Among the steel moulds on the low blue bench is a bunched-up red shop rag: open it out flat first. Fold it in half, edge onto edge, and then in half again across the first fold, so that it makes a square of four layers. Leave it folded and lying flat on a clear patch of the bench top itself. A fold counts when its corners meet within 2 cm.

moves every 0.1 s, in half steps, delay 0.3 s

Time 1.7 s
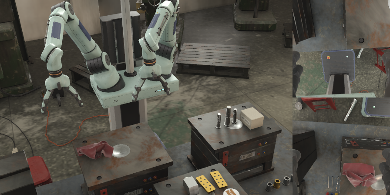C532 R387741627500600500594500535152t500408677i515590678m485590678e386653714 L497744650500600500406500465152t500592677i515409678m485409678e526657732

hold
R505502496t500504500i500497500m500497500 L500500500500506500500t500496500i500504500m500504500
R510508490t500507500i500493500m500493500 L499500498500514500500t500493500i500508500m500508500
R516514482t500510500i500490500m500490500 L497502497497524500500t500490500i500510500m500510500
R521520475t500510500i500490500m500490500 L496502495497532500500t500489500i500510500m500510500
R524524473t500509500i500490500m500490500 L493500495497538500500t500491500i500510500m500510500
R527526470t500507500i500489500m500489500 L492500493497542500500t500493500i500511500m500510500
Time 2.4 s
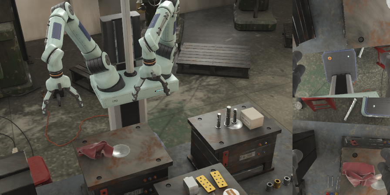C532 R388743625500600500594500535145t500415677i515583679m485583679e386653712 L496744649500600499403500474145t500585677i515417678m485417678e526657732

R530526468t500506499i500490499m500490499 L492502493497544500500t500494500i500511500m500511500
R530526468500502500500t500506499i500490499m500490499 L493502495497546500500t500494500i500511500m500511500
R530526468t500506500i500490500m500490500 L495502494497544500500t500494500i500511500m500511500
R530526468t500507500i500489500m500489500 L493502495496544501500t500493500i500511500m500511500
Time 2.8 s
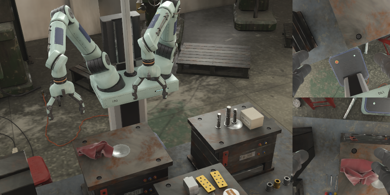C532 R393748620500600500594500535124t500425677i515572679m485572679e387655706 L495744648500600497400500499124t500575677i515429678m485428678e527657731

R529526469t500508500i500488500m500488500 L492502493496544501500t500492500i500511500m500511500
R529526469t500509500i500488500m500488500 L495502494497544500500t500492500i500511500m500511500
R527526470t500509500i500488500m500488500 L494502492497544500500t500491500i500512500m500512500
R526524471t500509500i500488500m500488500 L492502493497546500500t500491500i500512500m500512500
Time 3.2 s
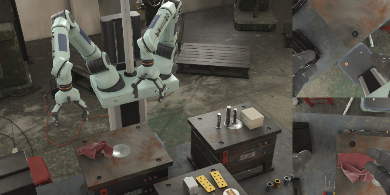C532 R400754612500600501594500534101t500434677i515557678m485557678e389660696 L493745647498600495407500536100t500566677i515443678m485443678e529658730

R523522474t500509500i500488500m500488500 L493500495497544500500t500491500i500512500m500512500
R521522478t500509500i500488500m500488500 L493500495497544500500t500491500i500512500m500512500
R518522481t500509500i500488500m500488500 L494502492496544501500t500491500i500512500m500512500
R516520482499502498500t500510500i500489500m500489500 L494502492494544499500t500490500i500512500m500512500
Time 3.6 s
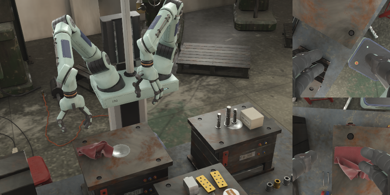C532 R405759607500600501594500534079t500443677i515545678m485545678e390663691 L492745645497600494421502561079t500557677i515455678m485455678e530659729

R514518486t500511500i500495500m500495500 L492502493493544498500t500489500i500511500m500512500
R511514488t500511500i500496500m500496500 L492502496492544499500t500489500i500506500m500506500
R508512491498500501500t500512500 L493502495490544498500t500489500i500505500m500505500
R507512492t500501500i500499500m500499500 L495502494490542498500t500489500
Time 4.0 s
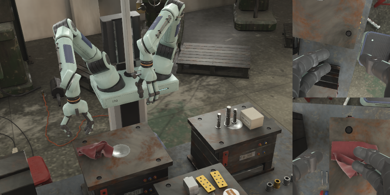C532 R409764602500600500594499534052t500456677i515531678m485531678e392667685 L490745644495599491448505585051t500544677i515471678m485471678e533660728

R506512495t500507498i500493498m500493498 L492502493489542499500t500489500
R505512496t500502500i500499500m500499500 L492502493489544499500t500492498i500506498m500506498
R503512497t500505500 L492502493489544496500t500498500i500500499m500500499
R502512499t500500501i500502501m500502501 L492502493490544498500t500498500
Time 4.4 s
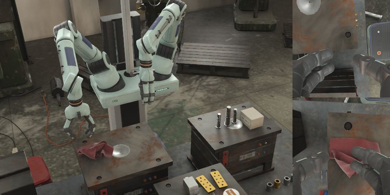C532 R411766601500600500594500534042t500464677i515529678m485529678e393668683 L489746643494599487474511596034t500532677i515475678m485475678e534660729

R500510500t500508498i500494499m500494499 L492502493489542499500i500497501m500497501
R500510500t500501500i500501500m500501500 L495502494489542499500
R500510500t500501500 L495502494490544498500
R500510500 L494502492490544498500
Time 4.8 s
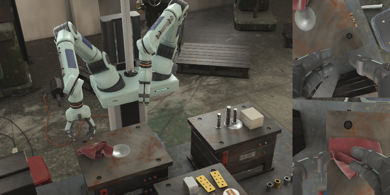C532 R411769600500600500594500534037t500468677i515528678m485528678e393669682 L487746641490598482506519598028t500527677i515476677m485476677e537660729

R500508500 L494504492490540498500e523508494
R500508500 L495502494490536498500
R500506500 L496502495492532499500
R500506500 L495502497494526499500
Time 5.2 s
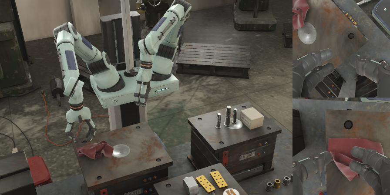C532 R411771600500600500594500534035t500470676i515528678m485528678e393669681 L486747639486596478536526590028t500526677i515475678m485475678e541661729

R498506501 L495502497494522499500
L497500497496516498500
R501502502 L499500498497510500500
hold
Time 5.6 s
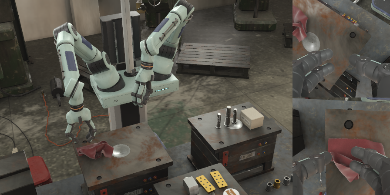C532 R411772600500600500594500534035t500470676i515528678m485528678e393670681 L484747638482595476555530578028t500526677i515475678m485475678e544662728

hold
L500500500500500500500
R498510501
R500528503
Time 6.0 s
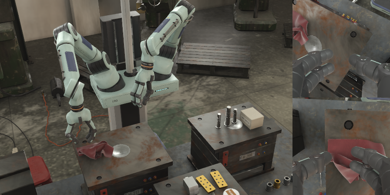C532 R411773600500600500594500534035t500470676i515528678m485528678e393670681 L484747638480595476560531574028t500526677i515475678m485475678e545663727

R501542504
R502546506
R502540506
R501532504
R500524503
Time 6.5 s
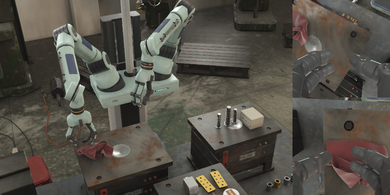C532 R411778601500600500594500534035t500470676i515528678m485528678e393671679 L484747638480595476560531574028t500526677i515475678m485475678e545663727

R501514502502500499500
R500510500
R500508500i500501501
Rt500500501
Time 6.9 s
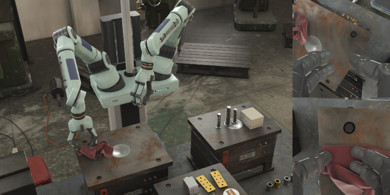C532 R411784601500600500594500534035t500470676i515528678m485528678e392673678 L484747638480595476560531574028t500526677i515475678m485475678e545663727

Rm500501501 L500500500
hold
Rt500499501i500501501
R501508502
Rt500502500i500499500m500498500
Rt500505500i500495500m500495500
R501506502m500495500
Rt500505500i500495500m500495500
Rt500504500i500495500m500495500
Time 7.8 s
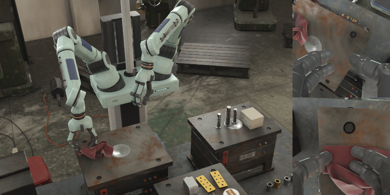C532 R411784601500600500594500534034t500471677i515528678m485528678e392673677 L484747638480595476560531574028t500526677i515475678m485475678e545663727

Rt500504500i500496500m500495500
R500504500t500504500i500496500m500495500
Rt500504500i500496500m500495500
Rt500504500i500496500m500495500
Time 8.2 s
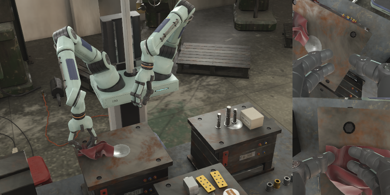C532 R411784601500600500594500534023t500477676i515522678m485522678e392673677 L484747638480595476560531574028t500526677i515475678m485475678e545663727

R501506502i500496500m500495500
Rt500503500i500496500m500496500
Rt500503501i500496501m500496501
R501504502i500496501m500496501
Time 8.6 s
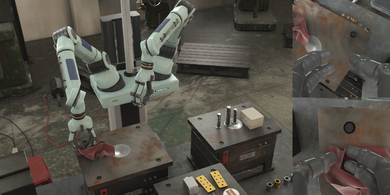C532 R411784601500600500594500534012t500482676i515517678m485516678e392673677 L484747638480595476560531574028t500526677i515475678m485475678e545663727

Rt500503501i500496500m500496500
Rt500504501i500495500m500495500
Rt500504500i500495500m500495500
Rt500504500i500495500m500495500
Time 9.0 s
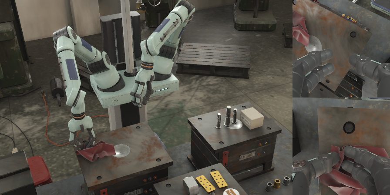C532 R411784601500600500594500534003t500486676i515512678m485511678e392673677 L484747638480595476560531574028t500526677i515475678m485475678e545663727

Rt500499500i500494500m500495500
Rt500501500i500497500m500499500
R498506501t500505498i500496498m500495498
Rt500511496i500493496m500492496
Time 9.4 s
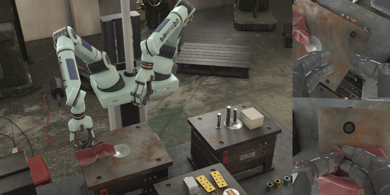C532 R412784601500600500594500534000t500489677i515507679m485506679e392673677 L484747638480595476560531574028t500526677i515475678m485475678e545663727

Rt500513494i500491495m500490495
hold
hold
R501502502t500512495 L499500498500502500500
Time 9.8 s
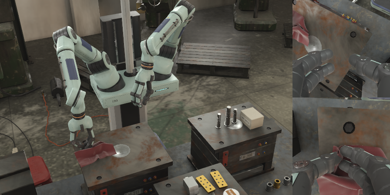C532 R411784601500600500594500534000t500490676i515507678m485506678e392673677 L484747638480595476560531574028t500526677i515475678m485475678e545663727

R503486500 L496502495492514499500
R504466499 L491506492483528498500
R506442498 L488508489476542496500
R506430498 L484508487471552495500
R507426497 L483510483468556495500
R509428498 L483510483466554496500
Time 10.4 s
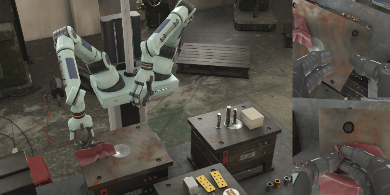C532 R412781601500600500594500534000t500490676i515507678m485506678e393672678 L483748637479594473567535565028t500526677i515475678m485475678e547663728

R511428494 L483510483466554496500
R512428493 L482510484468554495500
R517428492 L481510482467552494500
R521426491 L481510482465550492500
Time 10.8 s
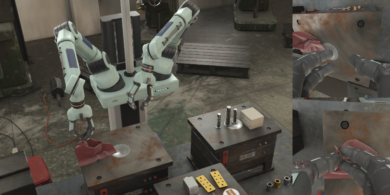C532 R413766601500600500594499534000t500490676i515507678m485506678e394668683 L479750633469587462587542526028t500526677i515475678m485475678e552665727

R525424490500498500500 L481510482463548489500
R530424489 L481510482463544489500
R531426485 L479510481464544488500
R531426485 L479508481464544488500
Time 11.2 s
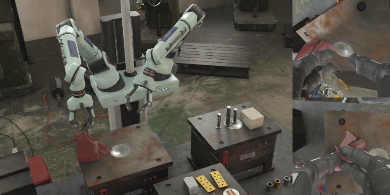C532 R417751599500600500594500534000t500490676i515507678m485506678e396666684 L475752629458579456591538481028t500526677i515475678m485475678e559670724

R533430486501498502500 L479510481464542488500
R531434488 L482508484466538489500
R525446490 L484506487472530491500
R519462492 L490504490481522495500
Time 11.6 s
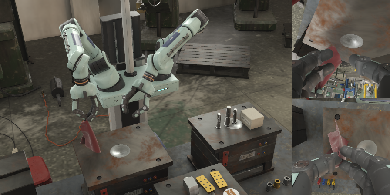C532 R424733596500600500594500535000t500490676i515507678m485506678e403666682 L470754625448570451579517441028t500526677i515475678m485475678e564678719

R509480495 L495502494490512498500
hold
hold
L498500501500500500500
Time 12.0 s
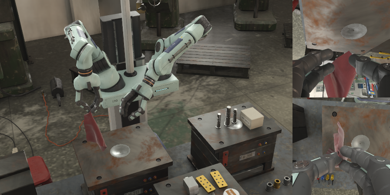C532 R428723594500600500594500535000t500490676i515507678m485506678e408667679 L467755622443565450567502425028t500526677i515475678m485475678e567683716

hold
L500500500
hold
hold
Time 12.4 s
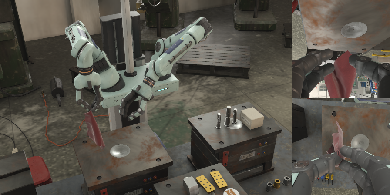C532 R429722594500600501594500535000t500490676i515507678m485506678e408668679 L466755622442565451565501424028t500526677i515475678m485475678e568684716

hold
hold
hold
hold
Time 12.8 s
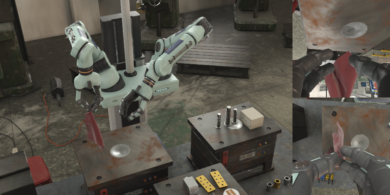C532 R429722594500600501594500535000t500490676i515507678m485506678e408668679 L466755622442565451565500424028t500526677i515475678m485475678e568684716

hold
hold
hold
hold
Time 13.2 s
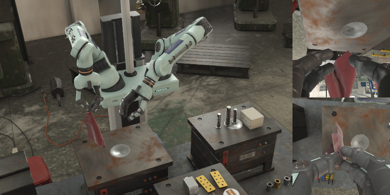C532 R429722594500600501594500535000t500490676i515507678m485506678e408668679 L466755622442565451565501424028t500526677i515475678m485475678e568684716

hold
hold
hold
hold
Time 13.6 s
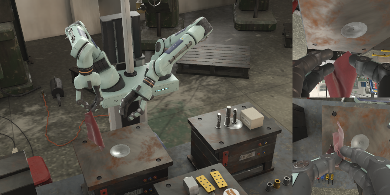C532 R429722594500600501594500535000t500490676i515507678m485506678e408668679 L466755622442565451565501424028t500526677i515475678m485475678e568684716

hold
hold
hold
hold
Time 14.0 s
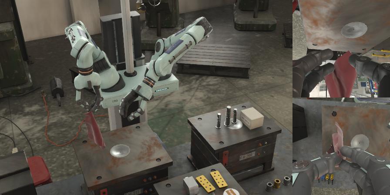C532 R429722594500600501594500535000t500490676i515507678m485506678e408668679 L466755622442565451565501424028t500526677i515475678m485475678e568684716

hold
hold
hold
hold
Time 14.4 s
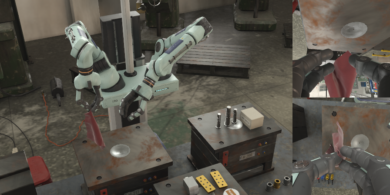C532 R429722594500600501594500535000t500490676i515507678m485506678e408668679 L466755622442565451565501424028t500526677i515475678m485475678e568684716

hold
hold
R500500500500512500500 L497500497
R500498497500524500500 L492500493
R500498497498538501500 L488500492
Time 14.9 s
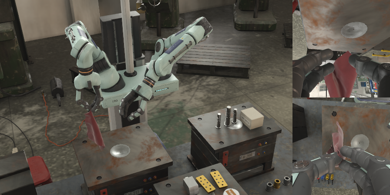C532 R429722594500600501594500535000t500490676i515507678m485506678e408668679 L466755622442565451565501424028t500526677i515475678m485475678e568684716

R500498497498548501500 L487502490
R500498497499552498500 L486502488
R503498495499552498500 L484500487497500500500
R503498495500552500500 L486500486
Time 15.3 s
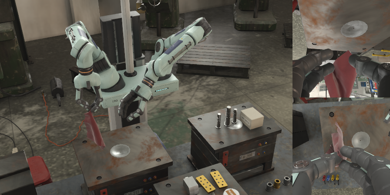C532 R429722593500600500598500520000t500490676i515507678m485506678e409668679 L465755621442565451565501424028t500526677i515475678m485475678e567684714

R503496497500552500500 L486500488
R502496496500552500500 L486500488
R499498496500552500500 L484500487
R502500496500552500500 L484502487
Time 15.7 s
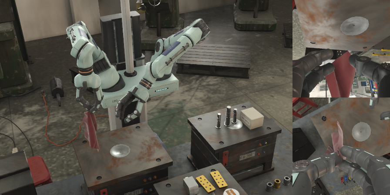C532 R429722592500600500598500482000t500490676i515507678m485506678e410668678 L462755618442564450565500424028t500526677i515475678m485475678e564685712

R502498496500552500500 L487502487
R502498496500552500500 L487500487
R502498496500552500500 L487500487
R502498496500546500500 L487500490
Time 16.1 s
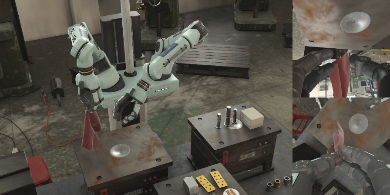C532 R429722592500600500582500442000t500490676i515507678m485506678e412669677 L458755615442564450565500424028t500526677i515475678m485475678e560687709

R502498499499538498500 L488500492
R500498500499530498500 L492500493
R500498500500522500500 L495500494
hold
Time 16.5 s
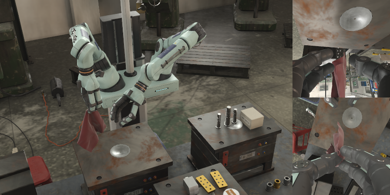C532 R430721591500600500560500420000t500490676i515507678m485506678e414669676 L456756613442564450565500424028t500526677i515475678m485475678e558688707

R502500499
R500500500500500500500
hold
hold
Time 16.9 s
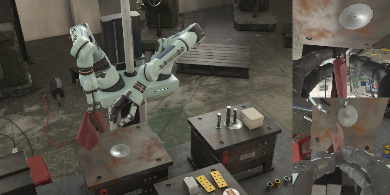C532 R430721591500600500546500411000t500490676i515507678m485506678e414669677 L455756611442564450565500424028t500526677i515475678m485475678e557689706

hold
hold
hold
hold
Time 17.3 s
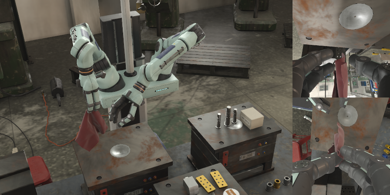C532 R430721590500600500545500411000t500490676i515507678m485506678e414669676 L455756611442564450565500424028t500526677i515475678m485475678e557688706

hold
hold
hold
hold
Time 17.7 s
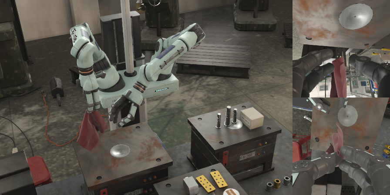C532 R430721590500600500546500411000t500490676i515507678m485506678e414669676 L455756611442564450565500424028t500526677i515475678m485475678e557688706

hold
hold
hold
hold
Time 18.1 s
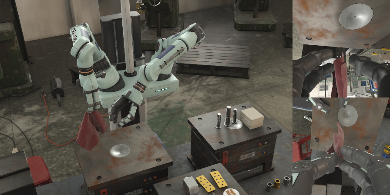C532 R430721590500600500546500411000t500490676i515507678m485506678e414669676 L455756611442564450565500424028t500526677i515475678m485475678e557688706

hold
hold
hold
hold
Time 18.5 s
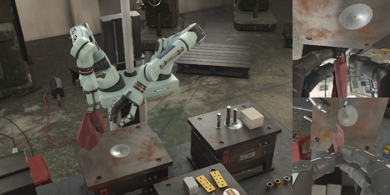C532 R430721590500600500546500411000t500490676i515507678m485506678e414669676 L455756611442564450565500424028t500526677i515475678m485475678e557688706

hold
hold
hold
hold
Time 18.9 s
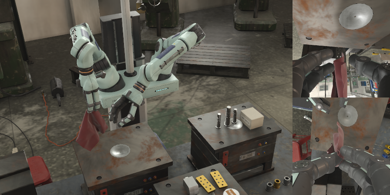C532 R430721590500600500546500411000t500490676i515507678m485506678e414669676 L455756611442564450565500424028t500526677i515475678m485475678e557688706

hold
L487498490500498500500
L475498479500496500500e472508484
L463496470500494500500
L461494467500492500500
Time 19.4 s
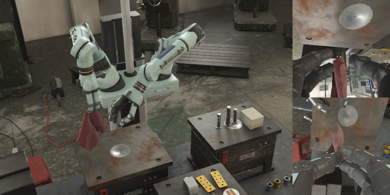C532 R430721590500600500546500411000t500490676i515507678m485506678e414669676 L455756611442564450565500424028t500526677i515475678m485475678e557688706

L461494467500492500500
L465496469500492500500
L473496476500494500500
L479496484500496500500
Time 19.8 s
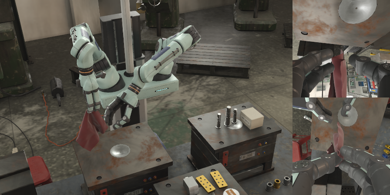C532 R430721590500600500546500411000t500490676i515507678m485506678e414669676 L448755606444564448568500427028t500526677i515475678m485475678e549690703

L490496490
L495500497498498501500
hold
L501500502
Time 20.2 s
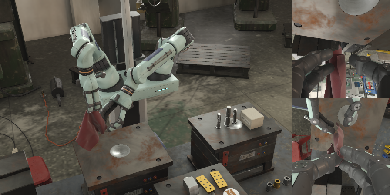C532 R430721590500600500546500411000t500490676i515507678m485506678e414669676 L442754600446565446571500429028t500526677i515475678m485475678e541691700

hold
hold
hold
hold
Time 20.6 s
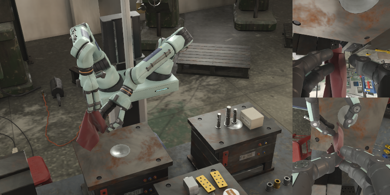C532 R430721590500600500546500411000t500490676i515507678m485506678e414669676 L441754600446564445572500430028t500526677i515475678m485475678e540691700

Lt500497500i500503500m500503500
Lt500494500i500505500m500505500
Li500505500m500505500
Lt500494500i500505500m500505500
Lt500494500i500505500m500505500
Lt500494500i500505500m500505500
Lt500494500i500505500m500505500
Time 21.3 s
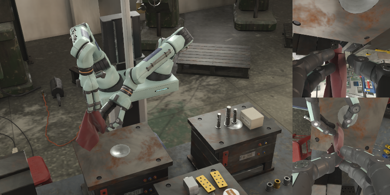C532 R430721590500600500546500411000t500490676i515507678m485506678e414669676 L442754600446564445572500430018t500521677i515480678m485479678e540691700

Lt500494500i500506500m500506500
Lt500494500i500506500m500506500
Lt500494500i500506500m500506500
Lt500494500i500506500m500506500
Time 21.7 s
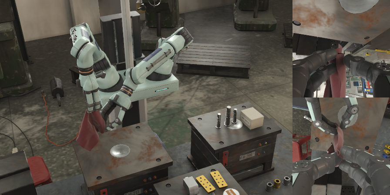C532 R430721590500600500546500411000t500490676i515507678m485506678e414669676 L442754600446564445571500430007t500515677i515484678m485484678e540691700

Lt500495500i500506500m500506500
Li500506499m500506499
Lt500495498i500504498m500504498
Lt500491496i500507497m500507497
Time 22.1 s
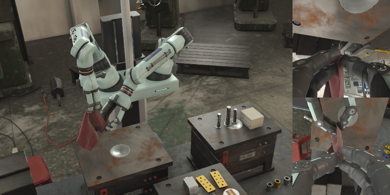C532 R430721590500600500546500411000t500490676i515507678m485506678e414669676 L442754600446564445571500430000t500508677i515491679m485491679e540691700

Lt500489495i500508496m500508496
hold
Lm500508497
hold
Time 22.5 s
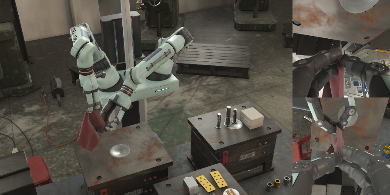C532 R430721590500600500546500411000t500490676i515507678m485506678e414669676 L442754600446564445571500430000t500507678i515492679m485492679e540691700

hold
hold
hold
hold
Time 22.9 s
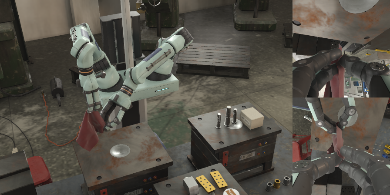C532 R430721590500600500546500411000t500490676i515507678m485506678e414669676 L442754600446564445571500430000t500507678i515492679m485492679e540691700

hold
hold
hold
hold
R502500499 L502498499500500497500
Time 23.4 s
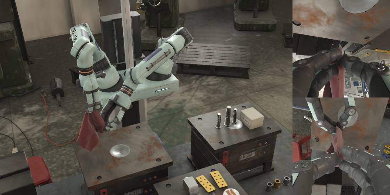C532 R430721590500600500546500411000t500490676i515507678m485506678e414669676 L442754600446564445571500430000t500507678i515492679m485492679e540691700

R507500492497488503500 L512492493499502493500
R513502484494474502500 L526486484497504490500
R520502477493460503500 L540480476495504484500
R521504472493454503500 L544476472494506479500
R522504470491450505500 L545472469495506478500
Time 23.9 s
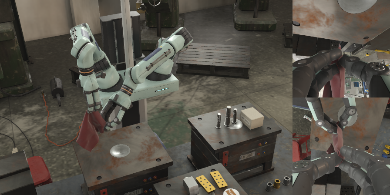C532 R430721590500600499548499412000t500490676i515507678m485506678e415669676 L442754599447565445571498430000t500507678i515492679m485492679e540691700

R522504470491450505500 L547474470495506478500
R523504468490448503500 L547474470494506477500
R523506468490450503500 L547476470494506477500
R523510468490450503500 L545474469494506477500
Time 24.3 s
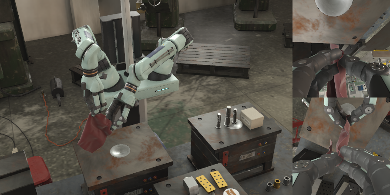C532 R434722584498600493573497432000t500490676i515507678m485506678e417672674 L451749594454570445567486427000t500507678i515492679m485492679e540691700

R526512469491450505500 L546476468494506477500
R528514467491450505500 L551474464493506475500
R531518465490450503500 L554474462493506472500
R532520464490450503500 L551472461493506472500
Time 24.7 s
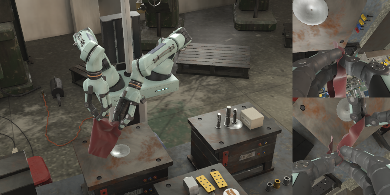C532 R439723577499599486593495464000t500490676i515507678m485506678e419674671 L462744587463574444560473425000t500507678i515492679m485492679e537691700

R532522464490450503500 L548474461493506472500
R532520466490454503500 L545476464493506475500
R527518470493460503500 L542478466494506477500
R521514478494468502500 L533484474495504481500
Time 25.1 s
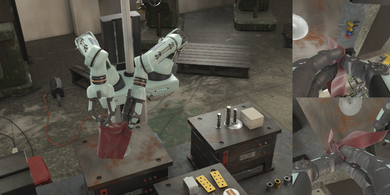C532 R445727570503598480600497500000t500490676i515507678m485506678e421679667 L473738579475577442550459424000t500507678i515492679m485492679e532692698

R515512483494476502500 L523488481496502485500
R505504491496488501500 L515494490497500493500
hold
hold
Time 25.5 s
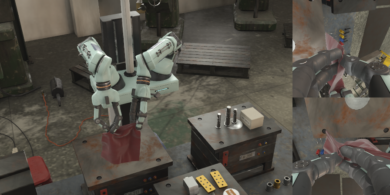C532 R452731563508597476595500532000t500490676i515507678m485506678e424684663 L482734572485578439538448423000t500507678i515492679m485492679e523696696

hold
hold
R496500501
hold
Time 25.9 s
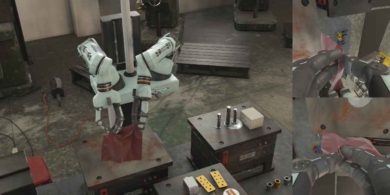C532 R453732562508597475594501535000t500491676i515508678m485506678e424685663 L483734571487578439537446424000t500507678i515492679m485492679e523696696

hold
hold
hold
hold
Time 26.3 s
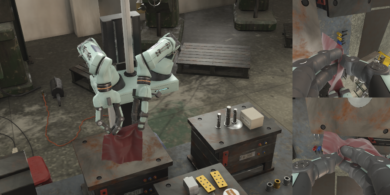C532 R453732563509597475594501535000t500491676i515508678m485506678e423684663 L483734571487578439537446424000t500507678i515492679m485492679e523696696

hold
hold
R493522508 L498516507504500499500
R491544518501500502500e462480513 L494534515509498495500
R487556526503500500500e453476518 L490548523511498494500
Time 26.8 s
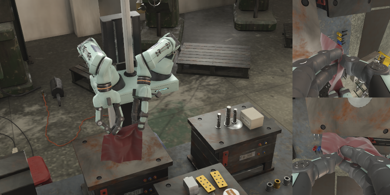C532 R453732563509597475594501535000t500491676i515508678m485506678e423684663 L483734571487578439537446424000t500507678i515492679m485492679e523696696

R485558533503502500500 L488550530510498497500
R485552538504502502500 L490548536510498497500
R484548544506500501500 L489544540509500498500
R481544543506500501500 L484542541509500498500e522488505
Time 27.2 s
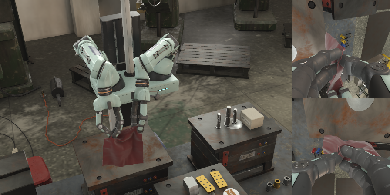C532 R452741566508597476593501536000t500491676i515508678m485506678e415680667 L481741575490582443535450421000t500507678i515492679m485492679e523696696

R480544545504502502500 L484540544510500500500
R481542546505502503500 L485540545507500499500
R479542548 L485540545507500499500
R478540546507500502500 L484540544507500499500
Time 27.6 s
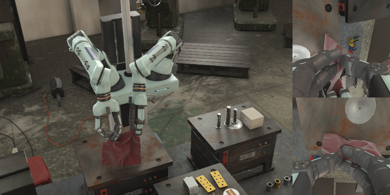C532 R449750574508597479593500536000t500491676i515508678m485506678e410676670 L479750582492585448535453419000t500507678i515492679m485492679e526694697

R478540546 L482538545507500499500
R481542546505502503500 L484540547507500499500
R481540546505502503500 L485540545509498498500
R481540546 L485538545509498498500
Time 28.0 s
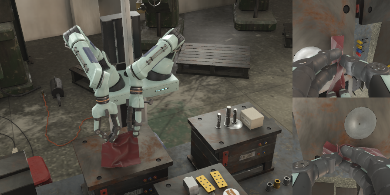C532 R445759584506598483593500535000t500491676i515508678m485506678e404671676 L475759592492588452534458416000t500507678i515492679m485492679e529690699

R480540545506500501500 L484540544507500499500
R479542548507500502500 L484540547507500499500
R481540546 L485540545508500501500
R481540546505500503500 L484538547508500501500
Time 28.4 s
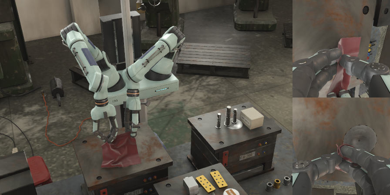C532 R442767592505599485594501535000t500491676i515508678m485506678e402669678 L472767600494590457535461415000t500507678i515492679m485492679e529689700

R479540548507500502500 L484538547509500498500
R479540548508500504500 L484536547509500498500e499504498
R480536545508500504500 L482536545507500499500
R483526539512500506500 L487526541
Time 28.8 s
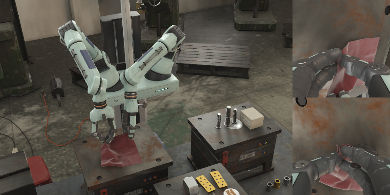C532 R438776603504599489594500535000t500491676i515508678m485506678e399667681 L468776611494592462534466413000t500507678i515492679m485492679e529687701

R485514533515500506500 L489514534
R489506519 L492506522
R495502507505502503500
hold
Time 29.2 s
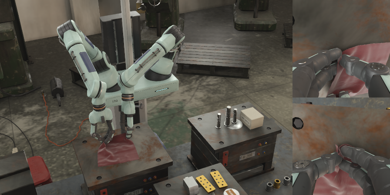C532 R435783611502600495594500535000t500491676i515508678m485506678e398667682 L465782619495593465534469411000t500507678i515492679m485492679e529688701

hold
hold
R498500507500498500500 L498498514501496502500
R497500513 L496498527503492503500
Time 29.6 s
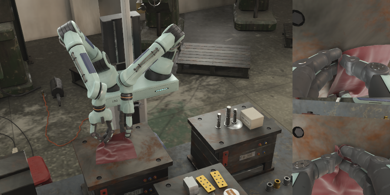C532 R434783614500600500594500535000t500491676i515508678m485506678e398668681 L464783621495594465534469411000t500507678i515492679m485492679e529687701

R497498518500498500500 L492498535503490503500
R498498517500498500500 L492498535505490503500
R498500514 L494498533505490503500
R500500513500498500500 L494498528503492503500
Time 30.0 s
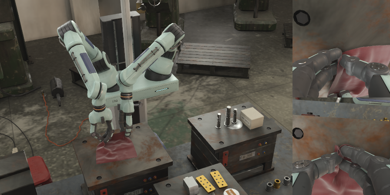C532 R434783616500600500593500536000t500491676i515508678m485506678e398667682 L463783625495594466537470412000t500507678i515492679m485492679e529684703

L497500518501496502500
hold
hold
hold
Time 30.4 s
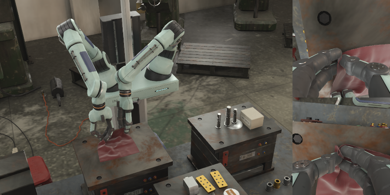C532 R434783618500600500593500537000t500491676i515508678m485506678e397666684 L462783631495594467543473414000t500507678i515492679m485492679e529682705

hold
R496502501t500508496i500493497m500492496 Lt500493496i500505497m500506497
R493504501500502500500t500497499i500504499m500504499 Lt500505498i500495499m500495498
R491504502t500484500i500516500m500518500 Lt500518499i500484500m500484499
R493504501t500479501i500520500m500522500 Lt500523500i500480500m500480500
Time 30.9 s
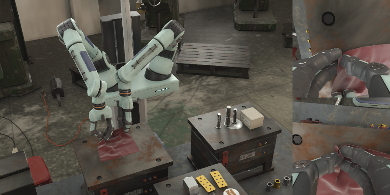C532 R434783619500600500593500537000t500491676i515508678m485506678e397666684 L462783631495595468543473414000t500507678i515492679m485492679e529682705

R493502501t500482501i500518500m500519500 Li500483500
R492500499i500510500m500510500 Lm500491500
R492500499i500504500 Li500493501
R494500499t500499500 L498500501i500494501
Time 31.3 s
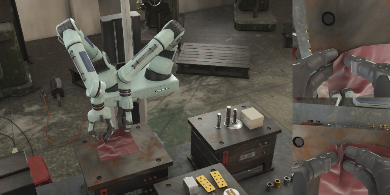C532 R432784619500600500593500536025t500475676i515522678m485522678e396666684 L462782631495595468543473414024t500525677i515478678m485477678e529682705

R494500499 L498500504i500494501
R493500501 L497498505
R491500502t500501500 L498496507i500495502
R493500501 L498492507
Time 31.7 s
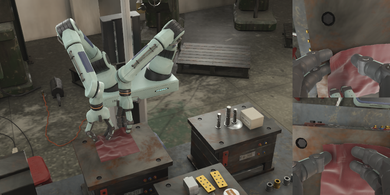C532 R431784619500600500593500536036t500470676i515529678m485528678e396666684 L462782631495595468543473414035t500530677i515474677m485471678e529682705

R493500501 L498488507i500497501
R493500501 L496486508i500501500
L496484508i500503499
R497496500 L498480507
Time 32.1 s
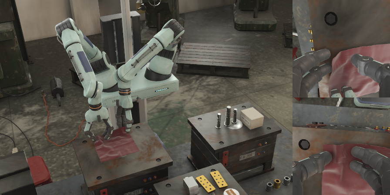C532 R429784619500600500593500536036t500470676i515529678m485528678e395666685 L461782633495595468543473414037t500530677i515469679m485471678e529681705

R502476499 L500470503
R502456496500504500500 L502464496
R501448489500522500500 L506464485507502499500
R499456480500540500500 L508470475517504499500
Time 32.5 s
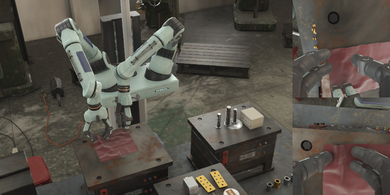C532 R428784619500600500593500536035t500470676i515529678m485528678e395666685 L460778634495595468543473414037t500530677i515470678m485471678e529679707

R500464472501554502500 L511476468523504500500
R501468469501560502500 L511478466523504500500
R502472470500562500500 L511480466523504500500
R502476470500564500500 L510484464520506499500
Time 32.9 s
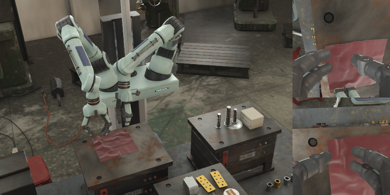C532 R428775617500600500598500522035t500470676i515529678m485528678e396663688 L461771632495596473542478412036t500530677i515471678m485471678e529679707

R503482472500564500500 L506490467513504497500
R504486476498562501500 L506492472506502498500
R506488479498562501500 L504492476502502496500
R506490479500562500500 L504494473502502496500
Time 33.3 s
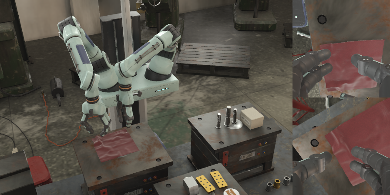C532 R428769610500600500597500477035t500470676i515529678m485528678e399664686 L464767625495599490539493408036t500530677i515471678m485471678e523688701

R507492477500562500500 L503498472502502496500
R504494476500560500500 L503496472502502499500
R508492481500554500500 L502494478502502499500
R506492485498544501500 L502496480500502497500
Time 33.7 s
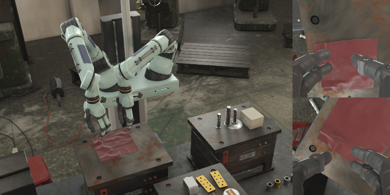C532 R429766605500600500573500432035t500470676i515529678m485528678e403665683 L465765618497600494537495407036t500530677i515471678m485471678e514695697

R503496487498534501500 L500498484500502497500
R504498492500524500500 L500498490
R502498496500514500500
L502500499
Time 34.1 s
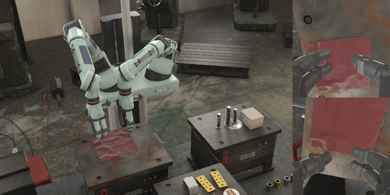C532 R430764601499600500546500411035t500470676i515529678m485528678e406666681 L465764614498600495536496407036t500530677i515471678m485471678e510699695

hold
hold
R500512500 L500512500
R501534502499498498500 L498534501503500500500
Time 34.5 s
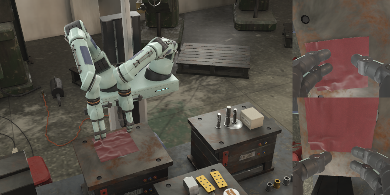C532 R431764600499600500535501406035t500470676i515529678m485528678e407667680 L465764613498600495535496407036t500530677i515471678m485471678e507701695

R503552503 L498552504504498499500
R503558503 L498558504504498499500
R501556504500498500500 L498556504
R501554504 L498556504504498499500
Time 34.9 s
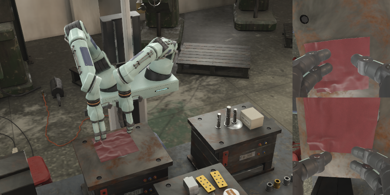C532 R431769600500600500536500407035t500470676i515529678m485528678e407668679 L465769613498600496536497407036t500530677i515471678m485471678e508703694

R500550503 L498552501
R500544503499498498500 L498546501
L500532503502500499500
R501500502 L500518503
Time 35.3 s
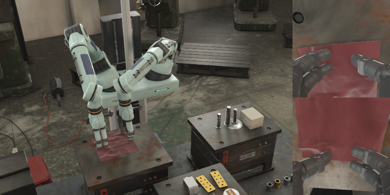C532 R431779600500600500537500407035t500470676i515529678m485528678e407670676 L465779614499600499537499407036t500530677i515471678m485471678e508707692

Rt500499500 L498516501
R502502499 L500512500i500499501
R502504499 L500510500
Li500499501m500499501
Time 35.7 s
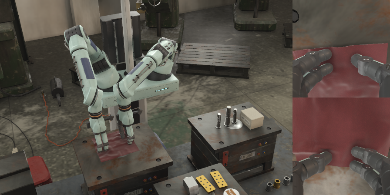C532 R431784601500600499538499407035t500471676i515529678m485528678e407672675 L464784614500600500537500407035t500530676i515472677m485472678e508709691

Rt500499501
Li500498501
hold
hold
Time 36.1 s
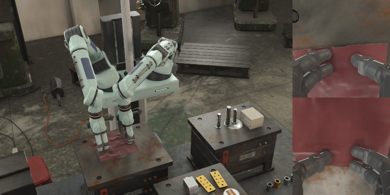C532 R431784601500600499538499407036t500470676i515529678m485528678e407672675 L464784614500600500537500407035t500530676i515472678m485472678e507709691

R500504500503500500500m500501501 L500508500i500498502
Lm500498501
R499506498 L500506500
Lt500499500i500497501
hold
Li500496501
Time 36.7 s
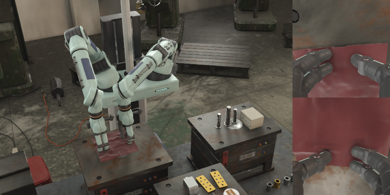C532 R431784601500600500538500407036t500470677i515529678m485528678e407672675 L464784614500600500537500407035t500530677i515473678m485472678e507709691

hold
Rm500502500
Rm500502501 Li500496501
Lm500499500
Rm500502501 L500506500501500502500
Rt500500501m500503501 Lt500501500
Rt500501500
Rt500501500 Lm500501500
R500506500t500500499
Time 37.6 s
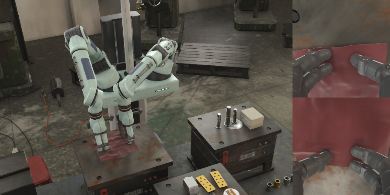C532 R431784601500600500538500407036t500470677i515529678m485528678e407672675 L465784614499600501537501407036t500529676i515471678m485471678e507710691

Rt500499500
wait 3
L500508500503500500500
Rm500503501
L500506500t500501501i500497500
hold
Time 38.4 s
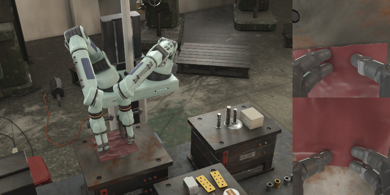C532 R431784601500600500538500407036t500470677i515529678m485528678e407672675 L464784614499600501537501407036t500530676i515471678m485472678e507710691

Li500498500
hold
Li500501500
hold
Rt500501500i500499500m500501501 Lt500499501m500502500
Rt500504500i500496500m500496500 Lt500495500i500504500m500505500
Rt500505500 Li500505500m500506500
Rt500505500i500496500m500495500 Lt500494500i500505500m500506500
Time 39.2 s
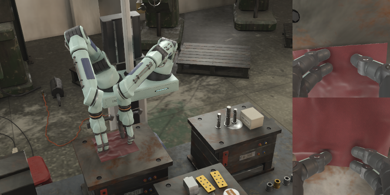C532 R431784601500600500538500407035t500470677i515529678m485528678e407672675 L464784614499600501537501407036t500529677i515470678m485472678e507710691

Rt500505500i500496500m500496500 Lt500495500i500505500m500506500
Rt500504500i500496500m500496500 Lt500495500i500505500m500506500
R499506498t500504500i500496500m500496500 Lt500495500i500505500m500506500
Rt500504500i500496500m500496500 Lt500496500i500505500m500506500
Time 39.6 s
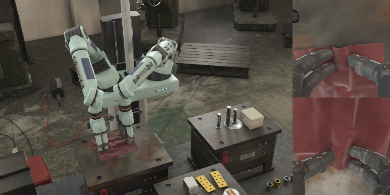C532 R432784601500600500538500407025t500476676i515524678m485523678e407672675 L464784614499600501537501407023t500523676i515475678m485479678e507710691

Rt500504501i500496501m500497501 Lt500496501i500505500m500506500
Rt500504501i500496501m500497501 Lt500496501i500505500m500506500
Rt500504500i500496500m500496500 Lt500496501i500505500m500505500
Rt500505500i500494500m500495500 L500508500t500495500i500505500m500506500
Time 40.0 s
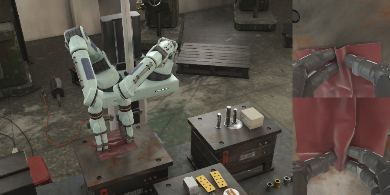C532 R431784601500600500538500407015t500481676i515519678m485519677e407672674 L464784614499600502537502407011t500517676i515481678m485486678e507711691

Rt500505500i500494500m500495500 Lt500495500i500505500m500506500
Lt500496500i500505500m500506500
Rt500504500i500495500m500496500 L500506500t500496501i500505500m500505500
Rt500504500i500495500m500496500 L500506500t500501500i500505500m500501499
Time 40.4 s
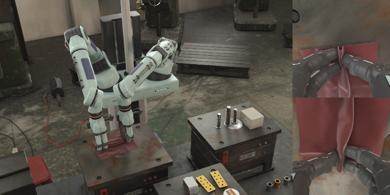C532 R431784601500600500538500407005t500486676i515514678m485514678e407672674 L464784614499600501537502407000t500511676i515486678m485491678e507711691

Rt500504500i500495500m500496500 Li500505500m500501499
Rt500504500i500495500m500496500 Li500505500
Rt500499500i500494500m500496500 Li500505500
Ri500499499m500495500 Lt500497499i500502499m500503499
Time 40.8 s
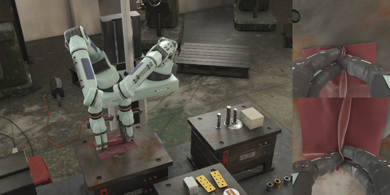C532 R431784601500600500538500407000t500491676i515508678m485510678e407672674 L464784614499600502537502407000t500510677i515491678m485493679e507711691

Ri500499499m500494500 Lt500492497i500505497m500506497
R498506501t500503499i500497499m500499499 Lt500488495i500508496m500509496
Rt500508497i500493498m500496498 Lm500510496
Rt500512495i500490496m500493496
Rt500513494i500489495m500491496 Lm500509496
hold
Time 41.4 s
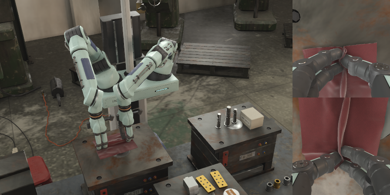C532 R431784601500600500538500407000t500489677i515507678m485507678e407672675 L464784614499600502537502407000t500510676i515493678m485494678e506711691

hold
R500484500 L500484500498500501500
R500462500t500512495 L500460500
R500436497 L502434499496500501500
R502424496 L503424497494500502500
R506424485497500500500 L507422487491500502500
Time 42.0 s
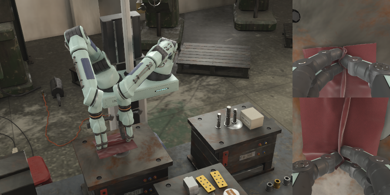C532 R431782601500600501538501408000t500490676i515506678m485507678e407671676 L464782614499600501537502407000t500510676i515493678m485494678e507709692

R511430473496500498500 L513430474487500500500
R517442458489500496500 L517442458480498498500
R521452447482500494500 L521454447473498496500
R525462442481500492500 L525464442471498495500
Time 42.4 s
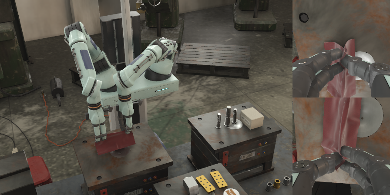C532 R432769599501600499538499407000t500490676i515506678m485507678e407668679 L465769613498600497537498407000t500510676i515493678m485494678e507704694

R524470440482500494500 L526468443472500494500
R521480450485500494500 L521478450478500495500
R515484462489500496500 L514484463482498497500
R506490482493500498500 L508490481
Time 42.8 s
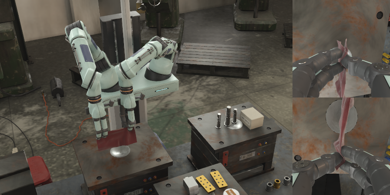C532 R436758589505599489538488408000t500490676i515506678m485507678e408668679 L469758602500598480538482409000t500510676i515493678m485494678e507699696

hold
R500500500
hold
hold
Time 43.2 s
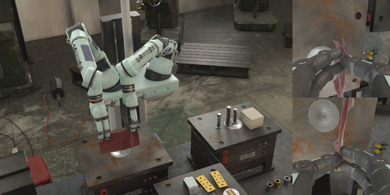C532 R440755581507598482537481409000t500490676i515506678m485507678e410669677 L473754594503595468538470413000t500510676i515493678m485494678e508698696

hold
hold
hold
hold
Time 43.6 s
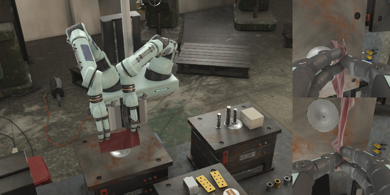C532 R440755581507598481537480409000t500490676i515506678m485507678e409669677 L473754594503595468538470413000t500510676i515493678m485494678e508698696

hold
hold
hold
hold
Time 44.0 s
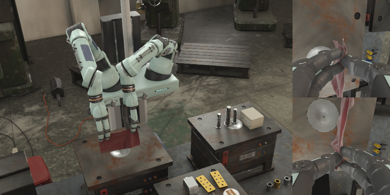C532 R440755581507598481537480409000t500490676i515506678m485507678e409669677 L473754594503595468538470413000t500510676i515493678m485494678e508698696

L500500500
hold
hold
hold
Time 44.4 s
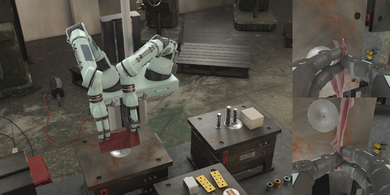C532 R440755581507598481537480409000t500490676i515506678m485507678e409669677 L473754594503595468538470413000t500510676i515493678m485494678e508698696

hold
hold
hold
R494516512492500496500 L496518511498500494500
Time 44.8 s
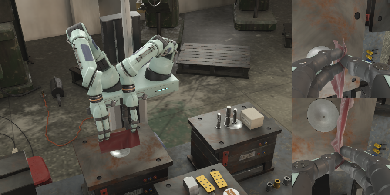C532 R440755581507598481537480409000t500490676i515506678m485507678e409669677 L473755594503595468538470413000t500510676i515493678m485494678e508698696

R492534525484502493500 L492536525496500488500
R486542537480502491500 L485544535496500485500
R484542541480502491500 L483540539497500487500e509478511
R484540544485500494500 L484540541498500491500e510478510
R485536543492500496500 L486536540499500496500
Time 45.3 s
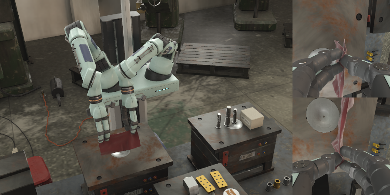C532 R439758583510597476536474410000t500490676i515506678m485507678e406666681 L472759596507594467537467413000t500510676i515493678m485494678e509696697

R484532544 L485532543
R483530542 L483530542
R483528542 L483528542500500500500
R484528544 L484528544
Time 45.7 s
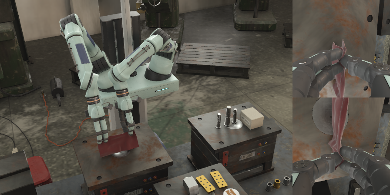C532 R436767591514593465534463414000t500490676i515506678m485507678e400661689 L469767604513593465534463414000t500510676i515493678m485494678e511690700

R484528544 L484528544
R482528545 L482528545
R482528545 L482528545
R482526545 L484526544
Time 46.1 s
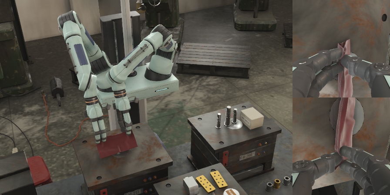C532 R432773600514593465534463414000t500490676i515506678m485507678e397659694 L465773613514593465534462414000t500510676i515493678m485494678e513686702

R484526544 L484526544
R483524542 L484524544
R485518538 L485518538e499494506
R487510531 L488510533e501496504
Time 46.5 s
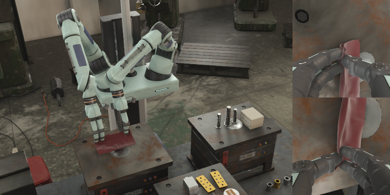C532 R428779611514593465534462414000t500490676i515506678m485507678e395657698 L461779624514593465534462414000t500510676i515493678m485494678e512683705

R494504518 L494504518
hold
R500500500 L500500500
hold
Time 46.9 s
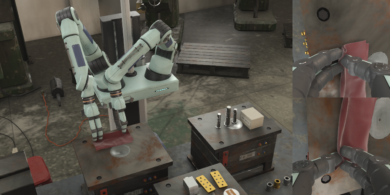C532 R425783617514593465534463414000t500490676i515506678m485507678e394656701 L458783631514593465534462414000t500510676i515493678m485494678e512682706

hold
Rt500509496i500493497m500494497 Lt500492496i500506497m500506497
Rt500498499i500505499m500505499 Lt500503499i500495499m500495499
Rt500484500i500518500m500517500 Lt500515500i500483500m500482500
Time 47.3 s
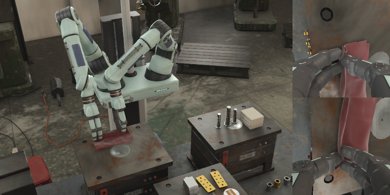C532 R425783618514593465534463414000t500490676i515506678m485507678e394656702 L458783631514593465534462414000t500510676i515493678m485494678e512682706

Rt500480500i500522500m500521500 Lt500520501i500479501m500478501
Rt500482501i500519501 Li500482501m500481501
Ri500510500 Lm500490500
Rt500493501
Rt500493501 Li500496500m500496500
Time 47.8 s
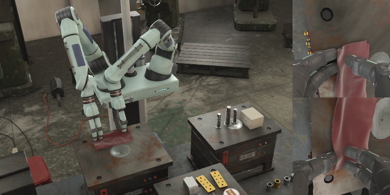C532 R425783618514593465534463414023t500477676i515522678m485523678e394656702 L458783631514593465534463414025t500525676i515478678m485478678e512682706

Rt500493501 Li500496501
Rt500493502 Lm500496501
Rt500493502 Li500496501
Rt500493502
R496496508t500492502 L498494507i500496501
R492478519 L494476518
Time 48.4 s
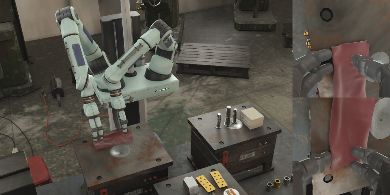C532 R425782618514593465534463414034t500472676i515529678m485529678e394656702 L458783631514593465534462414035t500530677i515473678m485472677e512682706

R494460521501496502500t500494502 L503454526501498502500
R503446510502486506500t500502500 L524436530504494505500i500501500m500501500
R512450498506472511500t500505499 L554436536509486511500i500502500m500502500
R517466492511458517500 L581444543514478517500
R520476489513448520500 L596450549518474519500
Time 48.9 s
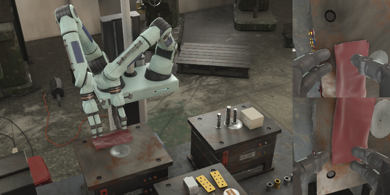C532 R424777621514593466536463414042t500464678i515529678m485529678e392653708 L458776635513593466535463414038t500530677i515469678m485470678e515676710

R524482488515444522500 L602452554519474521500
R525484490513446520500t500501500 L606456556519472521500
R527488491512450518500 L608460557518470519500
R522490492508454514500 L606466558514468514500e584472566
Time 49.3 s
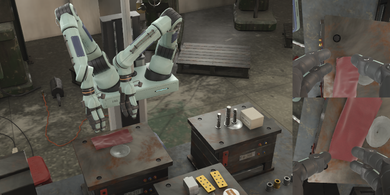C532 R427769620511597477565476428037t500469677i515529678m485529678e394654704 L475764645506597476552476418036t500530677i515471678m485471678e535667720

R516494495505458509500 L607472560511464507500
R513496497504464505500 L609478561508462504500
R514498499504466505500 L608480564508462501500
R515496496504466505500 L610482563508462501500
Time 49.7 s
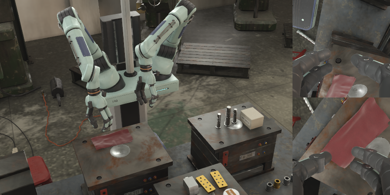C532 R432767618506599487587489452036t500470677i515529678m485529678e396656699 L494757655499599485568490428036t500530677i515471678m485471678e549661731

R517498496504466505500 L610482560508464501500
R517498496504466505500 L609482561506464501500
R517498496503464503500 L609482561506462501500
R516498497503464503500 L609482561508462501500
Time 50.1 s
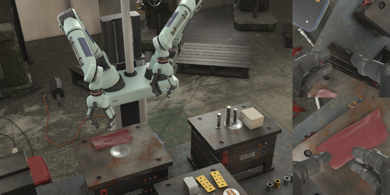C532 R435767618505600492597493476036t500470677i515529678m485529678e398658696 L516753669500599490586495448036t500530677i515471678m485471678e559655749

R516500497504466505500 L609482561508462501500
R517500496504468505500 L606482558506464501500
R516498497504468505500 L600482558506466501500
R514498499503472503500 L588484552506470501500
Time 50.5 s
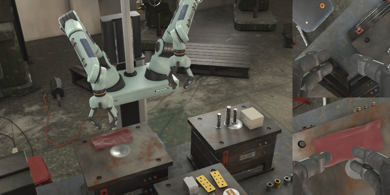C532 R438766617504600495600496502036t500470677i515529678m485529678e399659692 L539749682500600494596498473036t500530677i515471678m485471678e562651767

R513498497501476502500 L574488541506474501500
R509500498501482502500 L559490532504480499500
R506500498501486502500 L546492525504484499500
R504500499501490502500 L528494516503490500500
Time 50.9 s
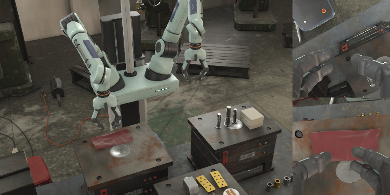C532 R442766617501600498597499524036t500470677i515529678m485529678e401661689 L560745694500600497600500497036t500530677i515471678m485471678e561649780

L513498507
hold
hold
hold
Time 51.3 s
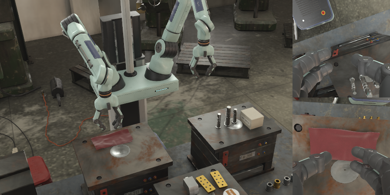C532 R443766616500600499594500535036t500470677i515529678m485529678e402662688 L570744699500600500600501509036t500530677i515471678m485471678e561649784

R501510502
R503530500
R503546500
R503552500
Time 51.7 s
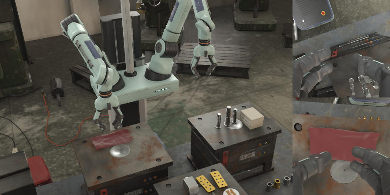C532 R443766616500600499594500535036t500470677i515529678m485529678e402662688 L570744700500600500600500510036t500530677i515471678m485471678e561649784

R504552502
R504550502500500500500
R504548502
R501542502
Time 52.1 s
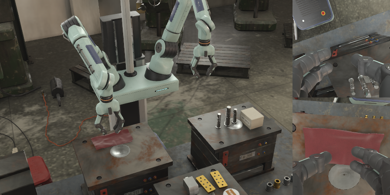C532 R444775617500600500593500535036t500470677i515529678m485529678e403665683 L570744699500600500600500510036t500530677i515471678m485471678e561649784

R501528502
R500514500500500500500
R500510500
R500508500m500500501
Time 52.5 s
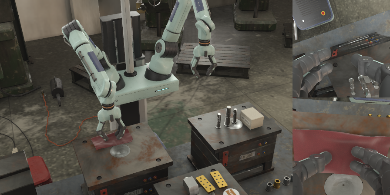C532 R445784617500600500594500535036t500470676i515528678m485528677e404667680 L570744700500600500600500509036t500530677i515471678m485471678e561648784

R500506500 L499500498
Ri500501501m500501501
hold
hold
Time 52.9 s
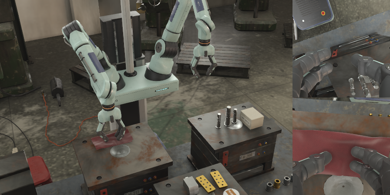C532 R445784617500600500594500535035t500470676i515528678m485528678e404667680 L570744700500600500600500510036t500530677i515471678m485471678e561648784

Rt500503500i500498500m500497500
R500504500t500505500i500496500m500496500
Rm500496500
Rt500504500i500496500m500496500
Rt500504500i500496500m500496500
Rt500504500m500496500
Rt500504501i500496501m500496501
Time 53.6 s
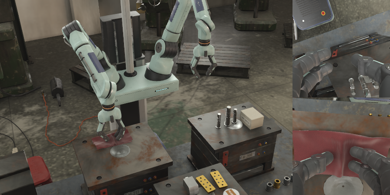C532 R445784617500600500594500535027t500474676i515525678m485524678e404667680 L570744700500600500600500510036t500530677i515471678m485471678e561649784

Rt500504501m500496501
Rt500504501i500496501m500496501
R498504501t500505500i500495500m500495500
Rt500505500i500495500m500495500
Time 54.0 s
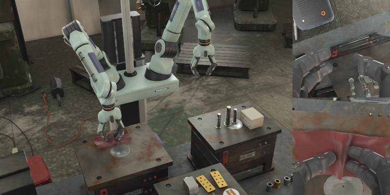C532 R445784617500600500594500535018t500479676i515521678m485520678e404667680 L570744700500600500600500510036t500530677i515471678m485471678e561649784

Rt500505500i500495500m500495500
Rt500505500i500495500m500495500
Rt500505500i500495500m500495500
Rt500504500i500495500m500495500
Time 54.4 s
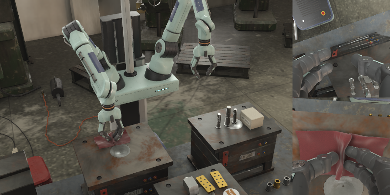C532 R445784617500600500594500535008t500484676i515516678m485515678e404667680 L570744700500600500600500510036t500530677i515471678m485471678e561649784

Rt500504500i500495500m500495500
Rt500505500i500495500m500495500
R500504500t500500499i500494500m500494500
Rt500500499i500494499m500498499
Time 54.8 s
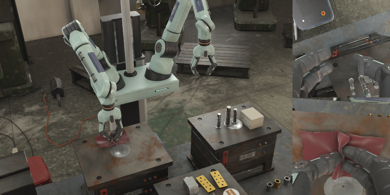C532 R445784617500600500594500535000t500490676i515510678m485510678e404667680 L570744700500600500600500509036t500530677i515471678m485471678e561649784

Rt500505498i500496498m500496498
Rt500511496i500494497m500494497
Rt500515494i500492495m500490495
Rt500515494i500490496
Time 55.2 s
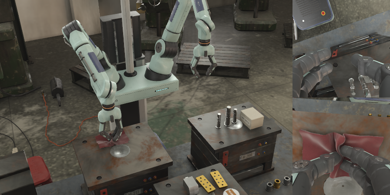C532 R445784617500600500593500535000t500488677i515507679m485507679e404667680 L570744700500600500600500510036t500530677i515471678m485471678e561649784

hold
Ri500490496
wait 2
R501484502
R500460500
R500430500
R501412502
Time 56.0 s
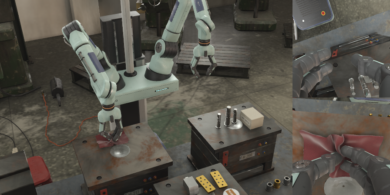C532 R445783617500600500594500535000t500490677i515508678m485508678e404667681 L570744699500600500600500510036t500530677i515471678m485471678e561649784

R507402502
R515402503502498499500
R536412510502488499500
R558428518501476502500
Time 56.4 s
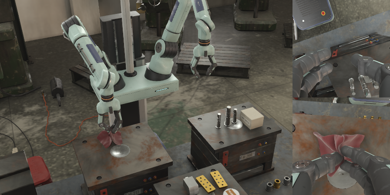C532 R445769617500600500594500535000t500490677i515508678m485508678e403663685 L570744700500600500600500510036t500530677i515471678m485471678e561649784

R580454526501462502500
R592476528500456500500
R596490530500456500500
R596496530500456500500
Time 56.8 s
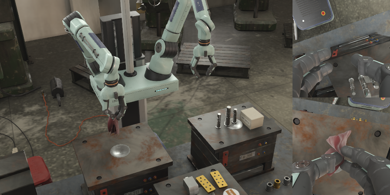C532 R456751620500600500587500550000t500491677i515508678m485508678e406659690 L570744700500600500600500510036t500530677i515471678m485471678e561649784

R598500529500456500500
R598504529500456500500
R598510529497456500500
R598514529494452499500
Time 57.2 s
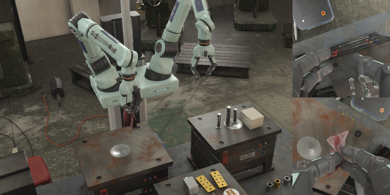C532 R474750626500600500569500572000t500491677i515508679m485508678e412660688 L570744700500600500600500510036t500530677i515471678m485471678e561649784

R597518527493450498500
R595522526492448499500
R593526526489448499500
R594528527489448499500
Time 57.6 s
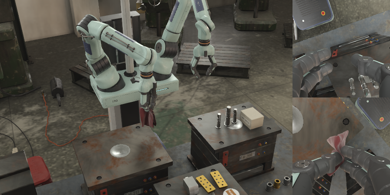C532 R495752632500600498541502591000t500491677i515508679m485508678e423662684 L570744700500600500600500509036t500530677i515471678m485471678e561649784

R588534527489446499500
R582540522489444499500
R569554516487454497500
R557566513487466497500
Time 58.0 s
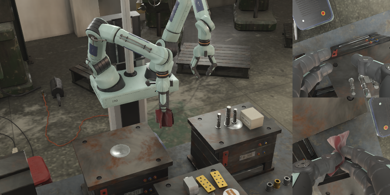C532 R515757637502600491504509600000t500491677i515508679m485507678e434666681 L570744700500600500600500510036t500530677i515471678m485471678e561649784

R533570506486476498500
R516568500487484497500
R506556498490490498500e504516486
R502540499493492498500
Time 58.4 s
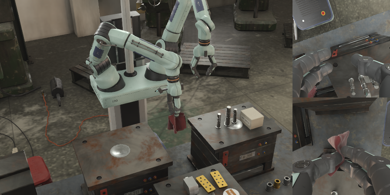C532 R529770641506598484473517595000t500491677i515508679m485507678e444671679 L570744700500600500600500509036t500530677i515471678m485471678e561649784

R502520499
R499506498
hold
hold
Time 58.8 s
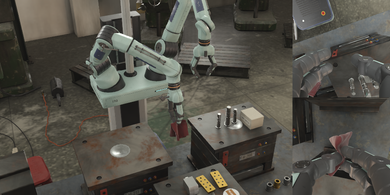C532 R530780640508597478466524591000t500491677i515508679m485507678e446675676 L570744699500600500600500509036t500530677i515471678m485471678e561649784

hold
hold
hold
hold
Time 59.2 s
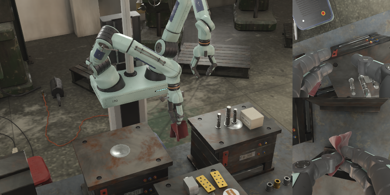C532 R530780640509597478466524591000t500491677i515508679m485507678e446675676 L570744700500600500600500509036t500530677i515471678m485471678e561649784

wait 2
R502524499497500500500
R502550499493500498500
R504576499492498496500
R507590497489498496500
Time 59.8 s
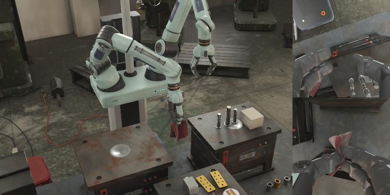C532 R530780640509597478466524591000t500491677i515508679m485507678e446675676 L570744700500600500600500510036t500530677i515471678m485471678e561649784

R506600498489500496500
R506602498489500496500
R505602496489500496500
R503602497491500495500e546550486
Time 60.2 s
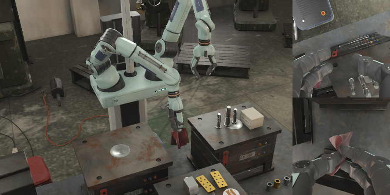C532 R531795639510596473466529589000t500491677i515508679m485507678e451679674 L570744700500600500600500510036t500530677i515471678m485471678e561649784

R502602499
R500602500499498496500
R500598503
R497592505500500497500
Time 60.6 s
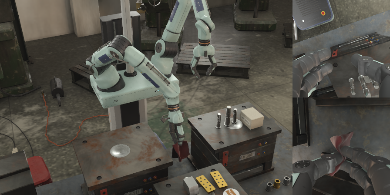C532 R532816638513593466467536587000t500491677i515508679m485507678e461688672 L570744700500600500600500510036t500530677i515471678m485471678e561649784

R491578515496500495500e524550488
R487562526489500493500e521540494
R484546534488500494500
R485536538491500495500
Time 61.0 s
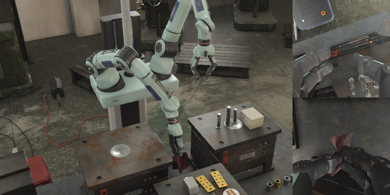C532 R532839639515593466468537587000t500491677i515508679m485507678e470704667 L570744700500600500600500509036t500530677i515471678m485471678e561649784

R483532539495500497500
R481532541
R480532539
R482530538
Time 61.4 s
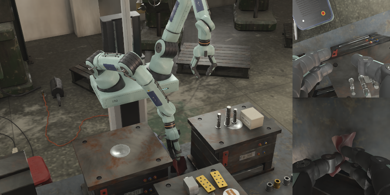C532 R529848645518590460469544584000t500491677i515508679m485507678e473708667 L570744700500600500600500510036t500530677i515471678m485471678e561649784

R480530539
R481530541
R481530541
R481530541
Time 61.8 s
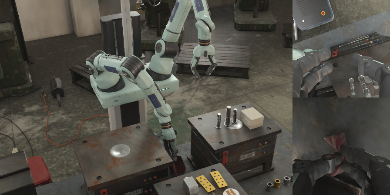C532 R525854653519589459469545584000t500491677i515508679m485507678e475713666 L570744700500600500600500510036t500530677i515471678m485471678e561649784

R481530541
R481528541
R482520538
R485512533
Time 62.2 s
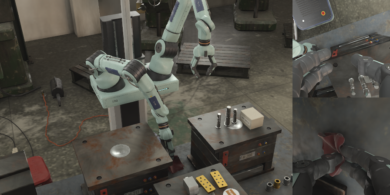C532 R521861662519589459469545584000t500491677i515508679m485507678e477719666 L570744700500600500600500510036t500530677i515471678m485471678e561649784

R492506519
hold
R500500500
hold
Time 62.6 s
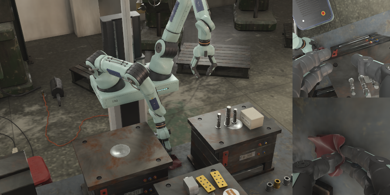C532 R518865670519589459469545584000t500491677i515508679m485507678e480723667 L570744700500600500600500510036t500530677i515471678m485471678e561649784

hold
R502476499490502498500
R503452497479506496500
R506434498473510496500e537464542
R507428492471510495500e538462547
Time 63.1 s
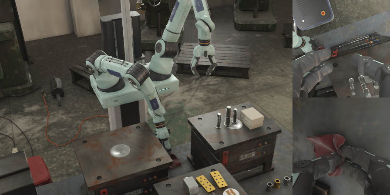C532 R517866671519589459469545584000t500491677i515508679m485507678e480724668 L570744700500600500600500510036t500530677i515471678m485471678e561649784

R507426484469510494500
R510432477470508491500
R516450459471508493500
R521470440472510494500
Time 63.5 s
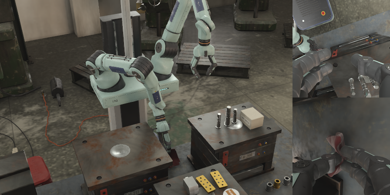C532 R518853669519580444475559577000t500491677i515508678m485507678e487717675 L570744700500600500600500509036t500530677i515471678m485471678e561649784

R522490431475512494500
R521500434479510494500e518530509
R517504445485508497500e513530503
R514504460489506499500e516518513
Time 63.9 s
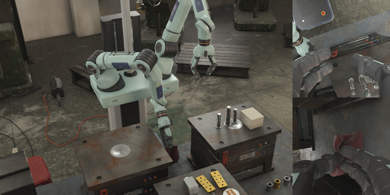C532 R521842660519566427483575564000t500491677i515508678m485507678e493713683 L570744700500600500600500510036t500530677i515471678m485471678e561649784

R506502479493502498500
hold
hold
hold
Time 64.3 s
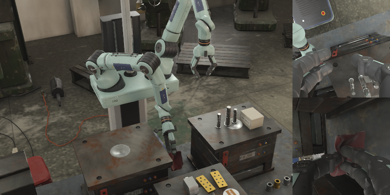C532 R525842648515557419489582556000t500491677i515508678m485507678e496718685 L570744699500600500600500510036t500530677i515471678m485471678e561649784

hold
hold
hold
hold
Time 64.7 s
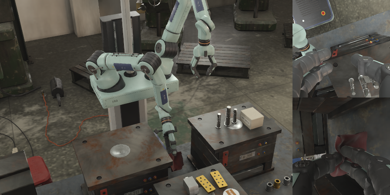C532 R525842648516555418490583555000t500491677i515508678m485507678e497718686 L570744699500600500600500509036t500530677i515471678m485471678e561649784

hold
hold
hold
hold
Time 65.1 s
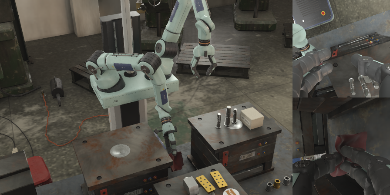C532 R525842648516556418490583555000t500491677i515508678m485507678e497718686 L570744700500600500600500509036t500530677i515471678m485471678e561649784

hold
R499516508
R497534518501502502500
R494542528e529534526
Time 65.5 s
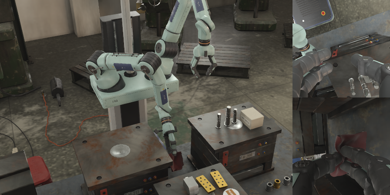C532 R525842648516556418490583555000t500491677i515508678m485507678e497718686 L570744700500600500600500509036t500530677i515471678m485471678e561649784

R494538533e537528542
R493534539
R491534540
R491532540
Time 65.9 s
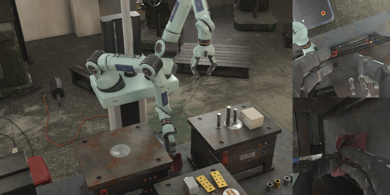C532 R525848651515556419490583555000t500491677i515508678m485507678e500723688 L570744699500600500600500510036t500530677i515471678m485471678e561649784

R491532540e526530538
R493532542e530530550
R493532542
R493530542
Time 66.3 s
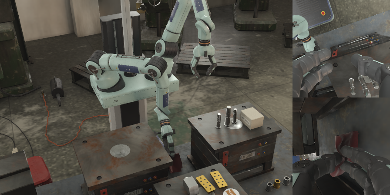C532 R523855659515556419490583555000t500491677i515508678m485507678e506730695 L570744699500600500600500510036t500530677i515471678m485471678e561649784

R490528542
R492520538
R495512532
R498506520
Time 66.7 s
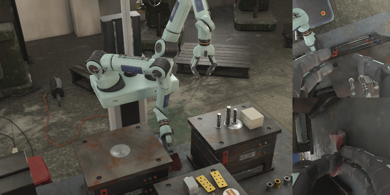C532 R521861668515556419489583555000t500491677i515508678m485507678e511736704 L570744700500600500600500510036t500530677i515471678m485471678e561649784

hold
R500500500
hold
hold
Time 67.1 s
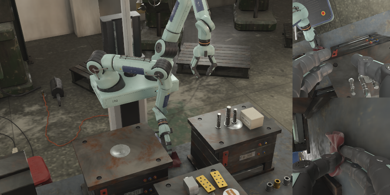C532 R520865675515556419490583555000t500491677i515508678m485507678e513740708 L570744700500600500600500510036t500530677i515471678m485471678e561649784

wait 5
L489504486500484500500
L476510468500468500500
L464514452502454499500e522510454
L458516444502446499500
L455518441499440498500
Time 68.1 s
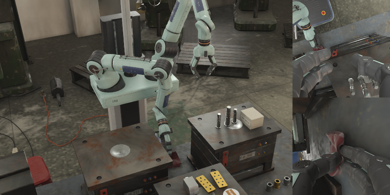C532 R520865675515556419490583555000t500491677i515508678m485507678e513740708 L570744699500600500599500514036t500530677i515471678m485471678e561649783

L453520438497438500500
L451518436497436500500
L453520438500436500500
L453522438500436500500
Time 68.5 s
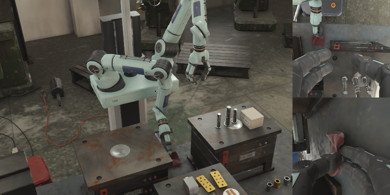C532 R520865675515556419490583555000t500491677i515508678m485507678e513740708 L560748686501600501584499554036t500530677i515471678m485471678e566652768

L454524440498436501500
L456528443497436500500
L460532445497436500500
L465536451497438500500
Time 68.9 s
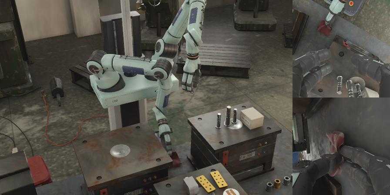C532 R520865675515556419490583555000t500491677i515508678m485507678e513740708 L551752674501600501556499583036t500530677i515471678m485471678e566655757

L472538456497438500500
L474540462498436501500
L477542465498436501500
L481546467500436500500
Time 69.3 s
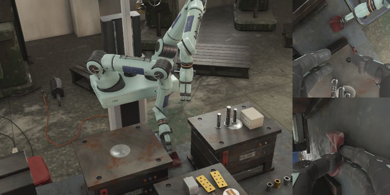C532 R520865675515556419490583555000t500491677i515508678m485507678e513740708 L543758663501600501513499599036t500530677i515471678m485471678e563659744

L481548467499436498500e486522457
L482550468497436500500
L485552471497438500500
L484552474497438500500
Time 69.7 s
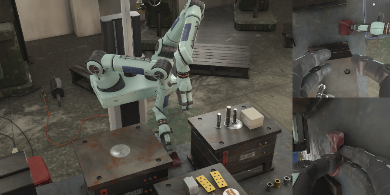C532 R520865675515556419490583555000t500491677i515508678m485507678e513740708 L538767655500600501467499594036t500530677i515471678m485471678e559663733

L486554476500436500500
L487560477498436501500
L488566479496438501500
L486580483494440502500
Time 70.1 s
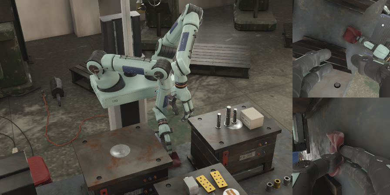C532 R520865675515556419490583555000t500491677i515508678m485507678e513740708 L535778649501600500429500570036t500530677i515471678m485471678e555668724

L486594486493442503500
L490602488493442503500e487540459
L491604492491442505500
L492604496491442505500
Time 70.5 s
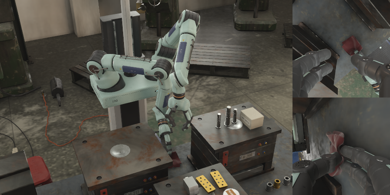C532 R520865675515556419490583555000t500491677i515508678m485507678e513740708 L532793644500600499405500531036t500530677i515471678m485471678e551674716

L492604499490444503500
L493604498491444502500
L493602498493446503500
L496602498494464502500
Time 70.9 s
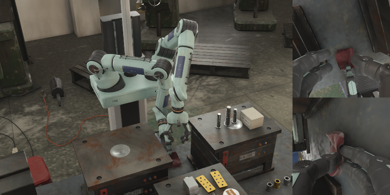C532 R520865675515556419489583555000t500491677i515508678m485507678e513740708 L530815642498600494401498489036t500530677i515471678m485471678e547683707

L497600500
L500592500
L501580502
L500560500
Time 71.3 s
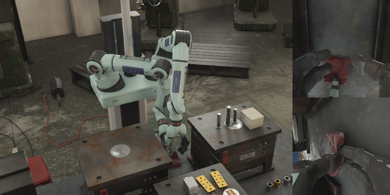C532 R520865675515556419490583555000t500491677i515508678m485507678e513740708 L528839641500599489411495455036t500530677i515471678m485471678e537698696

L500544500e503534487
L500524500
hold
hold
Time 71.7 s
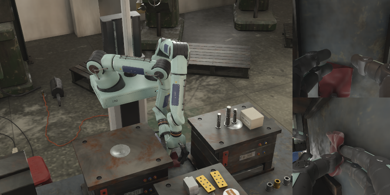C532 R520865675515556419490583555000t500491677i515508678m485507678e513740708 L528854641500599489411495455036t500530677i515471678m485471678e536707692

hold
hold
hold
Le511502501
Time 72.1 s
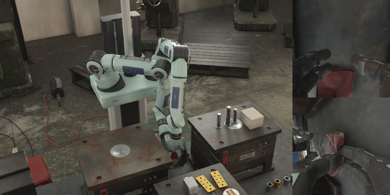C532 R520865675515556419490583555000t500491677i515508678m485507678e513740708 L528857641500599488411495455036t500530677i515471678m485471678e536709691

hold
Le522502502
Le527506501
hold
Le525506503
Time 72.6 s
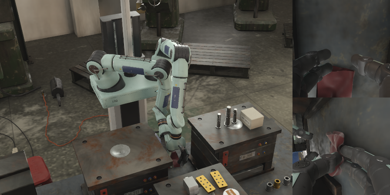C532 R520865675515556419489583555000t500491677i515508678m485507678e513740708 L528857641500599488411495455036t500530677i515471678m485471678e539710691

Le531508503
L501504504
L499516511498500501500
L498526520
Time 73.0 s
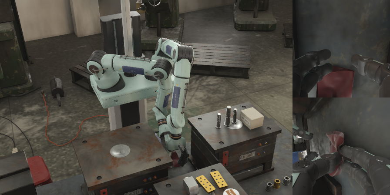C532 R520865675515556419490583555000t500491677i515508678m485507678e513740708 L528857641500599488411495455036t500530677i515471678m485471678e542710691

L498532520500500503500
L500534516
L499530511
L498520504
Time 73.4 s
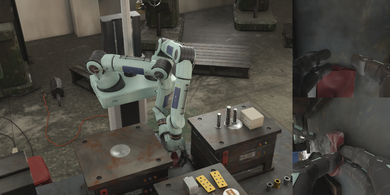C532 R520865675515556419490583555000t500491677i515508678m485507678e513740708 L528860643500599488411494455036t500530677i515471678m485471678e543712691

hold
L500502500
hold
hold
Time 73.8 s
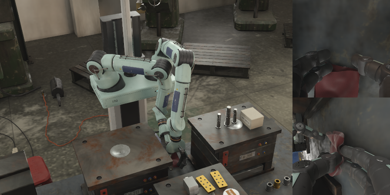C532 R520865675515556419490583555000t500491677i515508678m485507678e513740708 L528865646498599488411493455036t500530677i515471678m485471678e542716690

hold
L500500500
L500502500
Le504504499
L500502500
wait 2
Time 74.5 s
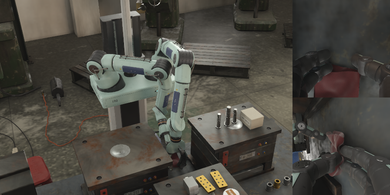C532 R520865675515556419490583555000t500491677i515508678m485507678e513740708 L528866646499599488411493455036t500530677i515471678m485471678e542716689

hold
hold
L500500500
L500502500
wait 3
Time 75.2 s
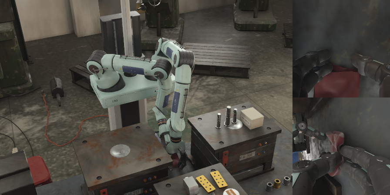C532 R520865675515556419490583555000t500491677i515508678m485507678e513740708 L528866646499599488411493455036t500530677i515471678m485471678e542717689

hold
Le503502500
L500502500
hold
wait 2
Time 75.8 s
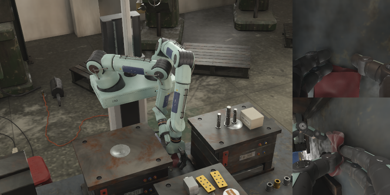C532 R520865675515556419490583555000t500491677i515508678m485507678e513740708 L528867646499599488411493455036t500530677i515471678m485472678e542717689

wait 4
Lm500499500
hold
hold
L499502498
Le503502500
L501502502
L504502505
L503502507
L503502510
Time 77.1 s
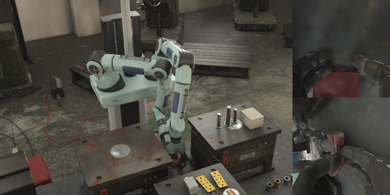C532 R520865675515556419490583555000t500491677i515508678m485507678e513740708 L528867646499599488411493455036t500530677i515471678m485472678e543717689

L504502512m500498501
L504504512
L504504512
L504502512
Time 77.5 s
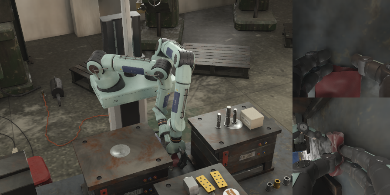C532 R520865675515556419490583555000t500491677i515508678m485507678e513740708 L528867647499599488411493455036t500530677i515471678m485472677e543717689

L503504510m500496502
hold
hold
Lm500495502
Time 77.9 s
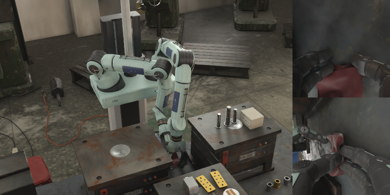C532 R520865675515556419490583555000t500491677i515508678m485507678e513740708 L529867649499599488411493455036t500530677i515471678m485473677e542716690

hold
L501500502t500498500i500502500m500498501
R500490500503500500500 L500480500500502500500t500499500i500501500m500499501
R500478500504500502500 L500454500500504500500t500496499i500503499m500503499e500460513
R499466498507500502500 L500422497502506499500t500492498i500506498m500507498e506436523
R497458500508500501500 L500402497503508497500t500488496i500510497m500510497e525424534
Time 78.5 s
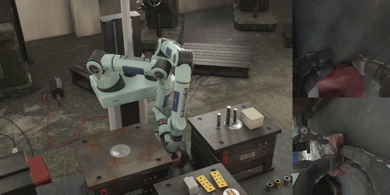C532 R520865675515556419490583555000t500491677i515508678m485507678e513740708 L530867650499599488411493455035t500530677i515471678m485473678e542715690

R497452497511500501500 L501390494503508497500t500501501i500500501m500500501
R499450496511500501500 L502388496503508500500t500502501i500498501m500498501
R498444494513500503500 L503386497504508499500t500506503
R498436494513500503500e456420458 L507388497504510499500t500502501
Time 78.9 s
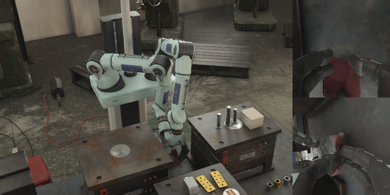C532 R520858674515560421489580559000t500491677i515508678m485507678e511731705 L530852649499599489409495459022t500522675i515477677m485478677e544703694

R497432493518502503500 L510388497504514499500
R494430489524504504500 L514388499504516499500
R496426488525504503500 L516388497507516499500e534454552
R494422487527504504500 L519390498507518499500e530460550
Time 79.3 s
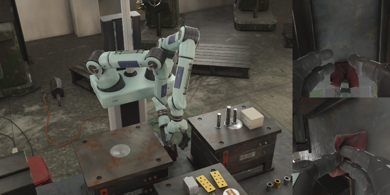C532 R520847674514567427487574566000t500491677i515508678m485507678e504715698 L531828649500600490406496465027t500526677i515475678m485476678e550688704

R493420485527506504500 L523390497506518498500e523462548
R493418485527506504500 L520390496504518499500
R493416485527504504500 L520390496506518501500
R495416484528504503500 L522390498507518499500
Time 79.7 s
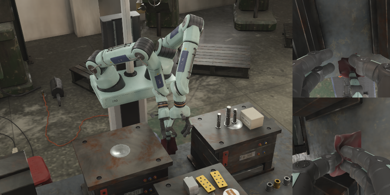C532 R518831672510579439488561578000t500491677i515508678m485507678e486696687 L534805649499600494403498476028t500526677i515475678m485476678e557677716

R491416482529506505500 L526390500506518498500
R489416480529508505500e403454488 L531394503506520498500
R487408477526520500500e408462492 L535410508504532499500
R484400474522536495500e416464498 L538426508503544500500
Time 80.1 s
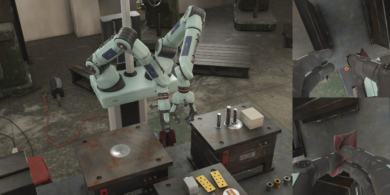C532 R517814669506589455489545589000t500491677i515508678m485507678e465679683 L539782648499600497401499489028t500526677i515475678m485476678e559669725

R479396471519550495500e424466507 L539438510502554499500
R474396467519556495500 L538444513502560499500
R472396466521556494500 L538448513500562500500
R473394463521556494500 L540452514500562500500
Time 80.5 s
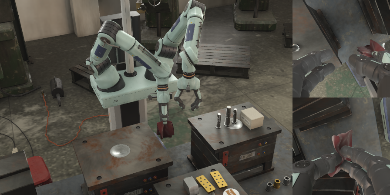C532 R514795665502596472502528596000t500491677i515508679m485507678e446669682 L545762650500600499401500512028t500526677i515475678m485476678e561664733

R470396463519558495500 L533454515502562499500
R467400462519560495500 L524460514502562499500
R462410459518562493500 L512466508499564498500
R458422457516564495500 L501474504497564500500
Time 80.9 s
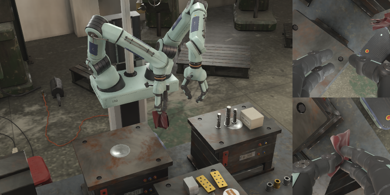C532 R507770657498599487546512588000t500491677i515508679m485508678e429662686 L555749653500600499419500558028t500526677i515475678m485476678e565662740

R460440460510568497500 L491482502494558499500
R464458465504574499500 L486488501490554498500
R465468469500576500500 L480492501487552497500
R465470469498576501500 L474494500487552497500e510494522
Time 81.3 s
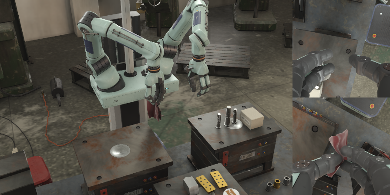C532 R500754650500600498576501565000t500491677i515508679m485508678e423660688 L557743654500600498448501585028t500526677i515475678m485476678e566661743

R461474467500576503500 L469498497487552500500
R461478465501576502500 L465502495487552500500
R458478464500576500500 L459504494487552500500
R456478464500576500500 L455504495486550498500
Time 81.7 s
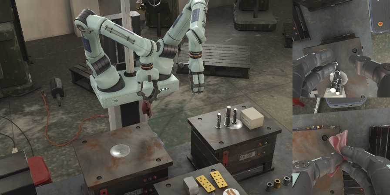C532 R493745643501600500599499516000t500491677i515508678m485508678e420657692 L553741654500600490485510598028t500526677i515475678m485476678e567659748

R456478464498574501500 L455504495486550498500
R460480463498574501500 L455506492489552499500
R460478463500576500500 L455506492489552499500
R458478464500576500500 L456506490487552500500
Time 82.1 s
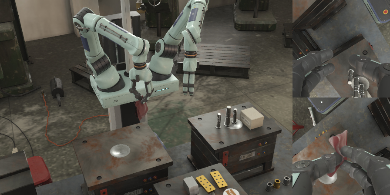C532 R484741636500600500592500461000t500491677i515508678m485508678e417656693 L544742653495598482522519596028t500526677i515475678m485476678e568658751

R456480464500576500500 L456504490487552500500
R458480464500576500500 L456506490487552500500
R458484464500576500500 L456506487486550498500
R458484464498574501500 L455506485484548500500
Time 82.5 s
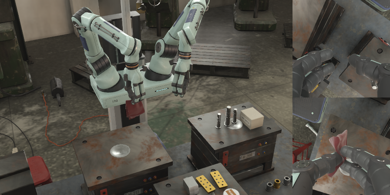C532 R475736628500600500558500418000t500491677i515508678m485508678e416656694 L535743651488596476556526579028t500526677i515475678m485476678e569659751

R460486466498574501500 L446506484479546496500
R462488469500576500500 L441508481473542496500
R463490470500576500500e496508488 L436508477471538495500e507508489
R465488469500576500500 L436508475469538494500
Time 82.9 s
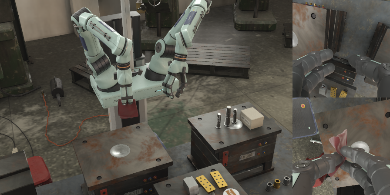C532 R465732620500600500499500400000t500491677i515508678m485508678e415656693 L524744648479594472583533546028t500526677i515475678m485476678e571662748

R465490469500576500500 L437508473469538494500
R465492469500576500500 L438506471468538495500
R463492470498576501500 L438506471469538497500
R463492470498576501500 L438508471469538497500
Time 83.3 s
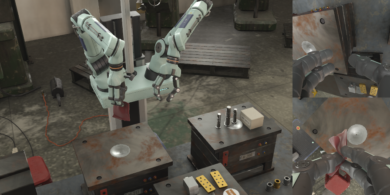C532 R458730614500600500453500412000t500491677i515508678m485508678e415657692 L512746643474588461592535517028t500526677i515475678m485476678e572663746

R465492469500576500500 L438508471469538494500
R464494468500574500500 L438508471469538494500
R462494469500574500500 L438508468468538495500
R463494470500576500500 L441508468469538497500
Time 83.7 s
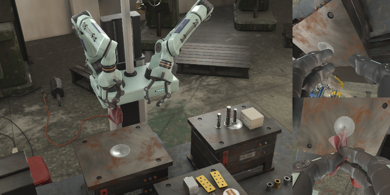C532 R451728608500600500413500450000t500491677i515508678m485508678e416659690 L498747637465580451594531483028t500526677i515475678m485476678e572666740

R465492469498576501500 L441506468471538495500
R465492469498574501500 L441506468469538494500
R467494472500566500500 L446508471472534494500
R471494477500558500500 L453506476476528496500
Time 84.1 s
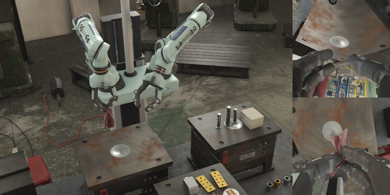C532 R442727600500600500401500511000t500491677i515508678m485508678e418662685 L483749629452569446584518449028t500526677i515475678m485476678e572674729

R481494482500544500500 L465504482482522499500
R486496488500532500500 L474504487486518498500
R492498493500518500500 L488502492492510499500
hold
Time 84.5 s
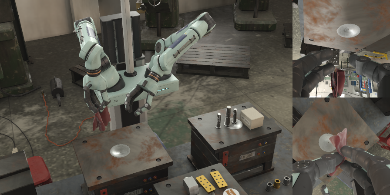C532 R436726595500600500414500550000t500491677i515508678m485508678e419664682 L473750624443562446571505430028t500526677i515475678m485476678e573681722

hold
R498500501 L501500502
hold
R500500500500502500500
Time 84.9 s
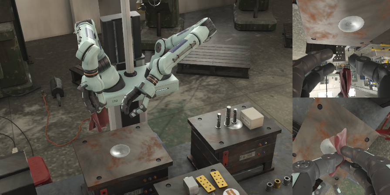C532 R434725593500600500422500563000t500491677i515508678m485508678e419665681 L469750622439559447565499424028t500526677i515475678m485476678e574686718

hold
hold
hold
hold
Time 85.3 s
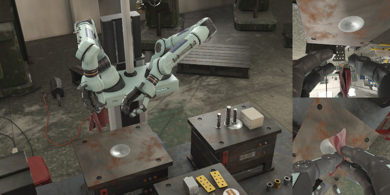C532 R434725593500600500423500563000t500491677i515508678m485508678e419665681 L469750622439559447565500424028t500526677i515475678m485476678e574686718

hold
hold
hold
hold
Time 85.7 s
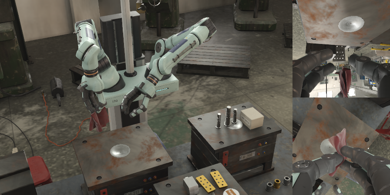C532 R434725593500600500423500564000t500491677i515508678m485508678e419665681 L469750622439559447565500424028t500526677i515475678m485476678e574686718

hold
hold
hold
L487496480
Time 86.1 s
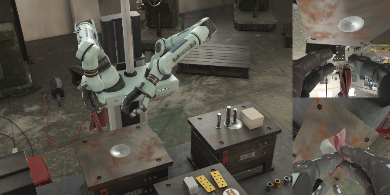C532 R434725593500600500423500564000t500491677i515508678m485508678e419665681 L469750622439559447565500424028t500526677i515475678m485476678e574686718

L472492459500502500500
L461492442
L459492436500502500500
L457488437500502500500
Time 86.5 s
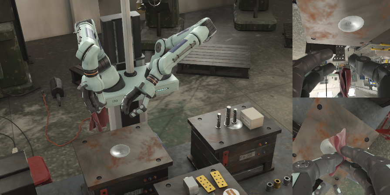C532 R434725594500600500423500564000t500491677i515508678m485508678e419665681 L469750621439559447565500424028t500526677i515475678m485476678e573686717

L461488442500502500500
L467490452
L476494463498502501500
L487496480
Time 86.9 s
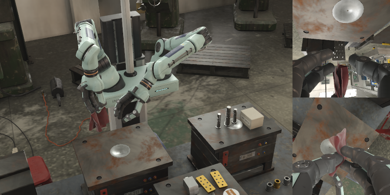C532 R434725593500600500423500564000t500491677i515508678m485508678e419665681 L460748608438559449563500423028t500526677i515475678m485476678e565695706

hold
hold
L501498502
hold
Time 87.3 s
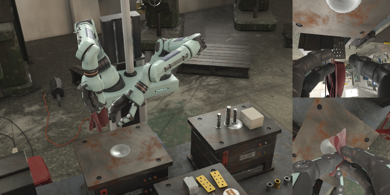C532 R434725593500600500423500564000t500491677i515508678m485508678e419665681 L454747600437559450562501422028t500526677i515475678m485476678e559700700

hold
hold
L489498493
L480498485
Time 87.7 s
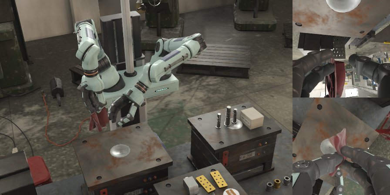C532 R434725593500600500423500564000t500491677i515508678m485508678e419665681 L455747600437559450562500422028t500526677i515475678m485476678e559700700

L475496482
L478492482
L479486486
L483484488
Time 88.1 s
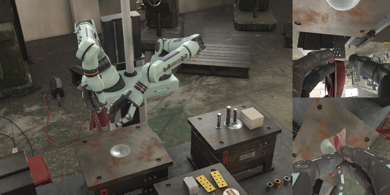C532 R434725593500600500423500564000t500491677i515508678m485508678e419665681 L453746599437559450562500422028t500526677i515475678m485476678e556701699

Le492504496
L497496497
hold
hold
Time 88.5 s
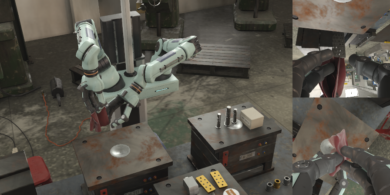C532 R434725593500600500423500564000t500491677i515508678m485508678e419665681 L448744595437559450562500422028t500526677i515475678m485476678e551702697

hold
hold
L501500502
hold
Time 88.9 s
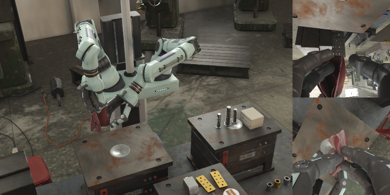C532 R434725593500600500423500564000t500491677i515508678m485508678e419665681 L448744595437559450562500422028t500526677i515475678m485476678e551702697

hold
hold
L493498501t500497500i500502500m500502500
L486498501t500495500i500504500m500504500
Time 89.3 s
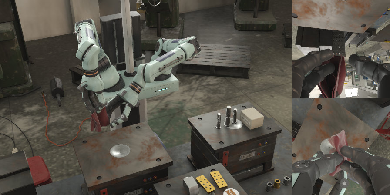C532 R434725593500600500423500564000t500491677i515508678m485508678e419665681 L448744595437559449562500422028t500526677i515475678m485476678e551702697

L483498501t500495500
L487498500t500495500i500504500m500504500
Lt500495500i500504500m500504500
Lt500495500i500504500m500504500
Lt500495500i500504500m500504500
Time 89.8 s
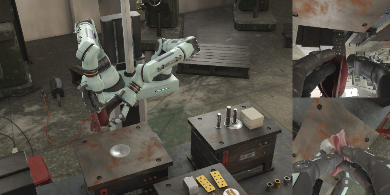C532 R434725593500600500423500564000t500491677i515508678m485508678e419665681 L446743595437559450562500422021t500522677i515478678m485479678e549702696

Lt500495500i500504500m500504500
Lt500495500i500504500m500504500
Lt500495500i500504500m500504500
Lt500495500i500504500m500504500
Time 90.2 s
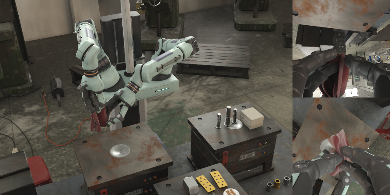C532 R434725593500600500423500564000t500491677i515508678m485508678e419665681 L445743595437559450562500422011t500516677i515482678m485483678e549702696

Lt500495500i500504500m500504500
Lt500495500i500504500m500504500
Lt500495500i500504500m500505500
Lt500497500i500504500m500505500
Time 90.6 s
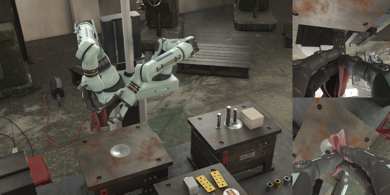C532 R434725593500600500423500564000t500491677i515508678m485508678e419665681 L445743595437559450562500422000t500510677i515487678m485487678e549702696

Li500505500m500506500
Li500506499m500507499
Li500507499
Lt500495498i500503499m500504498
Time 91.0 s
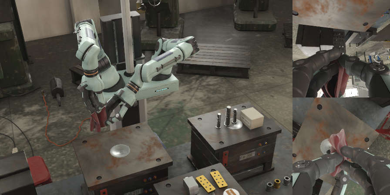C532 R434725593500600500423500564000t500491677i515508678m485508678e419665681 L445743595437559450562500422000t500507678i515489679m485490679e549702696

Lt500492496i500505497m500506497
Lt500489495i500507496m500508496
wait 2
Rt500508496i500495497m500494497
Rt500495498i500506499m500506499
Rt500485500i500515500m500515500
Rt500483500i500517500m500517500
hold
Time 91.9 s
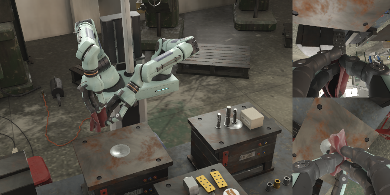C532 R434725593500600500423500564000t500491677i515508678m485508678e419665681 L445743595437559450562500422000t500507678i515491679m485492679e549702696

Ri500506500m500506500
hold
hold
hold
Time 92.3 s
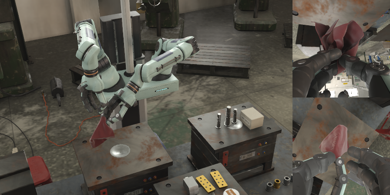C532 R434725593500600500423500564026t500475676i515524678m485524678e419665681 L445743595437559450562500422000t500507678i515491679m485492679e549702696

hold
hold
R498498501
R486488498500494500500 L504498505
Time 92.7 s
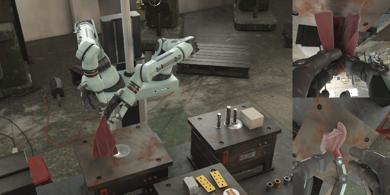C532 R434725593500600500423500564028t500474676i515524678m485525678e419665681 L445743595437559450562500422000t500507678i515491679m485492679e549702696

R469474494500488500500 L510494510
R452470495499478498500 L518486516500500497500
R443478500496464495500 L523478522499500493500
R443488505492450491500 L524474524500500487500
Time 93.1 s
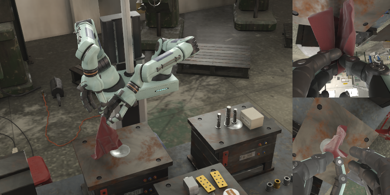C532 R433724593500600500422500562028t500474676i515524678m485525678e419665681 L445743595437559450562500422000t500507678i515491679m485492679e549701696

R449498507490438488500 L522472524502498483500
R452504508489432486500 L519472523502498480500
R452508508489430486500 L520472522501500482500
R455512511489430486500 L520470522501500482500
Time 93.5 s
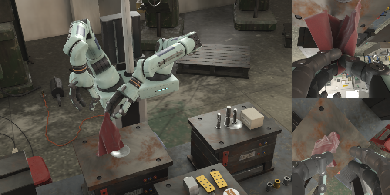C532 R422720593504600498409504541028t500474676i515524678m485525678e412664682 L450739599440561449563497422000t500507678i515491679m485492679e552696700

R459516513487432484500 L520468522502500480500
R464520519485432484500 L518468522502500480500
R468524524482434484500 L516470520503500482500
R477530529475436482500 L513470520506500482500
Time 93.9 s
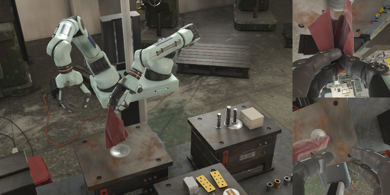C532 R413721595516599495402515492028t500474676i515524678m485525678e402663687 L454734604449569449562489422000t500507678i515491678m485492679e550687705

R482534532470440478500 L512472518509500482500
R488538536470442478500 L507472515507502484500
R495540538471444477500 L504474515507502484500
R499542537471446477500 L506478511507502484500
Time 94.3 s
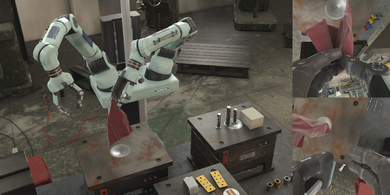C532 R406727600533594492423522440028t500474676i515524678m485525678e390660696 L459727609459578452560483422000t500507678i515491678m485492679e544679710

R500542536472448479500 L504476512507502484500
R500540536474452480500 L503476510506500485500
R501536533475456482500 L503478510506500488500
R500530526479462484500 L503484507507500489500
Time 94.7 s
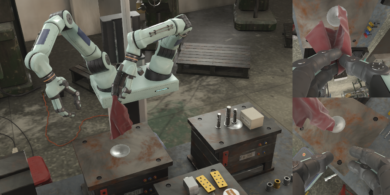C532 R406735607550586489453517414028t500474676i515524678m485525678e385659701 L460722612467583456557481420000t500507678i515491678m485492679e539677710

R501522520486470488500 L502488506505500491500
R500516513491480492500 L501492504
L503496503500500497500
L501498502
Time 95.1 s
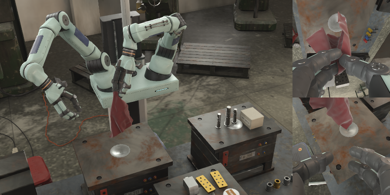C532 R406743614565576493487503401028t500474676i515524678m485525678e380661700 L461717614475588461554479419000t500507678i515491678m485492679e530675711

L500500500
R500500500
hold
hold
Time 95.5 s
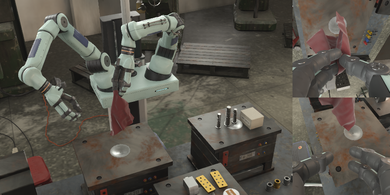C532 R406744615567574495493500400028t500474676i515524678m485525678e379662700 L461717615477589461554479419000t500507678i515491678m485492679e529675711

hold
hold
hold
hold
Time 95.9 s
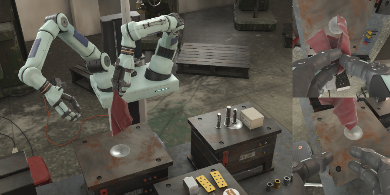C532 R406744615567574495493500400028t500474676i515524678m485525678e379662700 L461717615477589461554478419000t500507678i515491678m485492679e529675711

hold
hold
hold
hold
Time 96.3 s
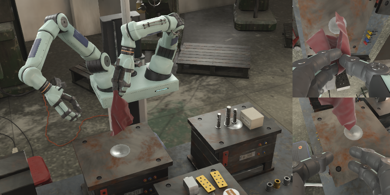C532 R406744615567574495493500400028t500474676i515524678m485525678e379662700 L461717615477589461554478419000t500507678i515491678m485492679e529675711

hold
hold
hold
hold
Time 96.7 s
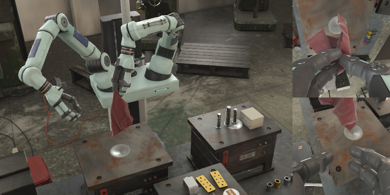C532 R406744615567574495493500400028t500474676i515524678m485525678e379662700 L461717615477589461554478419000t500507678i515491678m485492679e529675711

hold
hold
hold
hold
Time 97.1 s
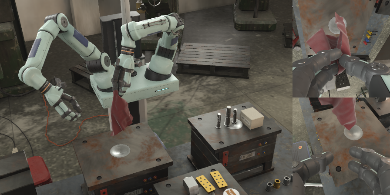C532 R406744615567574495493500400028t500474676i515524678m485525678e379662700 L461717615477589461554478419000t500507678i515491678m485492679e529675711

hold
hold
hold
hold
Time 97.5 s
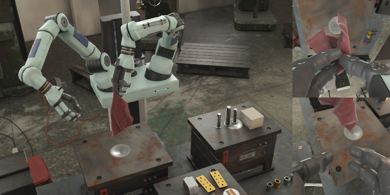C532 R406744615567574495493500400028t500474676i515524678m485525678e379662700 L461717615477589461554478419000t500507678i515491678m485492679e529675711

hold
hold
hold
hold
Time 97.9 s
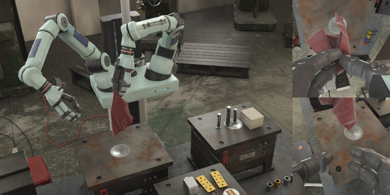C532 R406744615567574495493500400028t500474676i515524678m485525678e379662700 L461717615477589461554478419000t500507678i515491678m485492679e529675711

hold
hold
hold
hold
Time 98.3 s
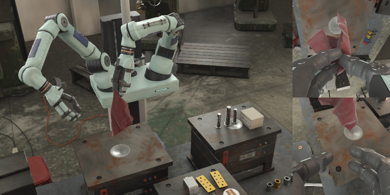C532 R406744615567574495493500400028t500474676i515524678m485525678e379662700 L461717615477589461554478419000t500507678i515491678m485492679e529675711

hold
R517500515498512494500
R535498528494524487500
R551494541491534482500
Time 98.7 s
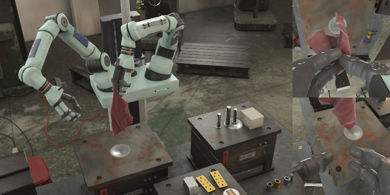C532 R406744615567574495493500400028t500474676i515524678m485525678e379662700 L461717615477589461554478419000t500507678i515491678m485492679e529675711

R556494544491540479500
R556498544491542479500
R555498543492540481500
R555498540492536481500
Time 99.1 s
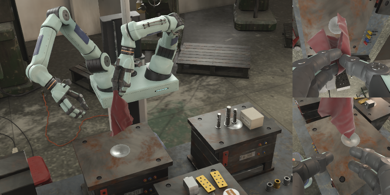C532 R416743622572565476471497404028t500474676i515524678m485525678e382654714 L461717615477589461554479419000t500507678i515491678m485492679e529675711

R558498533493532482500
R560502526495528484500
R567504516498518491500
R573504505
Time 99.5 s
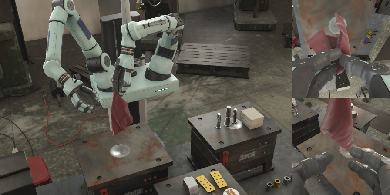C532 R428743629570553453446498416028t500474676i515524678m485525678e386649730 L461717615477589461554479419000t500507678i515491678m485492679e529675711

R568504489
R558506476
R543504473
R529502479499500498500
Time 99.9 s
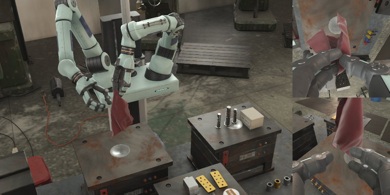C532 R440744631568550447439500421028t500474676i515524678m485525678e387648733 L461717615477589461554478419000t500507678i515491678m485492679e529675711

R517500489
hold
hold
hold
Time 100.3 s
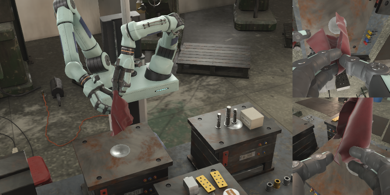C532 R449745626569550447439500420028t500474676i515524678m485525678e387649727 L461717615477589461554478419000t500507678i515491678m485492679e529675711

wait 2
R503500500t500502500i500498500m500498500
R505498503t500504500i500495500m500496500
R507498505t500504500m500496500
R505498503t500504500i500495500m500496500
Rt500504500i500495500m500496500
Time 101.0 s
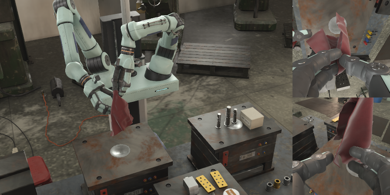C532 R449745626569550447439500421027t500474676i515524678m485524678e387649726 L461717615477589461554478419000t500507678i515491678m485492679e529675711

R501500502t500504500i500495500m500496500
Rt500504500i500495500m500496500
Rt500504500i500495500m500496500
Rt500504500i500495500m500496500
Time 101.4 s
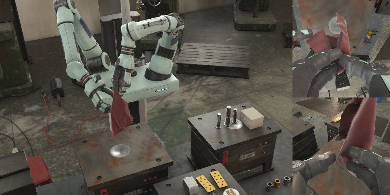C532 R450744626569550447439500421017t500479676i515519678m485520678e387649726 L461717615477589461554478419000t500507678i515491678m485492679e529675711

Rt500504500i500495500m500496500
Rt500504500i500495500m500496500
Rt500504500i500495500m500496500
Rt500504500i500495500m500495500
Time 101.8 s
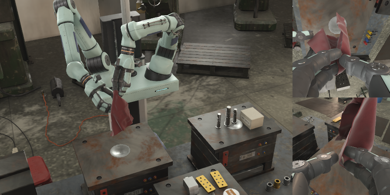C532 R450744627569550447439500421007t500484676i515513678m485515678e387649727 L461717615477589461554478419000t500507678i515491678m485492679e529675711

Rt500504500i500495500m500495500
Rt500504500i500495500m500495500
Rt500504500m500495500
Rt500505500m500495500
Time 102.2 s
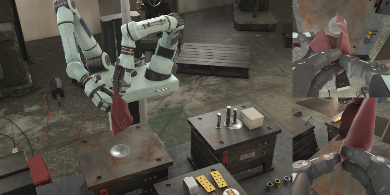C532 R450744627569550447439500421000t500489676i515507678m485510678e387649727 L461717615477589461554478419000t500507678i515491678m485492679e529675711

Rt500502499m500499499
Rt500505497i500494497m500496498
Rt500509496i500492496m500493497
Ri500491496
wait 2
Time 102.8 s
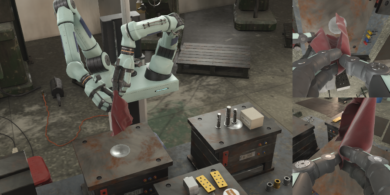C532 R450744627569550447439500421000t500490677i515505679m485506678e387649727 L461717615477589461554478419000t500507678i515491678m485492679e529675711

hold
R493494488502494509500 L505502496499502498500
R484488477504486515500 L508504491
R478484469505484519500 L510506487499502496500
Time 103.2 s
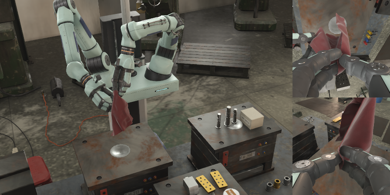C532 R450744627569550447439500421000t500491677i515505679m485506679e387649727 L461717615477589461554478419000t500507678i515491678m485492679e529675711

R475486469506484521500 L510506487499504496500
R475486469506484521500 L510504490497504497500
R476486470506484521500 L512506490497502497500
R478484469505482522500 L511506488497502497500
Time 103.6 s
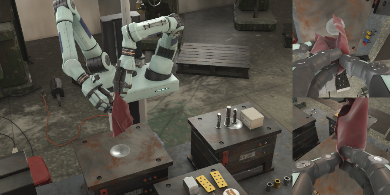C532 R446742622567558455447496415000t500491677i515505679m485506679e387649725 L462718613478589461552477418000t500507678i515492678m485492679e529675710

R477484465504480525500 L512508486497504497500
R476484458507478528500 L515510480499504496500
R478484454508478529500 L517512476498504494500
R480484444506476533500e520520430 L516514472496504495500
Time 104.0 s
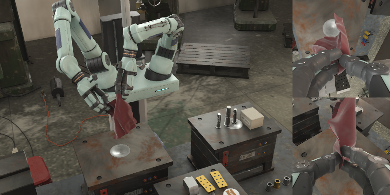C532 R441739616563570466459492409000t500491677i515505679m485506679e387651720 L465719610479589460550474417000t500507678i515492678m485492679e529676709

R486482434502472537500 L521514468495504494500e499520483
R497482426499468540500 L525518461494504492500
R506486418495466542500 L526522456494504492500
R515490416493466542500 L522522454492504493500
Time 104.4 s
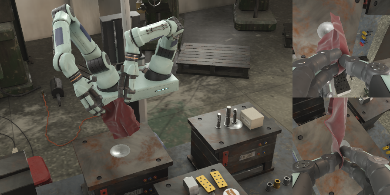C532 R436736606550584479477490403000t500491677i515505679m485506679e388654707 L468722605481589458546471416000t500507678i515492678m485492679e528679707

R520490420493468539500 L523522456492502493500
R523492423493468536500 L526520456492502493500
R521492427494470533500 L522520457492502493500
R519494431492474532500 L517518461492502493500
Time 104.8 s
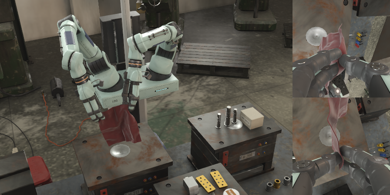C532 R437733589528595486505484401000t500491677i515505679m485506679e398662688 L473726596484588455542465416000t500507678i515492678m485492679e527684703

R516496443493478526500 L515516467495502494500
R513496459495482519500 L514510476496502495500
R506498475497488513500 L509506485
hold
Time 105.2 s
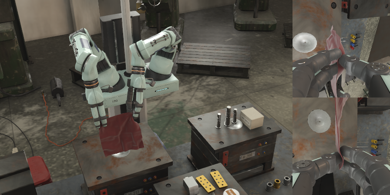C532 R440732574508599486528484405000t500491677i515505679m485506679e413674671 L478730587488586451539459418000t500507678i515492678m485492679e524689700

hold
R500498500
L500500500
hold
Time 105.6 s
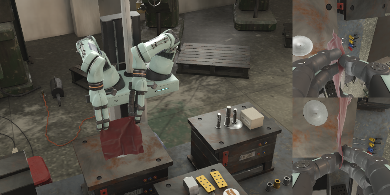C532 R441731570502599485535485408000t500491677i515505679m485506679e422682665 L479732584489586450538457418000t500507678i515492678m485492679e522692698

hold
hold
hold
hold
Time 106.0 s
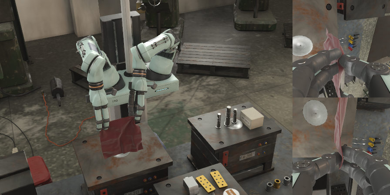C532 R441731569502599485535485408000t500491677i515505679m485506679e422682665 L479732584489586450538457418000t500507678i515492678m485492679e522692698

hold
hold
hold
hold
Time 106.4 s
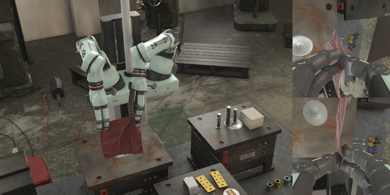C532 R441731569502599485535485408000t500491677i515505679m485506679e422682665 L479732584489586450538457418000t500507678i515492678m485492679e522692698

hold
R497516503495500497500 L498514501501498494500
R497532505491500495500 L497530503503496487500
R496538508487500493500 L494540505505494483500
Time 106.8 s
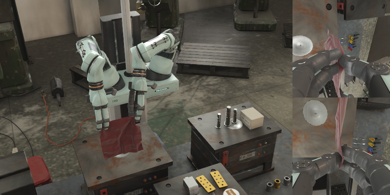C532 R441731569502599485535485408000t500491677i515505679m485506679e422682665 L479732584489586450538457418000t500507678i515492678m485492679e522692698

R496542511485500491500 L493542511505494483500
R494546518486500488500 L494548515503494482500
R493548526488500492500 L492548522504494486500
R488550533493498495500 L485550530507496489500
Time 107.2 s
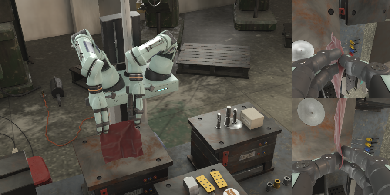C532 R441738570505597478535477409000t500491677i515505679m485506679e415675670 L479738585498588452537456418000t500507678i515492678m485492679e518693697

R487550538 L486550537508498494500e515498503
R484548541499500498500 L484548541507500497500e524496504
R482544545 L485544543507500499500e519490505
R484544547 L482542545507500499500
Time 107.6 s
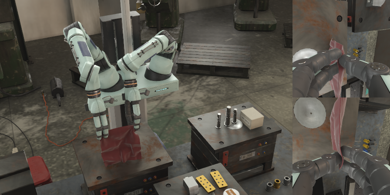C532 R439748576510595471534470411000t500491677i515505679m485506679e406668678 L477748590508589455535456418000t500507678i515492678m485492679e516693698

R482544545 L484544547507500499500
R482544545 L484544544507500499500
R482544545 L485544543507500499500
R482544545 L482542545507500499500
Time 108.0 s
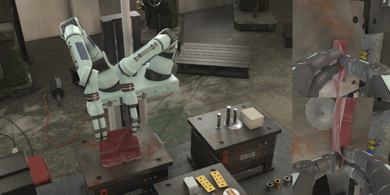C532 R436758585511595471534469411000t500491677i515505679m485506679e401664684 L473758599509591459535459416000t500507678i515492678m485492679e520691699

R482544545 L482544545507500499500
R485544545 L484544544507500499500
R484542547 L484544544509500498500
R482544545 L482544545509500498500
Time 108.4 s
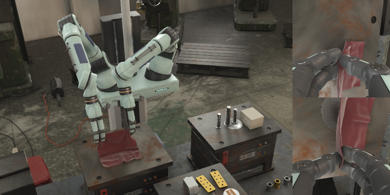C532 R431769595511595471534469411000t500491677i515505679m485506679e397661690 L469769610509593464534463414000t500507678i515492678m485492679e522689700

R482542545 L481544546507500499500e503508495
R482540545 L482540545507500499500
R485532543 L487532541
R486520537 L486520537
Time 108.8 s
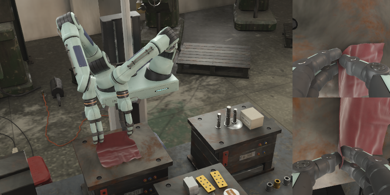C532 R428777604511595471534469411000t500491677i515505679m485506679e396660692 L466777618510594468534467412000t500507678i515492678m485492679e521689700

R490510526 L490510526
hold
L500500503
hold
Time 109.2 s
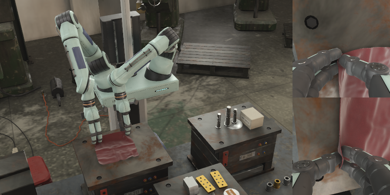C532 R425783612511595471534469411000t500491677i515505679m485506679e394659695 L463783626511595471534469411000t500507678i515492678m485492679e522690699

hold
R496498508 L496500514
R494500515 L491500528
R492500519 L486500534
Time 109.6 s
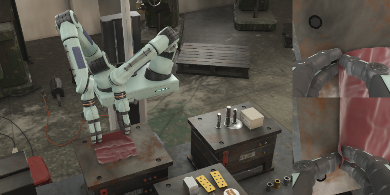C532 R425783613511595471534469411000t500491677i515505679m485506679e394659696 L463783627511595471534469411000t500507678i515492678m485492679e522689700

R493498516 L488498530
L494500518
hold
hold
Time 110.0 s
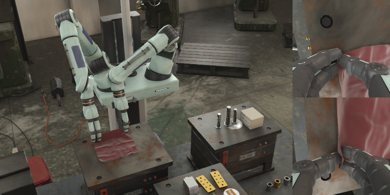C532 R423783616511595471534469411000t500491677i515505679m485506679e393657698 L460783633511595471534469411000t500507678i515492678m485492679e521687701

hold
hold
Rt500506497i500495497m500496498 Lt500493496i500505498m500506497
Rt500495499i500506499m500507499 Lt500505499i500495500m500495499
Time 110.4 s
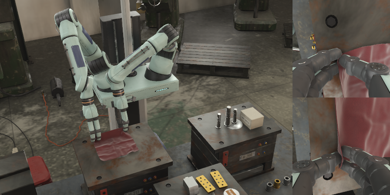C532 R423783616511595471534469411000t500491677i515505679m485506679e393657698 L460783634511595471534469411000t500507678i515492678m485492679e521686702

Rt500483499i500519499m500518499 Lt500518499i500484500m500484499
Rt500479500i500521499m500522500 Lt500522500i500480500m500480500
Ri500519500 Lt500518500m500483500
Ri500510500
Rt500494501 Li500494500m500494500
Rt500494501
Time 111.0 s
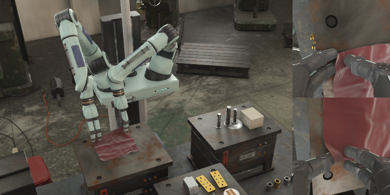C532 R423783616511595471534469411018t500478676i515519678m485519678e393657698 L460783634511595471534469411018t500521677i515480678m485481678e521686702

Rt500494501 Li500495501m500496501
Rt500494501 Lm500496501
Rt500494502 L500502500
Rt500494502 Li500496501m500496501
R496496508t500494502 L498494507
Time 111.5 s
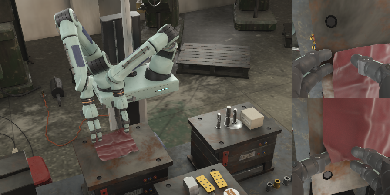C532 R423783616511595471534469411034t500471676i515529678m485529678e393657699 L460783634511595471534469411035t500530677i515472677m485472677e521686702

R492482519t500494502 L494480518i500496501
R496464511504500502500 L493462508503502500500i500498501m500499501
R504446486508500504500t500501500 L501446482508502504500i500502500m500502500
R517454463515500506500t500504499 L508452452512500506500
R519474454521502506500 L512474442516500507500
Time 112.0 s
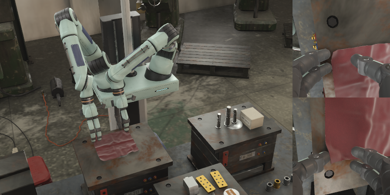C532 R423781618511595471534469411039t500467677i515529678m485529678e392656701 L460781635511595471534469411038t500530677i515469678m485469678e521685703

R519488454522502508500 L512488442519502508500
R516492456521500506500 L512492444519502508500
R517494461518500506500 L508494450516502507500
R514496463515502506500 L508496452512502506500
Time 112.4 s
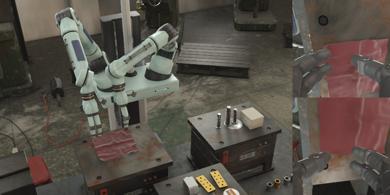C532 R425772613507598480534479408037t500469677i515529678m485529678e394657697 L461772628507597479534478409037t500530677i515471678m485471678e520687701

R514496466512502506500 L509496457511500504500
R512496470512500506500 L508496462511500504500
R509498480508500504500 L506498475
L501500489501500502500
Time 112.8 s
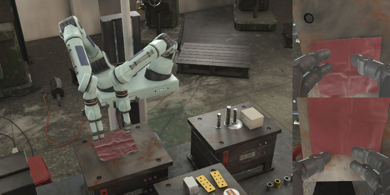C532 R428771604502600494534494406037t500469677i515529678m485529678e400664685 L462771618501600491534491406036t500530677i515471678m485471678e514698695

R500498500500500500500 L500498497500500500500
R500498503
hold
hold
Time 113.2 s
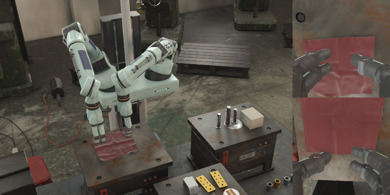C532 R430771600500600500534500406036t500469677i515529678m485529678e404668679 L464771612499600497534497406036t500530677i515471678m485471678e506706693

hold
L501498502
hold
hold
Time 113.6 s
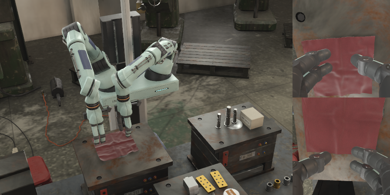C532 R430771600500600500534500406036t500469677i515529678m485529678e404668679 L463771612499600497534497406036t500530677i515471678m485471678e505707693

R500504500 L501502502
R503522500 L503520503
R507540502 L505542503503498500500
R508552504500498500500 L505554503504498499500
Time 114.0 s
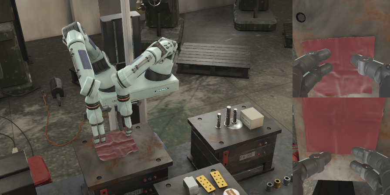C532 R430771600500600500534500406036t500469677i515529678m485529678e404668679 L464771612499600497534497406036t500530677i515471678m485471678e506706693

R507552502 L505554503504498499500
R505546503500498500500 L505546503
R505536503 L505538503
R504522502 L503524503
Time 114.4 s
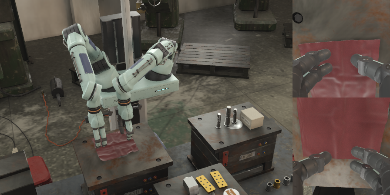C532 R431778600500600500534500406036t500469677i515529678m485529678e405670677 L464778613500600499534499406036t500530677i515471678m485471678e508708692

R501514502 L501516502
R500510500 L502512499502500499500
R500508500 L502510499
hold
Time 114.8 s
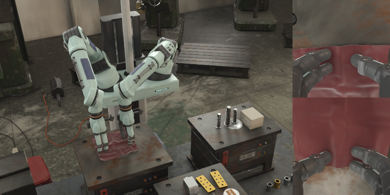C532 R431784601500600500535500406035t500470676i515528678m485528678e405672674 L465784614499600499535499406035t500530677i515472677m485472678e510710691

Rm500501501
Ri500500501 Lm500498501
Li500498501
Ri500501501
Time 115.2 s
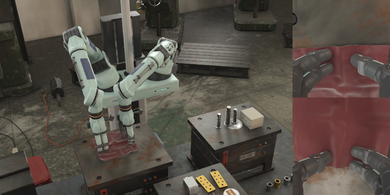C532 R431784601500600500535500406035t500470676i515528678m485528678e405673674 L465784614500600500535500406035t500530676i515472678m485472678e509710691

R500508500i500501501 L502508499
R500506500 L502508499503500500500
Rt500500501
Rm500502501 L500506500
Lt500501501
R500506500 Li500498501
hold
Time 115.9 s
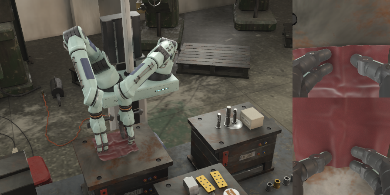C532 R431784601500600500535500406035t500470677i515528678m485528678e405672674 L465784614499600501535501406035t500530676i515472678m485472678e509711691

Ri500501500
hold
Rt500503500i500498500m500499500 Lt500498500i500501500m500502500
Rt500506500i500495500m500495500 Lt500495500i500505500m500505500
R502504499 Lm500506500
Rt500506500i500495500m500495500 Lt500495500i500505500m500506500
R500506500t500506500i500495500m500495500 L502506499t500495500i500505500m500505500
Rt500506500i500495500m500495500 Lt500495500i500505500m500505500
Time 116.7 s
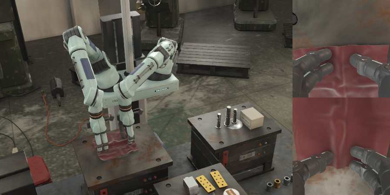C532 R431784601500600500535500406029t500474677i515526678m485526678e405672674 L465784614500600500535501406030t500527677i515473678m485474678e509711691

Rt500505500i500495500m500495500 Lt500496500i500505500m500505500
Rt500505500i500495500m500495500 Lt500496500i500505500m500505500
R500504500t500505500i500495500m500496500 Lt500496500i500505500m500505500
Rt500504500i500495500m500496500 Lt500496500i500505500m500505500
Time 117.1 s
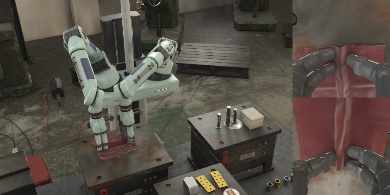C532 R431784601500600500535500406014t500482676i515519678m485519678e405672674 L465784614500600500535501406017t500520676i515480678m485481678e509711691

Rt500504500i500495500m500496500 Lt500496500i500504500m500505500
R502506499t500504500i500495500m500496500 L500506500i500504500m500505500
Rt500504500i500495500m500496500 Lt500497500i500504500m500504500
R500504500t500504500i500496500m500496500 Lt500497501i500504501m500504501
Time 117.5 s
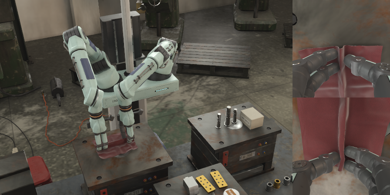C532 R431784601500600500535500406003t500488676i515513678m485514678e405672674 L465784614500600501535501406006t500515676i515486678m485487678e509711691

Rt500504500i500495500m500496500 L500506500t500497501i500504501m500504501
R500506500t500504500i500495500m500496500 Lt500497501i500504500m500504500
Rt500499500i500495500m500495500 Lt500496500i500505500m500505500
Ri500499500m500495500 Lt500495500i500505500
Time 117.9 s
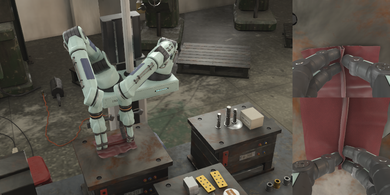C532 R432784601500600500535500406000t500491676i515510678m485510678e405672674 L465784614500600501535501406000t500511676i515491678m485492678e509711691

R500506500i500500499m500494499 Lt500499499i500501499m500502499
Rt500502499i500498499m500499499 Lt500494497i500505497m500506497
Rt500506498i500494498m500496498 L500506500t500489495i500509496m500510496
Rt500510496i500491497m500493497 Lt500486494i500511496m500512495
Rt500513495i500489496m500491496 L502506499
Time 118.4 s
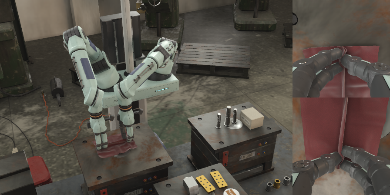C532 R432784601500600500535500406000t500490677i515508679m485507679e405672674 L465784614499600500535501406000t500510677i515493679m485493679e509711691

L502506499
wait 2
R502488499 L504488499
R503468497 L506468498498500501500
R507440497 L509440498496498501500
R513422497 L513424500494498499500
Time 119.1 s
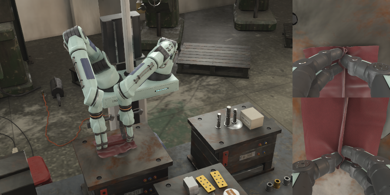C532 R432784601500600500535500406000t500491677i515507678m485508678e405672674 L465784614499600501535501406000t500510677i515493678m485494679e509711691

R525422496 L524420498493500501500
R537428495 L537428495493500501500
R556442496496500498500 L557442495494500499500
R569456496490500498500 L570456498493500495500
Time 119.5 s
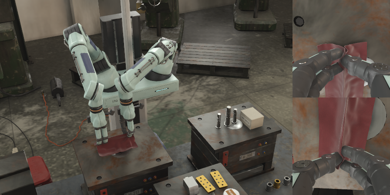C532 R433774601500600500535500406000t500491677i515507679m485508678e406669678 L467774613499600498536499407000t500510677i515493678m485494679e510705693

R576470495489500496500 L579470496492500493500
R580478494489500496500 L580478494493500495500
R582484496489500496500 L583482495493500495500e564474515
R582486496489500496500 L582484496493500495500e561476518
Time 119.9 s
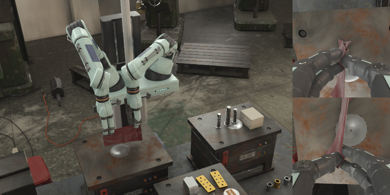C532 R444761599501600497535497406000t500491677i515507679m485508678e410666680 L478761612500600493535493407000t500510677i515493678m485494679e518696696

R576486498490500498500 L576486498493500495500e551478518
R564486497492498496500 L566488499495498497500
R549490497495500497500 L552490497496500498500
R534494498495500497500 L537492498497500497500
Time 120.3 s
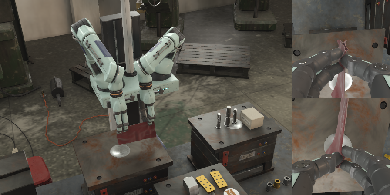C532 R461757598504599489535489407000t500491677i515507679m485508678e416665681 L495757611504599487535487407000t500510677i515493678m485494679e531689700

R520498499 L520496499
R506498501
L500500500
hold
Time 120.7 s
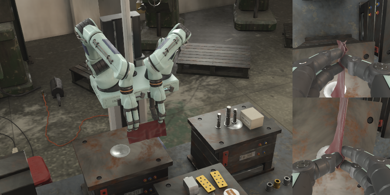C532 R473755598506599485535484408000t500491677i515507679m485508678e421666681 L506755610506599484535483408000t500510677i515493678m485494679e538686703

hold
hold
L500500500
hold
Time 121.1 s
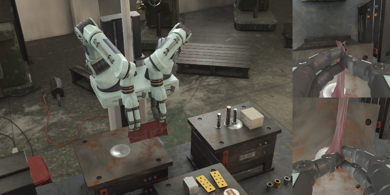C532 R473755598506598484535483408000t500491677i515507679m485508678e421665681 L507754610506599484535483408000t500510677i515493678m485494679e538686703

hold
hold
hold
hold
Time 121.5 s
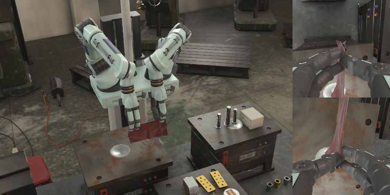C532 R473755598506598484535483408000t500491677i515507679m485508678e421665681 L507754610506599484535483408000t500510677i515493678m485494679e538686703

hold
R497518505490500498500e478492510 L499518506489500496500
R493534511479500494500e464480522 L497536513481500492500
R490544523475500492500 L492544525475500492500
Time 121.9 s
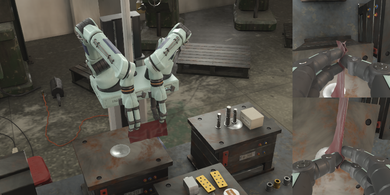C532 R473755598506599484535483408000t500491677i515507679m485508678e421665681 L507754610506599484535483408000t500510677i515493678m485494679e538686703

R487544531474500490500 L488544533475500492500
R484546541481500492500 L486546540479500494500
R482540545491500495500 L484542544
R481536546 L484538547
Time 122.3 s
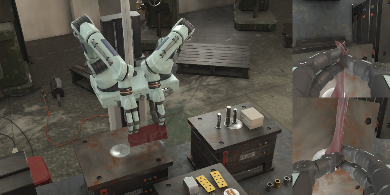C532 R472762600510595471534469411000t500491677i515508679m485508678e416662685 L506762613511595471534469411000t500510677i515493678m485494679e543681707

R482534548 L485534548e510494510
R483532549 L483532549
R480532549 L482530551
R480530549 L482530551
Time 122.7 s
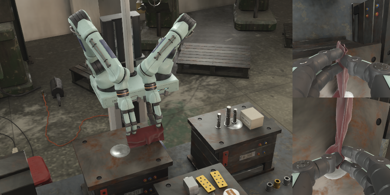C532 R468770609513593465533462413000t500491677i515508679m485508678e412658691 L502770622513593465533462413000t500510677i515493678m485494679e545676712

R480530549 L482532551
R483530549 L483530549
R480530549 L482528548
R482524545 L482522545
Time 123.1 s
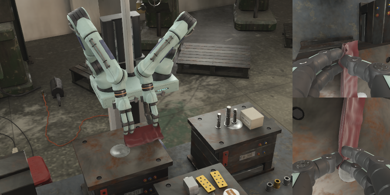C532 R465777620513593465533462413000t500491677i515508679m485508678e410656695 L498777632513593464533462413000t500510677i515493678m485494679e546675714

R485514538 L486516540
R490506526 L493508526
R496502511 L497504513
hold
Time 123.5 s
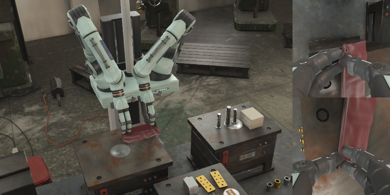C532 R461782630513593465533462413000t500491677i515508679m485508678e409653699 L494782643513593465533462413000t500510677i515493678m485494679e544672716

hold
hold
hold
Rt500504497i500497497m500498498 Lt500495497i500502498m500503498
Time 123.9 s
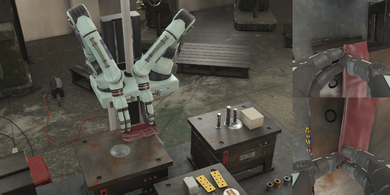C532 R460783632513593465533462413000t500491677i515508679m485508678e409653700 L494783644513593465533462413000t500510677i515493678m485494679e544672716

Rt500490499i500511499m500511499 Lt500509499i500489499m500488499
Rt500480500i500520500m500520500 Lt500519500i500479500m500479500
Rt500478501i500521501m500521501 Lt500521501i500478501m500477500
Rt500486501m500513501 Lt500514501i500486501m500485501
Ri500506500 Lt500505500m500494500
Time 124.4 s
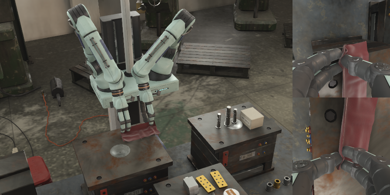C532 R460783632513593465533463413001t500488675i515511677m485512677e409653700 L494783644513593465533462413001t500513676i515489677m485490678e544672716

Rt500494501 Lm500496501
Lm500496501
Rt500494502 Lm500495501
Rt500494502
Rt500493502 Lm500494501
R498500504 L498498501
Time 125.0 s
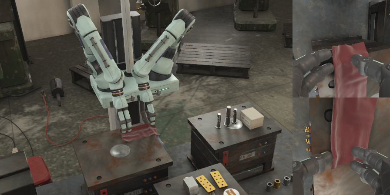C532 R460782631513593465533462413034t500472676i515529678m485528678e409653700 L494783644513593465533462413035t500530677i515472678m485474678e544672716

R496484514t500493502 L496480511m500494501
R489464522t500493502 L494462521501498502500
R480444516504500502500t500499500 L499448518502492509500m500499500e525480528
R469436507511500504500t500503499 L512450508504484520500m500503500
R465444498519500508500t500504499 L523464497506474533500
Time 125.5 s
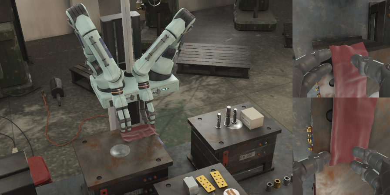C532 R459780633513593465533463413039t500467678i515529678m485528678e408653702 L494780646513593465533463413037t500530677i515472678m485469678e544671717

R465456498526500510500 L525478496510466544500
R461460496532500511500t500502500 L527486496512460550500
R456460497532500511500 L530490496511460552500
R451462496530500512500 L532498495510460554500
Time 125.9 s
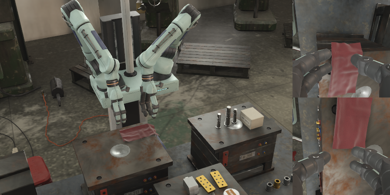C532 R453768635509596473534472410038t500468677i515529678m485528678e400650709 L496771647501595469551473418036t500530677i515472678m485471678e552668723

R448464496527500511500 L532506495511460552500
R448468496518500506500 L529512495517460550500
R448474496 L525516493523462551500
R448476499 L524518491526464551500
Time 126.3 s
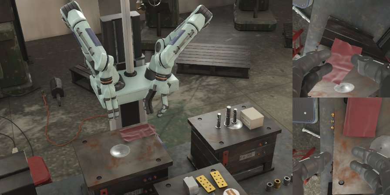C532 R443760635502600494535494407036t500470677i515529678m485528678e400651707 L501770647475593473577502436036t500530677i515472678m485471678e569672729

R448476499501500502500 L524522491526466548500
R446478497 L527528491526466548500
R445480496 L524532491526464548500
R446480497 L524534491526464548500
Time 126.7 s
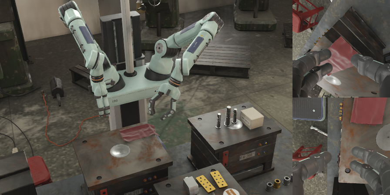C532 R432754635501600500535500406036t500470677i515529678m485528678e397651709 L505773645450583477584540463036t500530677i515472678m485471678e585683731

R448480499 L522532492526466548500
R453480496 L522530492522470544500
R459484497 L518524493519474536500
R469488499 L512520496514480527500
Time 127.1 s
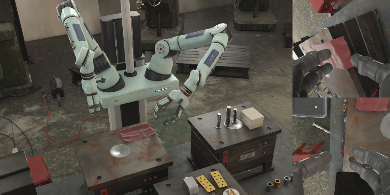C532 R421750634500600500535500406036t500470677i515529678m485528678e394651712 L510779643430567476570571494036t500530677i515472678m485471678e600701732

R478492498 L506514498511486520500
R489496499 L504508499506492511500
hold
hold
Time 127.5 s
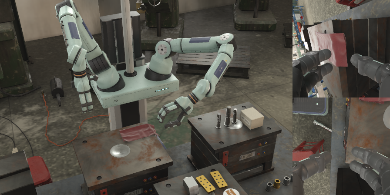C532 R413747633500600500535500406036t500470677i515529678m485528678e392650715 L513783642420552471550585515036t500530677i515472678m485471678e609718736

hold
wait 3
L497500500
hold
hold
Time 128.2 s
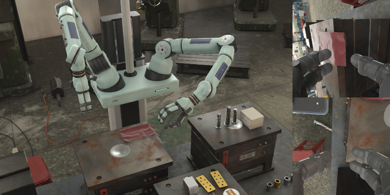C532 R412746633500600500535500406036t500470677i515529678m485528678e391650715 L514784642419550470547586518036t500530677i515472678m485471678e610721737

hold
L486514498
L472528494
L460532489
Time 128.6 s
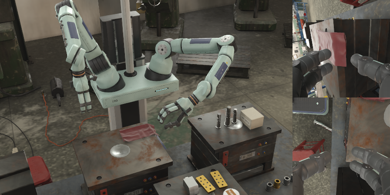C532 R412747633500600500535500406036t500470677i515529678m485528678e391650715 L513784642419550470547586518036t500530677i515472678m485471678e610721737

L456524487
L460516489
L468506489
hold
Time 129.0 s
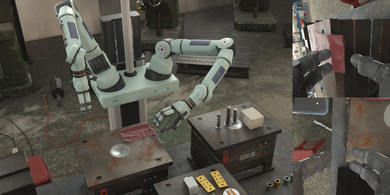C532 R412747633500600500535500406036t500470677i515529678m485528678e391650715 L506790640419550470547587518036t500530677i515472678m485471678e607724731

L496500498
L500500500
hold
hold
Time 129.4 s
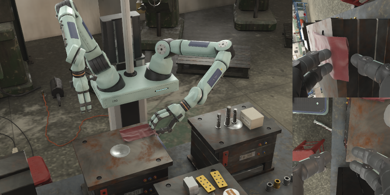C532 R412747633500600500535500406036t500470677i515529678m485528678e391650715 L502790638419550470547586518036t500530677i515472678m485471678e605724728

L500498500498500501500t500497500i500504500m500504500
Lt500495500i500506500m500506500
L500498500
L498496501t500495500i500506500m500506500
L498496501t500495500i500506500m500506500
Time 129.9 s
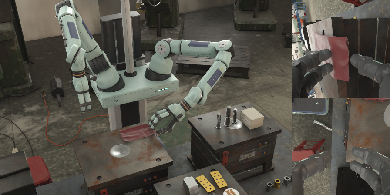C532 R412747633500600500535500406036t500470677i515529678m485528678e391650715 L502790638419550469547587517033t500529677i515473678m485473678e606724728

L500496500t500495500i500506500m500506500
L500496500t500495500i500506500m500506500
L500496500t500495500i500506500m500506500
Lt500495500i500506500m500506500
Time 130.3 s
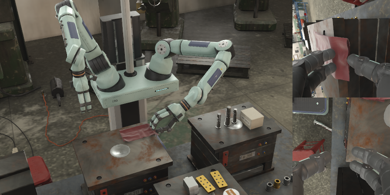C532 R412747633500600500535500406036t500470677i515529678m485528678e391650715 L501790638419550469546587517020t500523677i515480678m485480678e606724728

L500498500t500495500i500506499m500506499
Lt500495500i500506499m500506499
L500498500t500495500i500506500m500506500
Lt500495500
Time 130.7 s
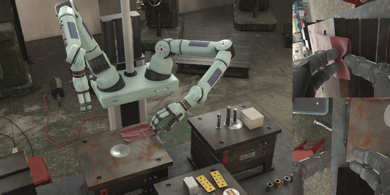C532 R412747633500600500535500406036t500470677i515529678m485528678e391650715 L501789638419550469546587517007t500517676i515487679m485487679e606724728

Lt500495500i500505500m500505500
Lt500495500i500505500m500505500
Lt500495500
Lt500499499i500501499m500501499
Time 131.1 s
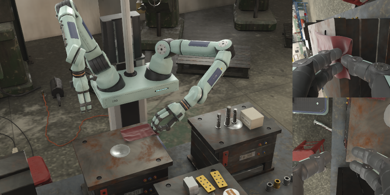C532 R412747633500600500535500406036t500470677i515529678m485528678e391650715 L501789638419550469546587517000t500510677i515494678m485493678e606724728

Lt500494498i500505498m500505498
Lt500491496i500508497m500508497
Lt500491496i500508497m500508497
Lt500501498i500497499m500497499
L500500500502498499500t500516500i500482500m500482500
L503500500t500518500i500474501m500474501
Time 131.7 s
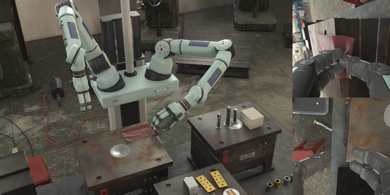C532 R412747633500600500535500406036t500470677i515529678m485528678e391650715 L501789638419550469546587517000t500508677i515496679m485496678e606724728

L504500502t500521501i500477500m500477500
L508504504t500513500
L511506507
L510508510i500498500m500498500
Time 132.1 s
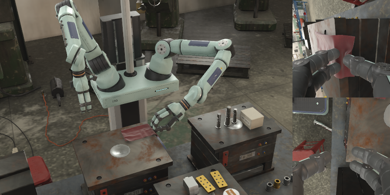C532 R412747633500600500535500406036t500470677i515529678m485528678e391650715 L501789638419550469547587518013t500519676i515483678m485483678e605723728

L510508510
L513510510
L515508509
L512506508
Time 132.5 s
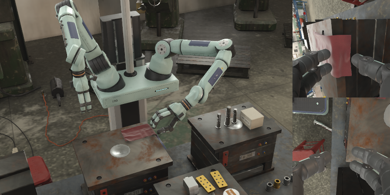C532 R412746633500600500535500406036t500470677i515529678m485528678e391650715 L504790640419550469547586518039t500532676i515470678m485470678e607724730

L508506507
L507504505
L505502503
hold
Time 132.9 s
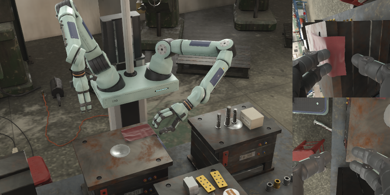C532 R412746633500600500535500406036t500470677i515529678m485528678e391650715 L506792642419550469547587518039t500532676i515470678m485470678e608725732

hold
L495500497498500504500t500501500i500499500m500499500
L491502492496500508500t500505500i500496500m500496500
L490502490495500509500t500508500i500492500m500492500
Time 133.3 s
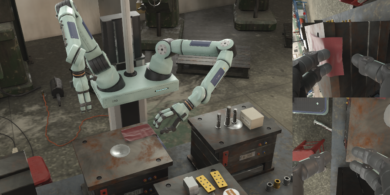C532 R412746633500600500535500406036t500470677i515529678m485528678e391650715 L507792642419550469547587518039t500532676i515470678m485470678e609725733

L488500492495502509500t500510500i500490500m500490500
L488502492496502511500
L490502490496500511500
L491502492496500508500
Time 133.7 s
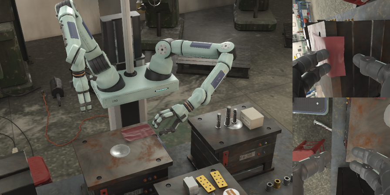C532 R412747633500600500535500406036t500470677i515529678m485528678e391650715 L506792641417546468543589516047t500536676i515466678m485466678e610730733

L491500495498500507500
hold
hold
L500500500
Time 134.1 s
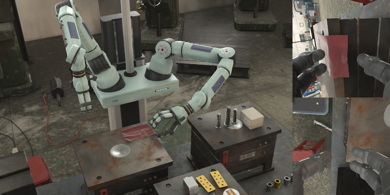C532 R412746633500600500535500406036t500470677i515529678m485528678e391650715 L503793639414539467537592513061t500543676i515459678m485459678e610739732

hold
hold
L489500496
L475502492
L467502488
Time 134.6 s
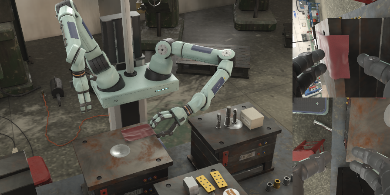C532 R412747633500600500535500406036t500470677i515529678m485528678e391650715 L502793639413538467535593513061t500543676i515459678m485459678e610741732

L466502486
L468500489
L471498490
L475494492498500501500
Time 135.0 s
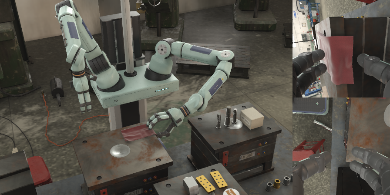C532 R412747633500600500535500406036t500470677i515529678m485528678e391650715 L497793637413538467535593513061t500543676i515459678m485459678e607741728

L475492492
L477488493t500496501
L479486494
L487488497t500491501
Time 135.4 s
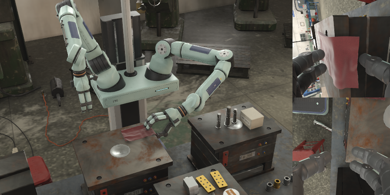C532 R413746633500600500536500407036t500470677i515529678m485528678e392650715 L495792636414539467536592514065t500547676i515459678m485459678e606738726

L494490499t500488500
L501488502t500486500
L507484505t500484499
L508482507t500485499
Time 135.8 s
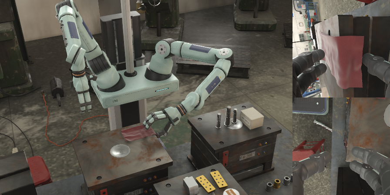C532 R412746633500600500535500406036t500470677i515529678m485528678e391650716 L495790636414540468537592514070t500551677i515459678m485459678e606736726

R500500500 L507482505
L505480503t500494499
L505480503t500498499
L507480502t500501499
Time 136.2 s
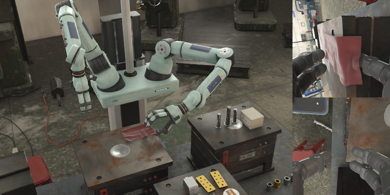C532 R412746633500600500535500406036t500470677i515529678m485528678e391650715 L496787636414538467536592513056t500537677i515459678m485459678e607736728

L507484502t500506500
L507488502t500507501
L504492502t500506501
L501494502
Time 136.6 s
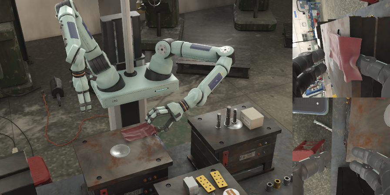C532 R412746633500600500535500406036t500470677i515529678m485528678e391650715 L497784637413537467535593513054t500536676i515459678m485459678e608734729

hold
Lt500501500
L499500498
hold
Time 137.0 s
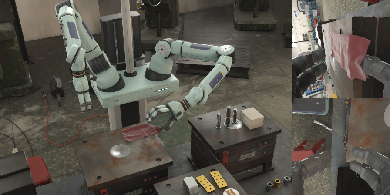C532 R412746633500600500535500406036t500470677i515529678m485528678e391650715 L498782637413537467535593513061t500542677i515459678m485459678e608733730

R500500500 Lt500496500i500503500m500503500
Lt500495500i500505500m500505500
L501502502t500495500
L503504500t500495500i500505500m500505500
L503506500t500495500i500505500m500505500
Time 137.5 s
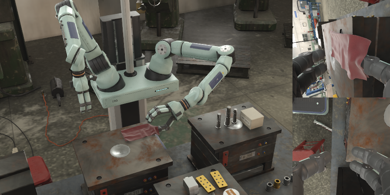C532 R412747633500600500535500406036t500470677i515529678m485528678e391650715 L498782637413537467535593513059t500541677i515460678m485460678e608733730

L503506500t500495500i500505500m500505500
L501506502t500495500i500505500m500505500
L501506502t500495500i500505500m500505500
L501506502t500495500i500505500m500505500
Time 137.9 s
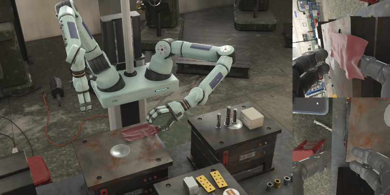C532 R412747633500600500535500406036t500470677i515529678m485528678e391650715 L499783637413537467535593513046t500535677i515466678m485466678e608734730

L503506500t500495500i500505500m500505500
L503506500t500495500i500505500m500505500
L503506500t500495500i500505500m500505500
L501506502t500495500i500505500m500505500
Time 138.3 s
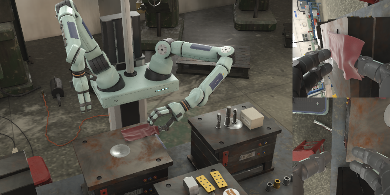C532 R412747633500600500535500406036t500470677i515529678m485528678e391650715 L499784637413537467535593513035t500529677i515472678m485472678e609735730

L501506502t500495500i500505500m500505500
L501506502t500495500i500505500m500505500
L504506502t500495500i500505500m500505500
Lt500495500i500505500m500505500
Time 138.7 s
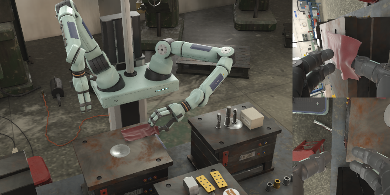C532 R412747633500600500535500406036t500470677i515529678m485528678e391650715 L499786638413537467535593513022t500522677i515478678m485478678e609736731

L503504500t500495500i500505500m500505500
L503506500t500495500i500505500m500505500
L503508500t500495500i500505500m500505500
L503506500t500495500i500505500m500505500
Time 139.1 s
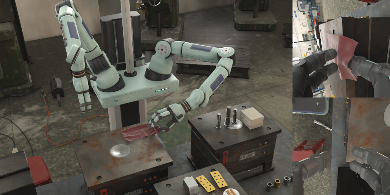C532 R412746633500600500535500406036t500470677i515529678m485528678e391650715 L500787638413537467535593513011t500517677i515483678m485483678e609737731

L503506500t500495500i500505500m500505500
Lt500495500i500505500m500505500
L501504502t500495500i500506500m500505500
Lt500494500i500506500m500505500
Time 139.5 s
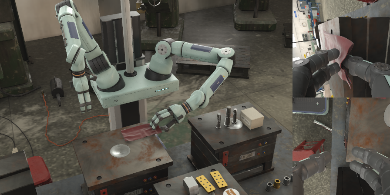C532 R412747633500600500535500406036t500470677i515529678m485528678e391650715 L500788638413537467535593513000t500511677i515489678m485489678e609738731

L501502502i500507499m500506499
Lt500493497i500506497m500505498
Lt500488494i500511495m500509496
Lt500484493i500513494m500512495
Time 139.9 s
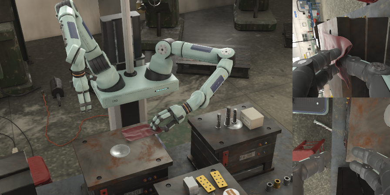C532 R412746633500600500535500406036t500470677i515529678m485528678e391650715 L501789638413537467535593513000t500509678i515491680m485492679e610738731

Lt500485493
hold
L499496498502500499500
L497478500506500488500
L497456500510500477500
L497434500512500467500e457354485
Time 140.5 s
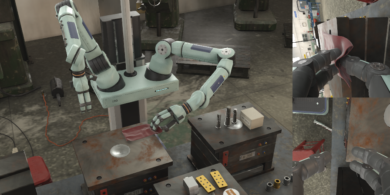C532 R412747633500600500535500406036t500470677i515529678m485528678e391650715 L501789638413537467535593513000t500508678i515491679m485492679e610738731

L498428501514500463500e447356491
L500424503513502462500
L503424507509510454500
L504426512504518448500
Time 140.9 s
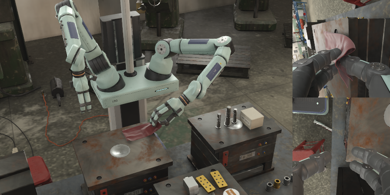C532 R412747633500600500535500406036t500470677i515529678m485528678e391650715 L501779638421554470550584519000t500508678i515491679m485492679e605719729

L507426515502522442500
L512428518502524439500
L515438522500530443500
L517458525498538450500
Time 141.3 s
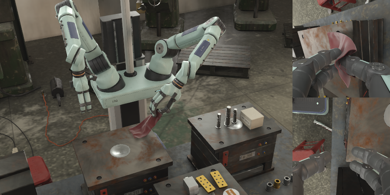C532 R412747633500600500535500406036t500470677i515529678m485528678e391651715 L502765640442578479577562518000t500508678i515492679m485492679e588689729

L519480526500548459500
L520494528501554466500
L520508528501558469500
L519520526499560470500
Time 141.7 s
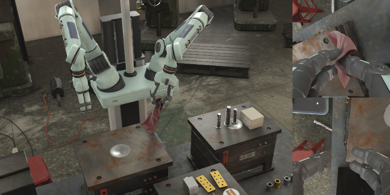C532 R412747633500600500535500406036t500470677i515529678m485528678e391651715 L506753645471595488596528496000t500508678i515492679m485492679e571672730

L516538526500560474500
L513556526501560476500
L509580521502554483500e507524474
L505598516504548492500
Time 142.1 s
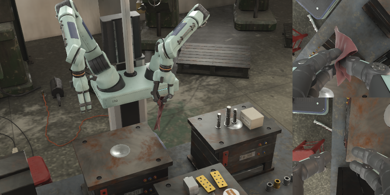C532 R412746633500600500535500406036t500470677i515529678m485528678e391651715 L510755651490599495590507457000t500508678i515492679m485492679e565670728

L503608513505542496500
L502608512503538497500
L499608508500530497500
L501606507500522497500
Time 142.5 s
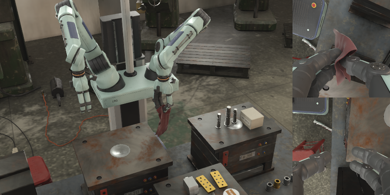C532 R412746633500600500535500406036t500470677i515529678m485528678e391650715 L512773655498600499568500426000t500508678i515492679m485492679e566675723

L499606506500512500500e507554461
L498604504e507558461
L500596503e504552466
L500582503e499546470
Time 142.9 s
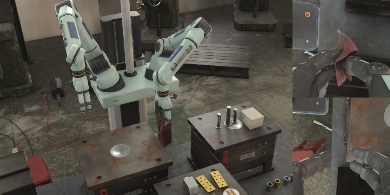C532 R412746633500600500535500406036t500470677i515529678m485528678e391650715 L512796657501600501551500414000t500508678i515492679m485492679e567684714

L500564503
L500546503
L500524500
hold
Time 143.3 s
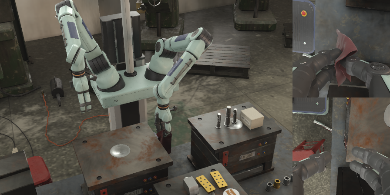C532 R412746633500600500535500406036t500470677i515529678m485528678e391650715 L512815657500600501551501414000t500508678i515492679m485492679e567695707

L500500500
hold
hold
hold
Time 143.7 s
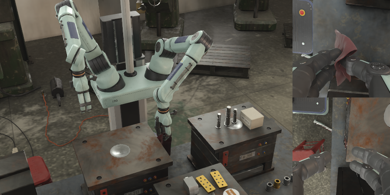C532 R412747633500600500535500406036t500470677i515529678m485528678e391650715 L512820657500600500551500414000t500508678i515492679m485492679e567699705

L507516489
L514532479
L520542471
L521542465
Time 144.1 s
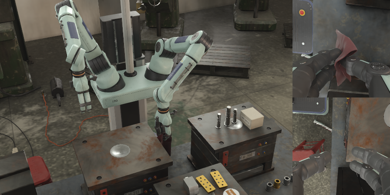C532 R412747633500600500535500406036t500470677i515529678m485528678e391650715 L512820657500600500551500414000t500508678i515492679m485492679e567699705

L523542461499500498500
L523540461
L524538460
L526536459
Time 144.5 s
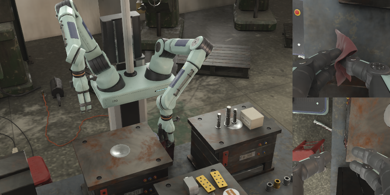C532 R412746633500600500535500406036t500470677i515529678m485528678e391650715 L516829651500600501551501414000t500508678i515492679m485492679e567706702

L526536459
L524536460e503546487
L524538460
L523538461
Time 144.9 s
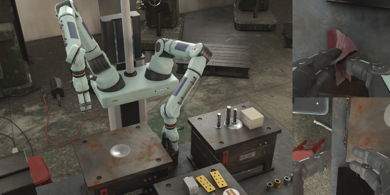C532 R412746633500600500535500406036t500470677i515529678m485528678e391650715 L521837642500600501551500414000t500508678i515492679m485492679e566714698

L521532465
L516524472
L510512484
hold
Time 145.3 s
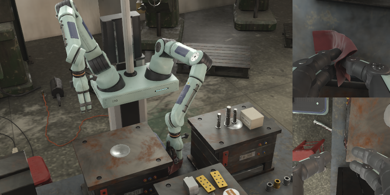C532 R412747633500600500535500406036t500470677i515529678m485528678e391650715 L527846633500600501551500414000t500508678i515492679m485492679e565725695

hold
L500500500
hold
L498502507495500497500
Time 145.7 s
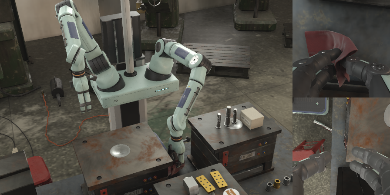C532 R412747633500600500535500406036t500470677i515529678m485528678e391650715 L528847631501600500551500414000t500508678i515492679m485492679e565727694

L492506519485500491500
L485508530477500488500e494462505
L482510535473500486500e493468503
L485512535472500484500e487476500
L484514534473500483500e475482494
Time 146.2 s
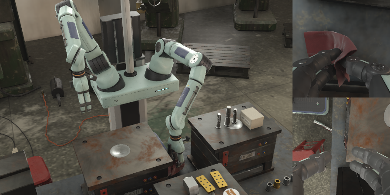C532 R412747633500600500535500406036t500470677i515529678m485528678e391650715 L528848633504600496551494414000t500508678i515492679m485492679e565725694

L484516531475498484500e462488487
L484520531472498484500e447492481
L487524531471500483500
R500500500 L485528530471500483500
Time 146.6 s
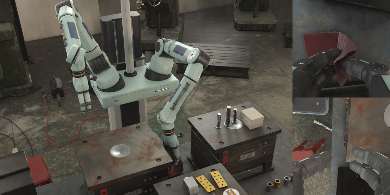C532 R412747633500600501535500406036t500470677i515529678m485528678e391651715 L525850639514596476549472417000t500508678i515492679m485492679e562719694

L487530526472500484500
L488532523476500486500
L488532520479500486500
L491530518483500488500
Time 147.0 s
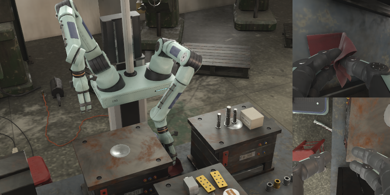C532 R412746633500600500535500406036t500470677i515529678m485528678e391650715 L521856646527586455544448426000t500508678i515492679m485492679e548723689

L494524512487500493500
L498514507492500496500
hold
hold
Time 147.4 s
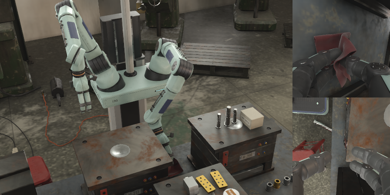C532 R412746633500600500535500406036t500470677i515529678m485528678e391650715 L520861649533577445539436434000t500508678i515492679m485492679e539730686

hold
L503494495
L505490491
L507492487
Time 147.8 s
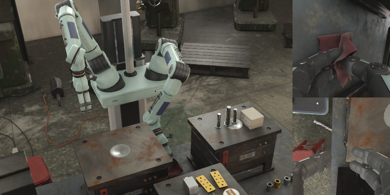C532 R412746633500600500535500406036t500470677i515529678m485528678e391650715 L519863650534574442538433436000t500508678i515492679m485492679e536732685

L507498487
L505506491
L500512497499500498500
L498510501
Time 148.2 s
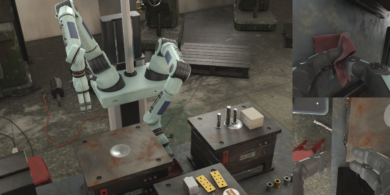C532 R412746633500600500535500406036t500470677i515529678m485528678e391650715 L521862648534574442538433436000t500508678i515492679m485492679e537731686

L498504501499500498500
hold
hold
hold
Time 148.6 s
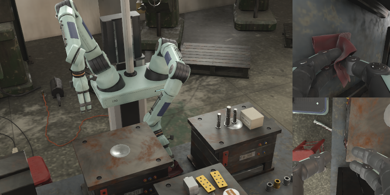C532 R412746633500600500535500406036t500470677i515529678m485528678e391650715 L521864647535574442537432437000t500508678i515492679m485492679e536733685

L500498500t500486493i500512495m500511495
L500496500t500495496i500504497m500503497
L500496500t500508498i500492498m500492498
L500496500t500515499i500486499m500485499
L500496503t500517500i500485500m500484500
Lt500511500i500490500m500490501
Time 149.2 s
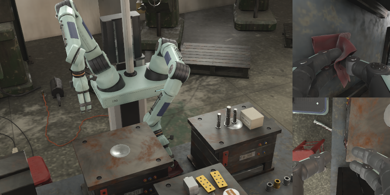C532 R412746633500600500535500406036t500470677i515529678m485528678e391650715 L521863647535573442537432437000t500508677i515492679m485492678e536732685

L498500504t500504500i500496500
L496500508
L493500513
L488500517
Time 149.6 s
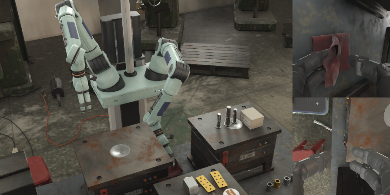C532 R412746633500600500535500406036t500470677i515529678m485528678e391650715 L520863648535573442537432437023t500524676i515478678m485478678e536732685

L486502521
L484502525e465492498
L484500528e460494499
L483498529e469500499
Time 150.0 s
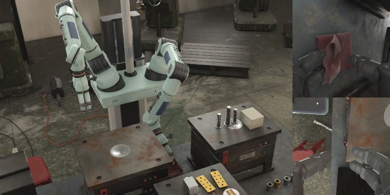C532 R412746633500600500535500406036t500470677i515529678m485528678e391650715 L519863650535573442537432437025t500525676i515477678m485477678e534732685

L483498529
L483494527
L486484524505500503500
L488478520513500507500
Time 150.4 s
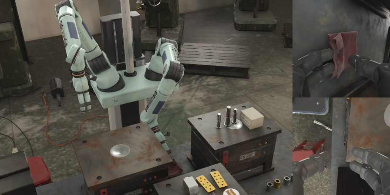C532 R412747633500600500535500406036t500470677i515529678m485528678e391651715 L516863656535573442537432437025t500524676i515477678m485477678e528731685

L493470513520498512500
L496466508521498514500
L500466503521500514500
L500472500519502511500
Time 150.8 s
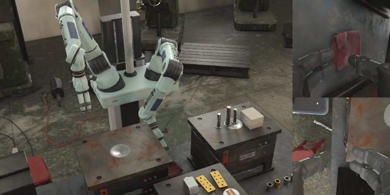C532 R412746633500600500535500406036t500470677i515529678m485528678e391651715 L512860661533576445539436434025t500524676i515477678m485477678e528728685

L502484499511500507500
hold
L500500500
hold
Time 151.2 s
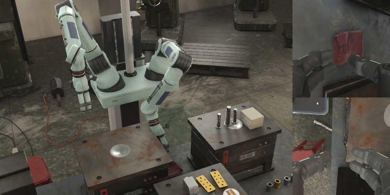C532 R412746633500600500535500406036t500470677i515529678m485528678e391651715 L512854662526586457544449426025t500524676i515477678m485477678e539718689

hold
L508500478505500503500
L517500458511500507500
L525502442515500509500e547498511
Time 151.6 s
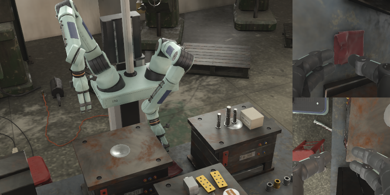C532 R412746633500600500535500406036t500470677i515529678m485528678e391651715 L512853662525587458545451425025t500524676i515477678m485477678e541717689

L528504439518502509500e544500510
L530504435518502509500e538506508
L529506433516500510500
L528510436514500512500
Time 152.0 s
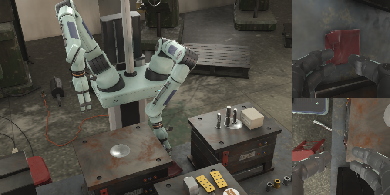C532 R412746633500600500535500406036t500470677i515529678m485528678e391650715 L515854654521591465547459422025t500524676i515477678m485477678e547716690

L526514443514500512500
L520516455512500508500
L515514467509500505500
L509508482505502503500
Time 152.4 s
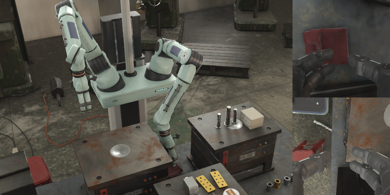C532 R412746633500600500535500406036t500470677i515529678m485528678e391650715 L521856640514596476549472417025t500524676i515477678m485477678e553718692

hold
L500500500
hold
hold
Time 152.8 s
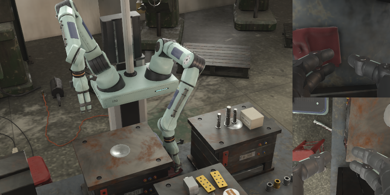C532 R412746633500600500535500406036t500470677i515529678m485528678e391650715 L524858635510598483550480416025t500524676i515477678m485477678e556724691

L502510499500498500500
L502520499499498498500
L502524499
L500520500
L501516502
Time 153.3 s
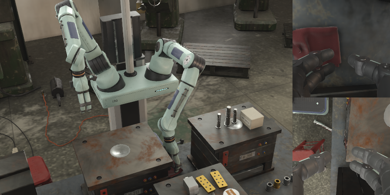C532 R412746633500600500535500406036t500470677i515529678m485528678e391650715 L524859635510598482550479416025t500524676i515477678m485477678e556725691

L501510502
L502504496
L502502493
L502500493
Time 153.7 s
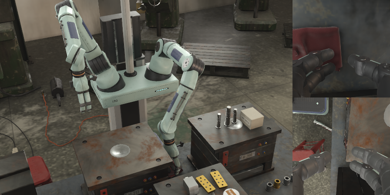C532 R412746633500600500535500406036t500470677i515529678m485528678e391650715 L524863635511598482550479416025t500524676i515477678m485477678e555728690

L502500493
L504500492
L504500492
L504500492
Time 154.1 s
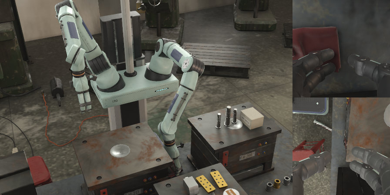C532 R412746633500600500535500406036t500470677i515529678m485528678e391650715 L524864633511598482550479416025t500524676i515477678m485477678e555729690

hold
L502500499
hold
hold
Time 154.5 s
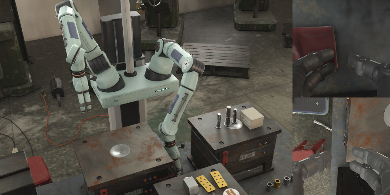C532 R412746633500600500535500406036t500470677i515529678m485528678e391650715 L525864632511598482550479416025t500524676i515477678m485477678e555729690

L498498504
L498498510501500502500
L496498514e507498502
L496500514e507500502
L495504509
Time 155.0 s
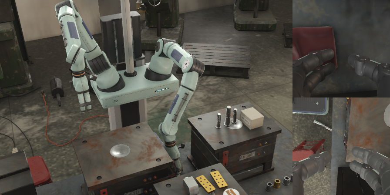C532 R412746633500600500535500406036t500470677i515529678m485528678e391650715 L525864632511598482550479416025t500524676i515477678m485477678e555729690

L497508505
L500508500
L502504496
L503502495
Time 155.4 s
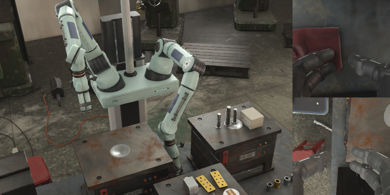C532 R412746633500600500535500406036t500470677i515529678m485528678e391651715 L524864634510598482550479416025t500524676i515477678m485477678e556729690

L502500493
L504500492
L502498490
L504500492
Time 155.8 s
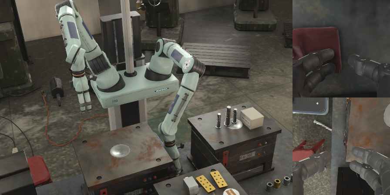C532 R412746633500600500535500406036t500470677i515529678m485528678e391651715 L524865634511598482550480416025t500524676i515477678m485477678e556730690

hold
L502500499
hold
hold
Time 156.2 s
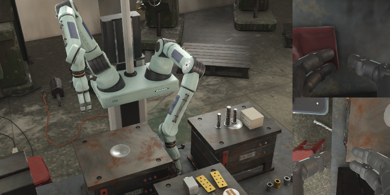C532 R412746633500600500535500406036t500470677i515529678m485528678e391651715 L525865632510598483550480416025t500524676i515477678m485477678e556731690

L498478501t500497500i500503500m500503500
L495460504501502502500t500495500i500505500m500505500
L483460517506510511500
L472476533513520523500i500502500m500502500
L466490540518524529500t500495499i500504499m500504499
L465496539518524529500t500499500i500501500m500501500
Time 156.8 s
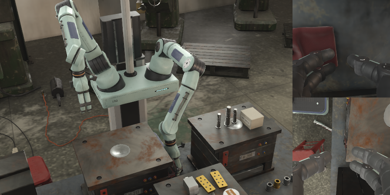C532 R412746633500600500535500406036t500470677i515529678m485528678e391651715 L525861632510598482550480416020t500522676i515479678m485479678e556727691

L460500540518524529500
L460500540517524530500
L460508537516522526500
L463518530512518521500t500501500
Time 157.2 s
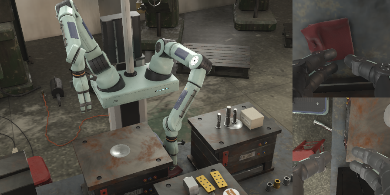C532 R412746633500600500535500406036t500470677i515529678m485528678e391651715 L518858640491599493538497408012t500518676i515483678m485483678e567729695

L467526519507510512500e507546502
L479526509
L490516503
hold
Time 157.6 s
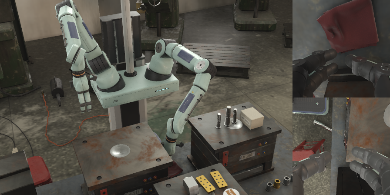C532 R412746633500600500535500406036t500470677i515529678m485528678e391651715 L509859648473596506522513403013t500519676i515483678m485483678e573738697

hold
hold
hold
L500502500
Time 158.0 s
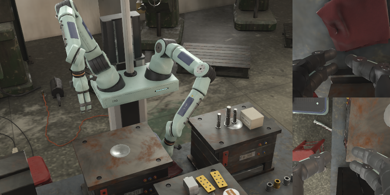C532 R412746633500600500535500406036t500470677i515529678m485528678e391650715 L506863649472596508521514403014t500519676i515483678m485483678e573743696

L498510501
L498518501
L498520501
L498518501
L498516501
L500512500
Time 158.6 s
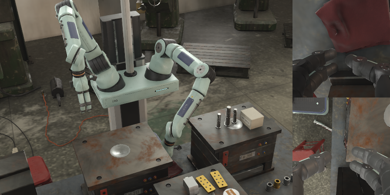C532 R412746633500600500535500406036t500470677i515529678m485528678e391650715 L506865649472596508521514403014t500519676i515483678m485483678e572744696

L500510503t500501501
L501508504
L501506504t500503502
L503504503
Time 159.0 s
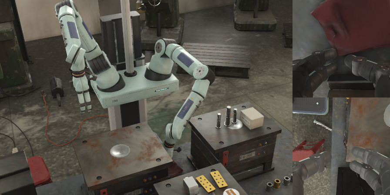C532 R412746633500600500535500406036t500470677i515529678m485528678e391650715 L505867649472596507521514403012t500518675i515483678m485483678e571746696

Lt500504502
Lt500504502
hold
Lt500504502
hold
Lt500505502
hold
L503504503499498498500
L501506504493498498500t500506502
L503506503492498499500
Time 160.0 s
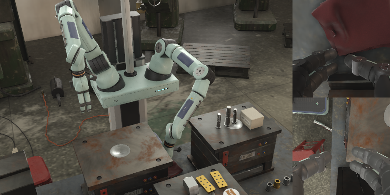C532 R412746633500600500535500406036t500470677i515529678m485528678e391650715 L505867649472596507521514403013t500518676i515482678m485483678e572746696

L501504502t500506502
hold
hold
Lt500498501i500503500m500503500
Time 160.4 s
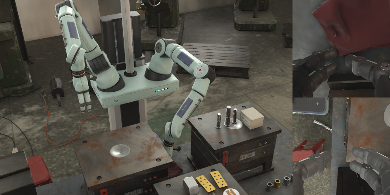C532 R412746633500600500535500406036t500470677i515529678m485528678e391650715 L505867649472596503522510403013t500519676i515483678m485483678e572744696

L502502499t500495500i500504500m500505500
Li500504500
L501504502t500496499m500502500
Lt500493497i500505498m500505498
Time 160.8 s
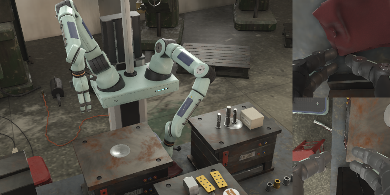C532 R412746633500600500535500406036t500470677i515529678m485528678e391650715 L505867649472596503522509403012t500518677i515483678m485484678e573744697

Lt500490496i500508498m500507497
hold
hold
Lt500499500i500502500m500501500
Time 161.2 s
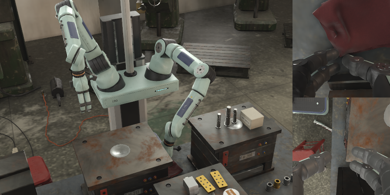C532 R412746633500600500535500406036t500470677i515529678m485528678e391650715 L506867649472596503522510403001t500511675i515488677m485489677e573744696

Lt500501501i500501500m500500501
Lt500502501i500500501m500499501
Lt500502501m500498501
Lt500502501i500499501
Lt500502501m500498501
L500498500t500502501i500498501
L500496500t500502501
L500496500
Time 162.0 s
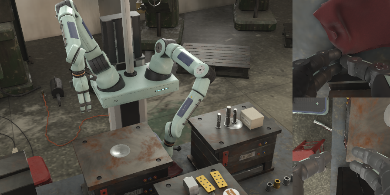C532 R412746633500600500535500406036t500470677i515529678m485528678e391650715 L506867649472596503522510403000t500509675i515491677m485491677e573744696

hold
hold
hold
L500494500t500501500i500499500m500498500
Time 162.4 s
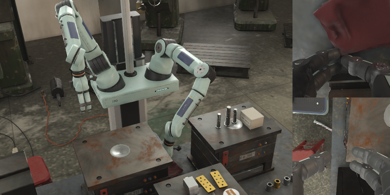C532 R412746633500600500535500406036t500470677i515529678m485528678e391650715 L506866649472596503522510403000t500511676i515489678m485490677e573743697

L500490500t500504501i500496501m500496501
L500486500t500507501i500494501m500493501
L500484500t500507500i500494500m500493500
L498476504t500505500m500495500
L499472508500498497500
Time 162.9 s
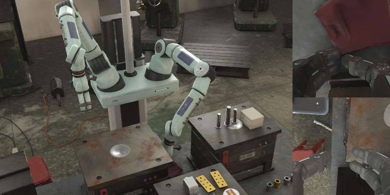C532 R412746633500600500535500406036t500470677i515529678m485528678e391650715 L506865649472596503522509403003t500513676i515487678m485488678e573742697

L501476514497494487500e471436490
L504484520491488476500e433408477
L504484520488486469500e413404475
L505484522488484469500e406420478
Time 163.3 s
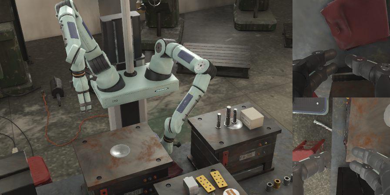C532 R412746633500600500535500406036t500470677i515529678m485528678e391650715 L506860650474596502524509403014t500519677i515482678m485482678e573738697

L505486522489484470500e407438483
L505490519491486473500
L503490513492490478500
L501494507496494488500
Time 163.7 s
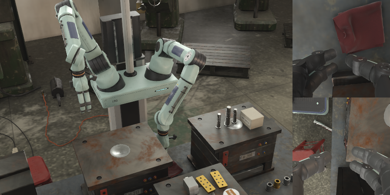C532 R412746633500600500535500406036t500470677i515529678m485528678e391650715 L507857655494600492534495406015t500519677i515482678m485482678e558720693

hold
hold
L500502500
hold
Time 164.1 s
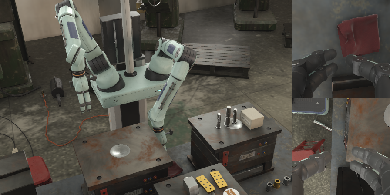C532 R412746633500600500535500406036t500470677i515529678m485528678e391651715 L508856657507599488538486409015t500519677i515482678m485482678e545713691

L510500487499498498500
L524500466495494497500
L535502448492490496500
L542502441490486498500
L544504436490486498500
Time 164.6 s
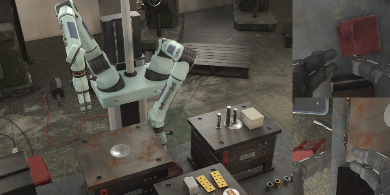C532 R412746633500600500535500406036t500470677i515529678m485528678e391651715 L509856656508599488539486409015t500519677i515482678m485482678e545713691

L544506436489488496500
L539518440492490496500
L534530447
L524536463
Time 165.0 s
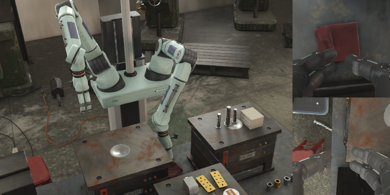C532 R412746633500600500535500406036t500470677i515529678m485528678e391651715 L517856644511598483546479414015t500519677i515482678m485482678e546715691

L512534480
L504524492
L502514499
L502504496e508508501
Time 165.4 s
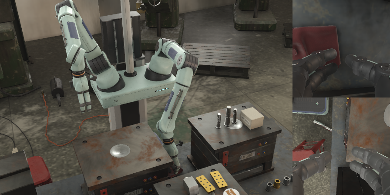C532 R412746633500600500535500406036t500470677i515529678m485528678e391651715 L524863632513597480550476417015t500519677i515482678m485482678e547725689

L502502496e513506503
L502500493e507502502
L504500492e500502500
L504500492
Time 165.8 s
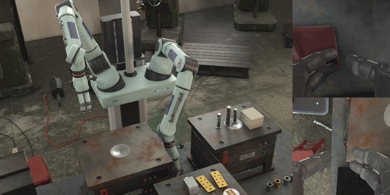C532 R412746633500600500535500406036t500470677i515529678m485528678e391651715 L525865632513597480549476417015t500519677i515482678m485482678e548727688

L504500492
L504500492
L502500493
hold
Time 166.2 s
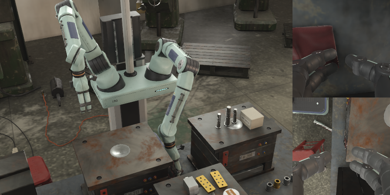C532 R412747633500600500535500406036t500470677i515529678m485528678e391651715 L525865630513597480550476417015t500519677i515482678m485482678e548728688

hold
L498478501498500501500
L497458505500502503500
L485456517505510506500
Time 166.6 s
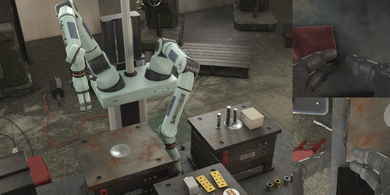C532 R412746633500600500535500406036t500470677i515529678m485528678e391651715 L526865629513597480550476417015t500519677i515482678m485482678e548728688

L472472533512520511500
L466484540514524512500
L463492543516524513500
L458496544516524513500
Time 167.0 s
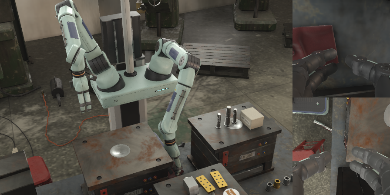C532 R412746633500600500535500406036t500470677i515529678m485528678e391651715 L523858631509598481546479414015t500519677i515482678m485482678e552722690

L460500543516524513500
L458508537513520510500
L458518531508512507500
L462522523504506505500
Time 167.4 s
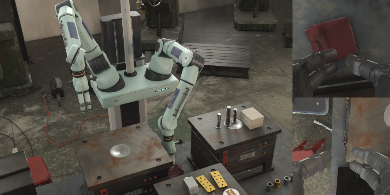C532 R412746633500600500535500406036t500470677i515529678m485528678e391651715 L516857639499599490533490406015t500519677i515482678m485482678e556722692

L473522514
L487514506
hold
hold
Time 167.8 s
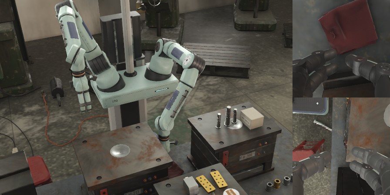C532 R412746633500600500535500406036t500470677i515529678m485528678e391651715 L507860646493600496523498403015t500519677i515482678m485482678e555726690

hold
hold
L501512502502500499500
L501524502500500497500
L500528500e496524495
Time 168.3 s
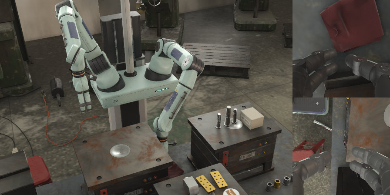C532 R412746633500600500535500406036t500470677i515529678m485528678e391651715 L506862647493600496523498403015t500519677i515482678m485482678e555727690

L499522498
L500514500
L501508502
hold
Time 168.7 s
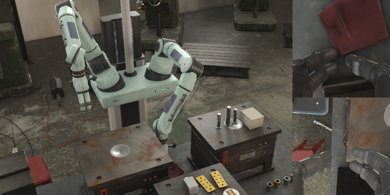C532 R412746633500600500535500406036t500470677i515529678m485528678e391650715 L506866647494600497523498403015t500519677i515482678m485482678e554730689

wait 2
Li500499501
L500502500
hold
Li500498501
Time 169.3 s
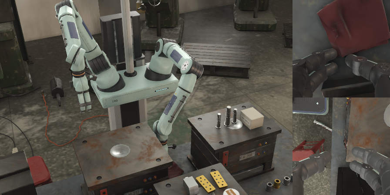C532 R412746633500600500535500406036t500470677i515529678m485528678e391650715 L506867647494600497524498403014t500519677i515483678m485482678e553731689

L500504500
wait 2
L502502499503500500500
L502502499507500502500i500497501
L500502497508500504500
Li500497501
Li500498501
L498502501
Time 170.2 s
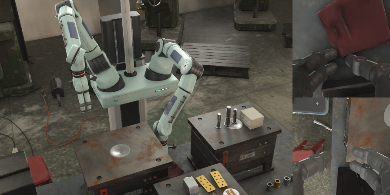C532 R412746633500600500535500406036t500470677i515529678m485528678e391650715 L506867647494600499524500403014t500519677i515483678m485482678e554733689

hold
hold
hold
L498504501t500501500i500499501
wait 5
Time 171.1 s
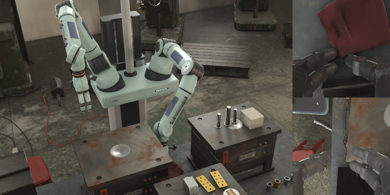C532 R412746633500600500535500406036t500470677i515529678m485528678e391650715 L506867647493600501524503403015t500520676i515482678m485482678e554734689

L500504500503502500500t500500501
L500504500504502502500
L500506500
L498506501t500501501i500499500
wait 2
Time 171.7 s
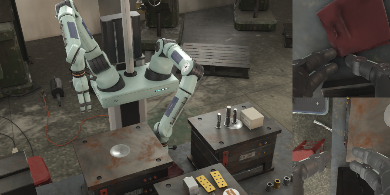C532 R412746633500600500535500406036t500470677i515529678m485528678e391650715 L506867647493600502523504403015t500519676i515481679m485482678e555734689

L498506501t500498500i500504499m500503500
L500506500t500496498m500503499
L499506498t500492497i500508497m500506498
L499504498t500490496i500509497m500507497
L502504496
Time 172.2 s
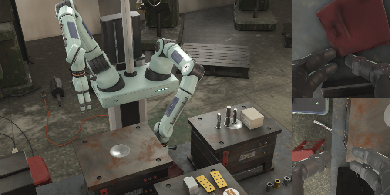C532 R412746633500600500535500406036t500470677i515529678m485528678e391650715 L506867647493600502523504403014t500518677i515481679m485482678e555735689

L502502496m500504499
L500502497t500498500
L499504498t500501501i500500501m500500501
Lt500502502i500499501m500498501
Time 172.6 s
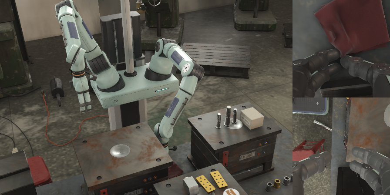C532 R412746633500600500535500406036t500470677i515529678m485528678e391650715 L506868646492600503523505403000t500509673i515490676m485489675e555736689

Lt500503502i500498501m500497501
Lt500504502m500497501
Lt500504502i500497502
Lt500505502m500498501
Li500497502
L500502500
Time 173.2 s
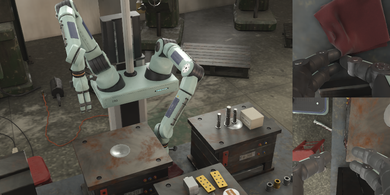C532 R412746633500600500535500406036t500470677i515529678m485528678e391650715 L506868646493600503523505403000t500510674i515490676m485487677e554736689

L500500500t500504502m500499501
L500498500i500497501
hold
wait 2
L498498501t500502501i500499500m500499500
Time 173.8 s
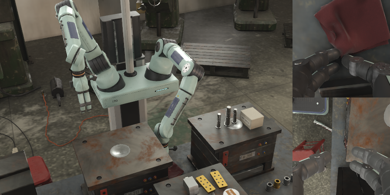C532 R412746633500600500535500406036t500470677i515529678m485528678e391650715 L506868645492600503523505403003t500513675i515488677m485486678e555735689

L498496501t500506501i500495500m500496500
L498494501t500509501i500492501m500493500
L500494500t500509500i500491500m500492500
L497490500t500506500i500494500
L493482501i500497500m500497500
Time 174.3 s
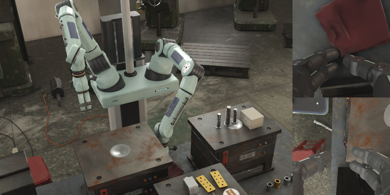C532 R412746633500600500535500406036t500470677i515529678m485528678e391650715 L506867646492600503523505403009t500516676i515485677m485484678e555735689

L491470502
L493462501
L494464499
L497470500
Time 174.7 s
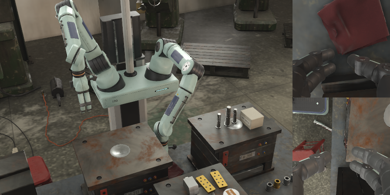C532 R412746633500600500535500406036t500470677i515529678m485528678e391650715 L505863646492600503523504403023t500524676i515478678m485477678e555732690

L500484500
hold
hold
hold
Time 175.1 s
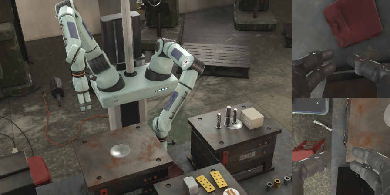C532 R412746633500600500535500406036t500470677i515529678m485528678e391650715 L504857646492600503523504403024t500524676i515478678m485477678e555727690

hold
L507512497502492499500t500503500i500497500m500497500
L513526494502488499500
L515532493500490500500
L512530493
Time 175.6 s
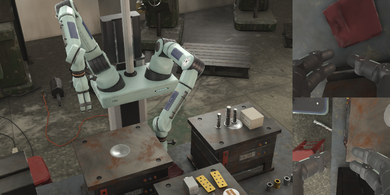C532 R412746633500600500535500406036t500470677i515529678m485528678e391650715 L504857646492600503523505403024t500524676i515478678m485477678e555727690

L509524495
L504520499
L501516502
L500512500
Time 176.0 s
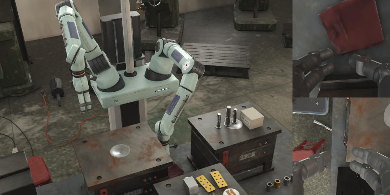C532 R412746633500600500535500406036t500470677i515529678m485528678e391650715 L507864644492600503529505404029t500527677i515475678m485475678e555732690

hold
L500502500
hold
hold
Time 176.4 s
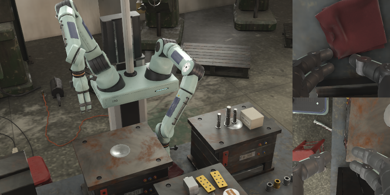C532 R412746633500600500535500406036t500470677i515529678m485528678e391650715 L508867644492600503529505404029t500527677i515475678m485475678e555735689

L500502500
L500504500
L500504500
L500506500
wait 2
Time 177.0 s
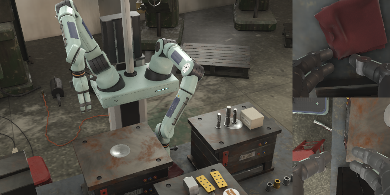C532 R412746633500600500535500406036t500470677i515529678m485528678e391650715 L507867644492600503529505404029t500527676i515475678m485475678e555735689

Lt500502501
hold
hold
Lt500503501
L500506503500500500500
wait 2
Lt500503502
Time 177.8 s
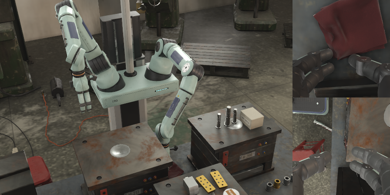C532 R412746633500600500535500406036t500470677i515529678m485528678e391650715 L508867644493600502529504404028t500526676i515475678m485475678e554735689

Lt500504502
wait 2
Lt500500501i500502500m500502500
L502506499t500495500i500505500m500505500
L500506497
L500506497t500495500i500505500m500505500
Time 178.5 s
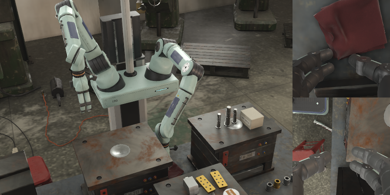C532 R412746633500600500535500406036t500470677i515529678m485528678e391650715 L507867644493600502529503404029t500526677i515475678m485475678e554735689

L502504499t500498500i500501500m500501500
L502506499t500494498i500504498m500504498
L502506499t500490497i500507498m500508498
L500506500t500490497i500508498m500508498
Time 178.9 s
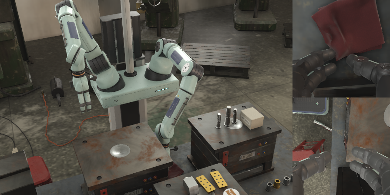C532 R412746633500600500535500406036t500470677i515529678m485528678e391650715 L508867643493600501529503404019t500521676i515480678m485480678e554735689

hold
hold
Lt500501501
Lt500503502i500499501m500499501
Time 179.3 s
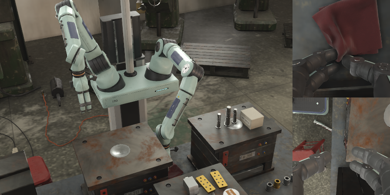C532 R412746633500600500535500406036t500470677i515529678m485528678e391650715 L508868643493600502529504404001t500511673i515487676m485487676e554736689

Lm500498501
Lt500504502i500498502
Lm500498501
L500498500
L500494500i500498501
Lt500502501
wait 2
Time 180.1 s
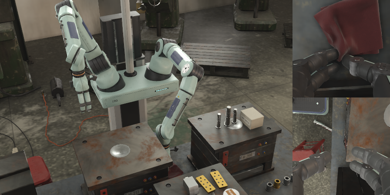C532 R412746633500600500535500406036t500470677i515529678m485528678e391650715 L508868643493600502529504404004t500513675i515486677m485486677e554736689

L500498500t500502500i500499500m500498500
Lt500506501i500495501m500494501
L500496503t500511501i500490501m500489501
Lt500512500i500489500m500489500
L500496500t500509500m500492500
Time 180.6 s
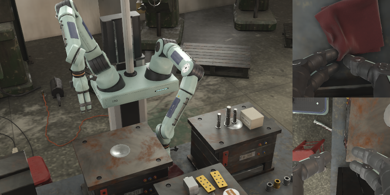C532 R412746633500600500535500406036t500470677i515529678m485528678e391650715 L508867643493600502529504404007t500515676i515485678m485485677e554735689

L500494500
L496488501i500498500
L493480503
L490470503
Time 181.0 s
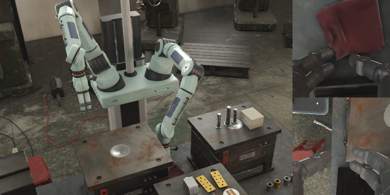C532 R412746633500600500535500406036t500470677i515529678m485528678e391650715 L508866643493600502529504404032t500528676i515474678m485474678e554734689

L491462505
L492464506
L497470505
L498484504
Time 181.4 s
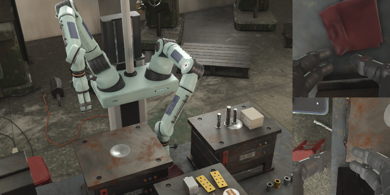C532 R412746633500600500535500406036t500470677i515529678m485528678e391650715 L506861643493600502529504404033t500529677i515473678m485473678e554729690

hold
hold
L500500500
hold
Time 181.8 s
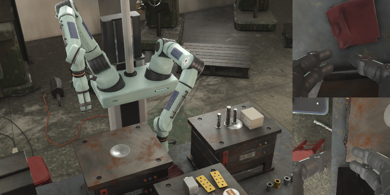C532 R412746633500600500535500406036t500470677i515529678m485528678e391650715 L506856644493600502529504404033t500529677i515473678m485473678e555726690

L505488503t500503500i500496500m500496500
L512468511500498497500t500507500i500492500m500493500
L519442518501496494500t500510500i500490500m500490500
L526420526498494491500t500511500i500489500m500489500
L528406529498492491500t500511500i500488500m500488500
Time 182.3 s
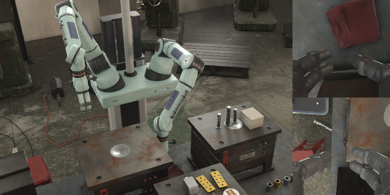C532 R412746633500600500535500406036t500470677i515529678m485528678e391650715 L506856645493600502529504404035t500530677i515473678m485472678e555725691

L525400531499494493500t500511500i500488500m500488500e517412540
L520398535501496494500t500510500i500489500m500489500e521418545
L516398536t500507500
L513396536
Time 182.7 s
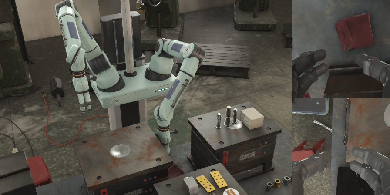C532 R412746633500600501535500406036t500470677i515529678m485528678e391650715 L512838650498600500534501406062t500543677i515458678m485458678e558705698

L509396537
L509396537
L509398537
L513400538
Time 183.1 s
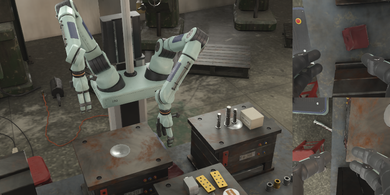C532 R412746633500600501535500406036t500470677i515529678m485528678e391651715 L515819657500600500535500406079t500551677i515450678m485450678e561692706

L520402543503504500500
L528404547501510502500
L535408549500516500500
L540414553502520499500
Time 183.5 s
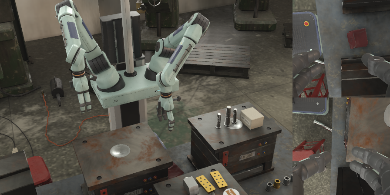C532 R412746633500600501535500406036t500470677i515529678m485528678e391651715 L517797664500600500535500406079t500552677i515450678m485450678e564677720

L544420555503522500500
L543428550503520500500
L538436544503518500500
L530448535503514500500
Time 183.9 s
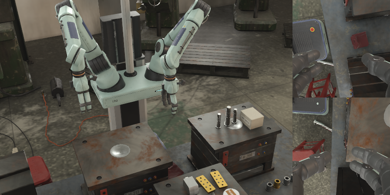C532 R412746633500600501535500406036t500470677i515529678m485528678e391651715 L524778675500600499525499403079t500552677i515450678m485450678e568665739

L523462525503510500500
L515478516502506499500
L508490507
hold
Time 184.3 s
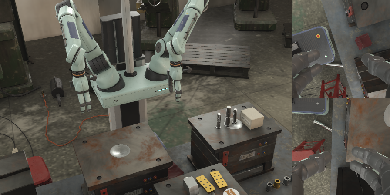C532 R412746633500600501535500406036t500470677i515529678m485528678e391651715 L532763685500600500512500401079t500552677i515450678m485450678e569656758

hold
hold
hold
hold
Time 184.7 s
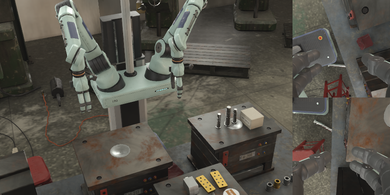C532 R412746633500600500535500406036t500470677i515529678m485528678e391651715 L534761686500600500510500400079t500552677i515450678m485450678e568656760

hold
hold
hold
hold
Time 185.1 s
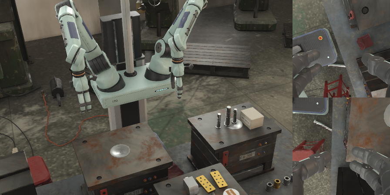C532 R412746633500600500535500406036t500470677i515529678m485528678e391650715 L534761686500600501510501400079t500552677i515450678m485450678e568656759

hold
hold
hold
hold
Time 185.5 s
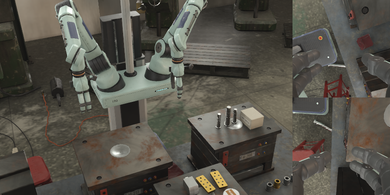C532 R412746633500600500535500406036t500470677i515529678m485528678e391650715 L534761686500600501510501400079t500552677i515450678m485450678e568656759

done
